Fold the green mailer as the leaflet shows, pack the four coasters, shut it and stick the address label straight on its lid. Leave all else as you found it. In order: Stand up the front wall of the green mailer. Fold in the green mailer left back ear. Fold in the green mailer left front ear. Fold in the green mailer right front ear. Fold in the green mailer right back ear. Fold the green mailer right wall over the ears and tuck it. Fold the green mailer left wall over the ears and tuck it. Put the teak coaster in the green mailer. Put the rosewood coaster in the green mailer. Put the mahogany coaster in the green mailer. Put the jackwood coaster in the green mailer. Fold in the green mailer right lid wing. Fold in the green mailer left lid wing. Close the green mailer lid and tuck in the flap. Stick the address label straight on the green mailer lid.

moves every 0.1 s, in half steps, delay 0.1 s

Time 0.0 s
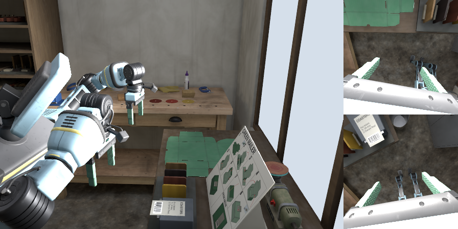C520 R447620443500600500476500403110e422599378 L459619556500600500476500403110e399589597

hold
R500494500 L500496500
R500482500e497484501 L500484500e494478498
R497468501e495468502 L497468501e490458498
R497456501501500498500e492456504 L497454501501500498500e488446498
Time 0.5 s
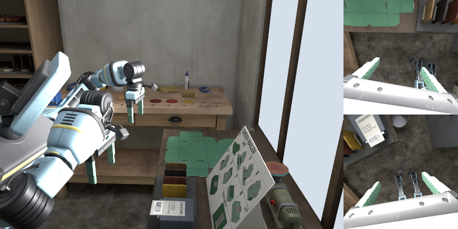C520 R447617443500600500476500403110e421597378 L459616556500600501476501403110e399587596

R498446499e492452505 L498446499499500497500e488440493
R498452499e492456505 L500452500e489444494
R500460500498500499500e492460505 L500458500e493450497
R500458500e492458505 L500458500e493448497
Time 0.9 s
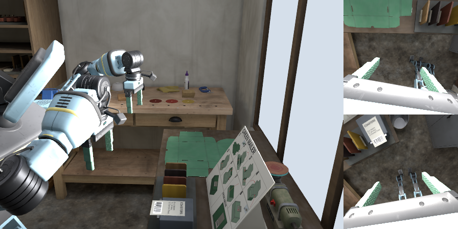C520 R447606443500600500476500403110e420587379 L459605556501600500476500403110e396575595

R499456502e490456505 L500458500e491446497
R500458500e489458502 L498460499501500498500e491446497
R500462500e489462502 L500460500e491446497
R500462500501500498500e488462504 L500460500e491444497
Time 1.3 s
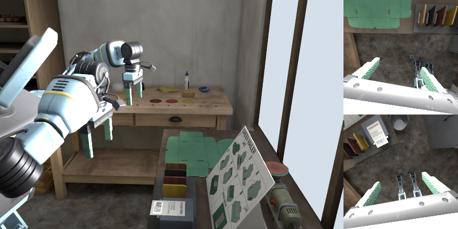C520 R447596443501600500476500403110e417577380 L458596556502600500476501403110e394563594

R500464500e486462503 L500462500e491444495
R501468498e485466505 L502468501e494446493
R503480497501500503500e485472505 L504480500501500503500e498450495
R504496500500500504500e490486505 L504496500e502466494
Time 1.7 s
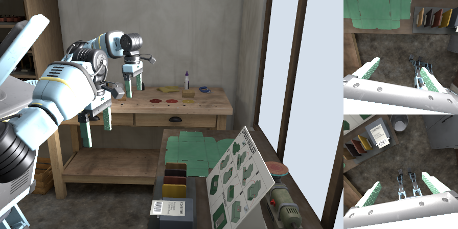C520 R447588443501600500476500403110e414569381 L458588556501600500476501403110e392550593

R504506500 L504506500499500502500
hold
hold
R497494501
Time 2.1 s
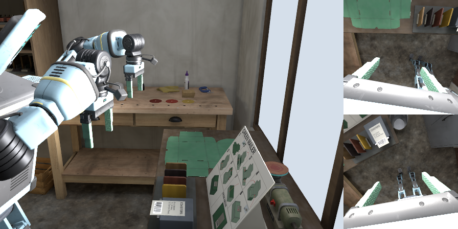C520 R448589443499600500476500403110e413568382 L459589556500600500476500403110e393546592

L498496499
hold
B501502500
B501505501
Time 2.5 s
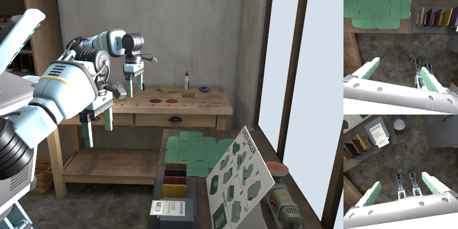C520 R447589443500600500476500403110e413568382 L459588556500600500476500403110e393546592

B501507501
B502508501
B502510502
B502512502
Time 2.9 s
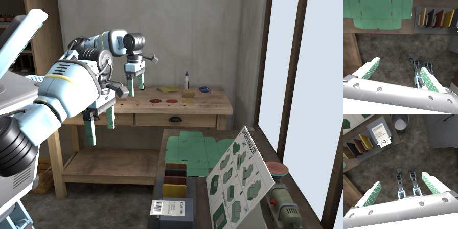C520 R449589446500600500476500403110e415568385 L460588559500600500476500403110e394546595

B503514502
B504516503
B504518503
B504520503
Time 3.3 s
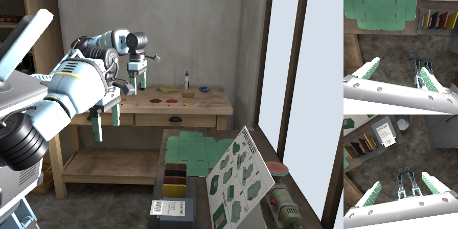C520 R452589453500600500477500403110e418567391 L462588566500600500477500403110e395546601

B504521504
B505523504
B506525504
B506527504
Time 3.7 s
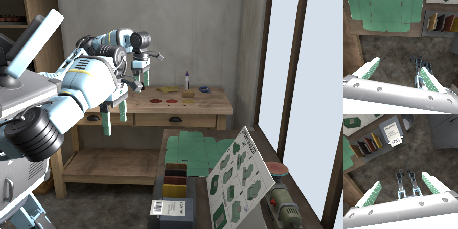C520 R456589463500600500478500402110e423567400 L465588576500600500478500402110e398546610

B506528505
B506529505
B506530505
B506531505
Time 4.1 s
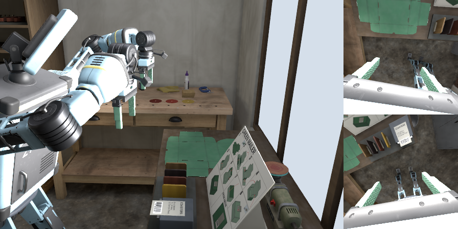C520 R462589477500600500479500402110e430567413 L470588590500600500480500402110e402546623

B507533505
B507534506
B508535506
B508536506
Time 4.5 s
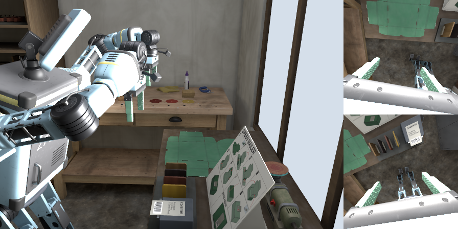C520 R469589492500600500481500402110e437567428 L474588605500600500481500402110e405546637

B508537506
B508538506
B508538506
B508539507
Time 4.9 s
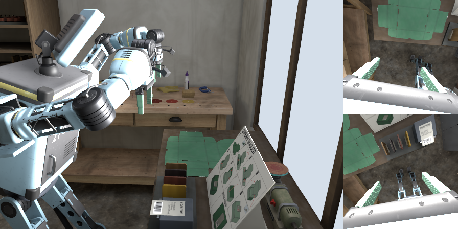C520 R476589510500600500483500401110e445567444 L479588623500600500483500401110e410546653

B508539507
B508539506
B508540506
B509540507
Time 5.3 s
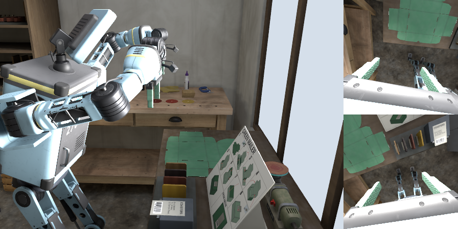C520 R483589528500600500485500401110e453567462 L484588642500600500485500401110e414546670

B509540507
B508540507
B508540506
B508539506
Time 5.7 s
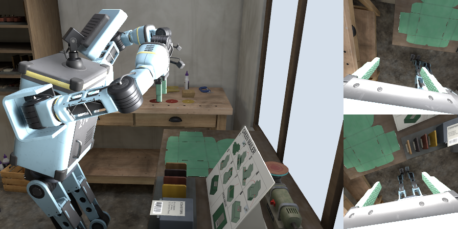C520 R489589548500600500487500401110e461567481 L488588661500600500487500401110e417546688

B508539506
B508539507
B508538507
B508537506
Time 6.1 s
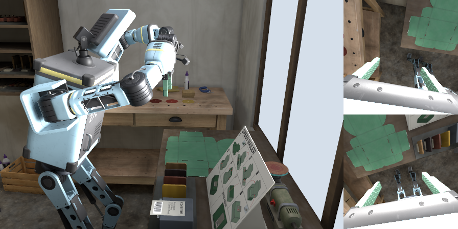C520 R495589567500600500489500401110e469567500 L492588680500600500489500401110e421546706

B508537506
B508536506
B507534506
B507533505
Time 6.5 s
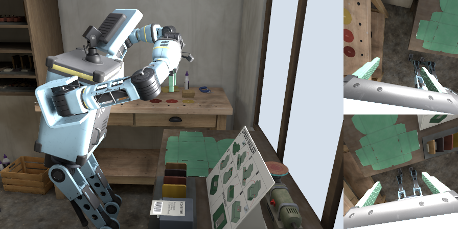C520 R501589585500600500491500400110e475567517 L495588698500600500491500400110e423546722

B507533505
B507532505
B506530505
B506528505
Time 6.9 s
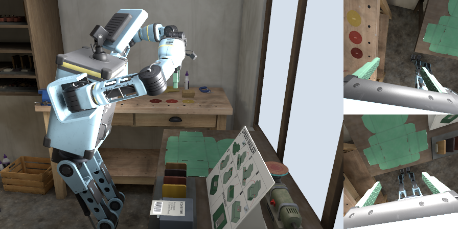C520 R505589600500600500492500400110e481567533 L498588714500600500493500400110e426546737

B506527505
B506526504
B505524504
B505522504
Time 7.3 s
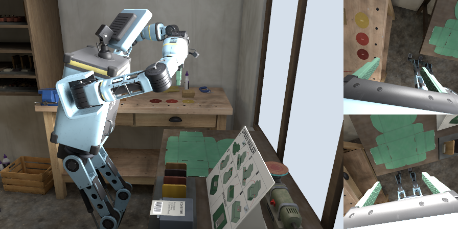C520 R509589613500600500494500400110e486567546 L500588726500600500494500400110e427546749

B504521503
B504519503
B504517503
B503515503
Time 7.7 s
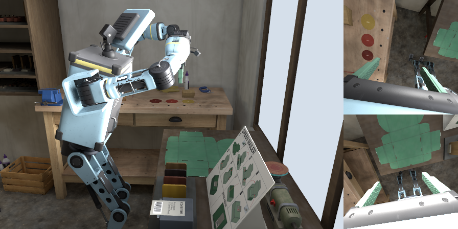C520 R511589623500600500495500400110e489567556 L501588736500600500495500400110e429546759

B503514502
B502512502
B502509502
B502507501
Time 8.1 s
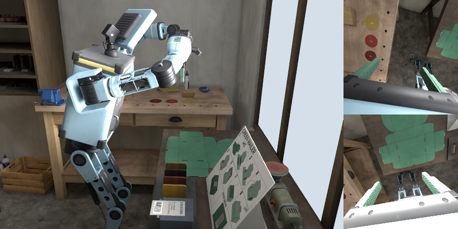C520 R513589630500600500496500400110e491567563 L502588743500600500496500400110e429546765

B501506501
B501504500
hold
hold
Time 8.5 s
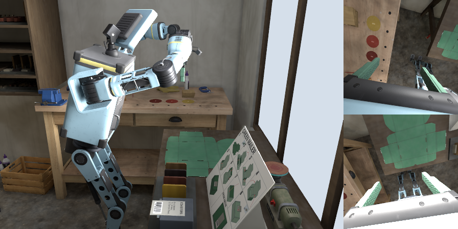C520 R513589632500600500496500400110e492567566 L502588745500600500496500400110e430546768

hold
hold
hold
hold
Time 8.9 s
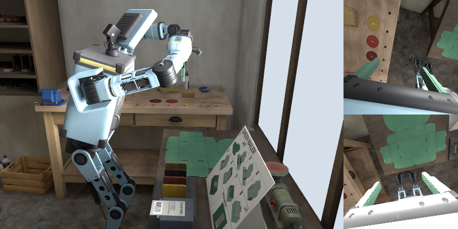C520 R513589632500600500496500400110e492567566 L502588745500600500496500400110e430546768

E487500
E460499
E425498
E395497
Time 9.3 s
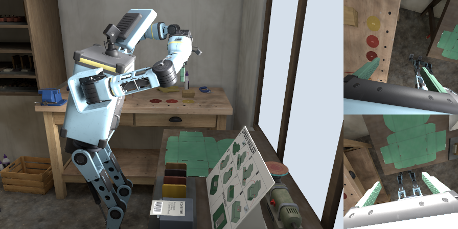C520 R513589632500600500496500400110e492567566 L502588745500600500496500400110e430546768

E376496
E372496
E385497
E413498
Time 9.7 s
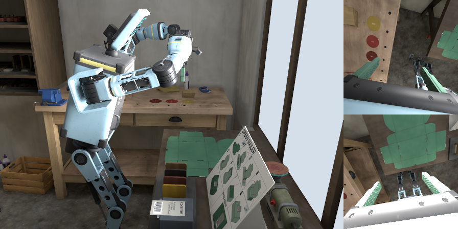C520 R513589632500600500496500400110e492567566 L502588745500600500496500400110e430546768

E448498
hold
hold
hold
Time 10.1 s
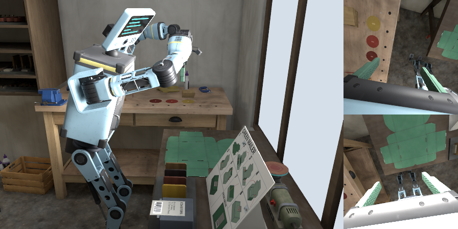C520 R513589632500600500496500400110e492567566 L502588745500600500496500400110e430546768

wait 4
L501502502
L499508504497504499500
L499514509495506497500e492514509
L500522513492510496500e489518512
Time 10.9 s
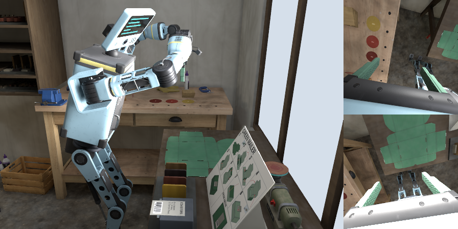C520 R513589632500600500496500400110e492567566 L502589745500600499495499400110e429547768

L500530513490514495500e486526517
L500536513487516493500e485536519
L502546512485520492500e486544521
L504554507482526491500e486552523
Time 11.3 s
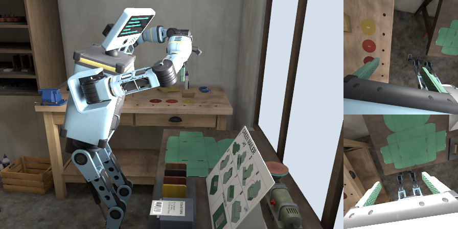C520 R513589632500600500496500400110e492567566 L502595748504600492485492401110e426553772

L506560500481530487500e486556523
L510568493483532484500e495568523
L515570481482536483500e498570520
L518574465479542481500
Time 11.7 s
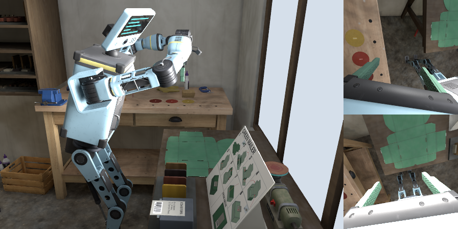C520 R513589632500600500496500400110e492567566 L504608748509597476462481409110e424566777

L524576450480544477500
L529574439480544477500
L530570428480540477500
Re500498500 L532568421481534481500e536576495
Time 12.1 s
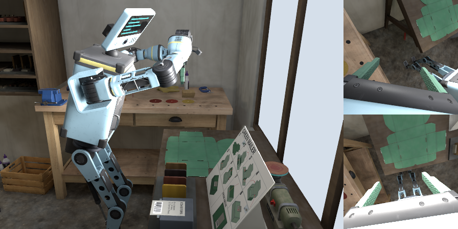C520 R513589632500600500496500400110e492567566 L509624737513589457431477431110e427583780

L533564418484528484500e543564491
L536562407485526486500e553566483
L531560404486522490500e554558479
L528550408491520490500e554542477
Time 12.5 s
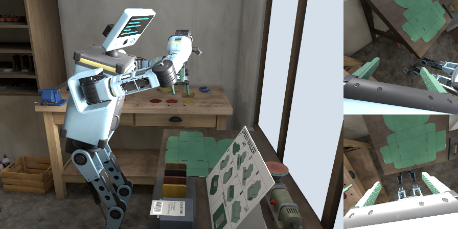C520 R513589632499600500496500400110e492567566 L515639718512581443415479452110e437599777

L522546403493522492500e559538473
L520536402493522490500e560532471
L516532405495522489500e557524469
L511528407498524488500e557518468
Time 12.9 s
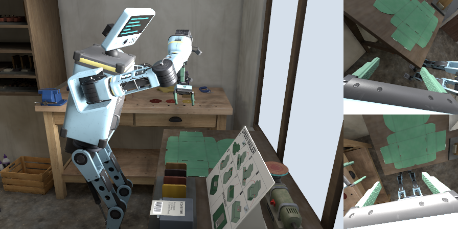C520 R513589632500600500496500400110e492567566 L521648697508576436406483469110e450608771

L506522412500522487500e554510466
L502520420501522489500e551506467
L501516430501520491500e547502469
L500514439501518491500e540498473
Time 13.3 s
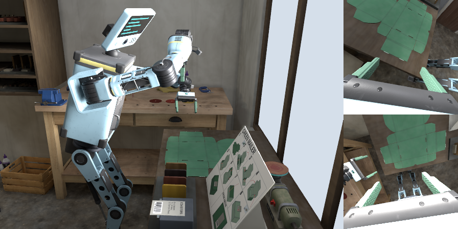C520 R513589632500600500496500400110e492567566 L522654677503575434401491486110e462611764

L498512448501516491500e535496477
L497510457502512493500e527496479
L496508468503510495500e520496483
L497504478501508496500e515494489
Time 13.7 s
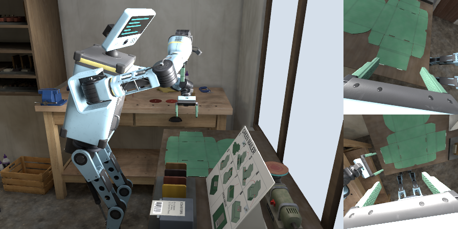C520 R513589632500600500496500400110e492567566 L521657665499576435400498499110e470610758

L498506486501504497500
hold
hold
hold
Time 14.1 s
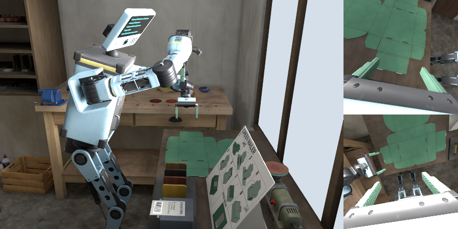C520 R513589632500600500496500400110e492567566 L521657662499577436400500502110e472610756

hold
R513518488494484495460e496492487
R525540473491464490460e492484469
R536556460488450487460e491482457
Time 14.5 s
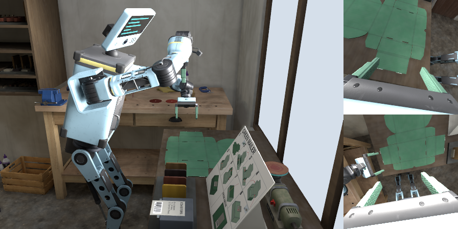C520 R515592630502600497504497400099e492567565 L521657662499577436400500502110e472609756

R542568453483440484460e488480454
R545570450483436484460e490492455
R545572450483436484460e494514454
R545584450482436483460e500536452
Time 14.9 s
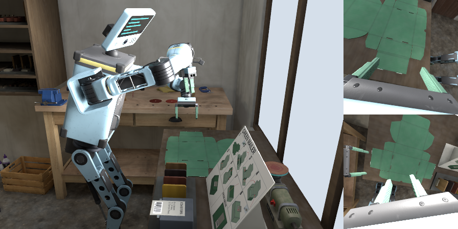C520 R524607620517598489547483413041e489563555 L521657662499577436400500502110e472609756

R544592453482436483466e500546452
R539604456483438484500e497558451
R534608462484440484500e494562454
R528620468485448486500
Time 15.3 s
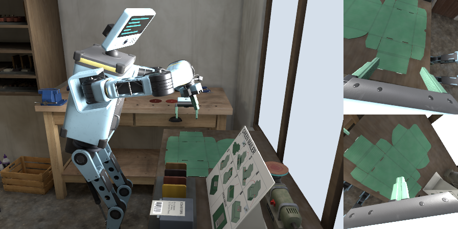C520 R534628610535593489578465448000e489573544 L521657662499577436400500502110e472609756

R523624474488454487500
R521624479488456489500
R517620482489460491500e495556483
R514604483491468490500e495546489
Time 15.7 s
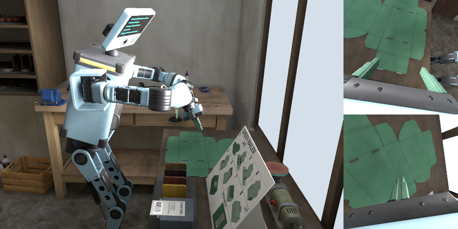C520 R539656604546589495587454482000e487588537 L521657662499577436400500502110e472609756

R511578488493476492500e493536492
R508540493497486497500
R501516497500496500500
hold
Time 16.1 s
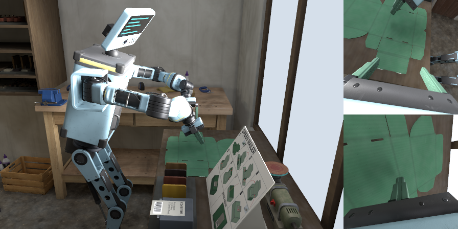C520 R541670602550587498587450498000e486596535 L521657662499577436400500502110e472609756

hold
R496516495
R493534490500502500500
R493542490
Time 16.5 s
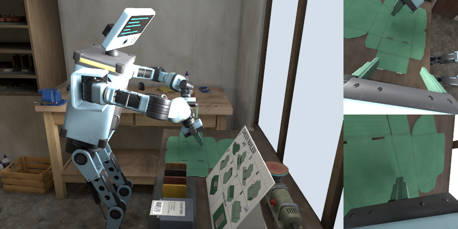C520 R540672601550587498587450497000e486597535 L521657662499577436400500502110e472609756

R496538493
R497530497
R497520499
R500510500
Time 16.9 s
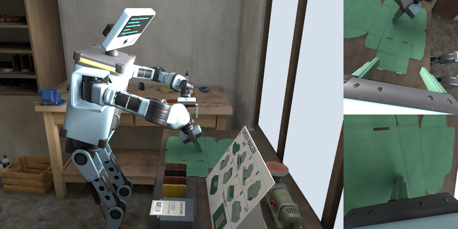C520 R539680600550587498587450497000e485602534 L521657662499577436400500502110e472609756

hold
hold
hold
R490510516
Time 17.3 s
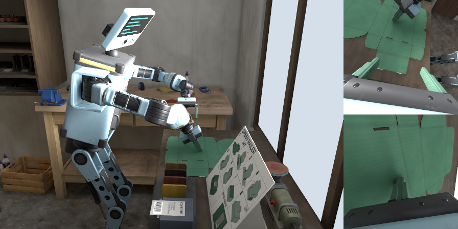C520 R539680600550586498586450497000e485602535 L521657662499577436400500502110e472609756

R481514533
R469514554501500502500e516510537
R460514567
R456514573
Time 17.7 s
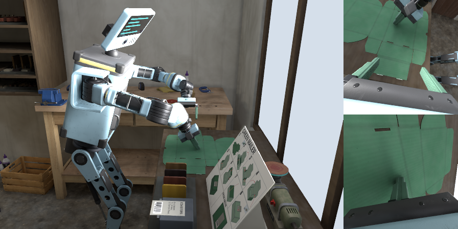C520 R535680607551586497586449496000e487603539 L521657662498577436400500502110e472610756

R456516573
R457516570
R457514570
R462514560e507514550
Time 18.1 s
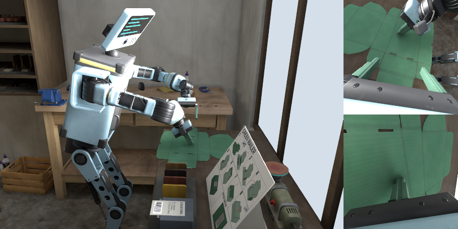C520 R527680621551586497586448496000e490606549 L521657662499577436400500502110e472610756

R467512548e506508540
R478494530
R479474513501498504540 L501500497500502500460
R461458497501500504540 L500508479500502500460
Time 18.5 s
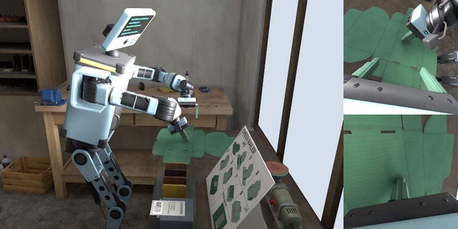C520 R521678630550586497586450497000e492607557 L521658662498577436400500502110e472610756

R429458489501500504540 L499520456500500500460
R405474484502500506540e497492484 L497532436500500500467
R391492480500500508540e497504490 L498538425
R383502480500500508532e496516499 L498542421500502500500
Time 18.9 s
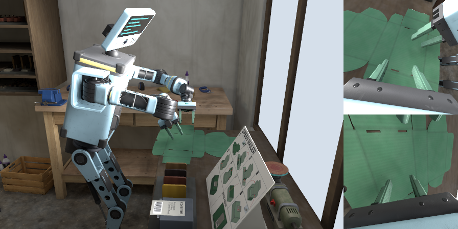C520 R505671627547588498588453496055e492604554 L520662651498577436400500503060e476613751

R385502481500500506500 L498542421
R403500484500500506500 L498540421
R424502486 L498544425
R458500492499500503500 L498542448
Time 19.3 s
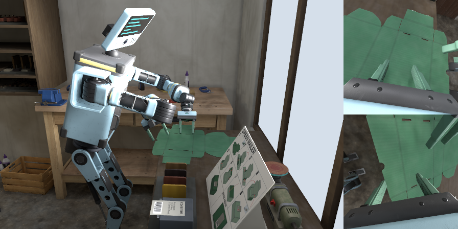C520 R482671623543590499590457496080e491608554 L520671633497576436400500504060e483619738

L499540475
R498502501 L500532494
L500526500e500504494
L501520502502502499500e501502497
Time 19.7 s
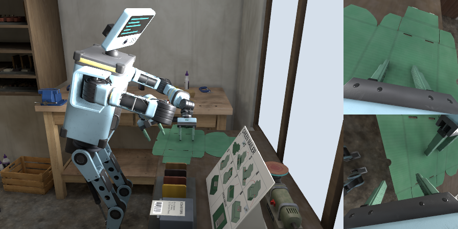C520 R478671622543590498590457497080e491610555 L520678628497576435400500504060e485624731

Le499506498
hold
L499520503
hold
hold
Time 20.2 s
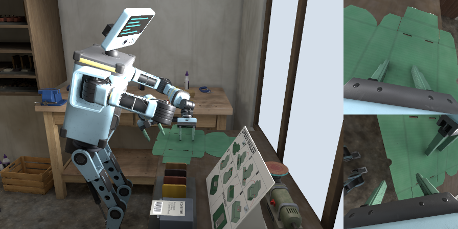C520 R478671622543590498590457497080e491610555 L520678628497576435400500505060e485624731

R504500499
hold
R504500501
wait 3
R508516504500504500500
R516532512500506500500 L501518502
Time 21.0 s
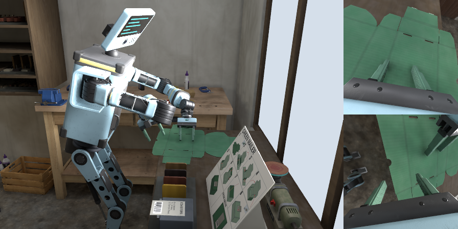C520 R478671622543590498590457497080e491610555 L520678628497576435400500505060e485624731

R522546516501506502500
R524550518501508502500
R533524511500506500500e500502508
R536490501 L501518502502500499500
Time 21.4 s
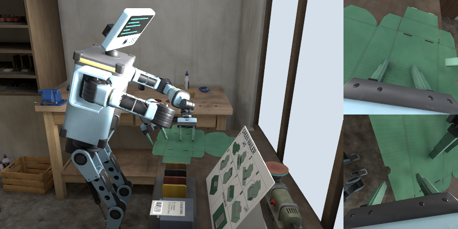C520 R482680626542591496590458492080e489615558 L520678628497576435400500505060e485624731

R530462497
R526448496500500500489
R535444497
R546450498501500496484
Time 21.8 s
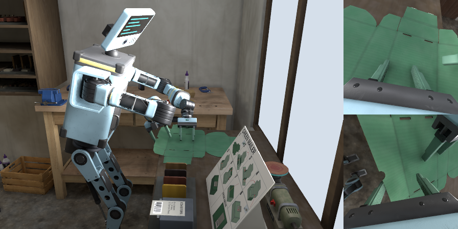C520 R487674626541591496591459491076e491610556 L520678628497576435400500504059e485624731

R555464495
R561480494499502498489
R561500494
R558518492501500497490e498494488
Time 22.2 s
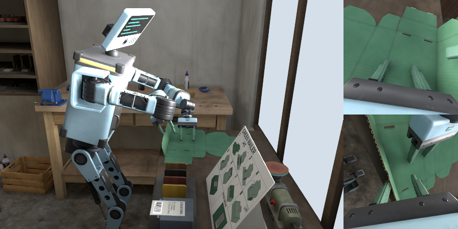C520 R497666625541591496591459491050e492603553 L520678628497576435400500504059e485624731

R548528493
R534528494
R518518497
R508510498
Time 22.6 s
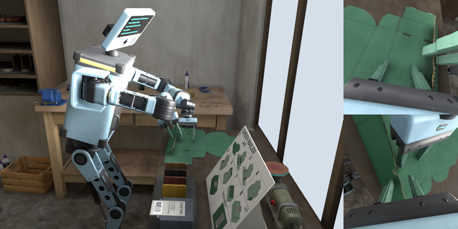C520 R507670624542591496590458491040e491604551 L520678628497575434400500504059e485624731

hold
hold
hold
hold
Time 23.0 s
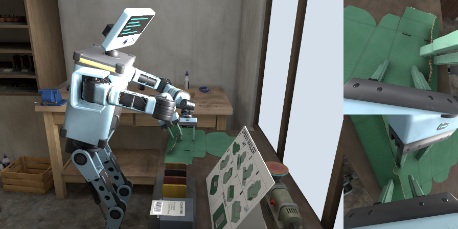C520 R507671624542591496590458491041e491604551 L520678628497575434400500504059e485624731

hold
hold
hold
R489502499499500511490
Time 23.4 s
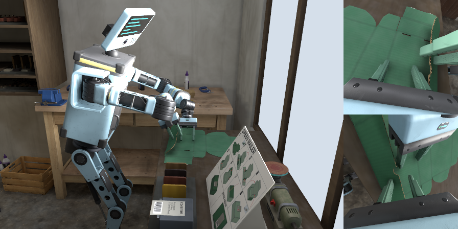C520 R507671624542591496590458491041e491604551 L520678628497575434400500504059e485624731

R473502502501500523487
R463510503503500535500
R453524504503500543497
R455538504505500542500
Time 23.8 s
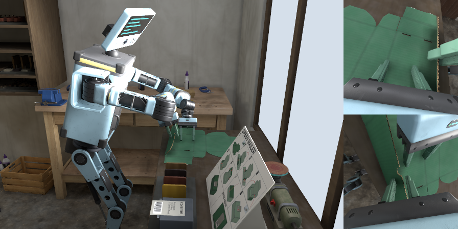C520 R502671625527596497596473491027e491604550 L520678628497576434400500504059e485624731

R463544503506500538500
R482536502503500522500
R496524499500500508500
hold
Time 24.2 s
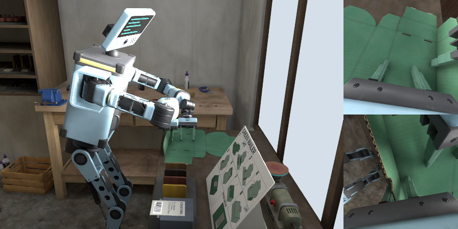C520 R494679625501600500600499490025e489611549 L520678628497576435400500504059e485624731

R502504499500500500476
hold
hold
hold
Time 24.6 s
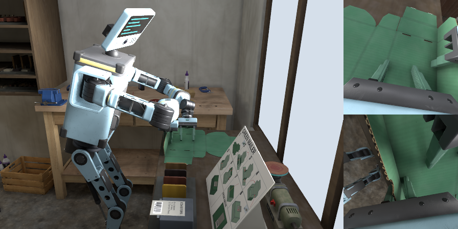C520 R494680625500600500600500491011e489612549 L520678628497576435400500504059e485624731

hold
hold
hold
hold
L493498511504500501460
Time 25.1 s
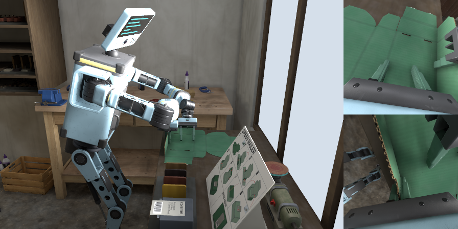C520 R494680625500600500600500491003e489612549 L520678628497576435400500504059e485624731

L495478523501496504460
L514458544491478518460
R500502500 L528452563484458534465
R494502495500496500500 L536464575478444549500e464492558
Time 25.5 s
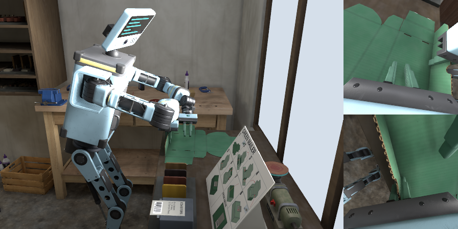C520 R494680625500600500600500491003e489612549 L522672635498573432401490493014e483622736

R491502490500492500500 L540476575473438555500e459498555
R489502487501492502500 L543480577472434557500e457502549
R490502488499492503500 L543482577472434559500e458500547
R494502494 L543480577472432557500
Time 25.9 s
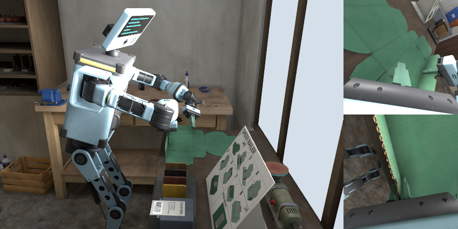C520 R493680623500600500600500496003e488611547 L531666652505559420428447456000e475621748

L543482577472432557500
L542480575472434557500
L540480573473436555500
L534484563477444547500
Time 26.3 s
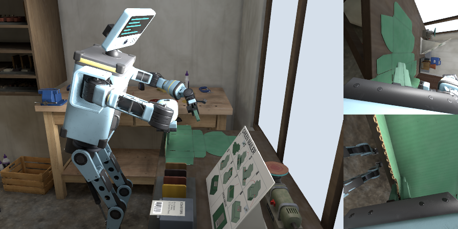C520 R492680623500600500600500497003e488611546 L541661668524548416486416448000e466619757

L526488549482458537500e487476519
L515494527490478520500
L505498509497492505500
hold
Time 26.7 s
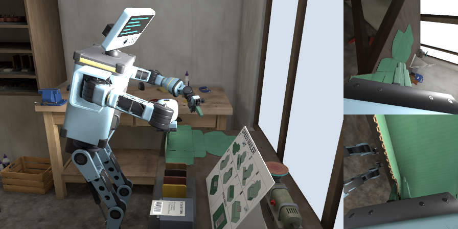C520 R492680623500600500600500497003e488611546 L546659677535546418518411458000e463615762

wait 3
R497504499
hold
hold
L515506493495518497500
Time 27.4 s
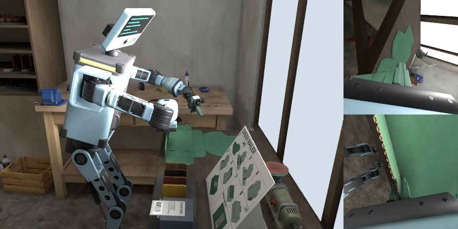C520 R492680623500600500600500497003e488611546 L546659677535546419518411457000e462615762

R497504499500500500500 L531508490490536495500
R493496498506498500500 L534510489487542492500
R488484495513498500500 L532506488489538491500
R484470495519500500500 L516502491494522495500
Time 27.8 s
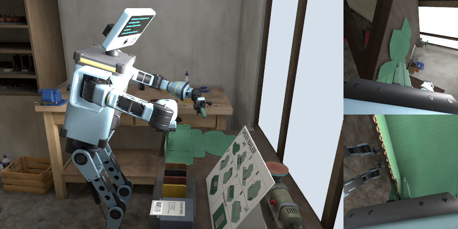C520 R491680622500600503600500498003e488611545 L552660675516539409504408461000e470622752

R482464495523502501500 L505498496497506499500
R480464496525500500500
R480464496525500499500e477490446 L498504501500500500500
R484468495521500500500
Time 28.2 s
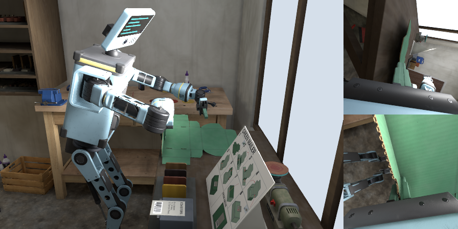C520 R487672621501598520600500498003e483610535 L553660674510537408500407463000e475624746

R488476495515500502500 L501502497
R493488498509500501500 L500506481
R496498501 L498514459
L498522440
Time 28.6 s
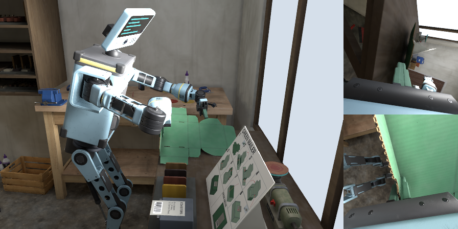C520 R485667620501596528600500498003e480608528 L553661671510537408500407463000e475624745

L500524427e516512470
R500500500 L498524421e517510467
L499522423
L499520435
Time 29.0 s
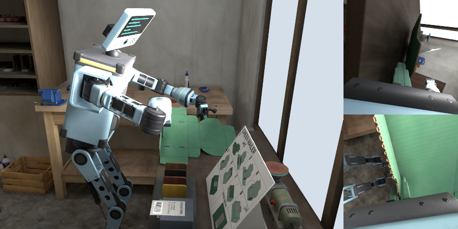C520 R485667620501596528600500498003e480608528 L553666655510537408500407463000e478627739

L499512450
R501502502 L498488467496500499500
R503504501500500500500 L500464479491500499500
R505510503496500499500 L502454487487500500500
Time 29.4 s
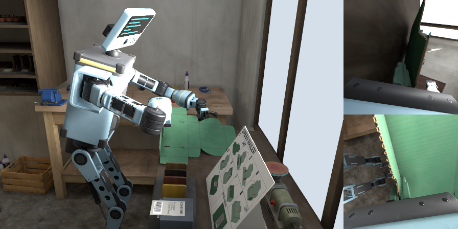C520 R485668620501596528600500498003e480609528 L552666645510534407499406465000e480630733

R509516503490500501500 L505458488485500500500
R512522505486500502500 L501464491485504500500
R514524506484500501500 L494468495486508502500
R514526504484500501500 L485474500488508502500
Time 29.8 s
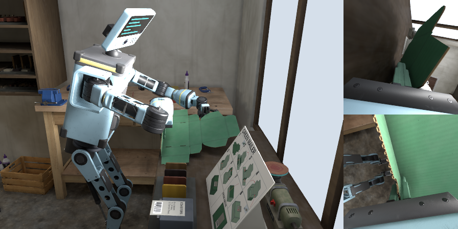C520 R487671621501598521600499497003e482609532 L552657643508525403499403475000e480630732

R514526504484500503500 L476476505488508502500e493498511
R513526502482500503500 L467482508490510501500e488502516
R513526502482502503500 L459486509490510501500e478516517
R513524502485504505500 L446492508489510504500e467528521
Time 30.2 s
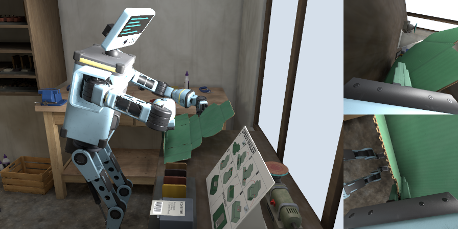C520 R490677622502600509600498499003e486610540 L547652645502516401499401484000e479630734

R513520502489502504500 L436492510488510502500e461522529
R511516501492502502500 L427498506492506500500
R509512501496502501500 L421504504496504501500
L427518500
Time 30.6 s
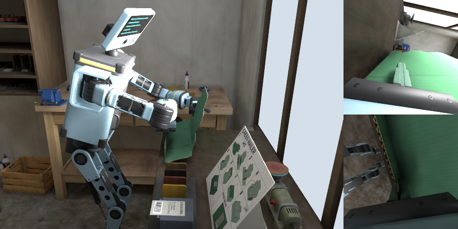C520 R491680622501600500600499498003e488610546 L534650647497509400499400491000e471635740

R506508500 L437532499
L444542501511502501500
L446544500520502502500
L451546497522500504500
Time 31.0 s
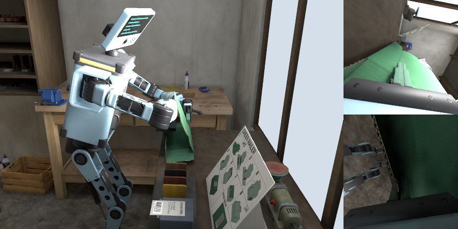C520 R491680623499600502600501500003e488610545 L522656648497513401498401487000e462637747

L455546495520500504500e491484524
L465534494
L479518492
L497504490497506505500
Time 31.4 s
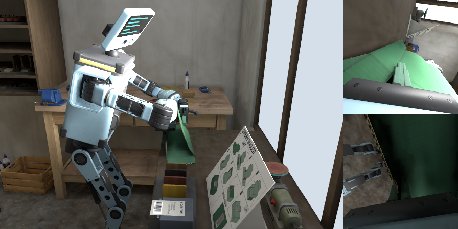C520 R490679622497600502600503500004e488610545 L517661649499522403498403478000e460634752

L520488492491506505500
L553472494484502503500
L579466496480500502500
L597480501484496501500e549506443
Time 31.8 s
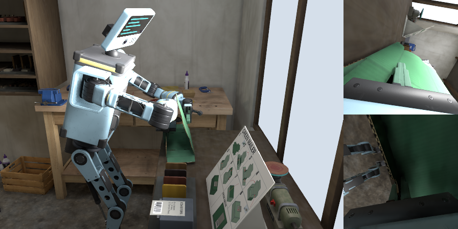C520 R492680622500600499600500499003e488611546 L525657649497515401499401485000e463636748

L600496511492492502500
L589506535504490501500
L568512563515486502500
L539514592524484503500
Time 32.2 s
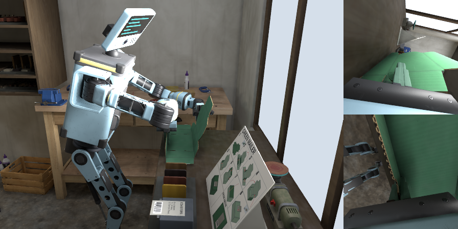C520 R492680622500600499600500497003e488610547 L545656654502513401500401487000e473636737

L511518608532484502500e476454570
L497534597547490504500
L491548572559496507500
L492552540554500506500
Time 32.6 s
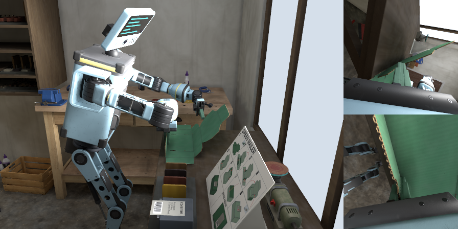C520 R492680623501600499600499497003e488610547 L548662675510542410505409458000e471626749

R499508498503500501500 L493546519542502506500
L496528508525502505500
hold
hold
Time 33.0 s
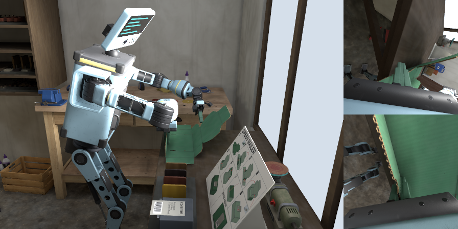C520 R492680623501600499600499497003e488610547 L546670679508564424507423436000e472619751

hold
hold
hold
L501502497
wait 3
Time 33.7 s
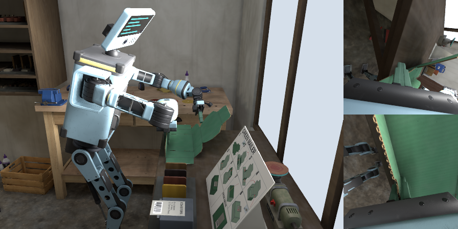C520 R492680623501600499600499497003e488610547 L546670678508564424507423436000e473619751

L498510480502500499500
L495520458504500499500
L490528442504500501500
L481530439504500501500
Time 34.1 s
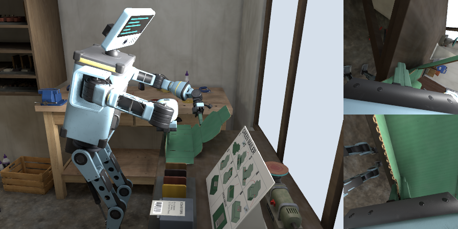C520 R492680623501600499600499497003e488610547 L546673672508565425506424435000e474621749

L460520458504498501500e492500509
L442506482503494501500e475488535
L438488490500488500500
L443478480500484500500
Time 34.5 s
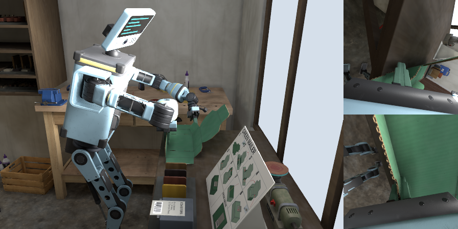C520 R492680623500600499600500497003e488610547 L536676665510567426509426434000e472621751

L456474461500480500500
L471476446500478500500
L489488437500484500500
L503502436
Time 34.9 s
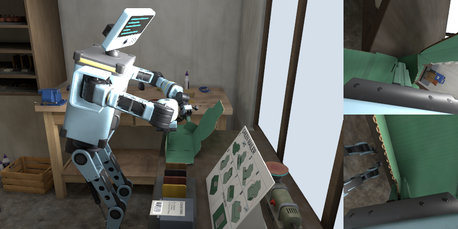C520 R492680623501600499600499497003e488610547 L527671656522567429519426436000e469617756

L512514446498498501500
R498508501 L515518462
L510512480
L503504497
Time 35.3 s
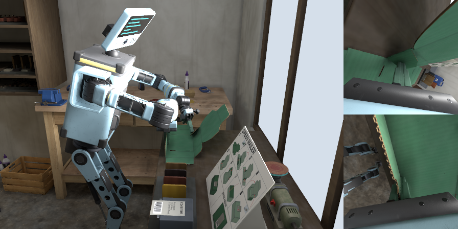C520 R492680622501600499600499497003e488610547 L529673645523566429520425437000e474620749

L493494513e497488511
L487486527
L486486550
L485490572
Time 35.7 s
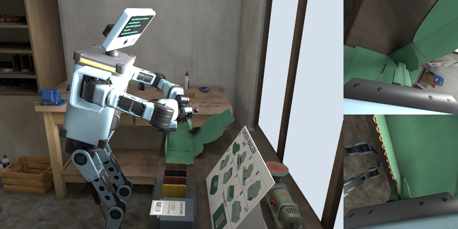C520 R492680622501600499600499497003e488611547 L527671649523566429520425437000e474619751

L468498579501508502500
L448506575501518502500
L432512570500524500500
L419514563500528500500
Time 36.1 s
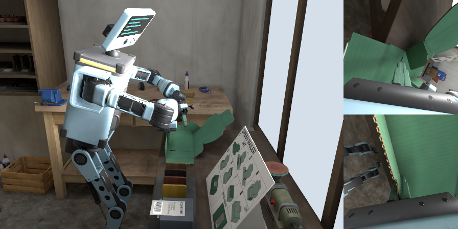C520 R492680622501600499600499497003e488611547 L518671666516567427515426435000e463615762

L412514555500528500500
L409512543500526500500
L401512527500522500500
L407508504501516502500e464478520
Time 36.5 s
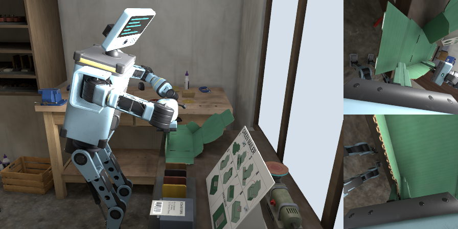C520 R492680622501600499600499497003e488611547 L499674678502567426501426433000e449611771

L441508464501510502500e500498500
L484508434
L524506442
L549502464
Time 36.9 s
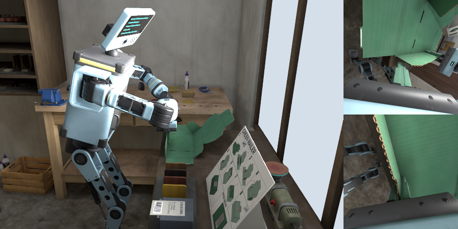C520 R492680622501600499600499497003e488610547 L488675669497567426497426433000e448611771

L558500471
L555500468
L543500455
L529500447
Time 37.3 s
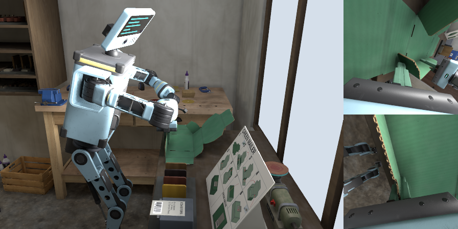C520 R493680622501600499600499497003e488610547 L500676662497567426498426433000e458616764

L509500441e539512469
L490500442e531508473
L479498452
L477500467
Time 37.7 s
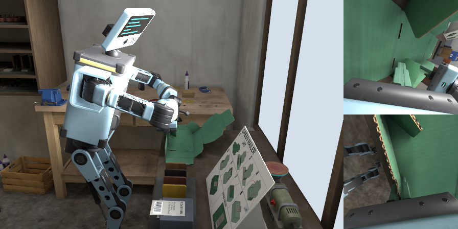C520 R493680622501600499600499497003e488611547 L501675650497567426498426433000e466620757

L484502482
L497500497
L512500513
L524500530
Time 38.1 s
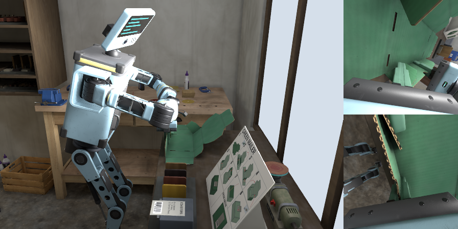C520 R493680622501600499600499497003e488610547 L498675647497567426498426433000e467621756

L522496556
L514488573503504495500
L503468562522522470500
L493452538541540445500
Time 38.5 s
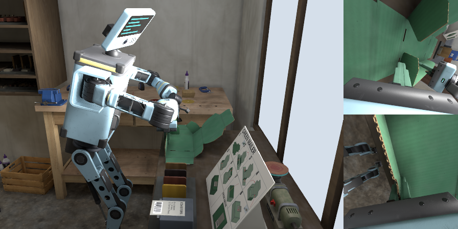C520 R493680622501600499600499497003e488610547 L502674660498569428492428431000e462617761

L491444519554548431500
L490442507558554425500
L489446491550564432500e547468475
L483458474540576448530e554472464
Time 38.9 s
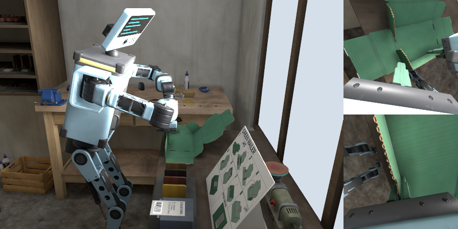C520 R493680622501600499600499497003e488610547 L500661663519588456436477427000e465608762

L479478452530588474500e562478451
L476492436520594496500e568482437
L477498440514582504500e560486437
L481500453510564505500e546490446
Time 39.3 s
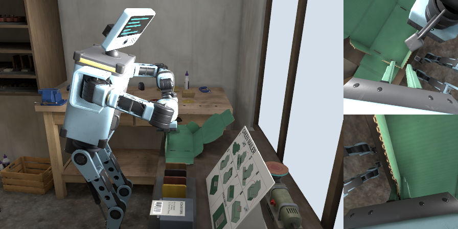C520 R493680622501600499600499497003e488611547 L495657653508592463402501481030e479603752

L490498474505536503500
hold
hold
hold
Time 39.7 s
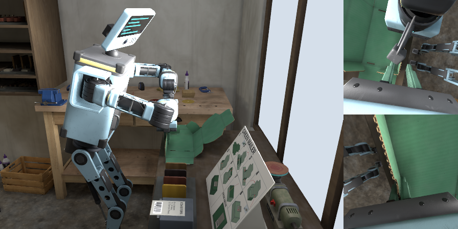C520 R493680622501600499600499497003e488610547 L493657648499594466400500504030e485601744

hold
hold
hold
L501502502
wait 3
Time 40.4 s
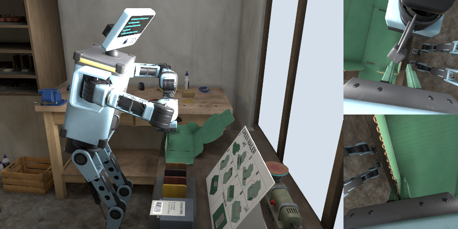C520 R493680622501600499600499497003e488610547 L493657649499594465400500504030e485601745

L501516496
L501534491
L500548487
L497556484500502500500
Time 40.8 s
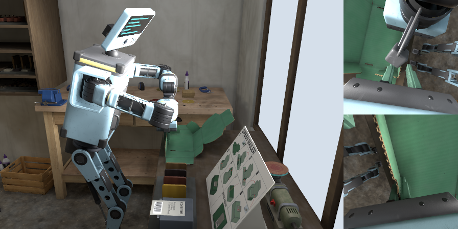C520 R493680622501600499600499497003e488610547 L493662647499594465400500504030e485603743

L497562482
L499560484
L500550485
L499540490502500499500
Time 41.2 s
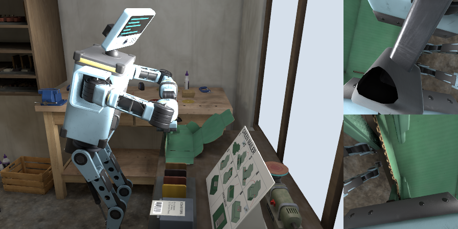C520 R493680622501600499600499497003e488610547 L492675643498594465400500504030e486611739

L498522494
L500506500500500500470
L500502500
hold
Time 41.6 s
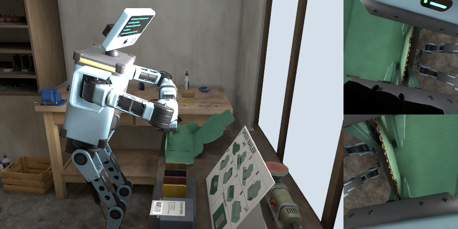C520 R492680623501600499600499497003e488610547 L492679642499594466400500504018e486614737

hold
hold
hold
R498508501503498501540
R498508501503498501540
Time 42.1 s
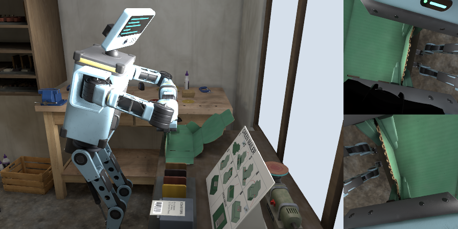C520 R492680623500600499600500497003e488611547 L492679642499594466400501504003e486614737

R502506499502500499540
R506506498500502500539
hold
hold
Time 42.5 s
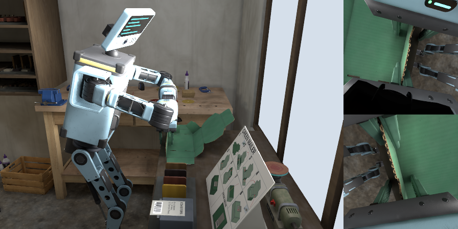C520 R492680623500600500600500497058e488611547 L492679642500594466400501503003e486614737

hold
hold
R502502487504500499500
R504494465510502499500
R502488439515502502500
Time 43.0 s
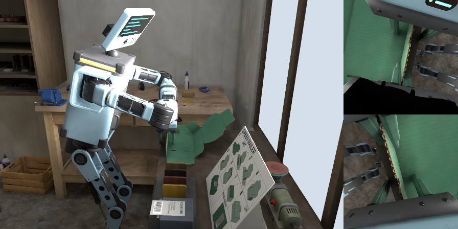C520 R492680622501600501600499497060e488611545 L492679642499594466400501504003e486614737

R504486419519502500500
R506490406521500500500e434482382
R509496401521500500500e420480385
R517500409519500500500e423482407
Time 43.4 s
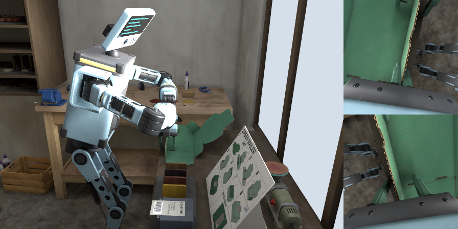C520 R493678605501599514600500496060e477608523 L492679642499594466400500504003e486614737

R531500425515500500500
R543502457508500500500
R556500493
R556500524
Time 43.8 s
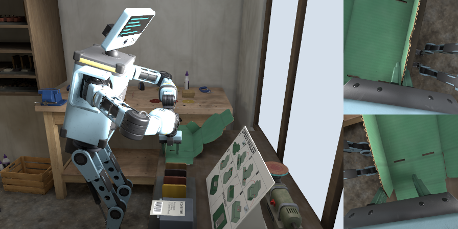C520 R500678589501597525600500496060e464605509 L492679642499594466400500504003e486614737

R546498546500500500500
R527498559
R506502565
R489506560e529506539
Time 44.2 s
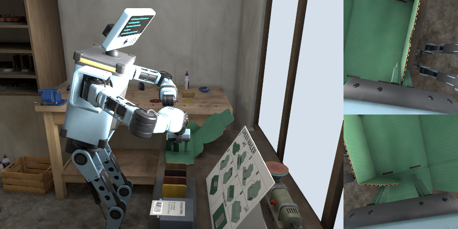C520 R509678598501597526600500496060e473607517 L492679642499594466400500504003e486614737

R481508546
R482504531
hold
R503500495
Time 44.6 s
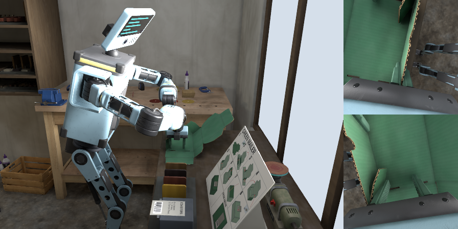C520 R506679608501597526600500496060e477608524 L492679642499594466400500504003e486614737

R514496479
R518492459
R514490439
R514490424506516498460
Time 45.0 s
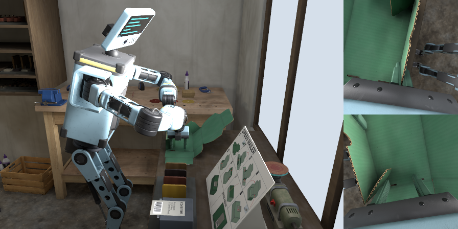C520 R509678603501597526600500496060e476607521 L492679642499594466400500505003e486614737

R519488421516540491460
R524488421523562487460
R527486426527574485460e416494434
R532486435530578489470e425494448
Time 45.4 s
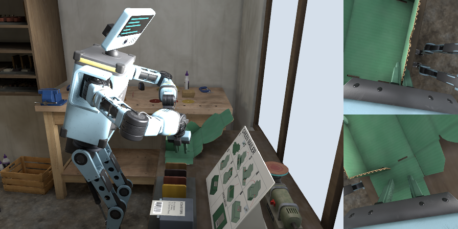C520 R513675586515593533595496468030e461606506 L492679642499594466400500505003e486614737

R536486441534578494500e438500463
R544492453537572511500
R555498474542560535500
R564502490545550551500e531522524
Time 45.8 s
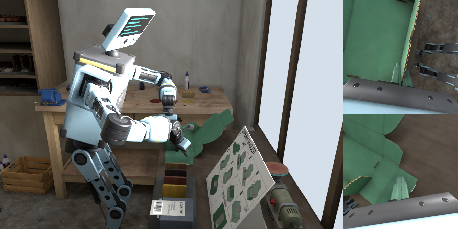C520 R521672573538584539561509421000e448606498 L492679642499594466400500505003e486614737

R565504501550542558500e540536536
R562504504551538557500
R563504506551540557500
R551508522542532548500
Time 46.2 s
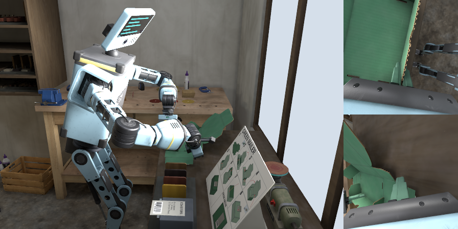C520 R535673572520578560518557420000e457612505 L492679642499594466400500505003e486614737

R529518547526520530500
R505524561512510513500
R484520557503506503500
R465514542500504500500
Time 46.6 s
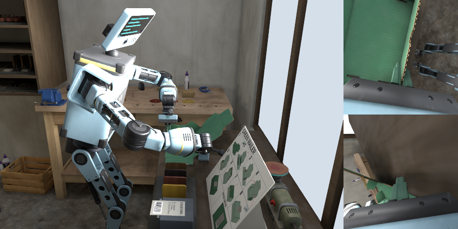C520 R542676581513567573488574434000e465619515 L492679642499594466400500505003e486614737

R447506525499506498500
R438496517498508501500e465482461
R437492528499512503500e472474465
R451488545499518503500e484478476
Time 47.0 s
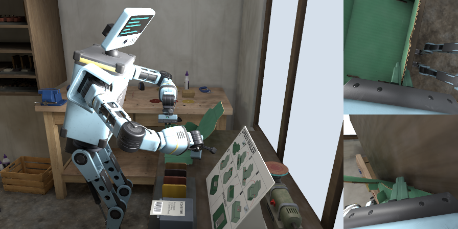C520 R533675587518567572485575435000e459618509 L492679643498594466400500505003e485614738

R471486561498520501500e502482493
R487492571500516500500e521492512
R501504575e534506529
R513512555500502500500e533512532
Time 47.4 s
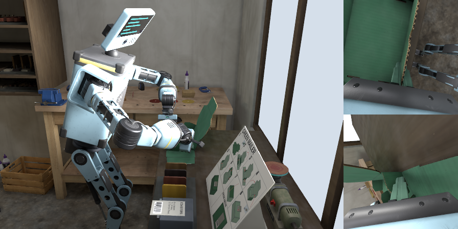C520 R526672598527567569475574438000e459614507 L492679643499594466400500503003e485614738

R516518539e528514529
R512516526e519510521
hold
R498496494
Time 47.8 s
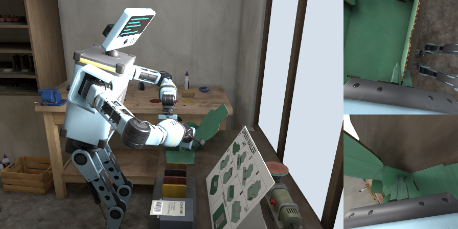C520 R529675607528567569474574438000e465616513 L492679643499594466400500503003e486614738

R488486481
R484482457
R484486429
R477492407496492501500
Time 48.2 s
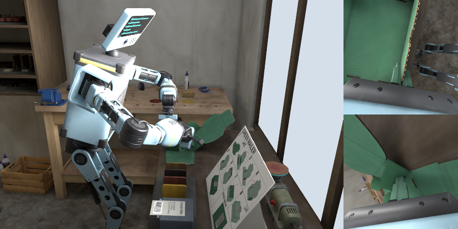C520 R527672603528567569475574438000e461614509 L492679643499594466400500504003e486614737

R466498391489480504500
R457500383480470504500
R450502381476466505500e456466468
R453504391479466507500e465468475
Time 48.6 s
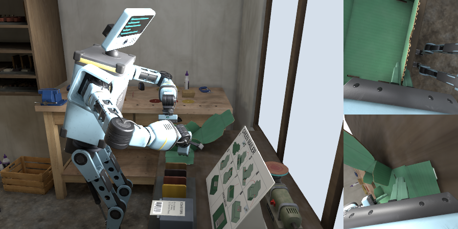C520 R520671580518573566482568429000e449610500 L492679642499594466400500504003e486614737

R461504409483472505500
R475504439489482504500
R490502474494492502500
hold
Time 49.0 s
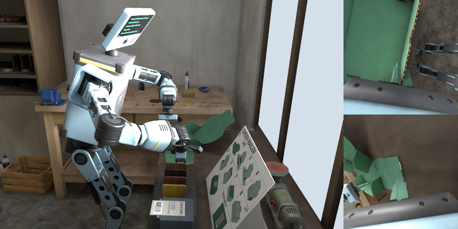C520 R511672560504581558496558419000e443605495 L492679642499594466400500504003e486614737

hold
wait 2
R502500499
hold
hold
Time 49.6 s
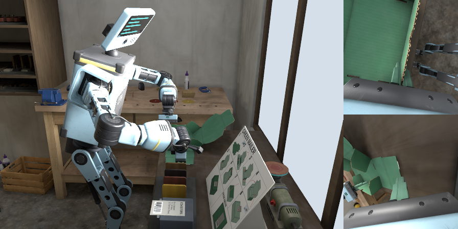C520 R511672559503582557496557418000e443604495 L492679642499594466400500504003e486614737

hold
R501510504500498500500 L500492500490500501500
R500520506 L501480502482500502500
R498522507 L501474504479498500500
R497520511 L499474504481498500500
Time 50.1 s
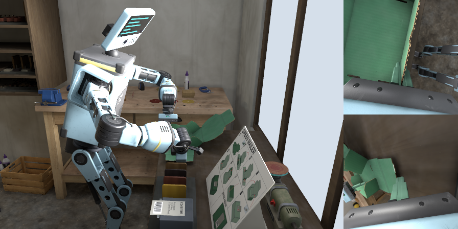C520 R511674560502582557497557418000e444605496 L492677643498592460400500504003e484614741

R497516524508498500500 L499484503487500500500
R497510537519498500500
R497508543523500499500
R497504543520500496500 L499502498
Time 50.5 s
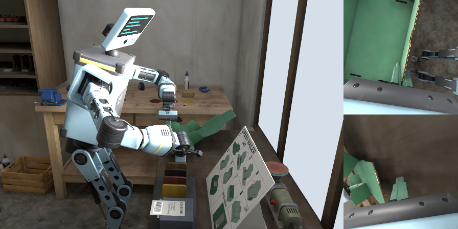C520 R511677565502578563498563422000e445609497 L492673643499588452400500504003e480613745

R503486529505500484500 L499512498506500500500e512496486
R509466514490502469500e484472484 L499522498515500502500
R512452513480504462500e486456483 L501522496517500501500
R515444522473506460500 L499522496516500499500
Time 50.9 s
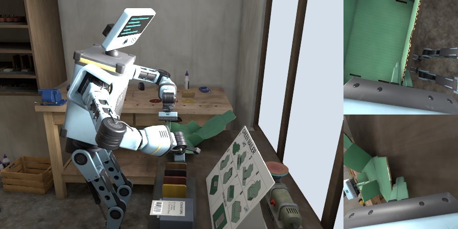C520 R511674572511574566506566425000e443608496 L492675643499590457400500504003e483613742

R516442531473508460500 L499516498513500500500
R514446539479508458500 L499512503509500501500
R518446545483506459500
R519454547486506462500 L498506501502500506500
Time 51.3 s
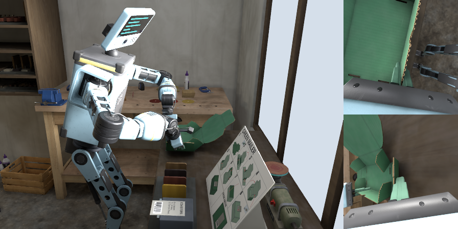C520 R514662578538578550519547414000e442602495 L492678642501594465400503503003e485613738

R516464543490506469500
R508478527494504481500
R502492508498502494500
R500510485504500513500
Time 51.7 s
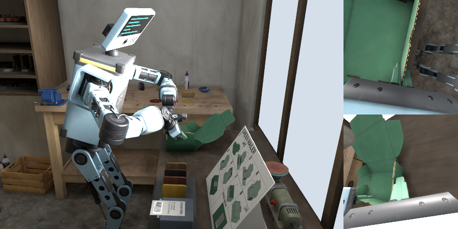C520 R517654587556571542525534409000e447605497 L492679642499594466400500503003e486613737

R499522469508496531500
R500532458510494539500
R500536454513496542500
R500542454514496544500e501512502
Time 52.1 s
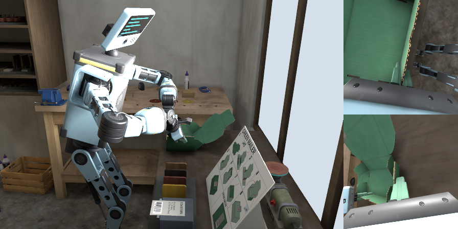C520 R517658581541578547519543412000e446602496 L492679642499594466400500503003e486613737

R498560453519494547500e507532508
R496576455523496545500
R499570463520498536500
R500552475514498525500 L497502499500502500537
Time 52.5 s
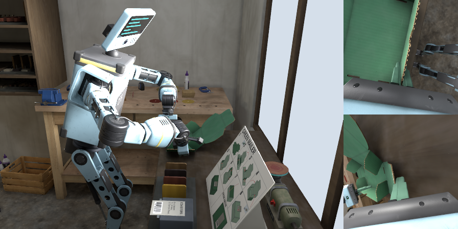C520 R516671570512580559504559419000e447607498 L492679642500594466400501503003e486614737

R498528488506498513500
L500502500
R500502500500500500500
hold
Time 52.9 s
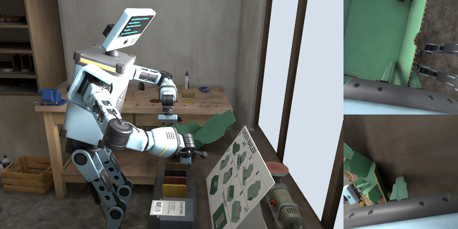C520 R516678567502577564498564423000e449611500 L492679642499594466400501504038e486614737

hold
L500496500
L499472503
L495442506498500501500
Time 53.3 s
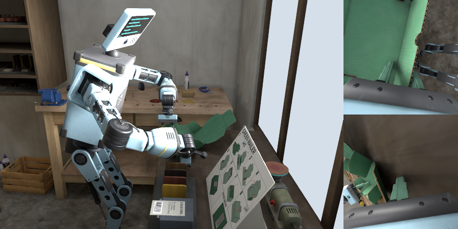C520 R516679567502576564498564424000e449612500 L492678642499594466400501504040e486614737

L494414506
L499406511503500501540
L529422525515500502540
L558452538525500500540e517442486
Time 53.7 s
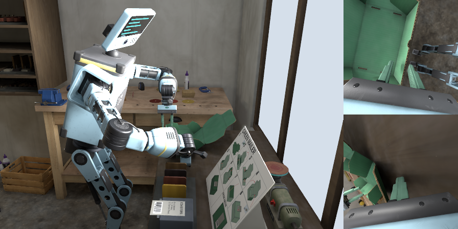C520 R516678567502577564498564423000e449612500 L491662644499594466400501504044e487605740

L579476544532500501540
L586492546535500499536
L576500541532500501500
L558498530523500499500
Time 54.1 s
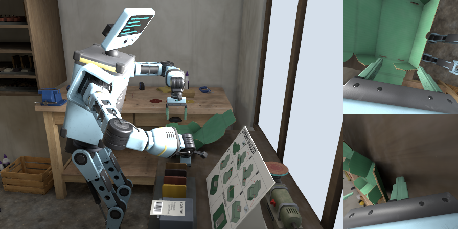C520 R516679567502577564498564423000e449611500 L507655654500599489400500504101e491595735

L528498516513500500500
L508500506
hold
hold
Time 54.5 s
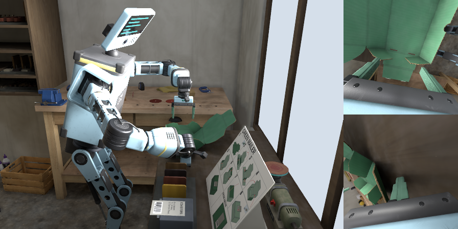C520 R516679567502577564498564423000e449611500 L515655658499600499400499504108e493593732

hold
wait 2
L497500499
hold
L500500500
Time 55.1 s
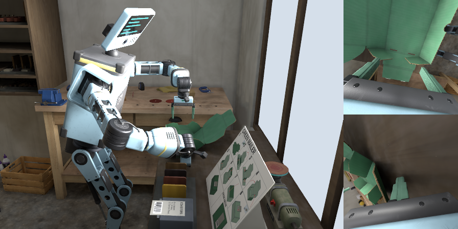C520 R516679567502577564498564423000e449611500 L515655658500600499400500504108e493593732

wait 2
L503508501
L508518504
L508524504
L504522501
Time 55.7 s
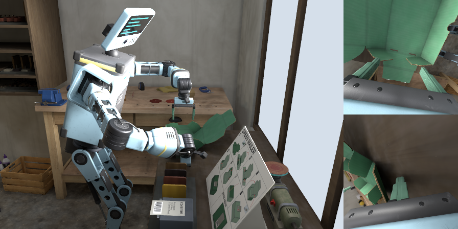C520 R516679567502577564498564423000e449611500 L516658658499600500400500504108e493594732

L497514499
L491510499502498499489
L487512500
L485514500501500502479
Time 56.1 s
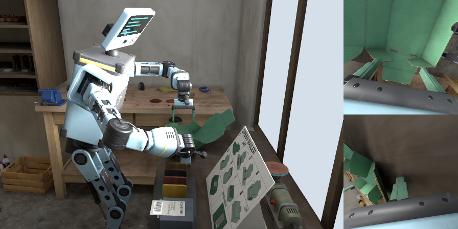C520 R516679567502577564498564423000e449611500 L515660658501600500400501502100e493596732

L485516500
L487518500499500503482
L491522499
L497520497501502502470e503504495
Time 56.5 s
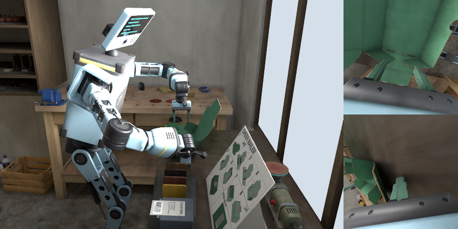C520 R516679567502577564498564423000e449611500 L512662658501600499400501503067e492597732

L497526497e504506492
L497526497501500502467
L497524497
L497520497501500502482
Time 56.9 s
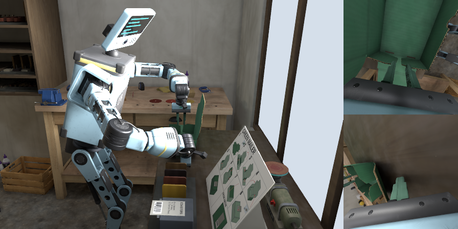C520 R516679567502577564498564423000e449612500 L512665657500600500400500503020e493598731

L499518498
hold
hold
hold
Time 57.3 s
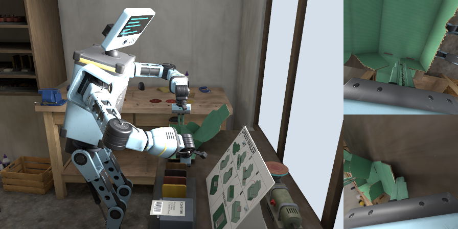C520 R516679567502577564498564423000e449611500 L512666656499600500400499503008e493599730

hold
L505492503
L508472504499500498500
L512454505
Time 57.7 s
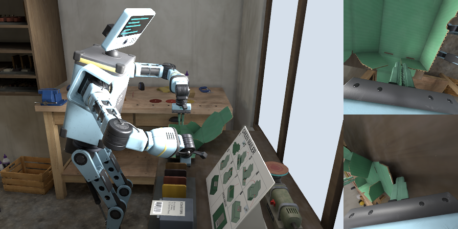C520 R516679567502577564498564424000e449612500 L512665657499600500400499503007e493599730

L514450504499500498540
L513462502500500500540
L511480503500500500540
L507490502500500500540
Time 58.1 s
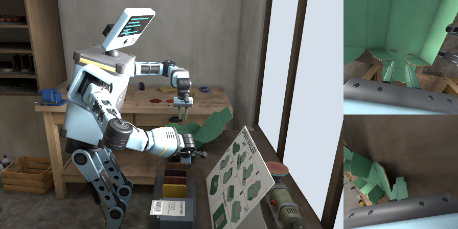C520 R516678567502577564498564423000e449611500 L515656657500600500400500503033e493594732

L503498501500500500540
L500500500500500500540
L500502500500500500536
hold
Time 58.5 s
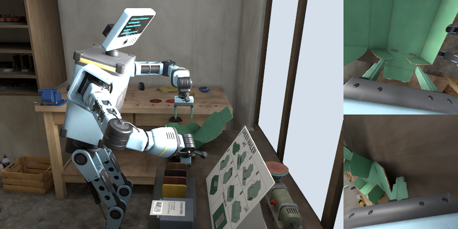C520 R516679567502577564498564423000e449611500 L516655658500600499400500503090e493593732

hold
hold
hold
L501512502
L501522504
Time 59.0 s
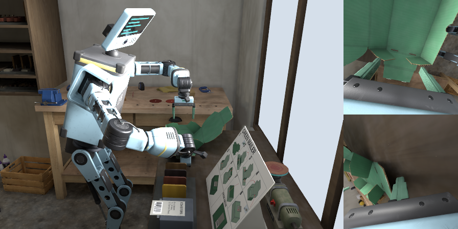C520 R516679567502577564498564423000e449611500 L516656658500600499400500503105e493594732

L501524504
L501518502
L496514501
L492512500500500500485e500498500
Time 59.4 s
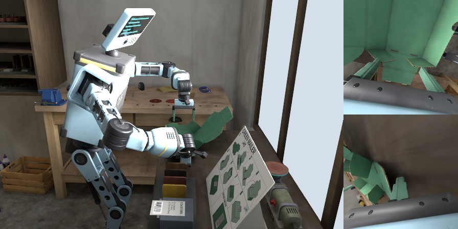C520 R516679567502577564498564423000e449611500 L516660658500600499400500503105e493596732

L487516500
L487520498501500502470
L493524498
L499524496501500504469
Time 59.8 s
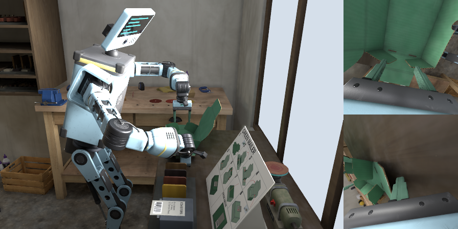C520 R516679567502577564498564423000e449611500 L514662658501600499400501503069e492596732

L501528496
L501526497501502502471
L501524497
L501520497501500502485
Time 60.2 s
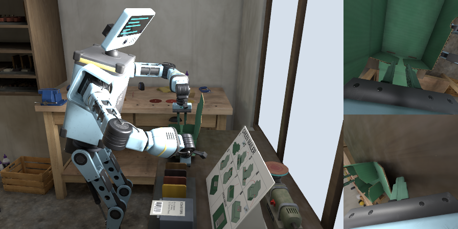C520 R516679567502577564498564423000e449611500 L514665657501600500400501503023e493598731

hold
hold
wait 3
L499516503
R503496501 L499522503
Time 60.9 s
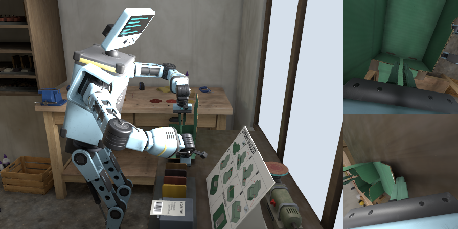C520 R516679567502577564498564423000e449611500 L514666657501600500400501503012e493599731

R506476506496500499500
R513450515493502498500
R511428530484502490500
R507418544477502480500 L498520501
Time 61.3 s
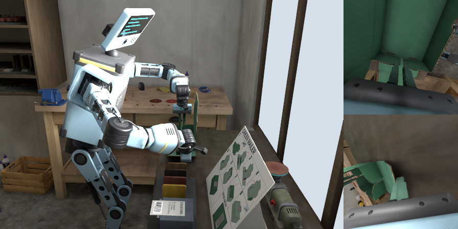C520 R517673568503578562498562422000e450609500 L514667657501600500400501503012e493599731

R507422555476504463500
R505434563478504450500e503464495
R504448572481504447500e514478504
R503460577484504450500e528502516
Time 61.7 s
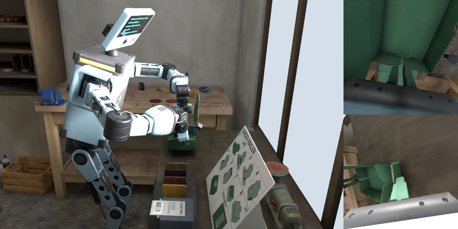C520 R518657579526584547509546412000e450601498 L514666657502600500400502503013e493599731

R506472578486504456540e542520529
R511490574487506466500e555530543
R516512564488508476540
R515536541494504487540
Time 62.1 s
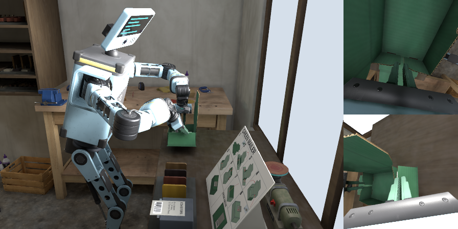C520 R519651595554576536518530407014e459604505 L514667657502600500400502503012e493599731

R511550522499502496540
R506544519500500500535
R503528518
R502514512
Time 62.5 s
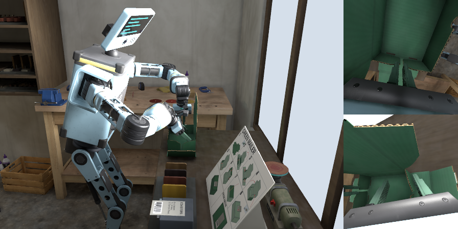C520 R521659602559574532518527405071e465612511 L514667657501600500400501503011e493599730

hold
hold
R489508499493504511500
R475516500486510523500
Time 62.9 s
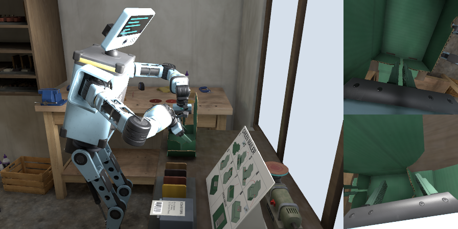C520 R521661604559574532518527405077e466613513 L514667657501600500400501503011e493599730

R470528503480512531500e538490534
R472540505477512534500e543494545
R482542508480510529500e538504547
R492540513486506523500e530510543
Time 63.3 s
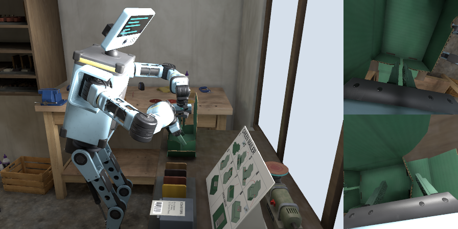C520 R515667604544588517506516401077e473612520 L514667657501600500400501503011e493599730

R498524521492504513500
R503508529
R503500529
R502500520
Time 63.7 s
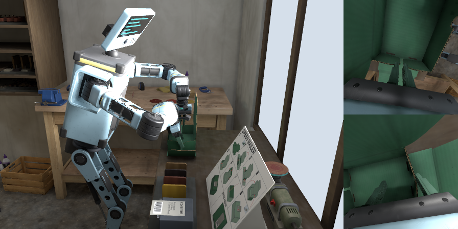C520 R514672609535593509501509400077e478614528 L514667657501600500400501503011e493599730

R502502512
hold
hold
R501498497
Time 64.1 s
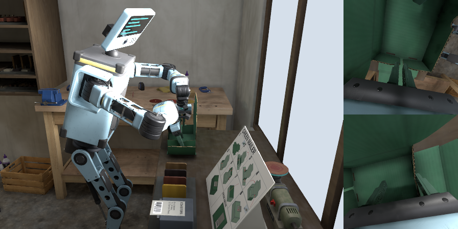C520 R514672612535593509501509400077e480615531 L514667657501600500400501503010e493599730

R502490487
R504478478505498503500
R506456471515494508500
R505438461523492514460
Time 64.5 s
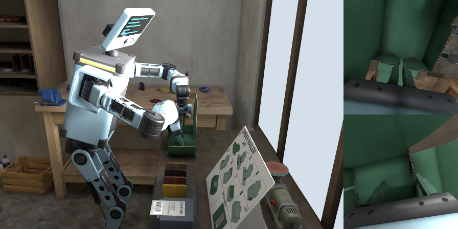C520 R514670609534593511501511401077e478613528 L514667657501600500400501503010e493599730

R506446439528492516460
R507468420531492518460e424470413
R506484406528494516460
R506492400526496515460
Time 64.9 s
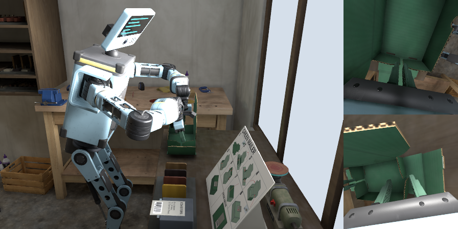C520 R514659596522592531505531405040e466607510 L514667657501600500400501503011e493599730

R504504398524496516500
R506512400524496516500
R508532418526496517500
R507550443528496516500
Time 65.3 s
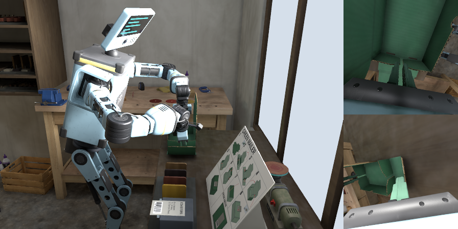C520 R515659574511586549503549413000e449604498 L514667657501600500400501503011e493599730

R506560486529498514500
R507558521528500508500
R507546536522500504500
R504530532517500501500
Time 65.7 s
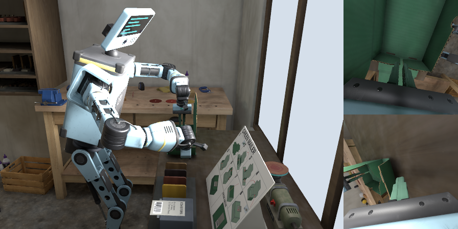C520 R517670569502574567498567426000e448611499 L514667657501600500400501503011e493599730

R502514518
R502504506502500499500
R503502501
hold
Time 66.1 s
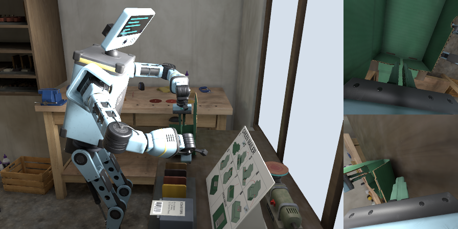C520 R517674573502569573498573432000e449615501 L514667657501600500400501503011e493599730

R503500501e504492499
R502490514494500500500
R504480526487500498500
R505468536480502490500
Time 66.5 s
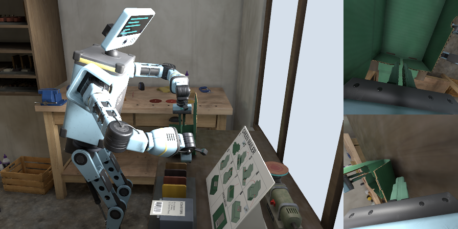C520 R517673574502570572498572430000e450614501 L514667657501600500400501503011e493599730

R504458541473502481500
R503454543472504471500
R504458545475504466500
R503466543480504469500
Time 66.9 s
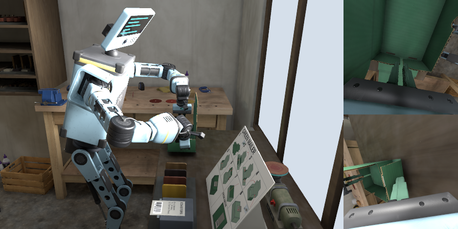C520 R518665583514581557506557418000e452608501 L514667657500600500400500503012e493599730

R505476536485502473500
R504488520493502485500
hold
hold
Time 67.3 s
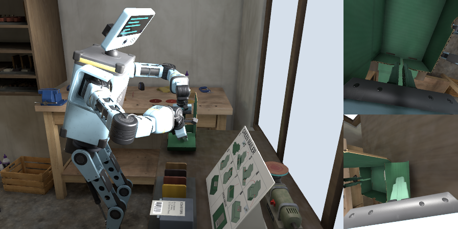C520 R518659590531582547514545412000e455607502 L514667657500600500400500503011e493599730

hold
hold
R508502512491502484525
R515502527483506466540
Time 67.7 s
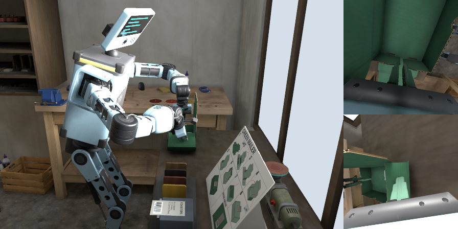C520 R518659590531582547514545412000e455607502 L514667657500600500400501503011e493599730

R516510543483508459540
R515516548486508462540
R511514547491506478540e533536538
R506510540495504491527e531520532
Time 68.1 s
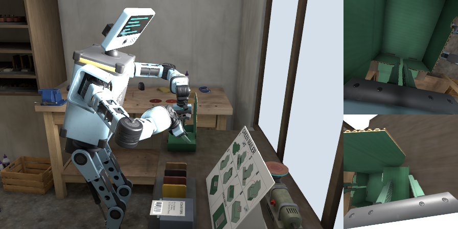C520 R521661598555575535519530407049e459614508 L514667657501600500400501504011e493599730

R503506524
hold
hold
hold
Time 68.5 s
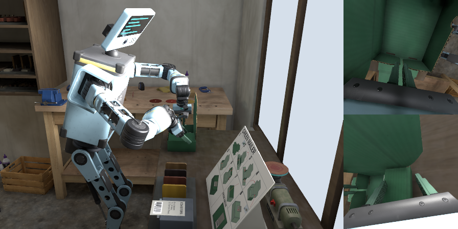C520 R521662603559574533519527406076e464616512 L514667657501600500400501504011e493599730

hold
R501512504500500500493
R500522508498500501485
R501532510
R500540508494504502485
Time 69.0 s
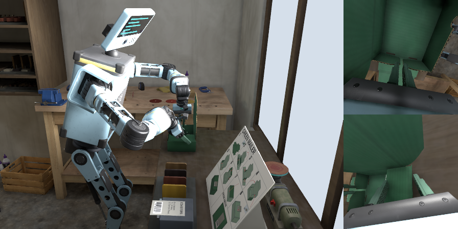C520 R521664604559574532519527405062e464618513 L514667657501600500400501503010e493599730

R497546503482514502500
R492550500469524501494
R492538496467528502500
R495528497470524503500e536518560
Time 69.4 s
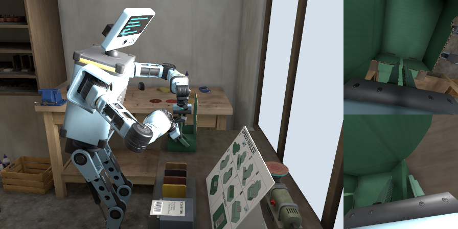C520 R520672604562577517509514401042e468624520 L514667657501600500400501503011e493599730

R498516494482514502500e523504535
R501506491494504500480
R502502487
R503498489498500501490
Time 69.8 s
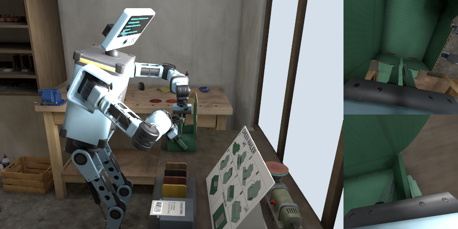C520 R519676603562579499497500400029e472626528 L514667657501600500400501503011e493599730

R503500491498500501490
R501500491496500501490
R503498495496502501490
R502498499498502501492
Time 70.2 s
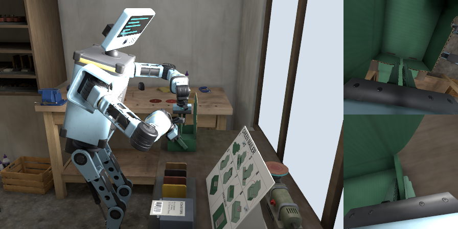C520 R519675602562578499498501400016e471626526 L514667657501600500400501503011e493599731

R503498501498500501494
R503498503498500501495
R503498503
hold
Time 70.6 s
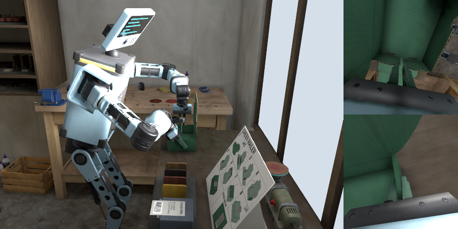C520 R519675601562579498497500400009e471626526 L514667657501600500400501503011e493599731

hold
R503512503
R503522501
R501528502
R501538502500500500515
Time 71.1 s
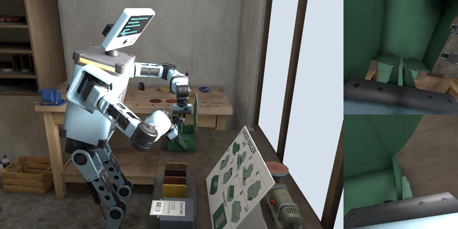C520 R519675601562579499497500400009e471626526 L514667657501600500400501503011e493599730

R503542501
R504532499499500498494
R506530500
R506530500497502497500
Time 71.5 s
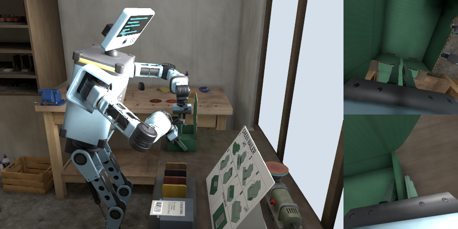C520 R519677602560580500498501400023e470627526 L514667657501600500400501503011e493599730

hold
hold
hold
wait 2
R509528501498500492488
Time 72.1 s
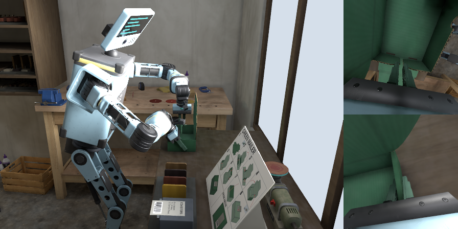C520 R518677601559581499498500400012e471627526 L514667657501600500400501503011e493599730

hold
hold
hold
hold
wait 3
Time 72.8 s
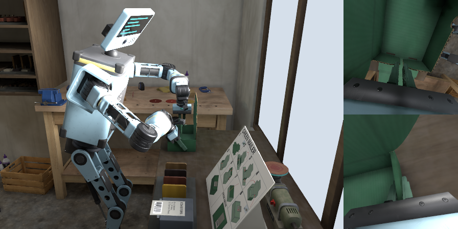C520 R518677601559581499497500400009e471627526 L514667657501600500400501503011e493599730

R507518502498500492514
R507510502500500492505
R507500502
R507494502
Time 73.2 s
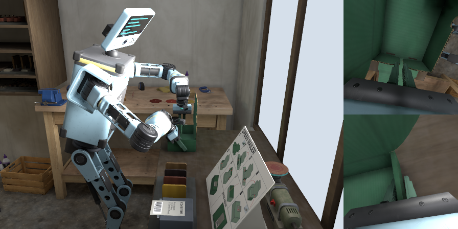C520 R518677601559581499498500400015e471627526 L514667657501600500400501503011e493599731

R507496502
hold
R502508499
R500516500e500500500
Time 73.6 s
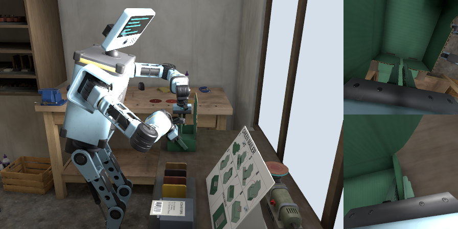C520 R519676601562579498497500400014e471627526 L514667657501600500400501503011e493599731

R500520500
R500524500
hold
hold
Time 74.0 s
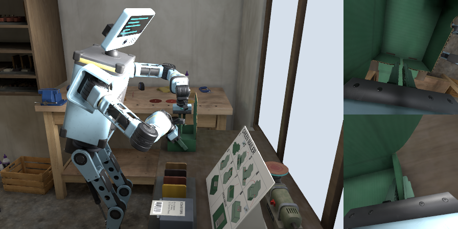C520 R519677602561579499497500400014e471626527 L514667657501600500400501503011e493599730

hold
R501520497499500496486
hold
hold
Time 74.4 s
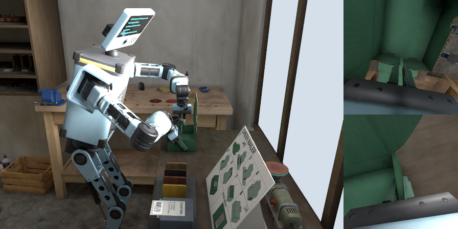C520 R519677602560580499497500400014e471626527 L514667657501600500400501503011e493599730

hold
hold
R503522501
R503524501
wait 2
R503518501
R503512501 L499514503501500502489
R503506501 L499492504
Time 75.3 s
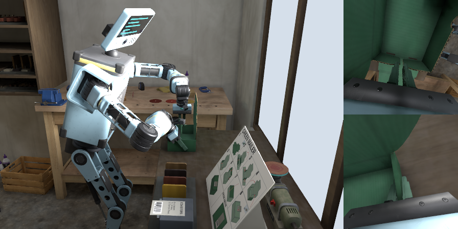C520 R519677601560580498497500400009e471626526 L514667657501600500400501503011e493599731

R503502501 L497470511499496504500
R503500501 L501458531488476510500
L499474551479454521500
L499504563475438527500e449512577
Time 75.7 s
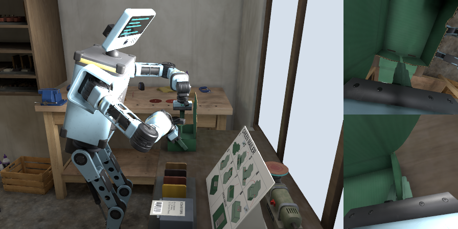C520 R519677601561579499498500400009e471627526 L514661660498600497400497495000e491597735

L503524568472430530500e439520580
L501532569470430530500e432526576
L499534570472430530500e430526570
L501532569472428530500e427520563
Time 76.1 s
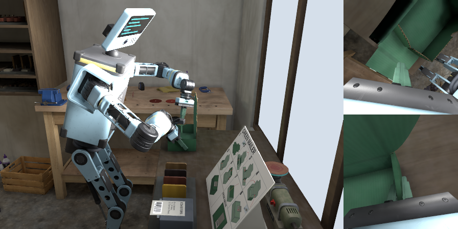C520 R519677601561579499498500400009e471626526 L514664674484594471418471451000e478601753

L501534569470428530500
L501530569471430528500
L498534568473432527500
L501528558476442524500
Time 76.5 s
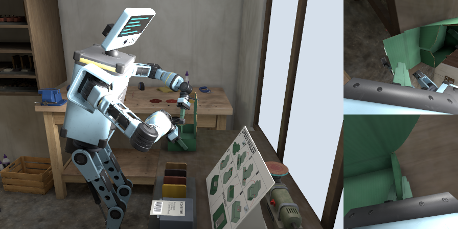C520 R519677601562579499498500400009e471626526 L514670689487581443463442427000e462605766

R500504500502500499500 L502522546481454519500
R499502498510500499500 L501512523488476510500
R499502496518500498500 L500504506497494503500
R501502496523500499500
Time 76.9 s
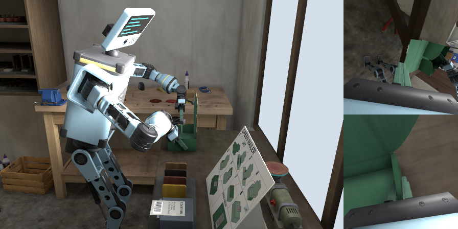C520 R519677601561579501497503400009e470626525 L515675699498570429498429430000e452606771

R501502496521500500500 L498502494
R499502498512500498500 L498506473
L499510450
R500502500 L499512437e527508485
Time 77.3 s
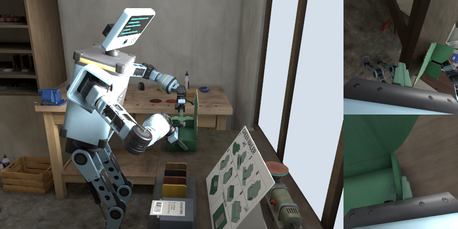C520 R519677600562578511497517401009e465627520 L515675697498570429498429430000e453607770

L499508442501500497500
R501502502491500499500 L504484467507498483500
R501502504482500497500e522496524 L510460493515498468500
R499502504480500498500 L514448491522496462500
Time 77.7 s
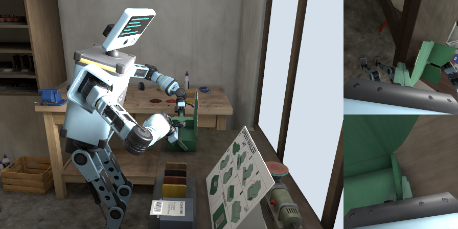C520 R519677600561578509497514401009e466627521 L515675686502572431494431428000e457607768

R501504504483500499500 L514446479523494461500e497462509
R501504502485500500500 L513444469523494461500
R500502500489500499500 L514444458521492460500
R500502500 L515446449517492459500
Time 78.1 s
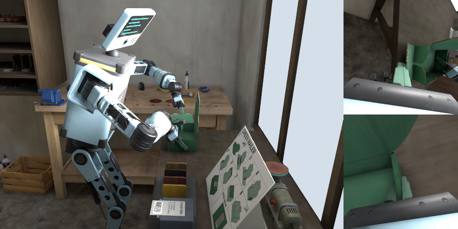C520 R519677601561579500497502400009e470626525 L518663682527578444478448417000e455600771

L514450437514492464500
L511454421514492472500
L510466417515490481540
L513490427513488489500
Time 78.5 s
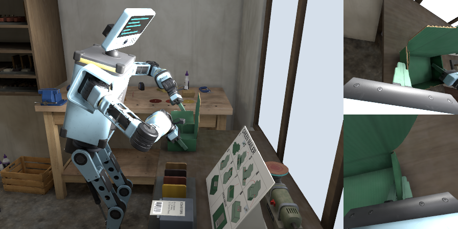C520 R519677601561579498497500400009e471626526 L520651668551574455472465411000e465602764

L512518446510490497540
L511542467506496500540
L505550482502500499540
L500542481500500500540
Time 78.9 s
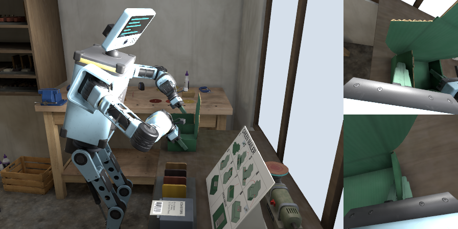C520 R519677601561579498497500400009e471626527 L522654656557574464476473407000e477608752

L496532480501500502540
L496514487500502500540
L498506494500502500540
L499504498501500502529
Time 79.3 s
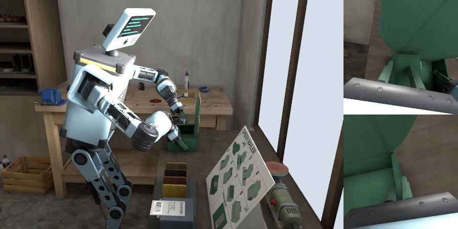C520 R519677601561580498497500400009e471626526 L522659652558574464476473407048e479612748

hold
L500500500
hold
hold
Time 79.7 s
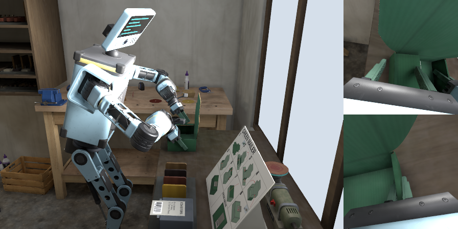C520 R519677601561580498497500400009e471626526 L522660652557574464477473407077e479612748

hold
L501512496500502500491
L500524492500502500484
L500536492
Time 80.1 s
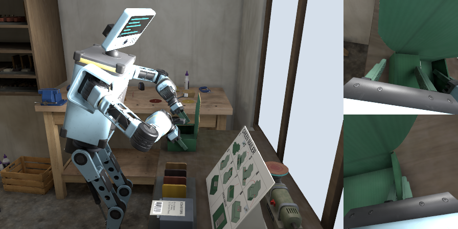C520 R519677601561579498497500400009e471626526 L522660652557574464476473407077e479613748

L500544494504498501483
L496546501517488501500
L492544507531476499494
L492536507535472499500e536522428
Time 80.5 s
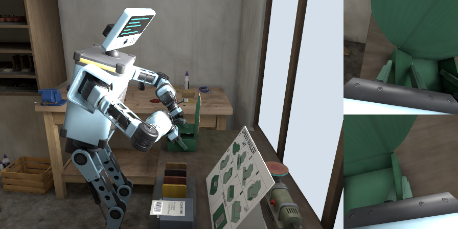C520 R519677601560580498497500400009e471626526 L522669651558576470479478405046e480618744

L491530505534474500500e532516429
L496516508521484500500
L497506509508496500481
L500500513
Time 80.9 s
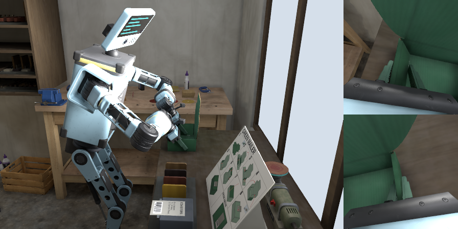C520 R519677601561579499498500400009e471626527 L520675652562579497496499400041e486622731

L501498510500500500490
L500498508503498501490
L500498508504498501490
L501496504503500501491
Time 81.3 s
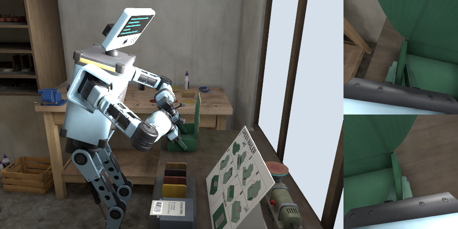C520 R519677602561579499498500400009e471626526 L520674654562579497496499400019e485622733

L501496502503500501492
L500498500502500499494
L499498498502500499495
L499498498502500499495
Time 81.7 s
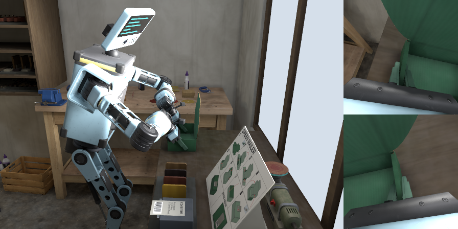C520 R519677601561579499498500400009e471626526 L520674655562579497496499400009e485621733

hold
hold
L499502498501500502515
L499506498500500500505
L499510498502500499500
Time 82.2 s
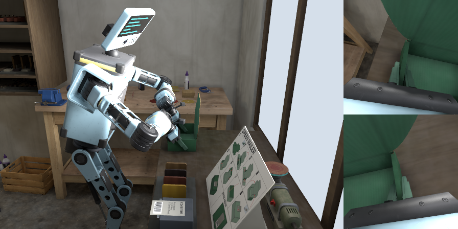C520 R519677601561579499498500400009e471626526 L520674655561579497496499400017e485621733

L500510500
L500512500
L501516502
L501520502
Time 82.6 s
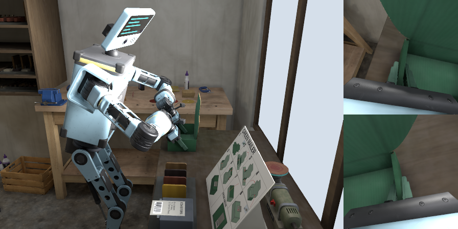C520 R519677601560580498498500400009e471626526 L520675654562579497496499400015e485622733

L501524502
hold
L501522502502500499486
hold
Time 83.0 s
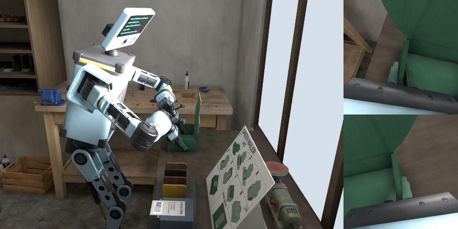C520 R519677601560580498497500400009e471626526 L520676654560580497496499400015e484622733

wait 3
L502522499
hold
hold
L502524499503498495514
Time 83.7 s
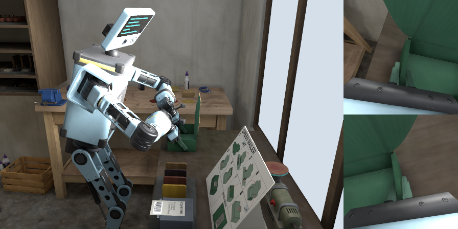C520 R519677601560580498497500400009e471626526 L520676655560580496496499400009e484622733

L502526499503498495504
L502524499
hold
hold
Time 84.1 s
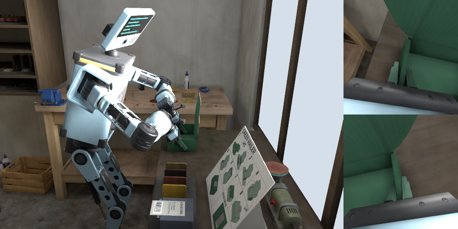C520 R519677601560580498497500400009e471626526 L520677655560580497496499400013e484623733

hold
hold
R503500501501500496521 L502514499
R501496502 L502504499
R492476500 L502496499e505498494
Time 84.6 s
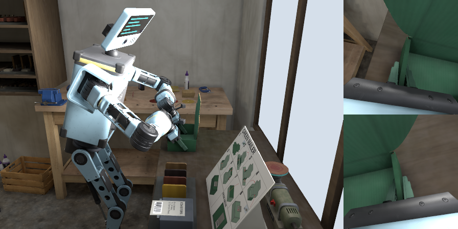C520 R519677601560580498497500400020e471626526 L520676655559581497496499400013e484623733

R479450498499498498500 L501490497
R465422490495494504500 L501490497
R457414478488484510540 L502494499501500496487
R469434453474466525540e501426456
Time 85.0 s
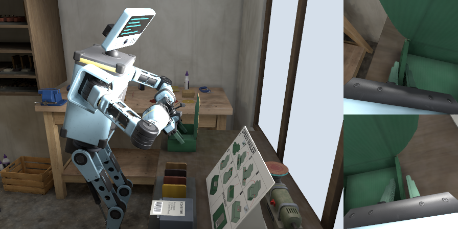C520 R513664600559581499501497400037e472622524 L520675654561579498496500400012e485622733

R482460430463448541540 L501502502500500500500
R491472419458440547540
R493478416457440549537 L500502500
R493480416457440549500
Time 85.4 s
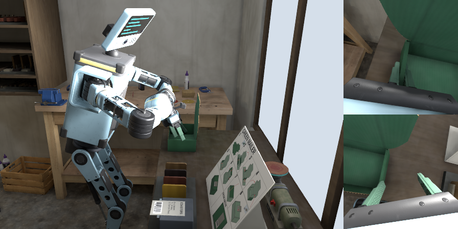C520 R509654584536593493543477413094e470606514 L520674654562579497496499400009e485622733

R493480416457440549500
R493480416456440547500
R495480416456440547500e510442505
R495482416456440547500e513420508
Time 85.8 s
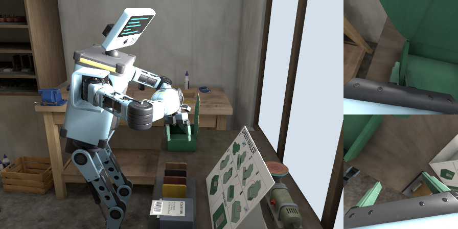C520 R508650566509596472584478451110e469596511 L520675654561579497496499400009e485622733

R495482409459444544500e507414508
R491498398469458535500e483442486
R493508391479472521500e463478468
R494516406489486512500
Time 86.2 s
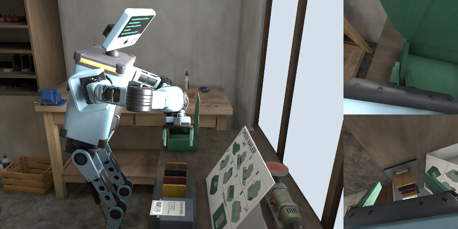C520 R506648545497586448599497490110e469580511 L520675654562579497496499400009e485622733

R495516430
R497512465
hold
hold
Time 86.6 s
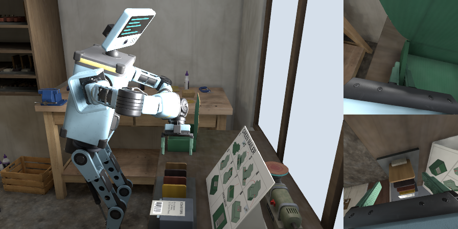C520 R505650532496584446600500494110e461582504 L520675654561579497496499400009e485622733

hold
R500516487
R499532477500498500500
R497544470
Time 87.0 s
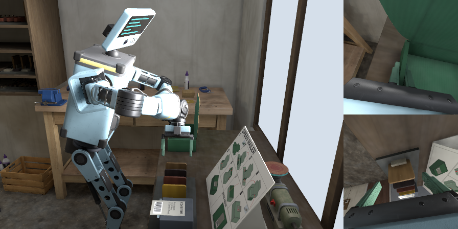C520 R505653531497584446600500494110e461582504 L520675654561579497496499400009e485622733

R499548469
R500544473
R500530479
R499516490
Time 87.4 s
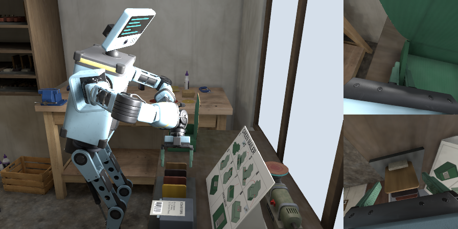C520 R505662525497584446600500495110e458586502 L520675654561579497496499400009e485622733

R499504496500500500460
R500500500500500500460
R500500500500500500460
R500502500500500500460
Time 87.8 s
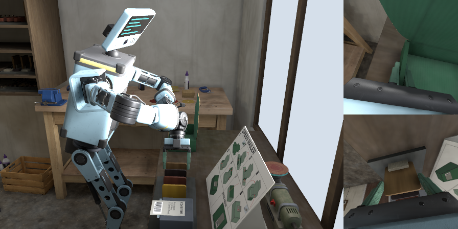C520 R505663524497584446600500495089e458587501 L520675654561579497496499400009e485622733

R500502500500500500490
R500502500500500500490
R500502500500500500490
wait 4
R500476500e495484497
R499448504e492474496
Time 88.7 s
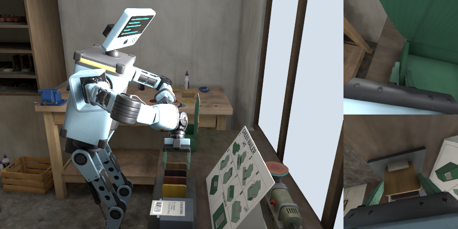C520 R505663524497584445600500495089e458587501 L520675654561579497496499400009e485622733

R502420527e501466504
R503408558502500499500e517464516
R510418598510500499500e540464534
R511446629523498501500e551474543
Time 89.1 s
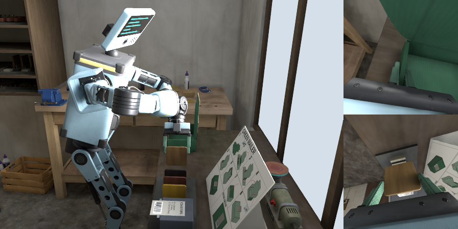C520 R505645533498585447600499495089e458580502 L520675654561579497496499400009e485622733

R515470648535498499500e552482547
R518490658544498499500e550494547
R518500658548498500500e548508548
R519500660550498499500e547516550
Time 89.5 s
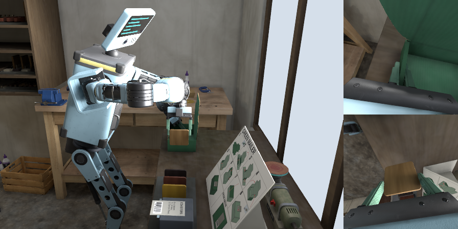C520 R509639565499596472600500497089e470576513 L520675654561579497496499400009e485622733

R517508656546498498500e542518548
R515514648543500497500
R513522643541500498500
R511532635537500499500
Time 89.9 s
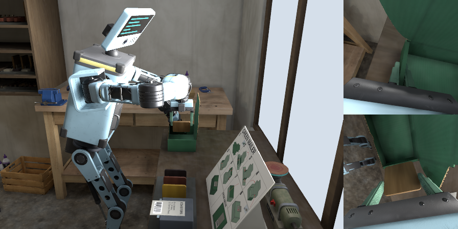C520 R512641599500600504600500497089e480580524 L520675654561579497496499400009e485622733

R509546621533500498500e530546549
R509560602529500499500e524550543
R506580565520500498500e513556529
R503594529510500499500e502558514
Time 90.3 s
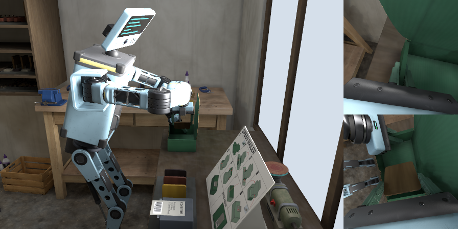C520 R514652623500596526600501498089e487590535 L520675654561579497496499400009e485622733

R502594506e496552508
R501586496e495546504
R501570489e494536500
R500556487e494528495
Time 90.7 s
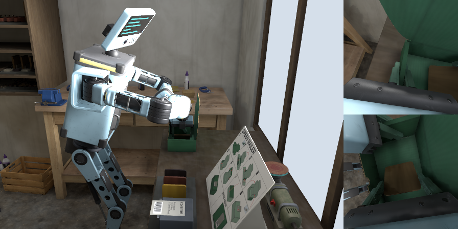C520 R514671624500596529600500498089e487601537 L520675654561579497496499400009e485622733

R500546485
R499538490
R500522494
R499510498497500499515
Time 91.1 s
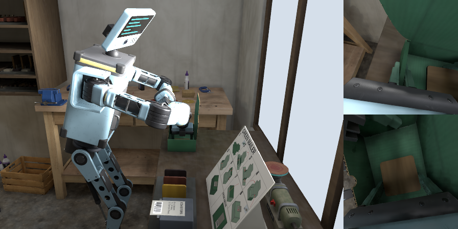C520 R514679622501595530600500497089e485606536 L520675654562579497496499400009e485622733

hold
hold
hold
hold
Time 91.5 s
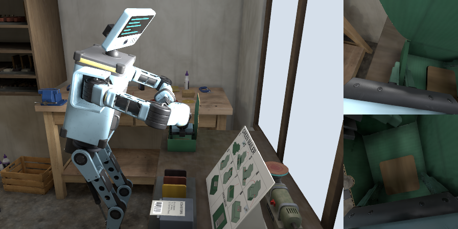C520 R514680622501596530600500498104e485607536 L520675654562579497496499400009e485622733

hold
R501468496
R500430494
R501396491
R500384479496500501500e497430478
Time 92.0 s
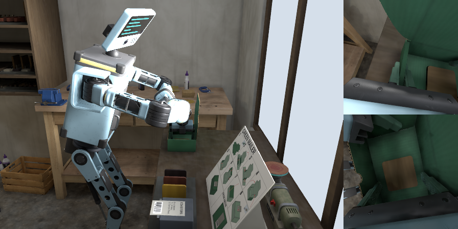C520 R514672621501596529600500497104e485603535 L520675654562579497496499400009e485622733

R497390442484500501500
R492412402471500501500
R488444369461500502500
R488468349455500504506e467450454
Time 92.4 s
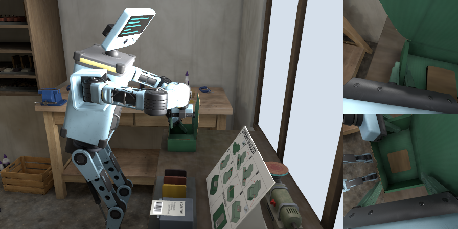C520 R513649609501598518600499497104e483588528 L520675654562579497496499400009e485622733

R486486343453502504500e462462453
R484496342451502503500e460476454
R483502340451502503500e458484454
R483504340451502503500e457492455
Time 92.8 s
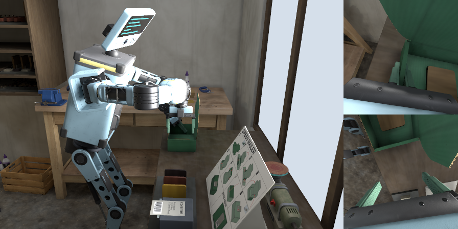C520 R510645576500599484600500497110e474580517 L520675654562579497496499400009e485622733

R483506344454502502500e455498457
R483510346459502502500e451502457
R485516360469502501500e446510456
R491522377482502502500e445514459
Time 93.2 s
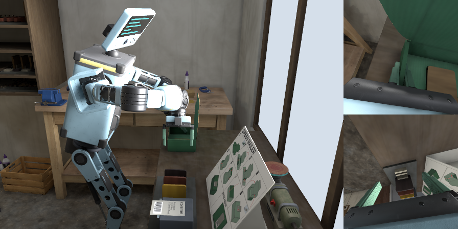C520 R506646541498588453600500495110e463579506 L520675654562579497496499400009e485622733

R493524404e452514467
R494520428
R498510461497498499500
hold
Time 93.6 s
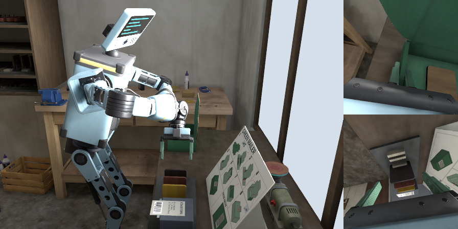C520 R505650520497584446600500494110e452582498 L520675654562579497496499400009e485622733

hold
hold
R499516490
R498532480
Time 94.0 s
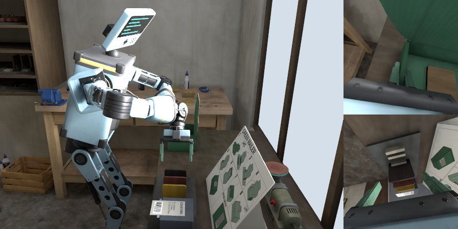C520 R505651518498584445600500495110e451582498 L520675654562579497496499400009e485622733

R499544471
R499548469
R497542471
R500530479
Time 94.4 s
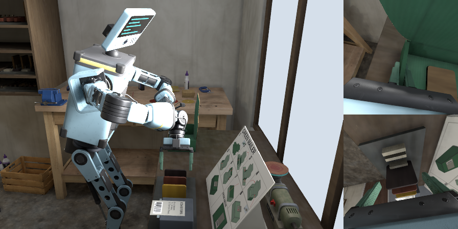C520 R504660513497584445600500495110e450585497 L520675654562579497496499400009e485622733

R500516492
R499504498500500500460
R500500500500500500460
R500500500500500500460
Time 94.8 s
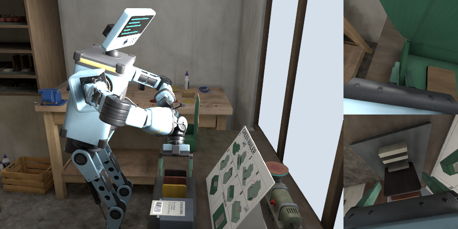C520 R504664510497584445600500495108e449587496 L520675654562579497496499400009e485622733

R500500500500500500460
R500500500500500500490
R500500500500500500490
R500500500500500500490
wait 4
R500476500
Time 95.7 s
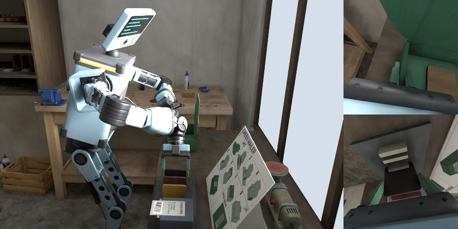C520 R504664510497584445600500495089e449587496 L520675654562579497496499400009e485622733

R501448504
R501422523e498470501
R502410552503500501500e514460510
R507420590508500500500
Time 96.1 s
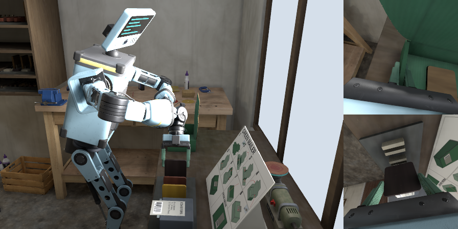C520 R504651513498584446600500495089e448583496 L520675654562579497496499400009e485622733

R511440622515500500500
R513470643525498500500
R516490652534498500500e562486545
R515498655537500499500e562488550
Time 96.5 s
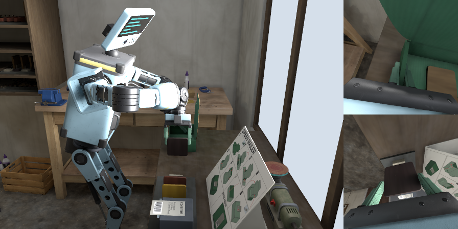C520 R507640541499591458600500496089e458577503 L520675654562579497496499400009e485622733

R515498657539500498500e558496551
R515500657540498500500e557504554
R517500656539498498500e553508557
R516508650537498499500e552518559
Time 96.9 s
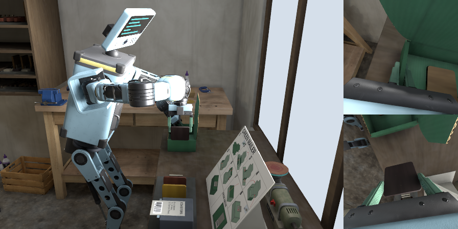C520 R510640575499599485600500497089e471576514 L520675654562579497496499400009e485622733

R514512644537500499500e545522555
R511524637535500499500e542532554
R510528631535500497500e535536552
R509544621533500498500e530546549
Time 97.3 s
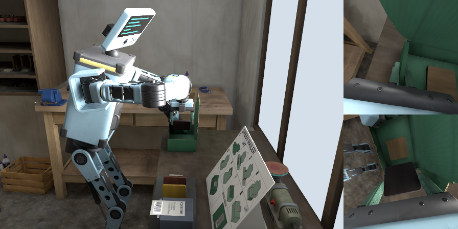C520 R513643606500599511600500497089e482580527 L520675654562579497496499400009e485622733

R509554604529500499500e524552543
R506576567519500500500e516558531
R503590530510500499500e505556517
R502590508e500550506
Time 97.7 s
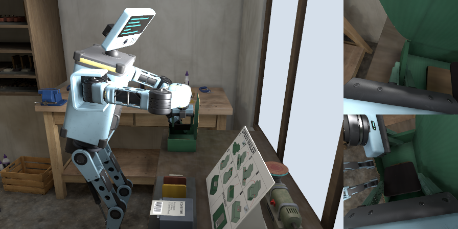C520 R514656624500596528600501498089e487591536 L520675654562579497496499400009e485622733

R501580496e497542503
R499566490
R501550489
R500548487
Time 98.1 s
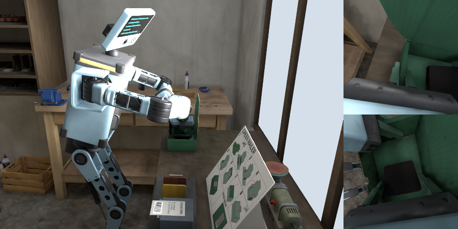C520 R514672624501595530600500498090e487600537 L520675654562579497496499400009e485622733

R499538490
R500522494
R499510498497500499515
R499506498
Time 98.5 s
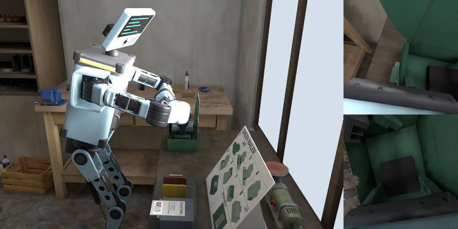C520 R514677622501595530600500498089e486604536 L520675654562579497496499400009e485622733

hold
hold
hold
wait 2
R501468497
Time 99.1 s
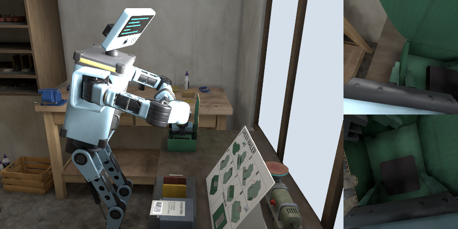C520 R514678622501596529600500498105e486604536 L520675654562579497496499400009e485622733

R500432494
R500400487e500442481
R497388478496500501500e497430478
R496398440484500501500
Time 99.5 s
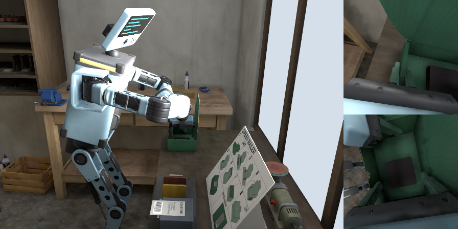C520 R514664621501596529600499497105e486597533 L520675654562579497496499400009e485622733

R494420399469500501500
R490448369461500504500
R488470353457502503506e464454451
R486488349459502502500e456466447
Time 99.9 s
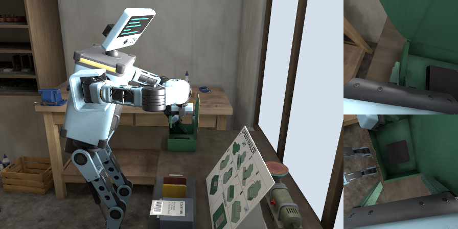C520 R512646601501600510600500498105e481583525 L520675654562579497496499400009e485622733

R486496347461500502500e451478444
R485502345461502502500e450488447
R485506345461502504500e448494447
R486506347463502503500e447500452
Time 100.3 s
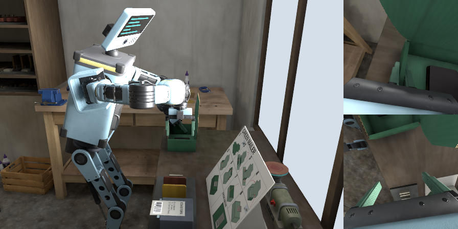C520 R509645567500598480600499496110e470578513 L520675654562579497496499400009e485622733

R484506348463502501500e443504453
R484506348465500501500e443510457
R486508354467500502500e441510460
R487518366476502503500e445514465
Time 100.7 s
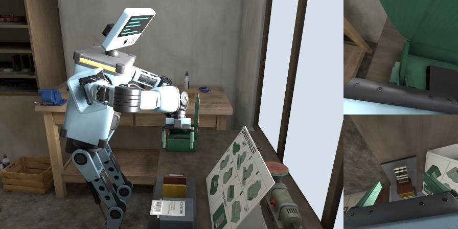C520 R506646535499590456600499496110e457579502 L520675654562579497496499400009e485622733

R493522383487502500500
R495524405494500500500
R497518432
R497510463
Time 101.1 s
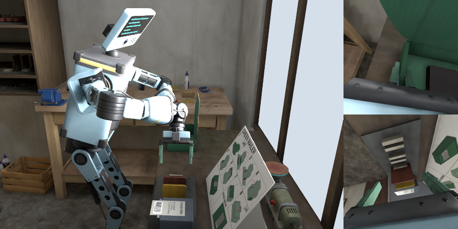C520 R504650509498584446600500495110e445582495 L520675654562579497496499400009e485622733

hold
hold
hold
R501516489
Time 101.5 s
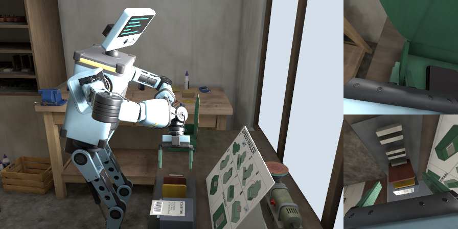C520 R504651504498584446600500495110e443583494 L520675654562579497496499400009e485622733

R500532479
R498544473
R499546471
R500540473
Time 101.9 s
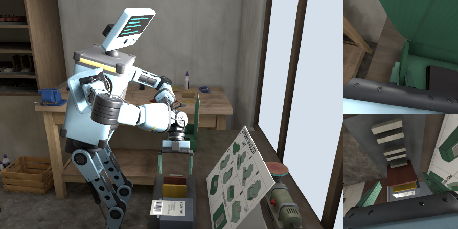C520 R504657501497584445600500495110e442585493 L520675654562579497496499400009e485622733

R498528480
R499516490
R499506498500500500460
R500500500500500500460
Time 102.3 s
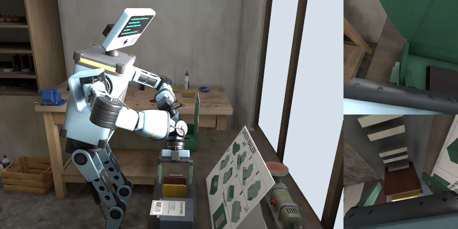C520 R503664496497584445600500495110e441587493 L520675654562579497496499400009e485622733

R500500500500500500460
R500500500500500500460
R500500500500500500490
R500500500500500500490
R500500500500500500490
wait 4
R500474500e496486499
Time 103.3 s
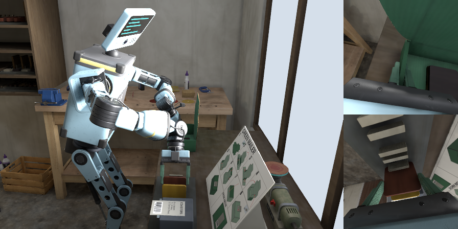C520 R503664496497584445600500495089e441587493 L520675654562579497496499400009e485622733

R502446506
R503418529
R502408560503500501500
R508420598508500500500
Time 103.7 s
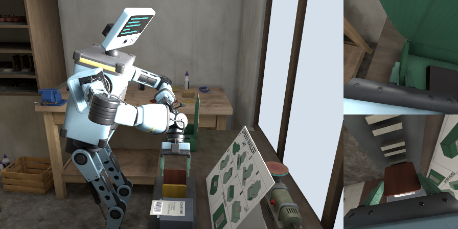C520 R503653499498584446600500495089e440584493 L520675654562579497496499400009e485621733

R512446632516500499500e557468528
R515472655523498501500e570470537
R515490661530498501500e572480542
R516498665534500500500e571486547
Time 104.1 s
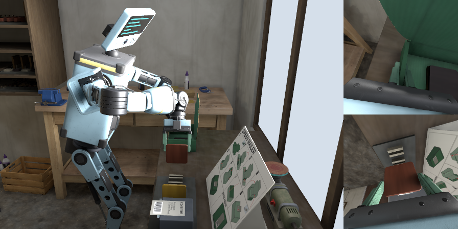C520 R506640525498589455600500496089e451578498 L520675654562579497496499400009e485622733

R516500665535500499500e572486555
R516500665535498497500
R516498665535498497500
R513502663534500500500
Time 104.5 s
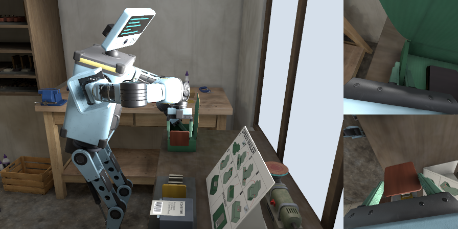C520 R509639561500598478600500497089e466575510 L520675654562579497496499400009e485622733

R514508657534500500500e558510566
R512516651535500499500e551518564
R512524645537500499500e543530558
R510534639537500499500e539540557
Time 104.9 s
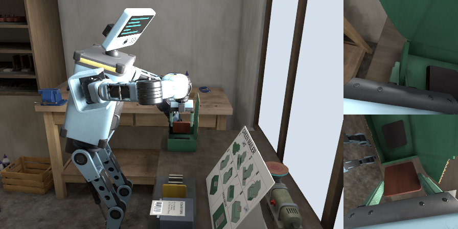C520 R512641596500600503600500497089e480577524 L520675654562579497496499400009e485622733

R508542627533500498500
R506564592525500499500
R505584557516500499500
R503592524510500499500
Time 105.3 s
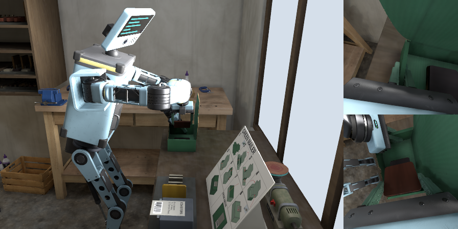C520 R514651622500597525600500497089e487587535 L520675654562579497496499400009e485622733

R501586504e500544506
R500574492
R498556488
R498548486
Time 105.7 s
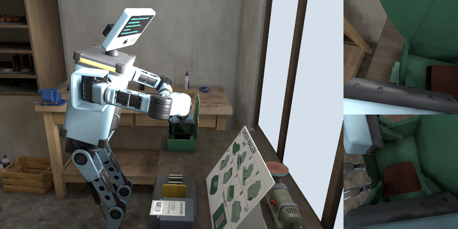C520 R514668624501595530600500498089e487598537 L520675654562579497496499400009e485622733

R500540492
R499524496
R499512498496500499515
hold
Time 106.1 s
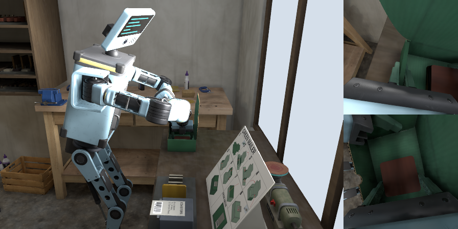C520 R514675622501595530600500497089e486602536 L520675654562579497496499400009e485622733

R500506500498500501500
hold
hold
hold
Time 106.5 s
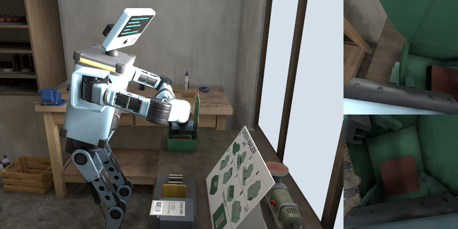C520 R514676622501596529600500497104e486602536 L520675654562579497496499400009e485622733

hold
R499464496
R500426492
R500394479496500499500e497436478
R498384461490500501500e491424471
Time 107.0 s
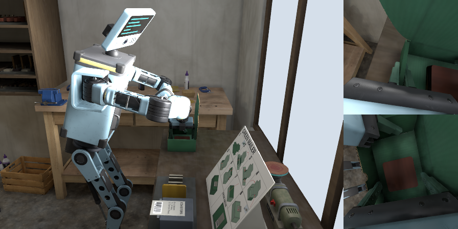C520 R514668621501596529600500497104e486598535 L520675654562579497496499400009e485622733

R495402418477500501500e479426460
R492434373463500501500e468436451
R488462347457500503500e459450444
R487478337459500502506e452464440
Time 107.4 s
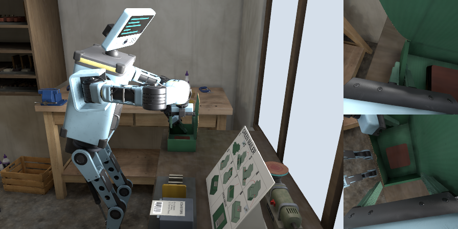C520 R513647604501599513600499497104e482582526 L520675654562579497496499400009e485622733

R486494335461502504500e447482437
R484500335463502503500e440490437
R484504335465502503500e437496438
R486504335466502500500e431500440
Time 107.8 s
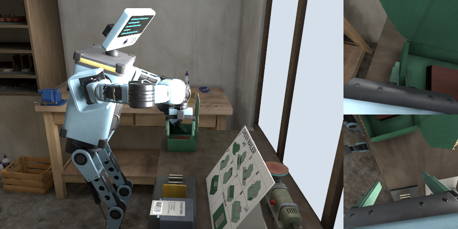C520 R509645568499599484600500497110e469577512 L520675654562579497496499400009e485622733

R484506335465500503500e433508448
R486504335465502503500e430510451
R485506337467502502500e432512458
R486508341469502501500e431516461
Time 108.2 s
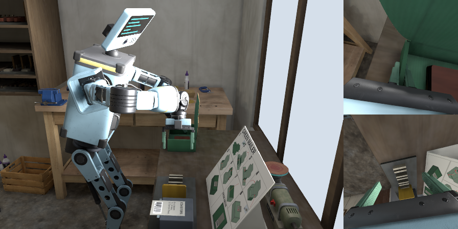C520 R506645532498592461600500496110e454578500 L520675654562579497496499400009e485622733

R488516353477500501500e435520468
R489522371488500502500e442520474
R493522397494500500500e459516483
R495520424
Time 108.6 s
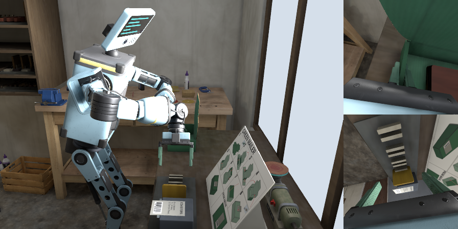C520 R504648501497585447600500495110e440582493 L520675654562579497496499400009e485622733

R498512459
hold
R500502500498500501500
R500502500
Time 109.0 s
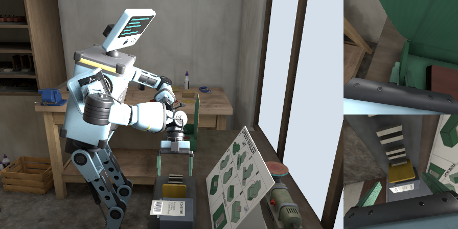C520 R503651491498584446600500495110e435584491 L520675654562579497496499400009e485622733

R501504497
R501516489
R500530481
R498542473
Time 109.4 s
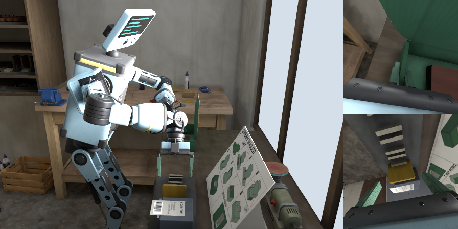C520 R503652490498584445600500495110e436584491 L520675654562579497496499400009e485622733

R499548469
R500542473
R500528481
R499514490
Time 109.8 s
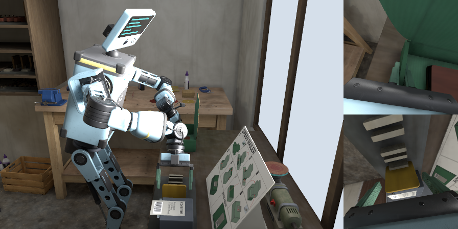C520 R503662484497584445600500495110e436587491 L520675654562579497496499400009e485622733

R499506496500500500460
R500502500500500500460
R501500502500500500460
R500500500500500500460
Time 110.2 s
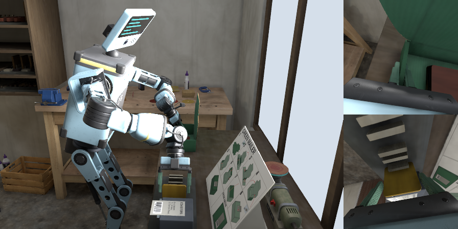C520 R503664482497584445600500495090e436587491 L520675654562579497496499400009e485622733

R500500500500500500490
R500500500500500500490
R500500500500500500490
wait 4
R500474500
R499446504
R502422527
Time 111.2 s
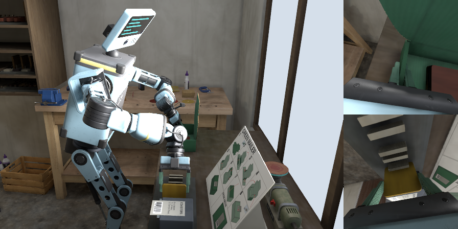C520 R503662482497584445600500495089e435587491 L520675654562579497496499400009e485622733

R505410555502500499500
R506420592506502500500
R508444627513500500500
R512470647519498500500
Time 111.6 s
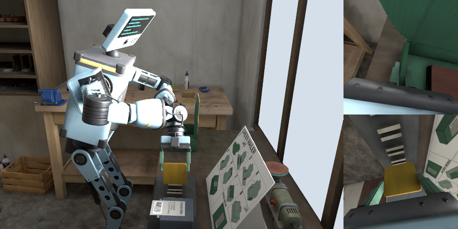C520 R503644494498585447600499495089e435583491 L520675654562579497496499400009e485622733

R515490655525500500500
R514500659527500500500e572480536
R515500661529498499500e574480544
R515500661529498499500e573488546
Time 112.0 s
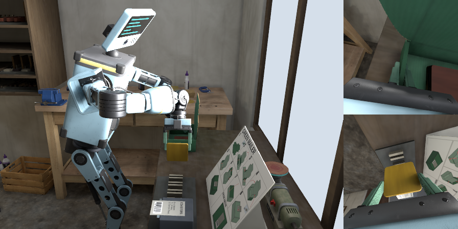C520 R506640527499592462600499496089e450579497 L520675654562579497496499400009e485622733

R513502662529500499500e576492554
R513500662529500499500e576494562
R515498661529498499500e573500567
R514504659530498501500e567506567
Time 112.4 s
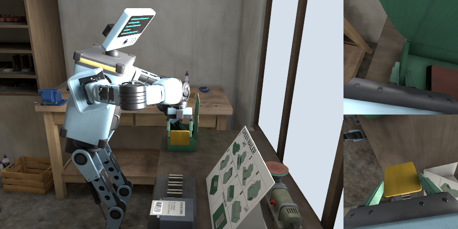C520 R509639562500598482600499496089e466577509 L520675654562579497496499400009e485622733

R512508653532500501500e558510566
R511516648533500498500e551520564
R509524642533500498500e546530561
R509532637534500500500e541538558
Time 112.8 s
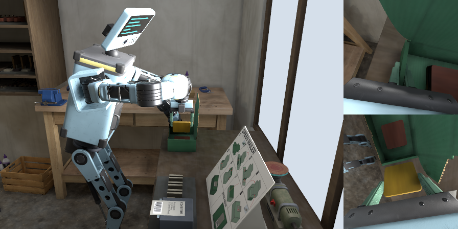C520 R512641595500600503600500497089e479579523 L520675654562579497496499400009e485622733

R510538625533500498500e533544552
R506560594527500498500e521552540
R504580560516500499500
R502586527510500499500
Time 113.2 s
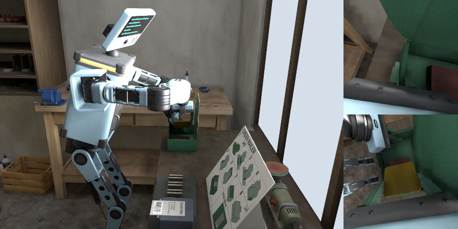C520 R514650621501597525600500497089e487588535 L520675654562579497496499400009e485622733

R501584504
R500568492
R499554490
R498548488
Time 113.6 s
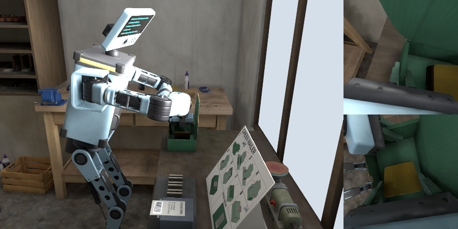C520 R514666624501595530600500498089e487599536 L520675654562579497496499400009e485622733

R500540492496500501500e501512504
R501524496
R499512498498500501515
hold
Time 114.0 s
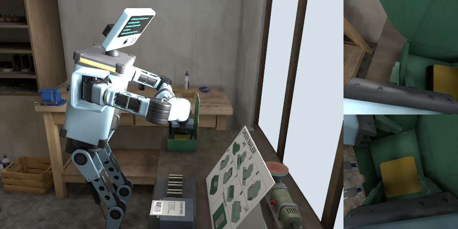C520 R514673622501595530600500498089e486602536 L520675654562579497496499400009e485622733

hold
hold
hold
hold
R499466498
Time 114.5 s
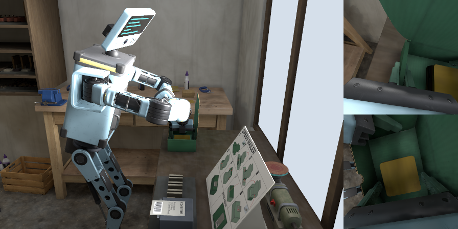C520 R514674622501596530600500497104e486602536 L520675654562579497496499400009e485622733

R500428492
R501398477504500499500
R502390460510500499460e474448443
R507420422525500500460e440476403
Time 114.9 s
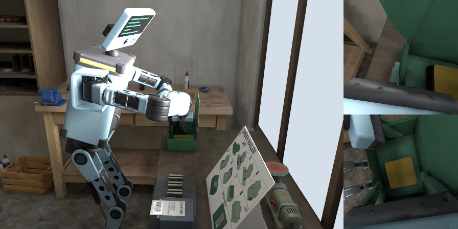C520 R514660620501595531600500497104e485595532 L520675654562579497496499400009e485622733

R511458388540500502460e402514375
R517482367551500501460e382538378
R525488364556502497460e382540403
R556498390555510495460
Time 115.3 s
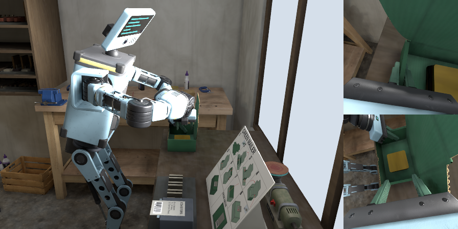C520 R516647597501583555600500497053e466595508 L520675654562579497496499400009e485622733

R592500425555518493474
R597508455547520496500
R583508476535520497500
R550506491520512498500
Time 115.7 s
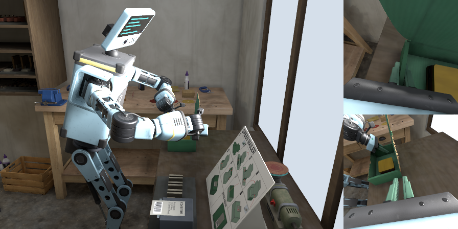C520 R533647579512555583599500486012e456606502 L520675654562579497496499400009e485622733

R516504499
R503502503
hold
R501502502500502500500
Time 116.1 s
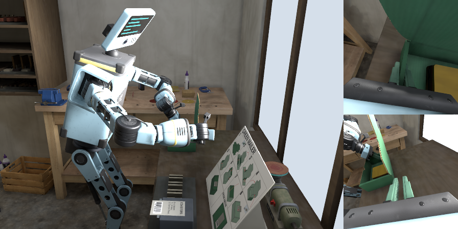C520 R539648577517547587598500481012e457610505 L520675654562579497496499400009e485622733

hold
R499500509500500500500
R500500527500498500500e513496507
R498500549500494500500e521498514
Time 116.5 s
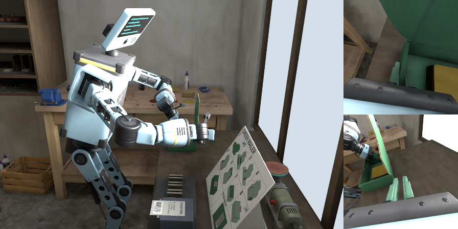C520 R539648578518547586598500480012e457610505 L520675654562579497496499400009e485622733

R494500563500488500500e528504523
R486500561500484500533e526506523
R473500542500480500500e517504516
R468500525500480500540
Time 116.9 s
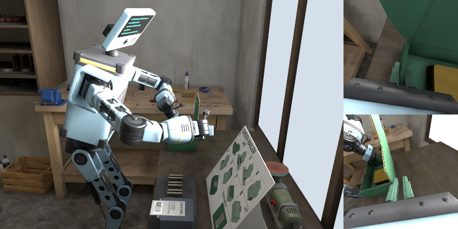C520 R538648591511547588599500488016e463610509 L520675654562579497496499400009e485622733

R471502528500488500532
R477500539500496500523
R483500545
R490500547501500502495
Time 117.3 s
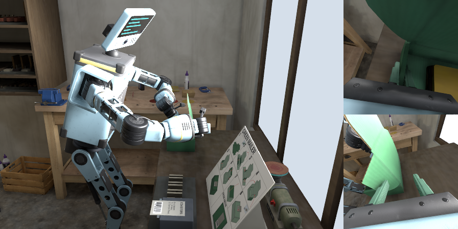C520 R532648596503547588600499497068e464611510 L520675654562579496495498400009e484622734

R495500545
R499500544502500499485
R503500543e518498517
R508500537500502500491
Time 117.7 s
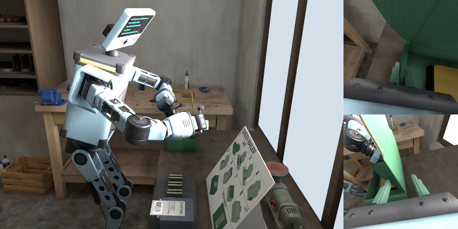C520 R530648606502547588600500498049e467612513 L520675655562579497496499400009e485622733

R509500529
R506500519500502500460
hold
R501500502500500500500
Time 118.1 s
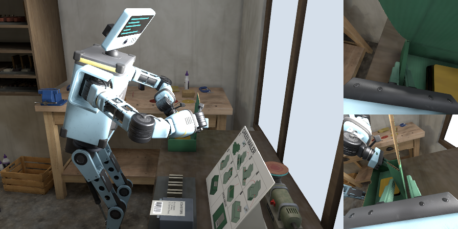C520 R532648612502547588600500497026e470612516 L520675655562579497497499400009e485622733

hold
hold
hold
hold
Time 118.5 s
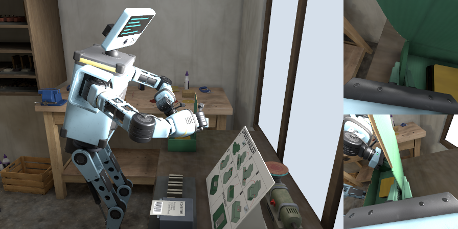C520 R531648612501547588600500499008e470612516 L520675654562579497496499400009e485622733

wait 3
L500502500503500501521
hold
hold
L500500500
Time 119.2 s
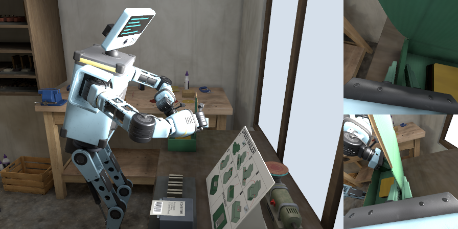C520 R532648613502547588600500498007e470612516 L520675654561579497496500400030e485622733

L496490499
L484468501
L472442505497504499500
L464420513497512497500e498460534
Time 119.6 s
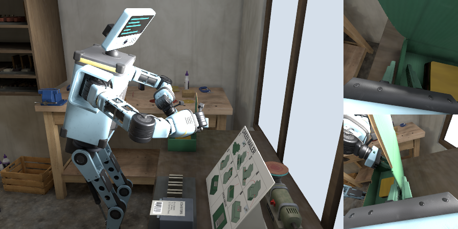C520 R532648612502547588600500498007e470612516 L518670655561579497496500400030e485621733

L470420526496528493482e482448564
L494442540494548487500e445444605
L511466549491560484500e402456629
L517474549488562483500e382472619
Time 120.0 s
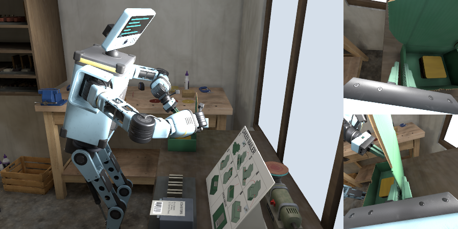C520 R532648612502547588600500497007e470612516 L514655661564574477469497405012e480611748

L518480545491558484500e390480591
L521482542491554486500e411474564
L520482538491550486500
L521486527493538490500
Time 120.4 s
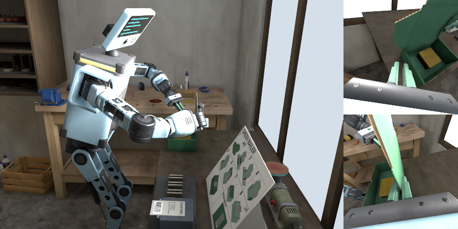C520 R532648612502547588600500497007e470612516 L518651671555564446431497427012e457605768

L521492514494526494500
L521494508494522495500
L520496510494520495500
L520496510494520495500
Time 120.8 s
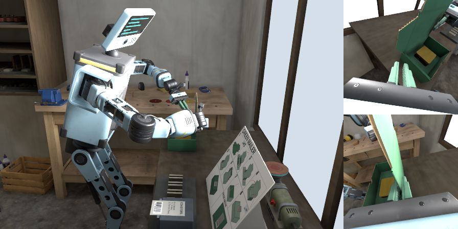C520 R532648612502547588600500497007e470612516 L522649674545558432418498443012e453599772

L520496510496522495500
L522494510496522495500
L523494507495522497500
L537496499492530496500e527538479
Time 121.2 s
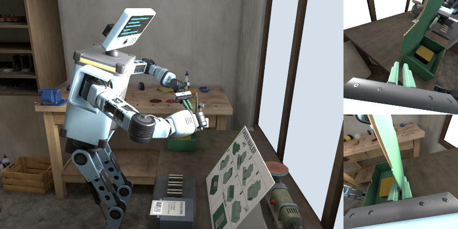C520 R532648612502547588600500497007e470612516 L527648676536555424410499457012e454598771

L553496490490538495500e549554462
L558496486488540495500
L541494464491532497500
L513496435495520497513
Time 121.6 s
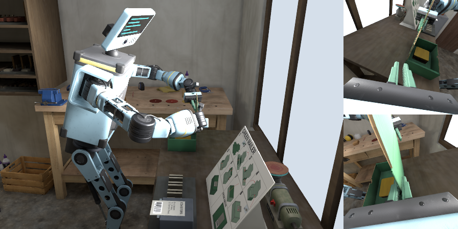C520 R532648612502547588600500497007e470612516 L539647674515548413402499482012e464607764

L486498435499520498500
L468500458500528500540
L464500459500524500537
L474500458500510500529e513498489
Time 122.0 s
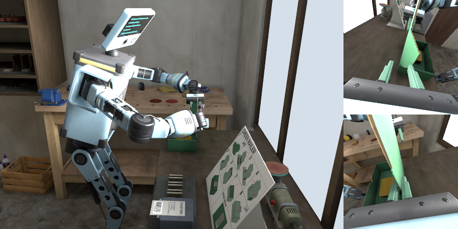C520 R532648611503547588600500496007e469611516 L535647664499547412400500501046e471611756

L484500455e512496492
L488500456500498500495e512500490
L495500458e512502486
L497500457500498500480e516502483
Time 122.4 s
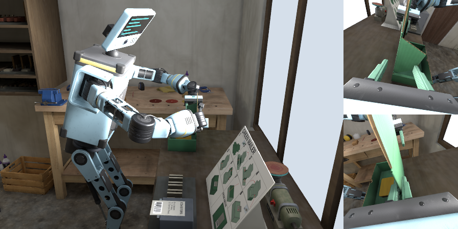C520 R532648612503547588600500497007e470612516 L531646654497547412400500504063e474611754

L500500460e517502480
L503502461500500500491e519502479
L504502467
L505502475500498500460
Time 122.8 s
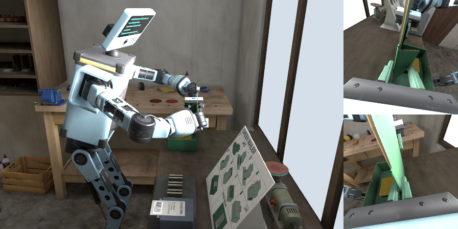C520 R532648612503547588600500497007e470612516 L531647645496547412400500504040e478611749

L506498486
hold
hold
hold
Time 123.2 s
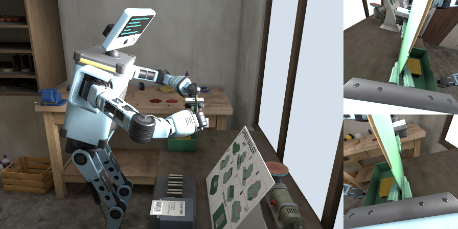C520 R531648612501547588600500499007e470612516 L531647643496547412400500504008e480612747

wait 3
R503500501500504500540
R503500501500504500540
R503500501500504500540
R503500501500502500540
R503500501500502500540
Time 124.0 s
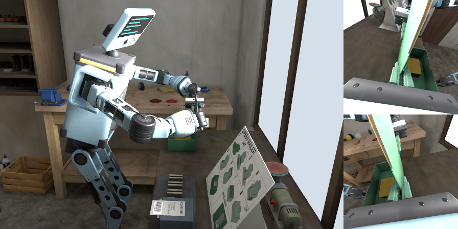C520 R532648612502547588600500499007e470612516 L531647643496547412400500505007e480612747

R501500502500504500540
R500500500500504500540
R500500500500502500540
R502502499500500500530
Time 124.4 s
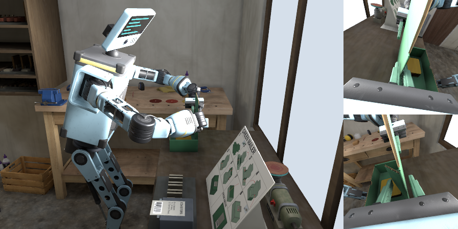C520 R532648612502547588600500497050e470612516 L532647643498547412400500503007e480612747

hold
R500500500
hold
R498496494
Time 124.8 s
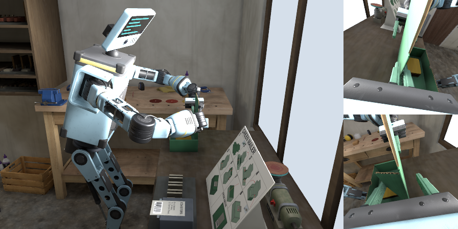C520 R532648612502547588600500497080e470612516 L532647643497547412400500503007e480612747

R490486474
R488470447494500500500
R496450421477500501500e480438464
R511432415461500502500e497412476
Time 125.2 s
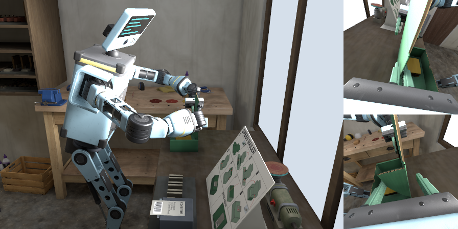C520 R530645606503549587600499497080e467609512 L532647643498547412400500503007e480612747

R528416430444502503500e522396504
R539412463432502504460e553390542
R546406513427500502460e578382589
R542420560427500502460e587388630
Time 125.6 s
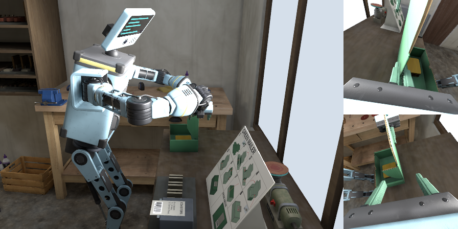C520 R535627592502578562600500497073e471588513 L532647643498547412400500503007e480612747

R524452604440500502460e576414650
R508484632453500502467e560440659
R499504649463500501500e549464671
R493524651466500500514e535484671 L498506486500502500500
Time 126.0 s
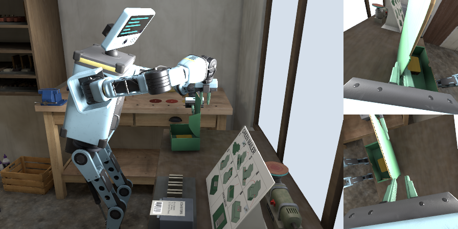C520 R541614609501598522600500497016e487568543 L532646645498547412400500502007e479611748

R487504613474502498500 L502500499
R472506578481500500539
R465516536
R462528514500500500521
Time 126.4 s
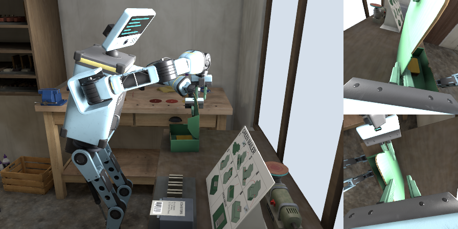C520 R538618635500600500600500497039e492566573 L531647643497547412400501504007e480612747

R468540506
R475546508503500501497
R482550508e503516491
R485546505501500504481
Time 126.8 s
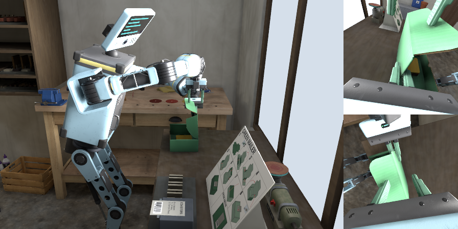C520 R532624636501600499600499497056e492568570 L531647643496547412400501505007e480612747

R482536503502500508500
R486528502501502510500
hold
R496508501501500504500
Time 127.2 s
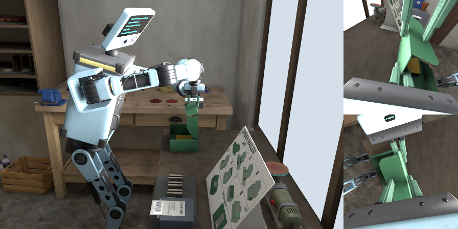C520 R529631637496600499600504497037e493571570 L531647643497547412400501504007e480612747

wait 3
L501500497499498503540
L501500497499498503540
L501500497499498503540
L501500497499498503540
L501500497499498503540
L501500497499498503540
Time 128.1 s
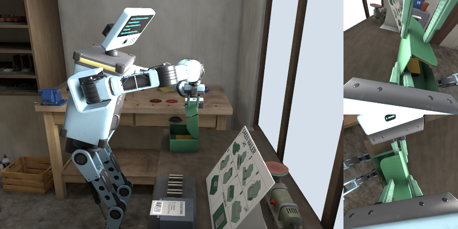C520 R528631637495600500600505496038e493571570 L531647643497547412400501504007e479612747

L501500497501498502540
L502500499501500502540
L502500499498500501540
L502500499498500501529
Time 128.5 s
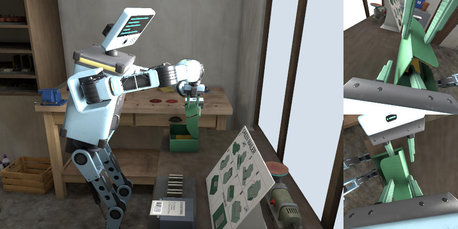C520 R528631637495600500600505496038e493571570 L531647643497547412400500503051e480612747

L500500500500500500500
hold
L498500507
L492496528
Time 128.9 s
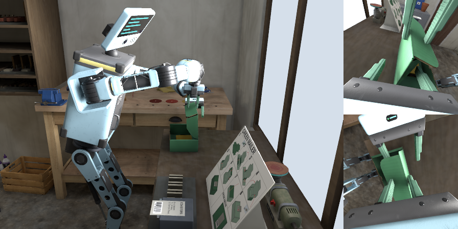C520 R528631637495600500600505497038e493571570 L531647643497547412400500503080e480612747

L492498555
L505512582
L522532590504500501460e476502524
L540556561517498501460e508496498
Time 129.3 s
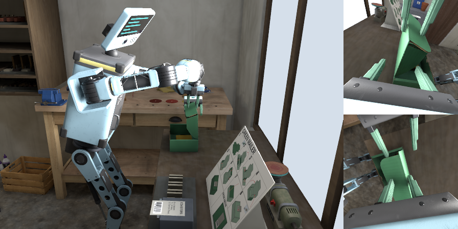C520 R528631637495600500600505497038e493571570 L531647654497547412400500503080e474612753

R497508499 L547570515527496500460e532496469
R489514497501498502500 L535570464527496500460e543502451
R475518495501496502504 L518560431521496500460e543504445
R462528493501496504500 L498554419513498500473
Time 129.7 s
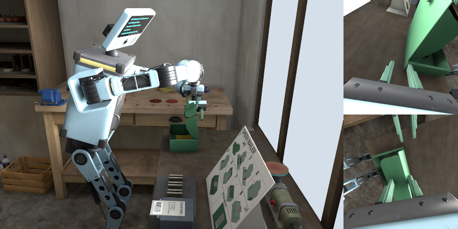C520 R527632637494600500600506497038e493571570 L539660659499560420400500501027e479612748

R458530492501496502503 L489536430
R456536495501496496500e500502479 L479520460
R457540497499498490500 L477506488
R461544497499500484500 L487500500
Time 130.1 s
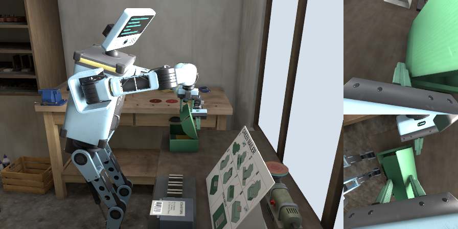C520 R518638637494600500600506500046e493572565 L537669645500564423400500500000e484615740

R466546500500500479504
R470552499502500472500
R475550500502500466500
R480548498500500466500
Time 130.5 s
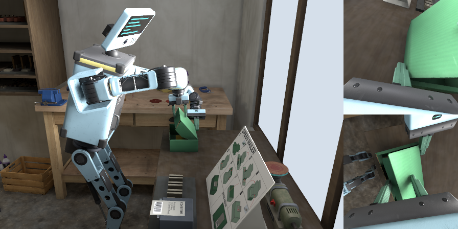C520 R510647636511599500599489501051e493572563 L536669645500564423400500500000e483614741

R485544500501500468500e500496521
R490540501502500472500e501500523
R496532501502500479503
R497528499500500485500
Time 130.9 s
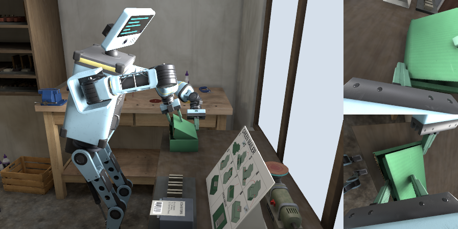C520 R506655636536593500593464501052e493571567 L536669645500564423400500500000e483614741

R500522500501500489500
R500512500500500494497
hold
R502504499501500502496
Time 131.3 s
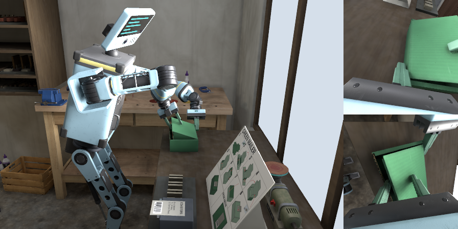C520 R506659636545590500589455501055e493573570 L536669645500564423400500500000e483614741

R502504499501502502490
R502504499501502502514
R506504498501502502504
hold
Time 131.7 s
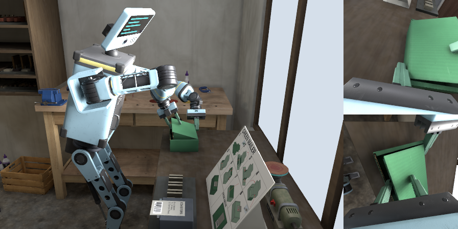C520 R505659636544590500590456501051e493573570 L536669645500564423400500500000e483614741

hold
R499504498
hold
R499504498500500500500
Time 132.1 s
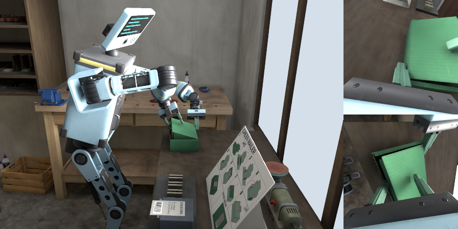C520 R506659636544590500590456500067e493573569 L536669645500564423400500500000e483614741

hold
R499502498501500502513
R494502500500500506500
R485504500500500513512
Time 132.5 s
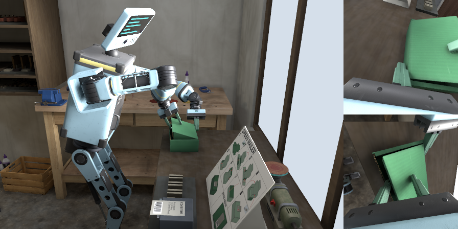C520 R505659636543590500590457500058e493573569 L536669645500564423400500500000e483614741

R477508501500500525500
R477510499499500538500
R480518498501500550500
R489524499501500550500
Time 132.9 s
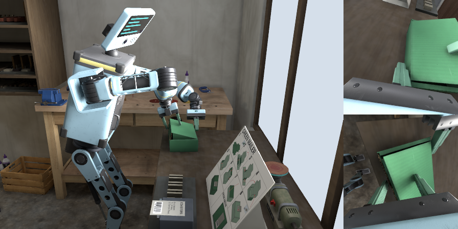C520 R501660636527596500596473501070e494575566 L535669645500564423400500500000e483614741

R494524500501500535500
R497520499499500517500
hold
hold
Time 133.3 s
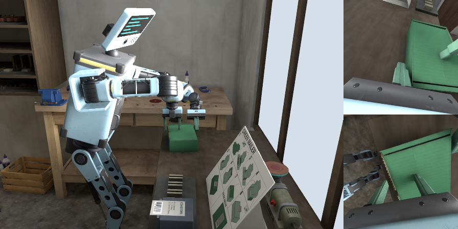C520 R500664636501600500600499500069e494582564 L535669645500564423400500500000e483614741

R500508500501500502500
hold
hold
R501486496e499484496 L511492507
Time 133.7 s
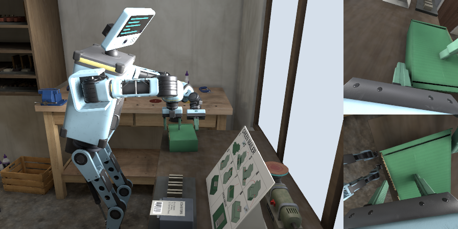C520 R500664636501600500600499500070e494582564 L535669644500564423400500500000e483614741

R505462484500500500465 L521484519
R519444452500500492500 L525470538502500499500
R530444415499500484500 L524460555506500500500
R538460386499500477500e467458393 L520454571513500500500e494456529
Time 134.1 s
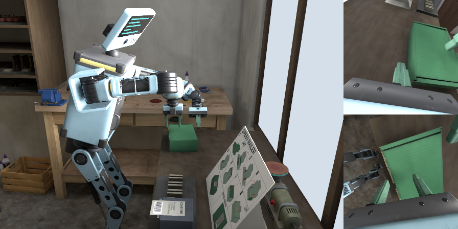C520 R502657631503600500600497501056e493576558 L539666649500565424400500500000e483613742

R543478369500500473500e455468382 L515452581515500502500e490450535
R546484364501500468500e443480377 L512450586517500501500e485454534
R547484362500500466500e430492377 L510450587517500501500e484458530
R545484362499500469500e421502382 L510452587515500502500e485462526
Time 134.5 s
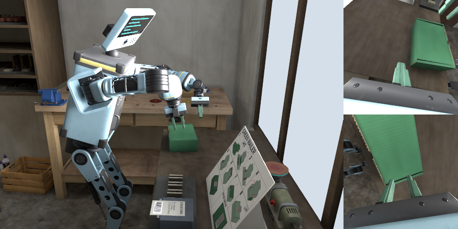C520 R511651603524597500597476500035e483569533 L543655667500573431400500500000e481603749

R544486365499500469500e413510391 L512454584515500502500e486466521
R538488386500500473500 L509460570515500500500e490472516
R528490414500500479500 L508468554510502499500e493478511
R517494453 L505486530506502500500
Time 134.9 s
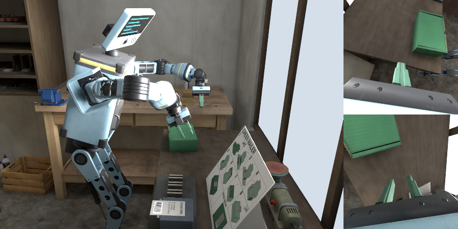C520 R521647575546589501589454501035e465571509 L546645684501580440400500499000e477595754

R506498486499502496500 L502496512503500501500
L501500502
hold
hold
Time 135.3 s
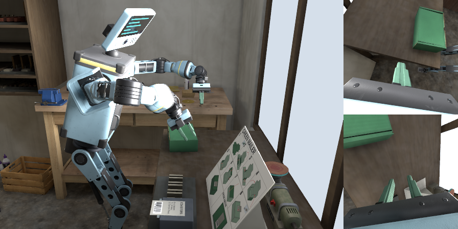C520 R523647569550586500586450500035e460572505 L546643689500582443400500500000e477594755

hold
B499498500
B494494500
B488488501
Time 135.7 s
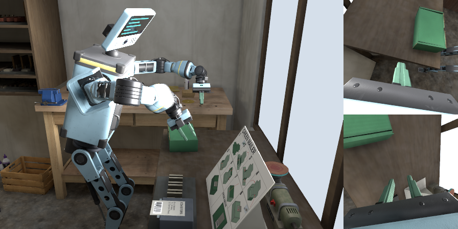C520 R522647569550586500586450500035e460572505 L546643688500582443400500500000e477594755

B482482501
B477476502
B472472502
L499500498 B469469502
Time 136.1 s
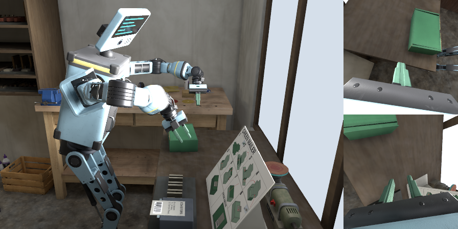C520 R515647562550586500586450500035e453572498 L538643682500582442400500500000e469594748

B468467502
B467465502
B467466502
B469468502
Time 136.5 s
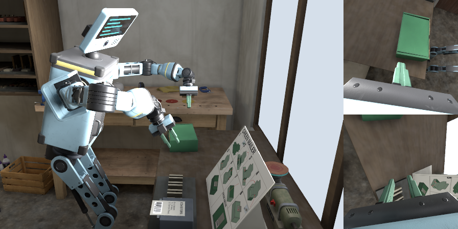C520 R500647549550586500586450501035e439572484 L523643668500582442400500499000e453594734

B471471502
B475475502
B480480502
B486485501
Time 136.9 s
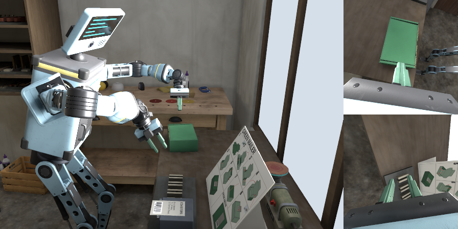C520 R487647536550586501586450501035e426572472 L509643656501582443400500499000e439594722

B492491500
hold
hold
hold
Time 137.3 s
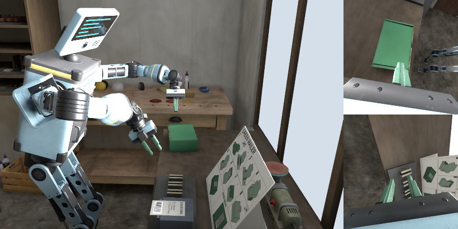C520 R483647532550586501586450502035e422572468 L505643652501582443400500498000e435594718

hold
hold
hold
hold
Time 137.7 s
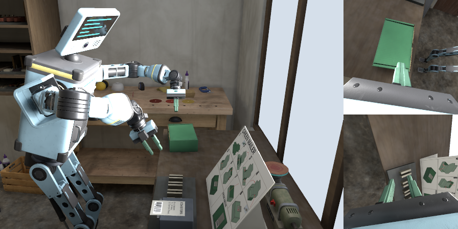C520 R483647533550586501586450502035e422572468 L505643653501582443400500498000e435594718

hold
R494500466500500492500
R487500427501502481500e419548438
R481500393500504471500
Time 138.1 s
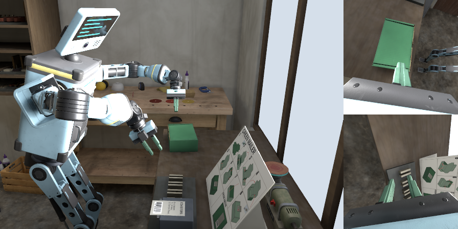C520 R483647530552585501585448502035e419573465 L505643653501582442400500498000e435594718

R477500371498504465500
R476500367499502463500
R478498367499502463500
R478500367500504465500
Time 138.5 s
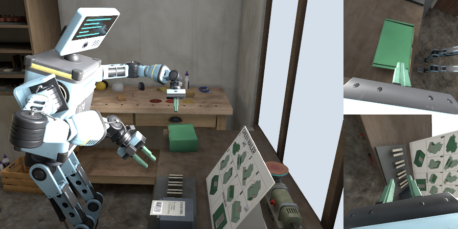C520 R479647504572570499570428500035e387588451 L505643652501582443400500498000e435594718

R477500365500504465500
R476498363499504463500e378536517
R476498369498504465500e399548525 Le501504502
R481500391499502469500
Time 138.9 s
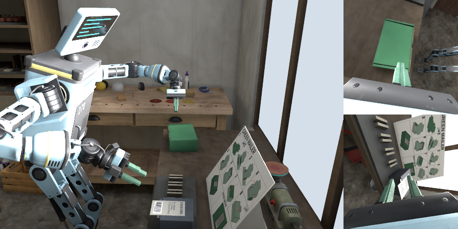C520 R474646474588547497547412499035e356596451 L505643653501582442400500498000e435594718

R486498419501502475500
R491504455
hold
hold
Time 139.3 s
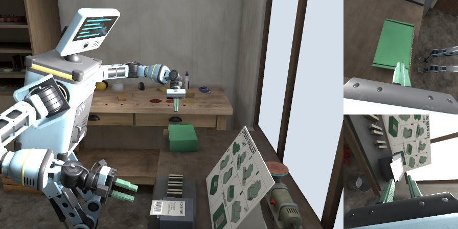C520 R470646455595531495531405498035e344606456 L505643652501582443400500499000e435594718

hold
hold
hold
hold
Re502498499
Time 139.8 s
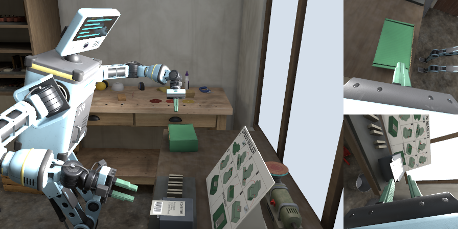C520 R470646455595531495531405498035e344606456 L505643653501582443400500498000e435594718

Re505490496
R499500498e505484494
R499502498500500500500e505490496
Re505490496
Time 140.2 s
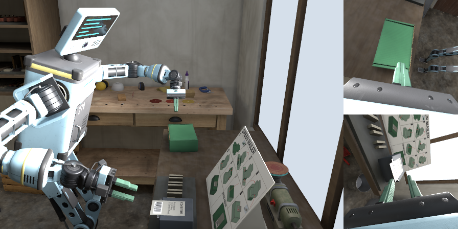C520 R470646455595532495531405498035e345604456 L505643653501582443400500498000e435594718

Re505486494
Re505488496
Re506488498
Re507484496
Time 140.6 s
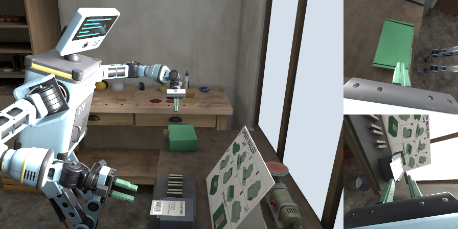C520 R470646455595531495531405498035e345602455 L505643653501582443400500498000e435594718

Re507486496
Re507484496
Re509482495
Re507484496
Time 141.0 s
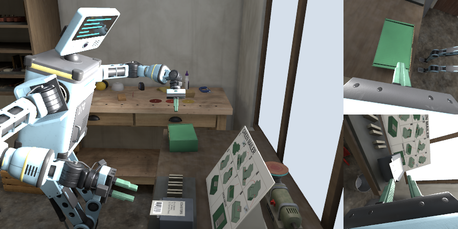C520 R470646455595531495531405498035e347599454 L505643653501582443400500498000e435594718

Re507482496
R500498500e507480496
Re509478495
Re509478495
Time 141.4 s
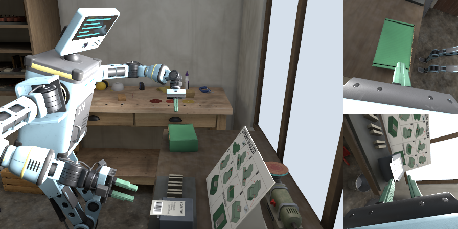C520 R470646455595531495531405498035e349595453 L505643653501582443400500499000e435594718

Re513480496
Re512482497
Re512480497
R500496500499500498500e512476497
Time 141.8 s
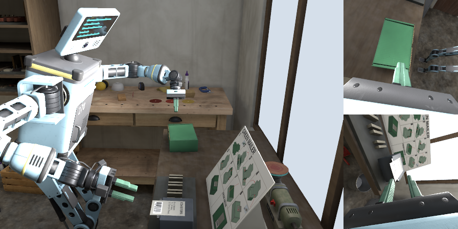C520 R470647455595532495532405498035e351590452 L505643653501582443400500499000e435594718

R500500500e512478497
Re516482497
Re514482498
Re514482498
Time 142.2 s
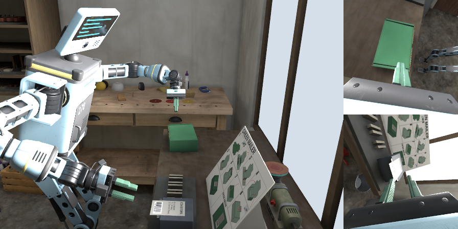C520 R470646455595531495531405498035e354586451 L505643653501582443400500498000e435594718

Re512482499
Re512482499
Re516484499
Re516482499
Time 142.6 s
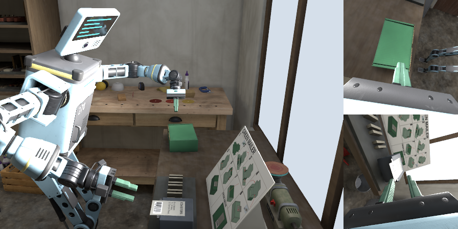C520 R470647456595531495531405498035e357582451 L505643653501582443400500498000e435594718

R500500500e515484500
R502498499498498501500e515484500
R500500500e515484500
R500498500500500500500e513484500
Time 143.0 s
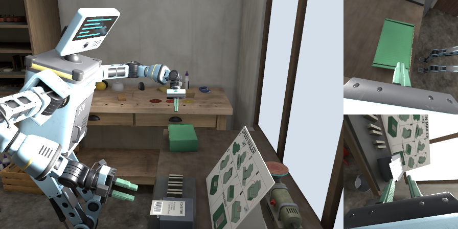C520 R470646455595531495531405499035e360578451 L505643653501582443400500498000e435594718

Re517484501
R500502500e519486501
R511514501499500490500e524516495
R523534500500500477500
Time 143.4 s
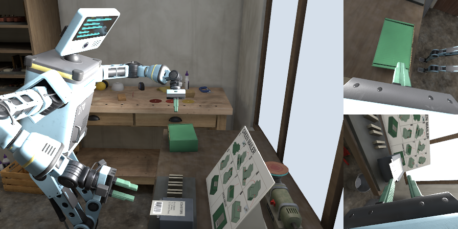C520 R470646455595531495531405499035e364574451 L505643653501582443400500499000e435594718

R535550500500500471500
R546552499499500467500
R548540500499500475500
R546520501498500486500
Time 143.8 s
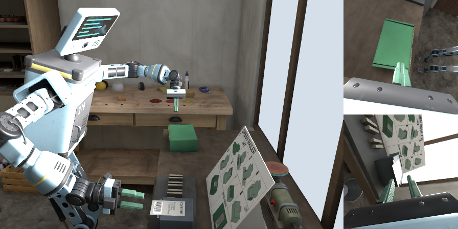C520 R478655455599511495511401499035e373591449 L505643652501582443400500498000e435594718

R539504499
R531506499499502498500
R518504499
R506500500500500500466
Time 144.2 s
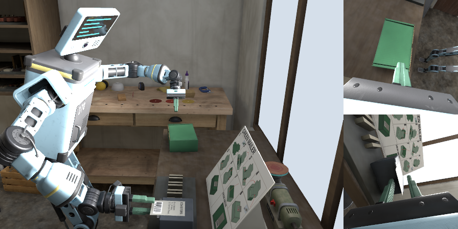C520 R486659455600504495504400500035e379600450 L505643653501582443400500498000e435594718

hold
R500500500
hold
hold
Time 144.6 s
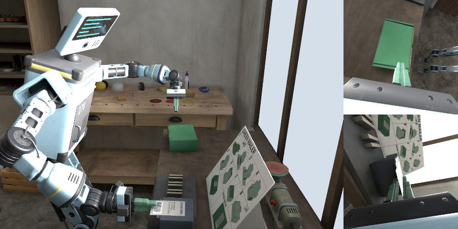C520 R487659455600504495504400500005e379601451 L505643653501582443400500498000e435594718

hold
hold
hold
R496486499
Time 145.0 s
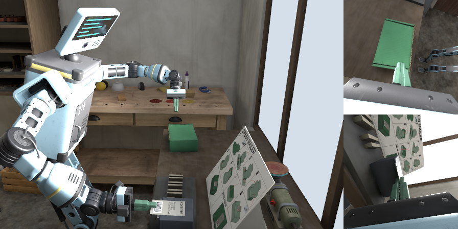C520 R487659455600504495504400500000e379601451 L505643653501582443400500498000e435594718

R490470503
R481452514501500502500
R475436530500500506500
R479436564500500508500
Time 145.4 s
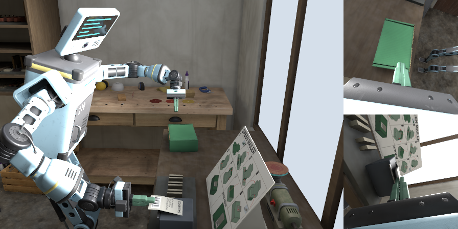C520 R485653456600504495504400500000e376595450 L505643653501582443400500499000e435594718

R488448600501498510500
R504474628
R521494644501496502500
R527504650
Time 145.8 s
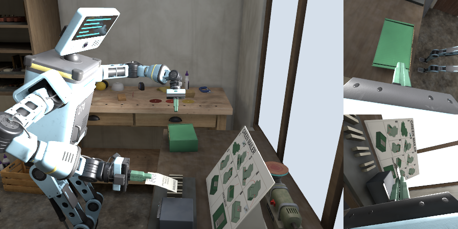C520 R483642477599511496511401499000e373590449 L505643653501582443400500499000e435594718

R527504648498496501500
R526502651e583598534
R526502651501496502500e594598550
R526504651e596598565
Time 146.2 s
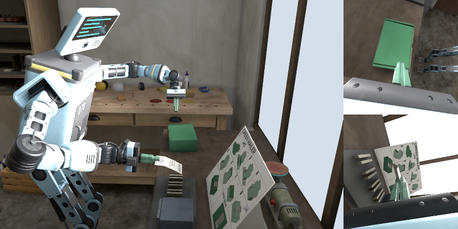C520 R489642510599512498512401500000e389610454 L505643653501582443400500499000e435594718

R526506651501496502500e598596584 L502500499
R526502651e596586599 L513504488500500494500
R526504651500496500500e591576613 L528510475500498487500
R526502651500496500500e584562621 L540514465501498481500
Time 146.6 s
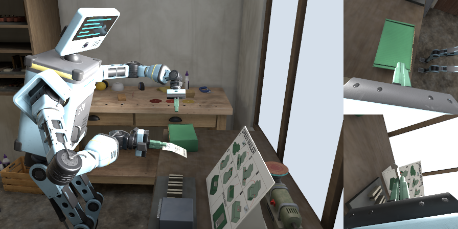C520 R495643544599513501513401500000e410631472 L506643651503582443400502498000e435594717

R526504651501496502500e574548630 L548516459501496477500
R526504651501496502500e565536635 L554516455503496474500
R523506650501496502500e553524637 L552518456503496474500
R518510641e538516630 L543518462500496479500
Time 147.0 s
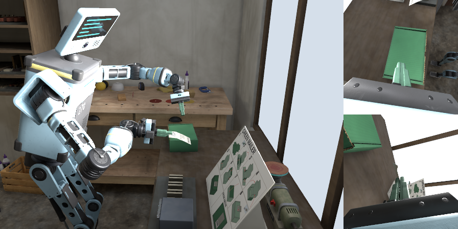C520 R501644578599513504513401500000e427642501 L517646642517581443402519496000e440596712

R514512633500498500500e526508624 L533510471499498484500
R509520624e514506617 L518506484501498489500
R507524610500498500500e504502605
R504524591e499498588
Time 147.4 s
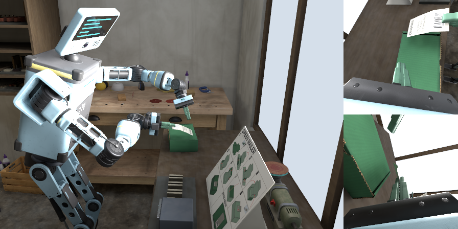C520 R504646607599514505514401501000e434645529 L524649636528578444405530495000e443598708

R501520568
R502510535
R501504510
hold
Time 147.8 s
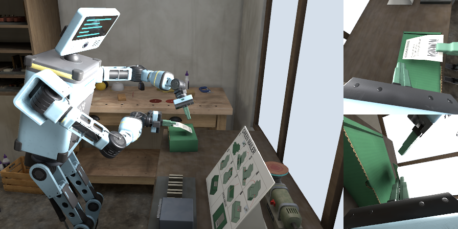C520 R505650623599514505513401501000e433644544 L524649636529578444405531494000e443598708

hold
hold
hold
L501500502
hold
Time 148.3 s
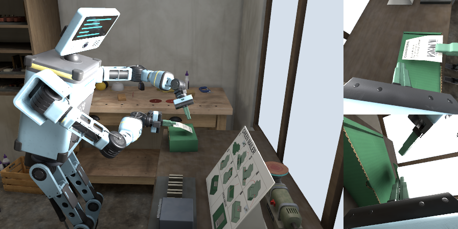C520 R505650623599514505514401501000e433644544 L524649636529578444405531494000e443598708

hold
hold
R500512500 L502508485
R499524502500498500500 L502516466
R499536502 L502524451
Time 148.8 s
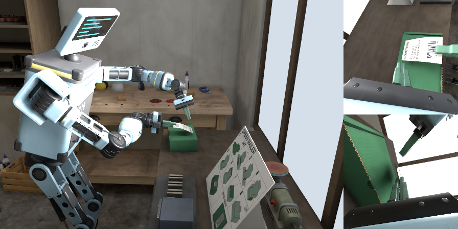C520 R505652623599514506514401501000e433644544 L524650634529578444405531494000e443598707

R501538502500498500500 L502526443
R501534502500498500500 L500532452
R499528502 L501536466
R499516502 L499538482
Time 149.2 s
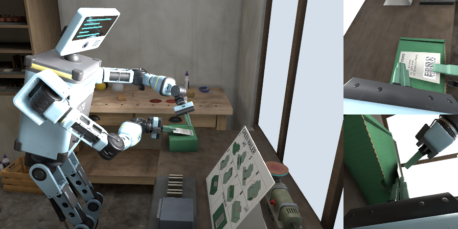C520 R505660623599514507514401501000e431647545 L524656623529578444405531494000e447601701

L497536490e504510491
L499530496
L499526498
L499528498
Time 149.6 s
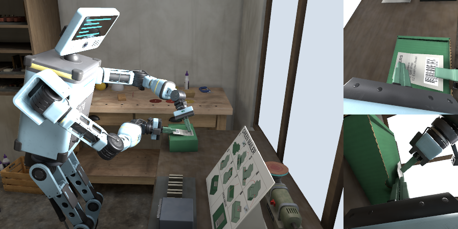C520 R505661624599514507514401501000e431647545 L524661621529577444405532494000e448604698

hold
hold
R500500500500500500514
R500498500
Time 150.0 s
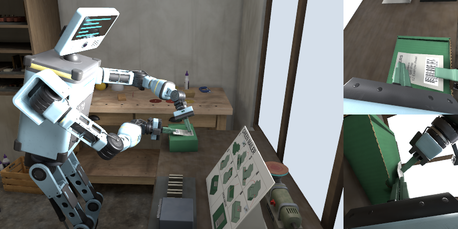C520 R505661624599514507514401501000e431647545 L524661621530577443405532494000e448604699

hold
hold
R496508499
R483508499
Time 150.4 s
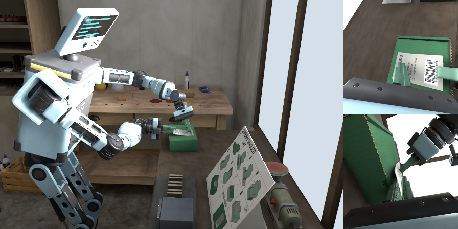C520 R504660624599513507513401501013e431647545 L524661621530577443406532494000e448604698

R466506498
R447506497e489514484
R435502492 L497524497
R441486478498500509500 L497510497
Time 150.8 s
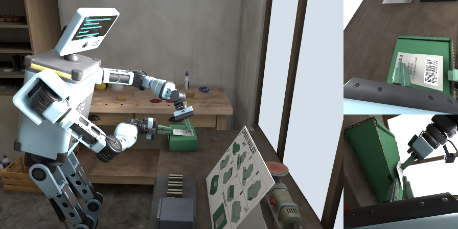C520 R496660623599513507513401501014e429649543 L524661621530577443406532494000e448604699

R455474459498500515500 L495494497
R479454442499502519500 L478486496
R490448430498504521500 L461482495
R493452435499502519500e513484452 L453494495
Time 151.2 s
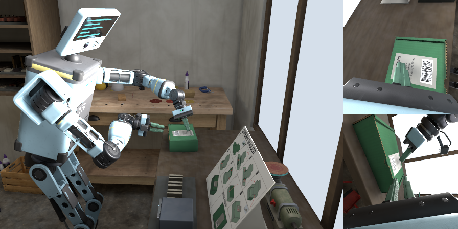C520 R488653613597525506525403502014e428651535 L521660621529578444405531494000e447603700

R496466451499502517500 L455514496
R500482473 L473530500
R500494492 L490536501e498508499
L498528501e503504495
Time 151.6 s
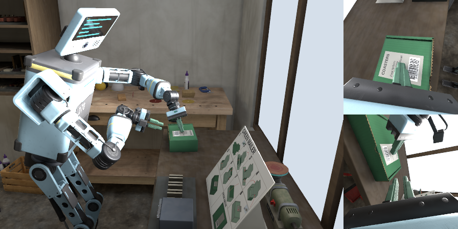C520 R487646604594534505534406502014e430649527 L513662620529577444405532494000e444602705

Le503508495
hold
L498524501
L498508501
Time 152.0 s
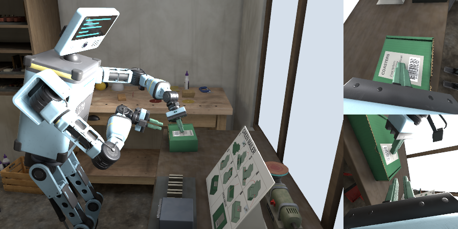C520 R487646604594534505534406502014e430649527 L513662620530576443406532494000e444602705

L494492500
L479484500
R500498500 L464482498
L457494496
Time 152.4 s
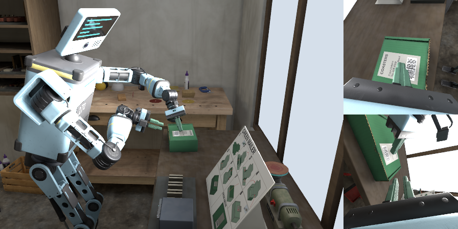C520 R487646604594534505534406502014e430649527 L510660620529578444405531494000e444601706

L459512495
L474530497
L492536500
L500524500
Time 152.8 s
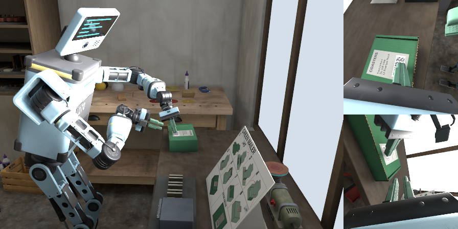C520 R487646604594534505534406502014e430649527 L503662620529577444405531494000e441601710

L498524501502500501500
hold
hold
hold
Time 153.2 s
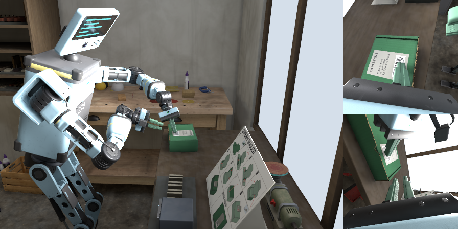C520 R487646604594534505534406502014e430649527 L503662620530577443406533494000e441601710

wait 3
R504500501
hold
R504500501
hold
hold
L499498502e504488499
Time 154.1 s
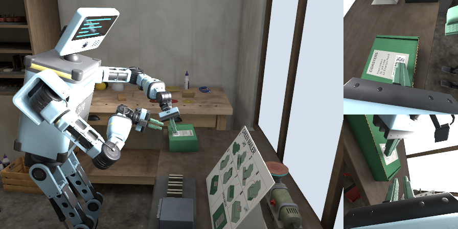C520 R487646604594534505534406502014e430649527 L503662620530577443406533494000e441602710

L498470513503500503540
L494444552501500502540
R499496496501500502540 L490432593500500500540
R498490480500500508540 L486438615501500502540
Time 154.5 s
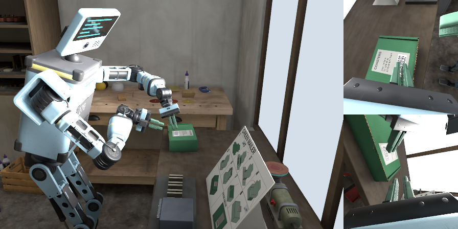C520 R488646604594534505534406502014e430649527 L503656625529578444405531494013e438598714

R501482460499500517537 L485440619501502502532e429472563
R505472438499500523500 L485442619e430474554
R505466426498500528500 L485444613498500501500e434482544
R505468432499500525500 L488452600e445486533
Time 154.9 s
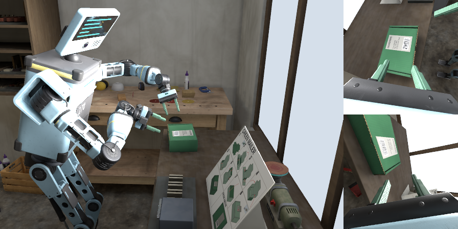C520 R488642596589544505544410502060e431647521 L500642651529578445405531495060e423592728

R504476449499500519500 L491464576
R502488472500500513500 L495482541
R502498491 L500496513
hold
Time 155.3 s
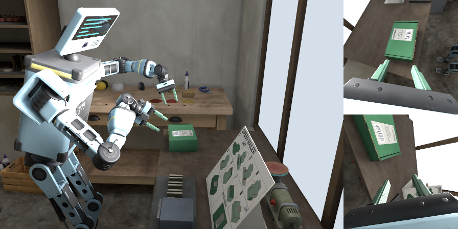C520 R488636584582557505557418503060e433643515 L498634667529578444405531494060e413590733

hold
hold
hold
R498502501
L501502498
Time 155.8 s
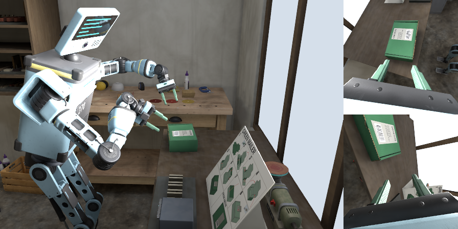C520 R489636584582557505557418503060e433643515 L498634667529578444405531494060e413590733

R498502501
L500502500
hold
hold
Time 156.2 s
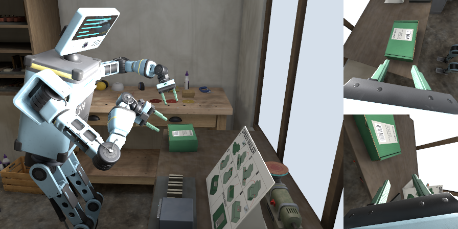C520 R488636584582557505557418503060e433643515 L498634667529578444405531494060e414590733

hold
hold
hold
hold
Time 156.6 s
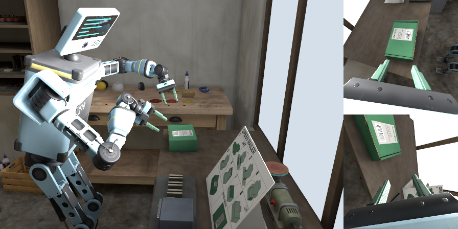C520 R488636584582557505557418503060e433643515 L498634667529578444405531494060e413590733

hold
hold
hold
hold
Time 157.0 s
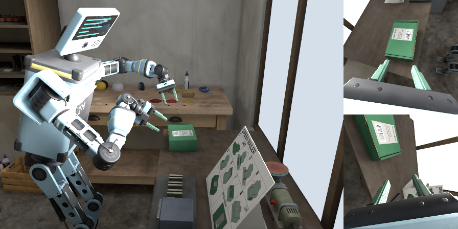C520 R488636584582558505557418503060e433643515 L498634667529578444405531494060e413590733

done
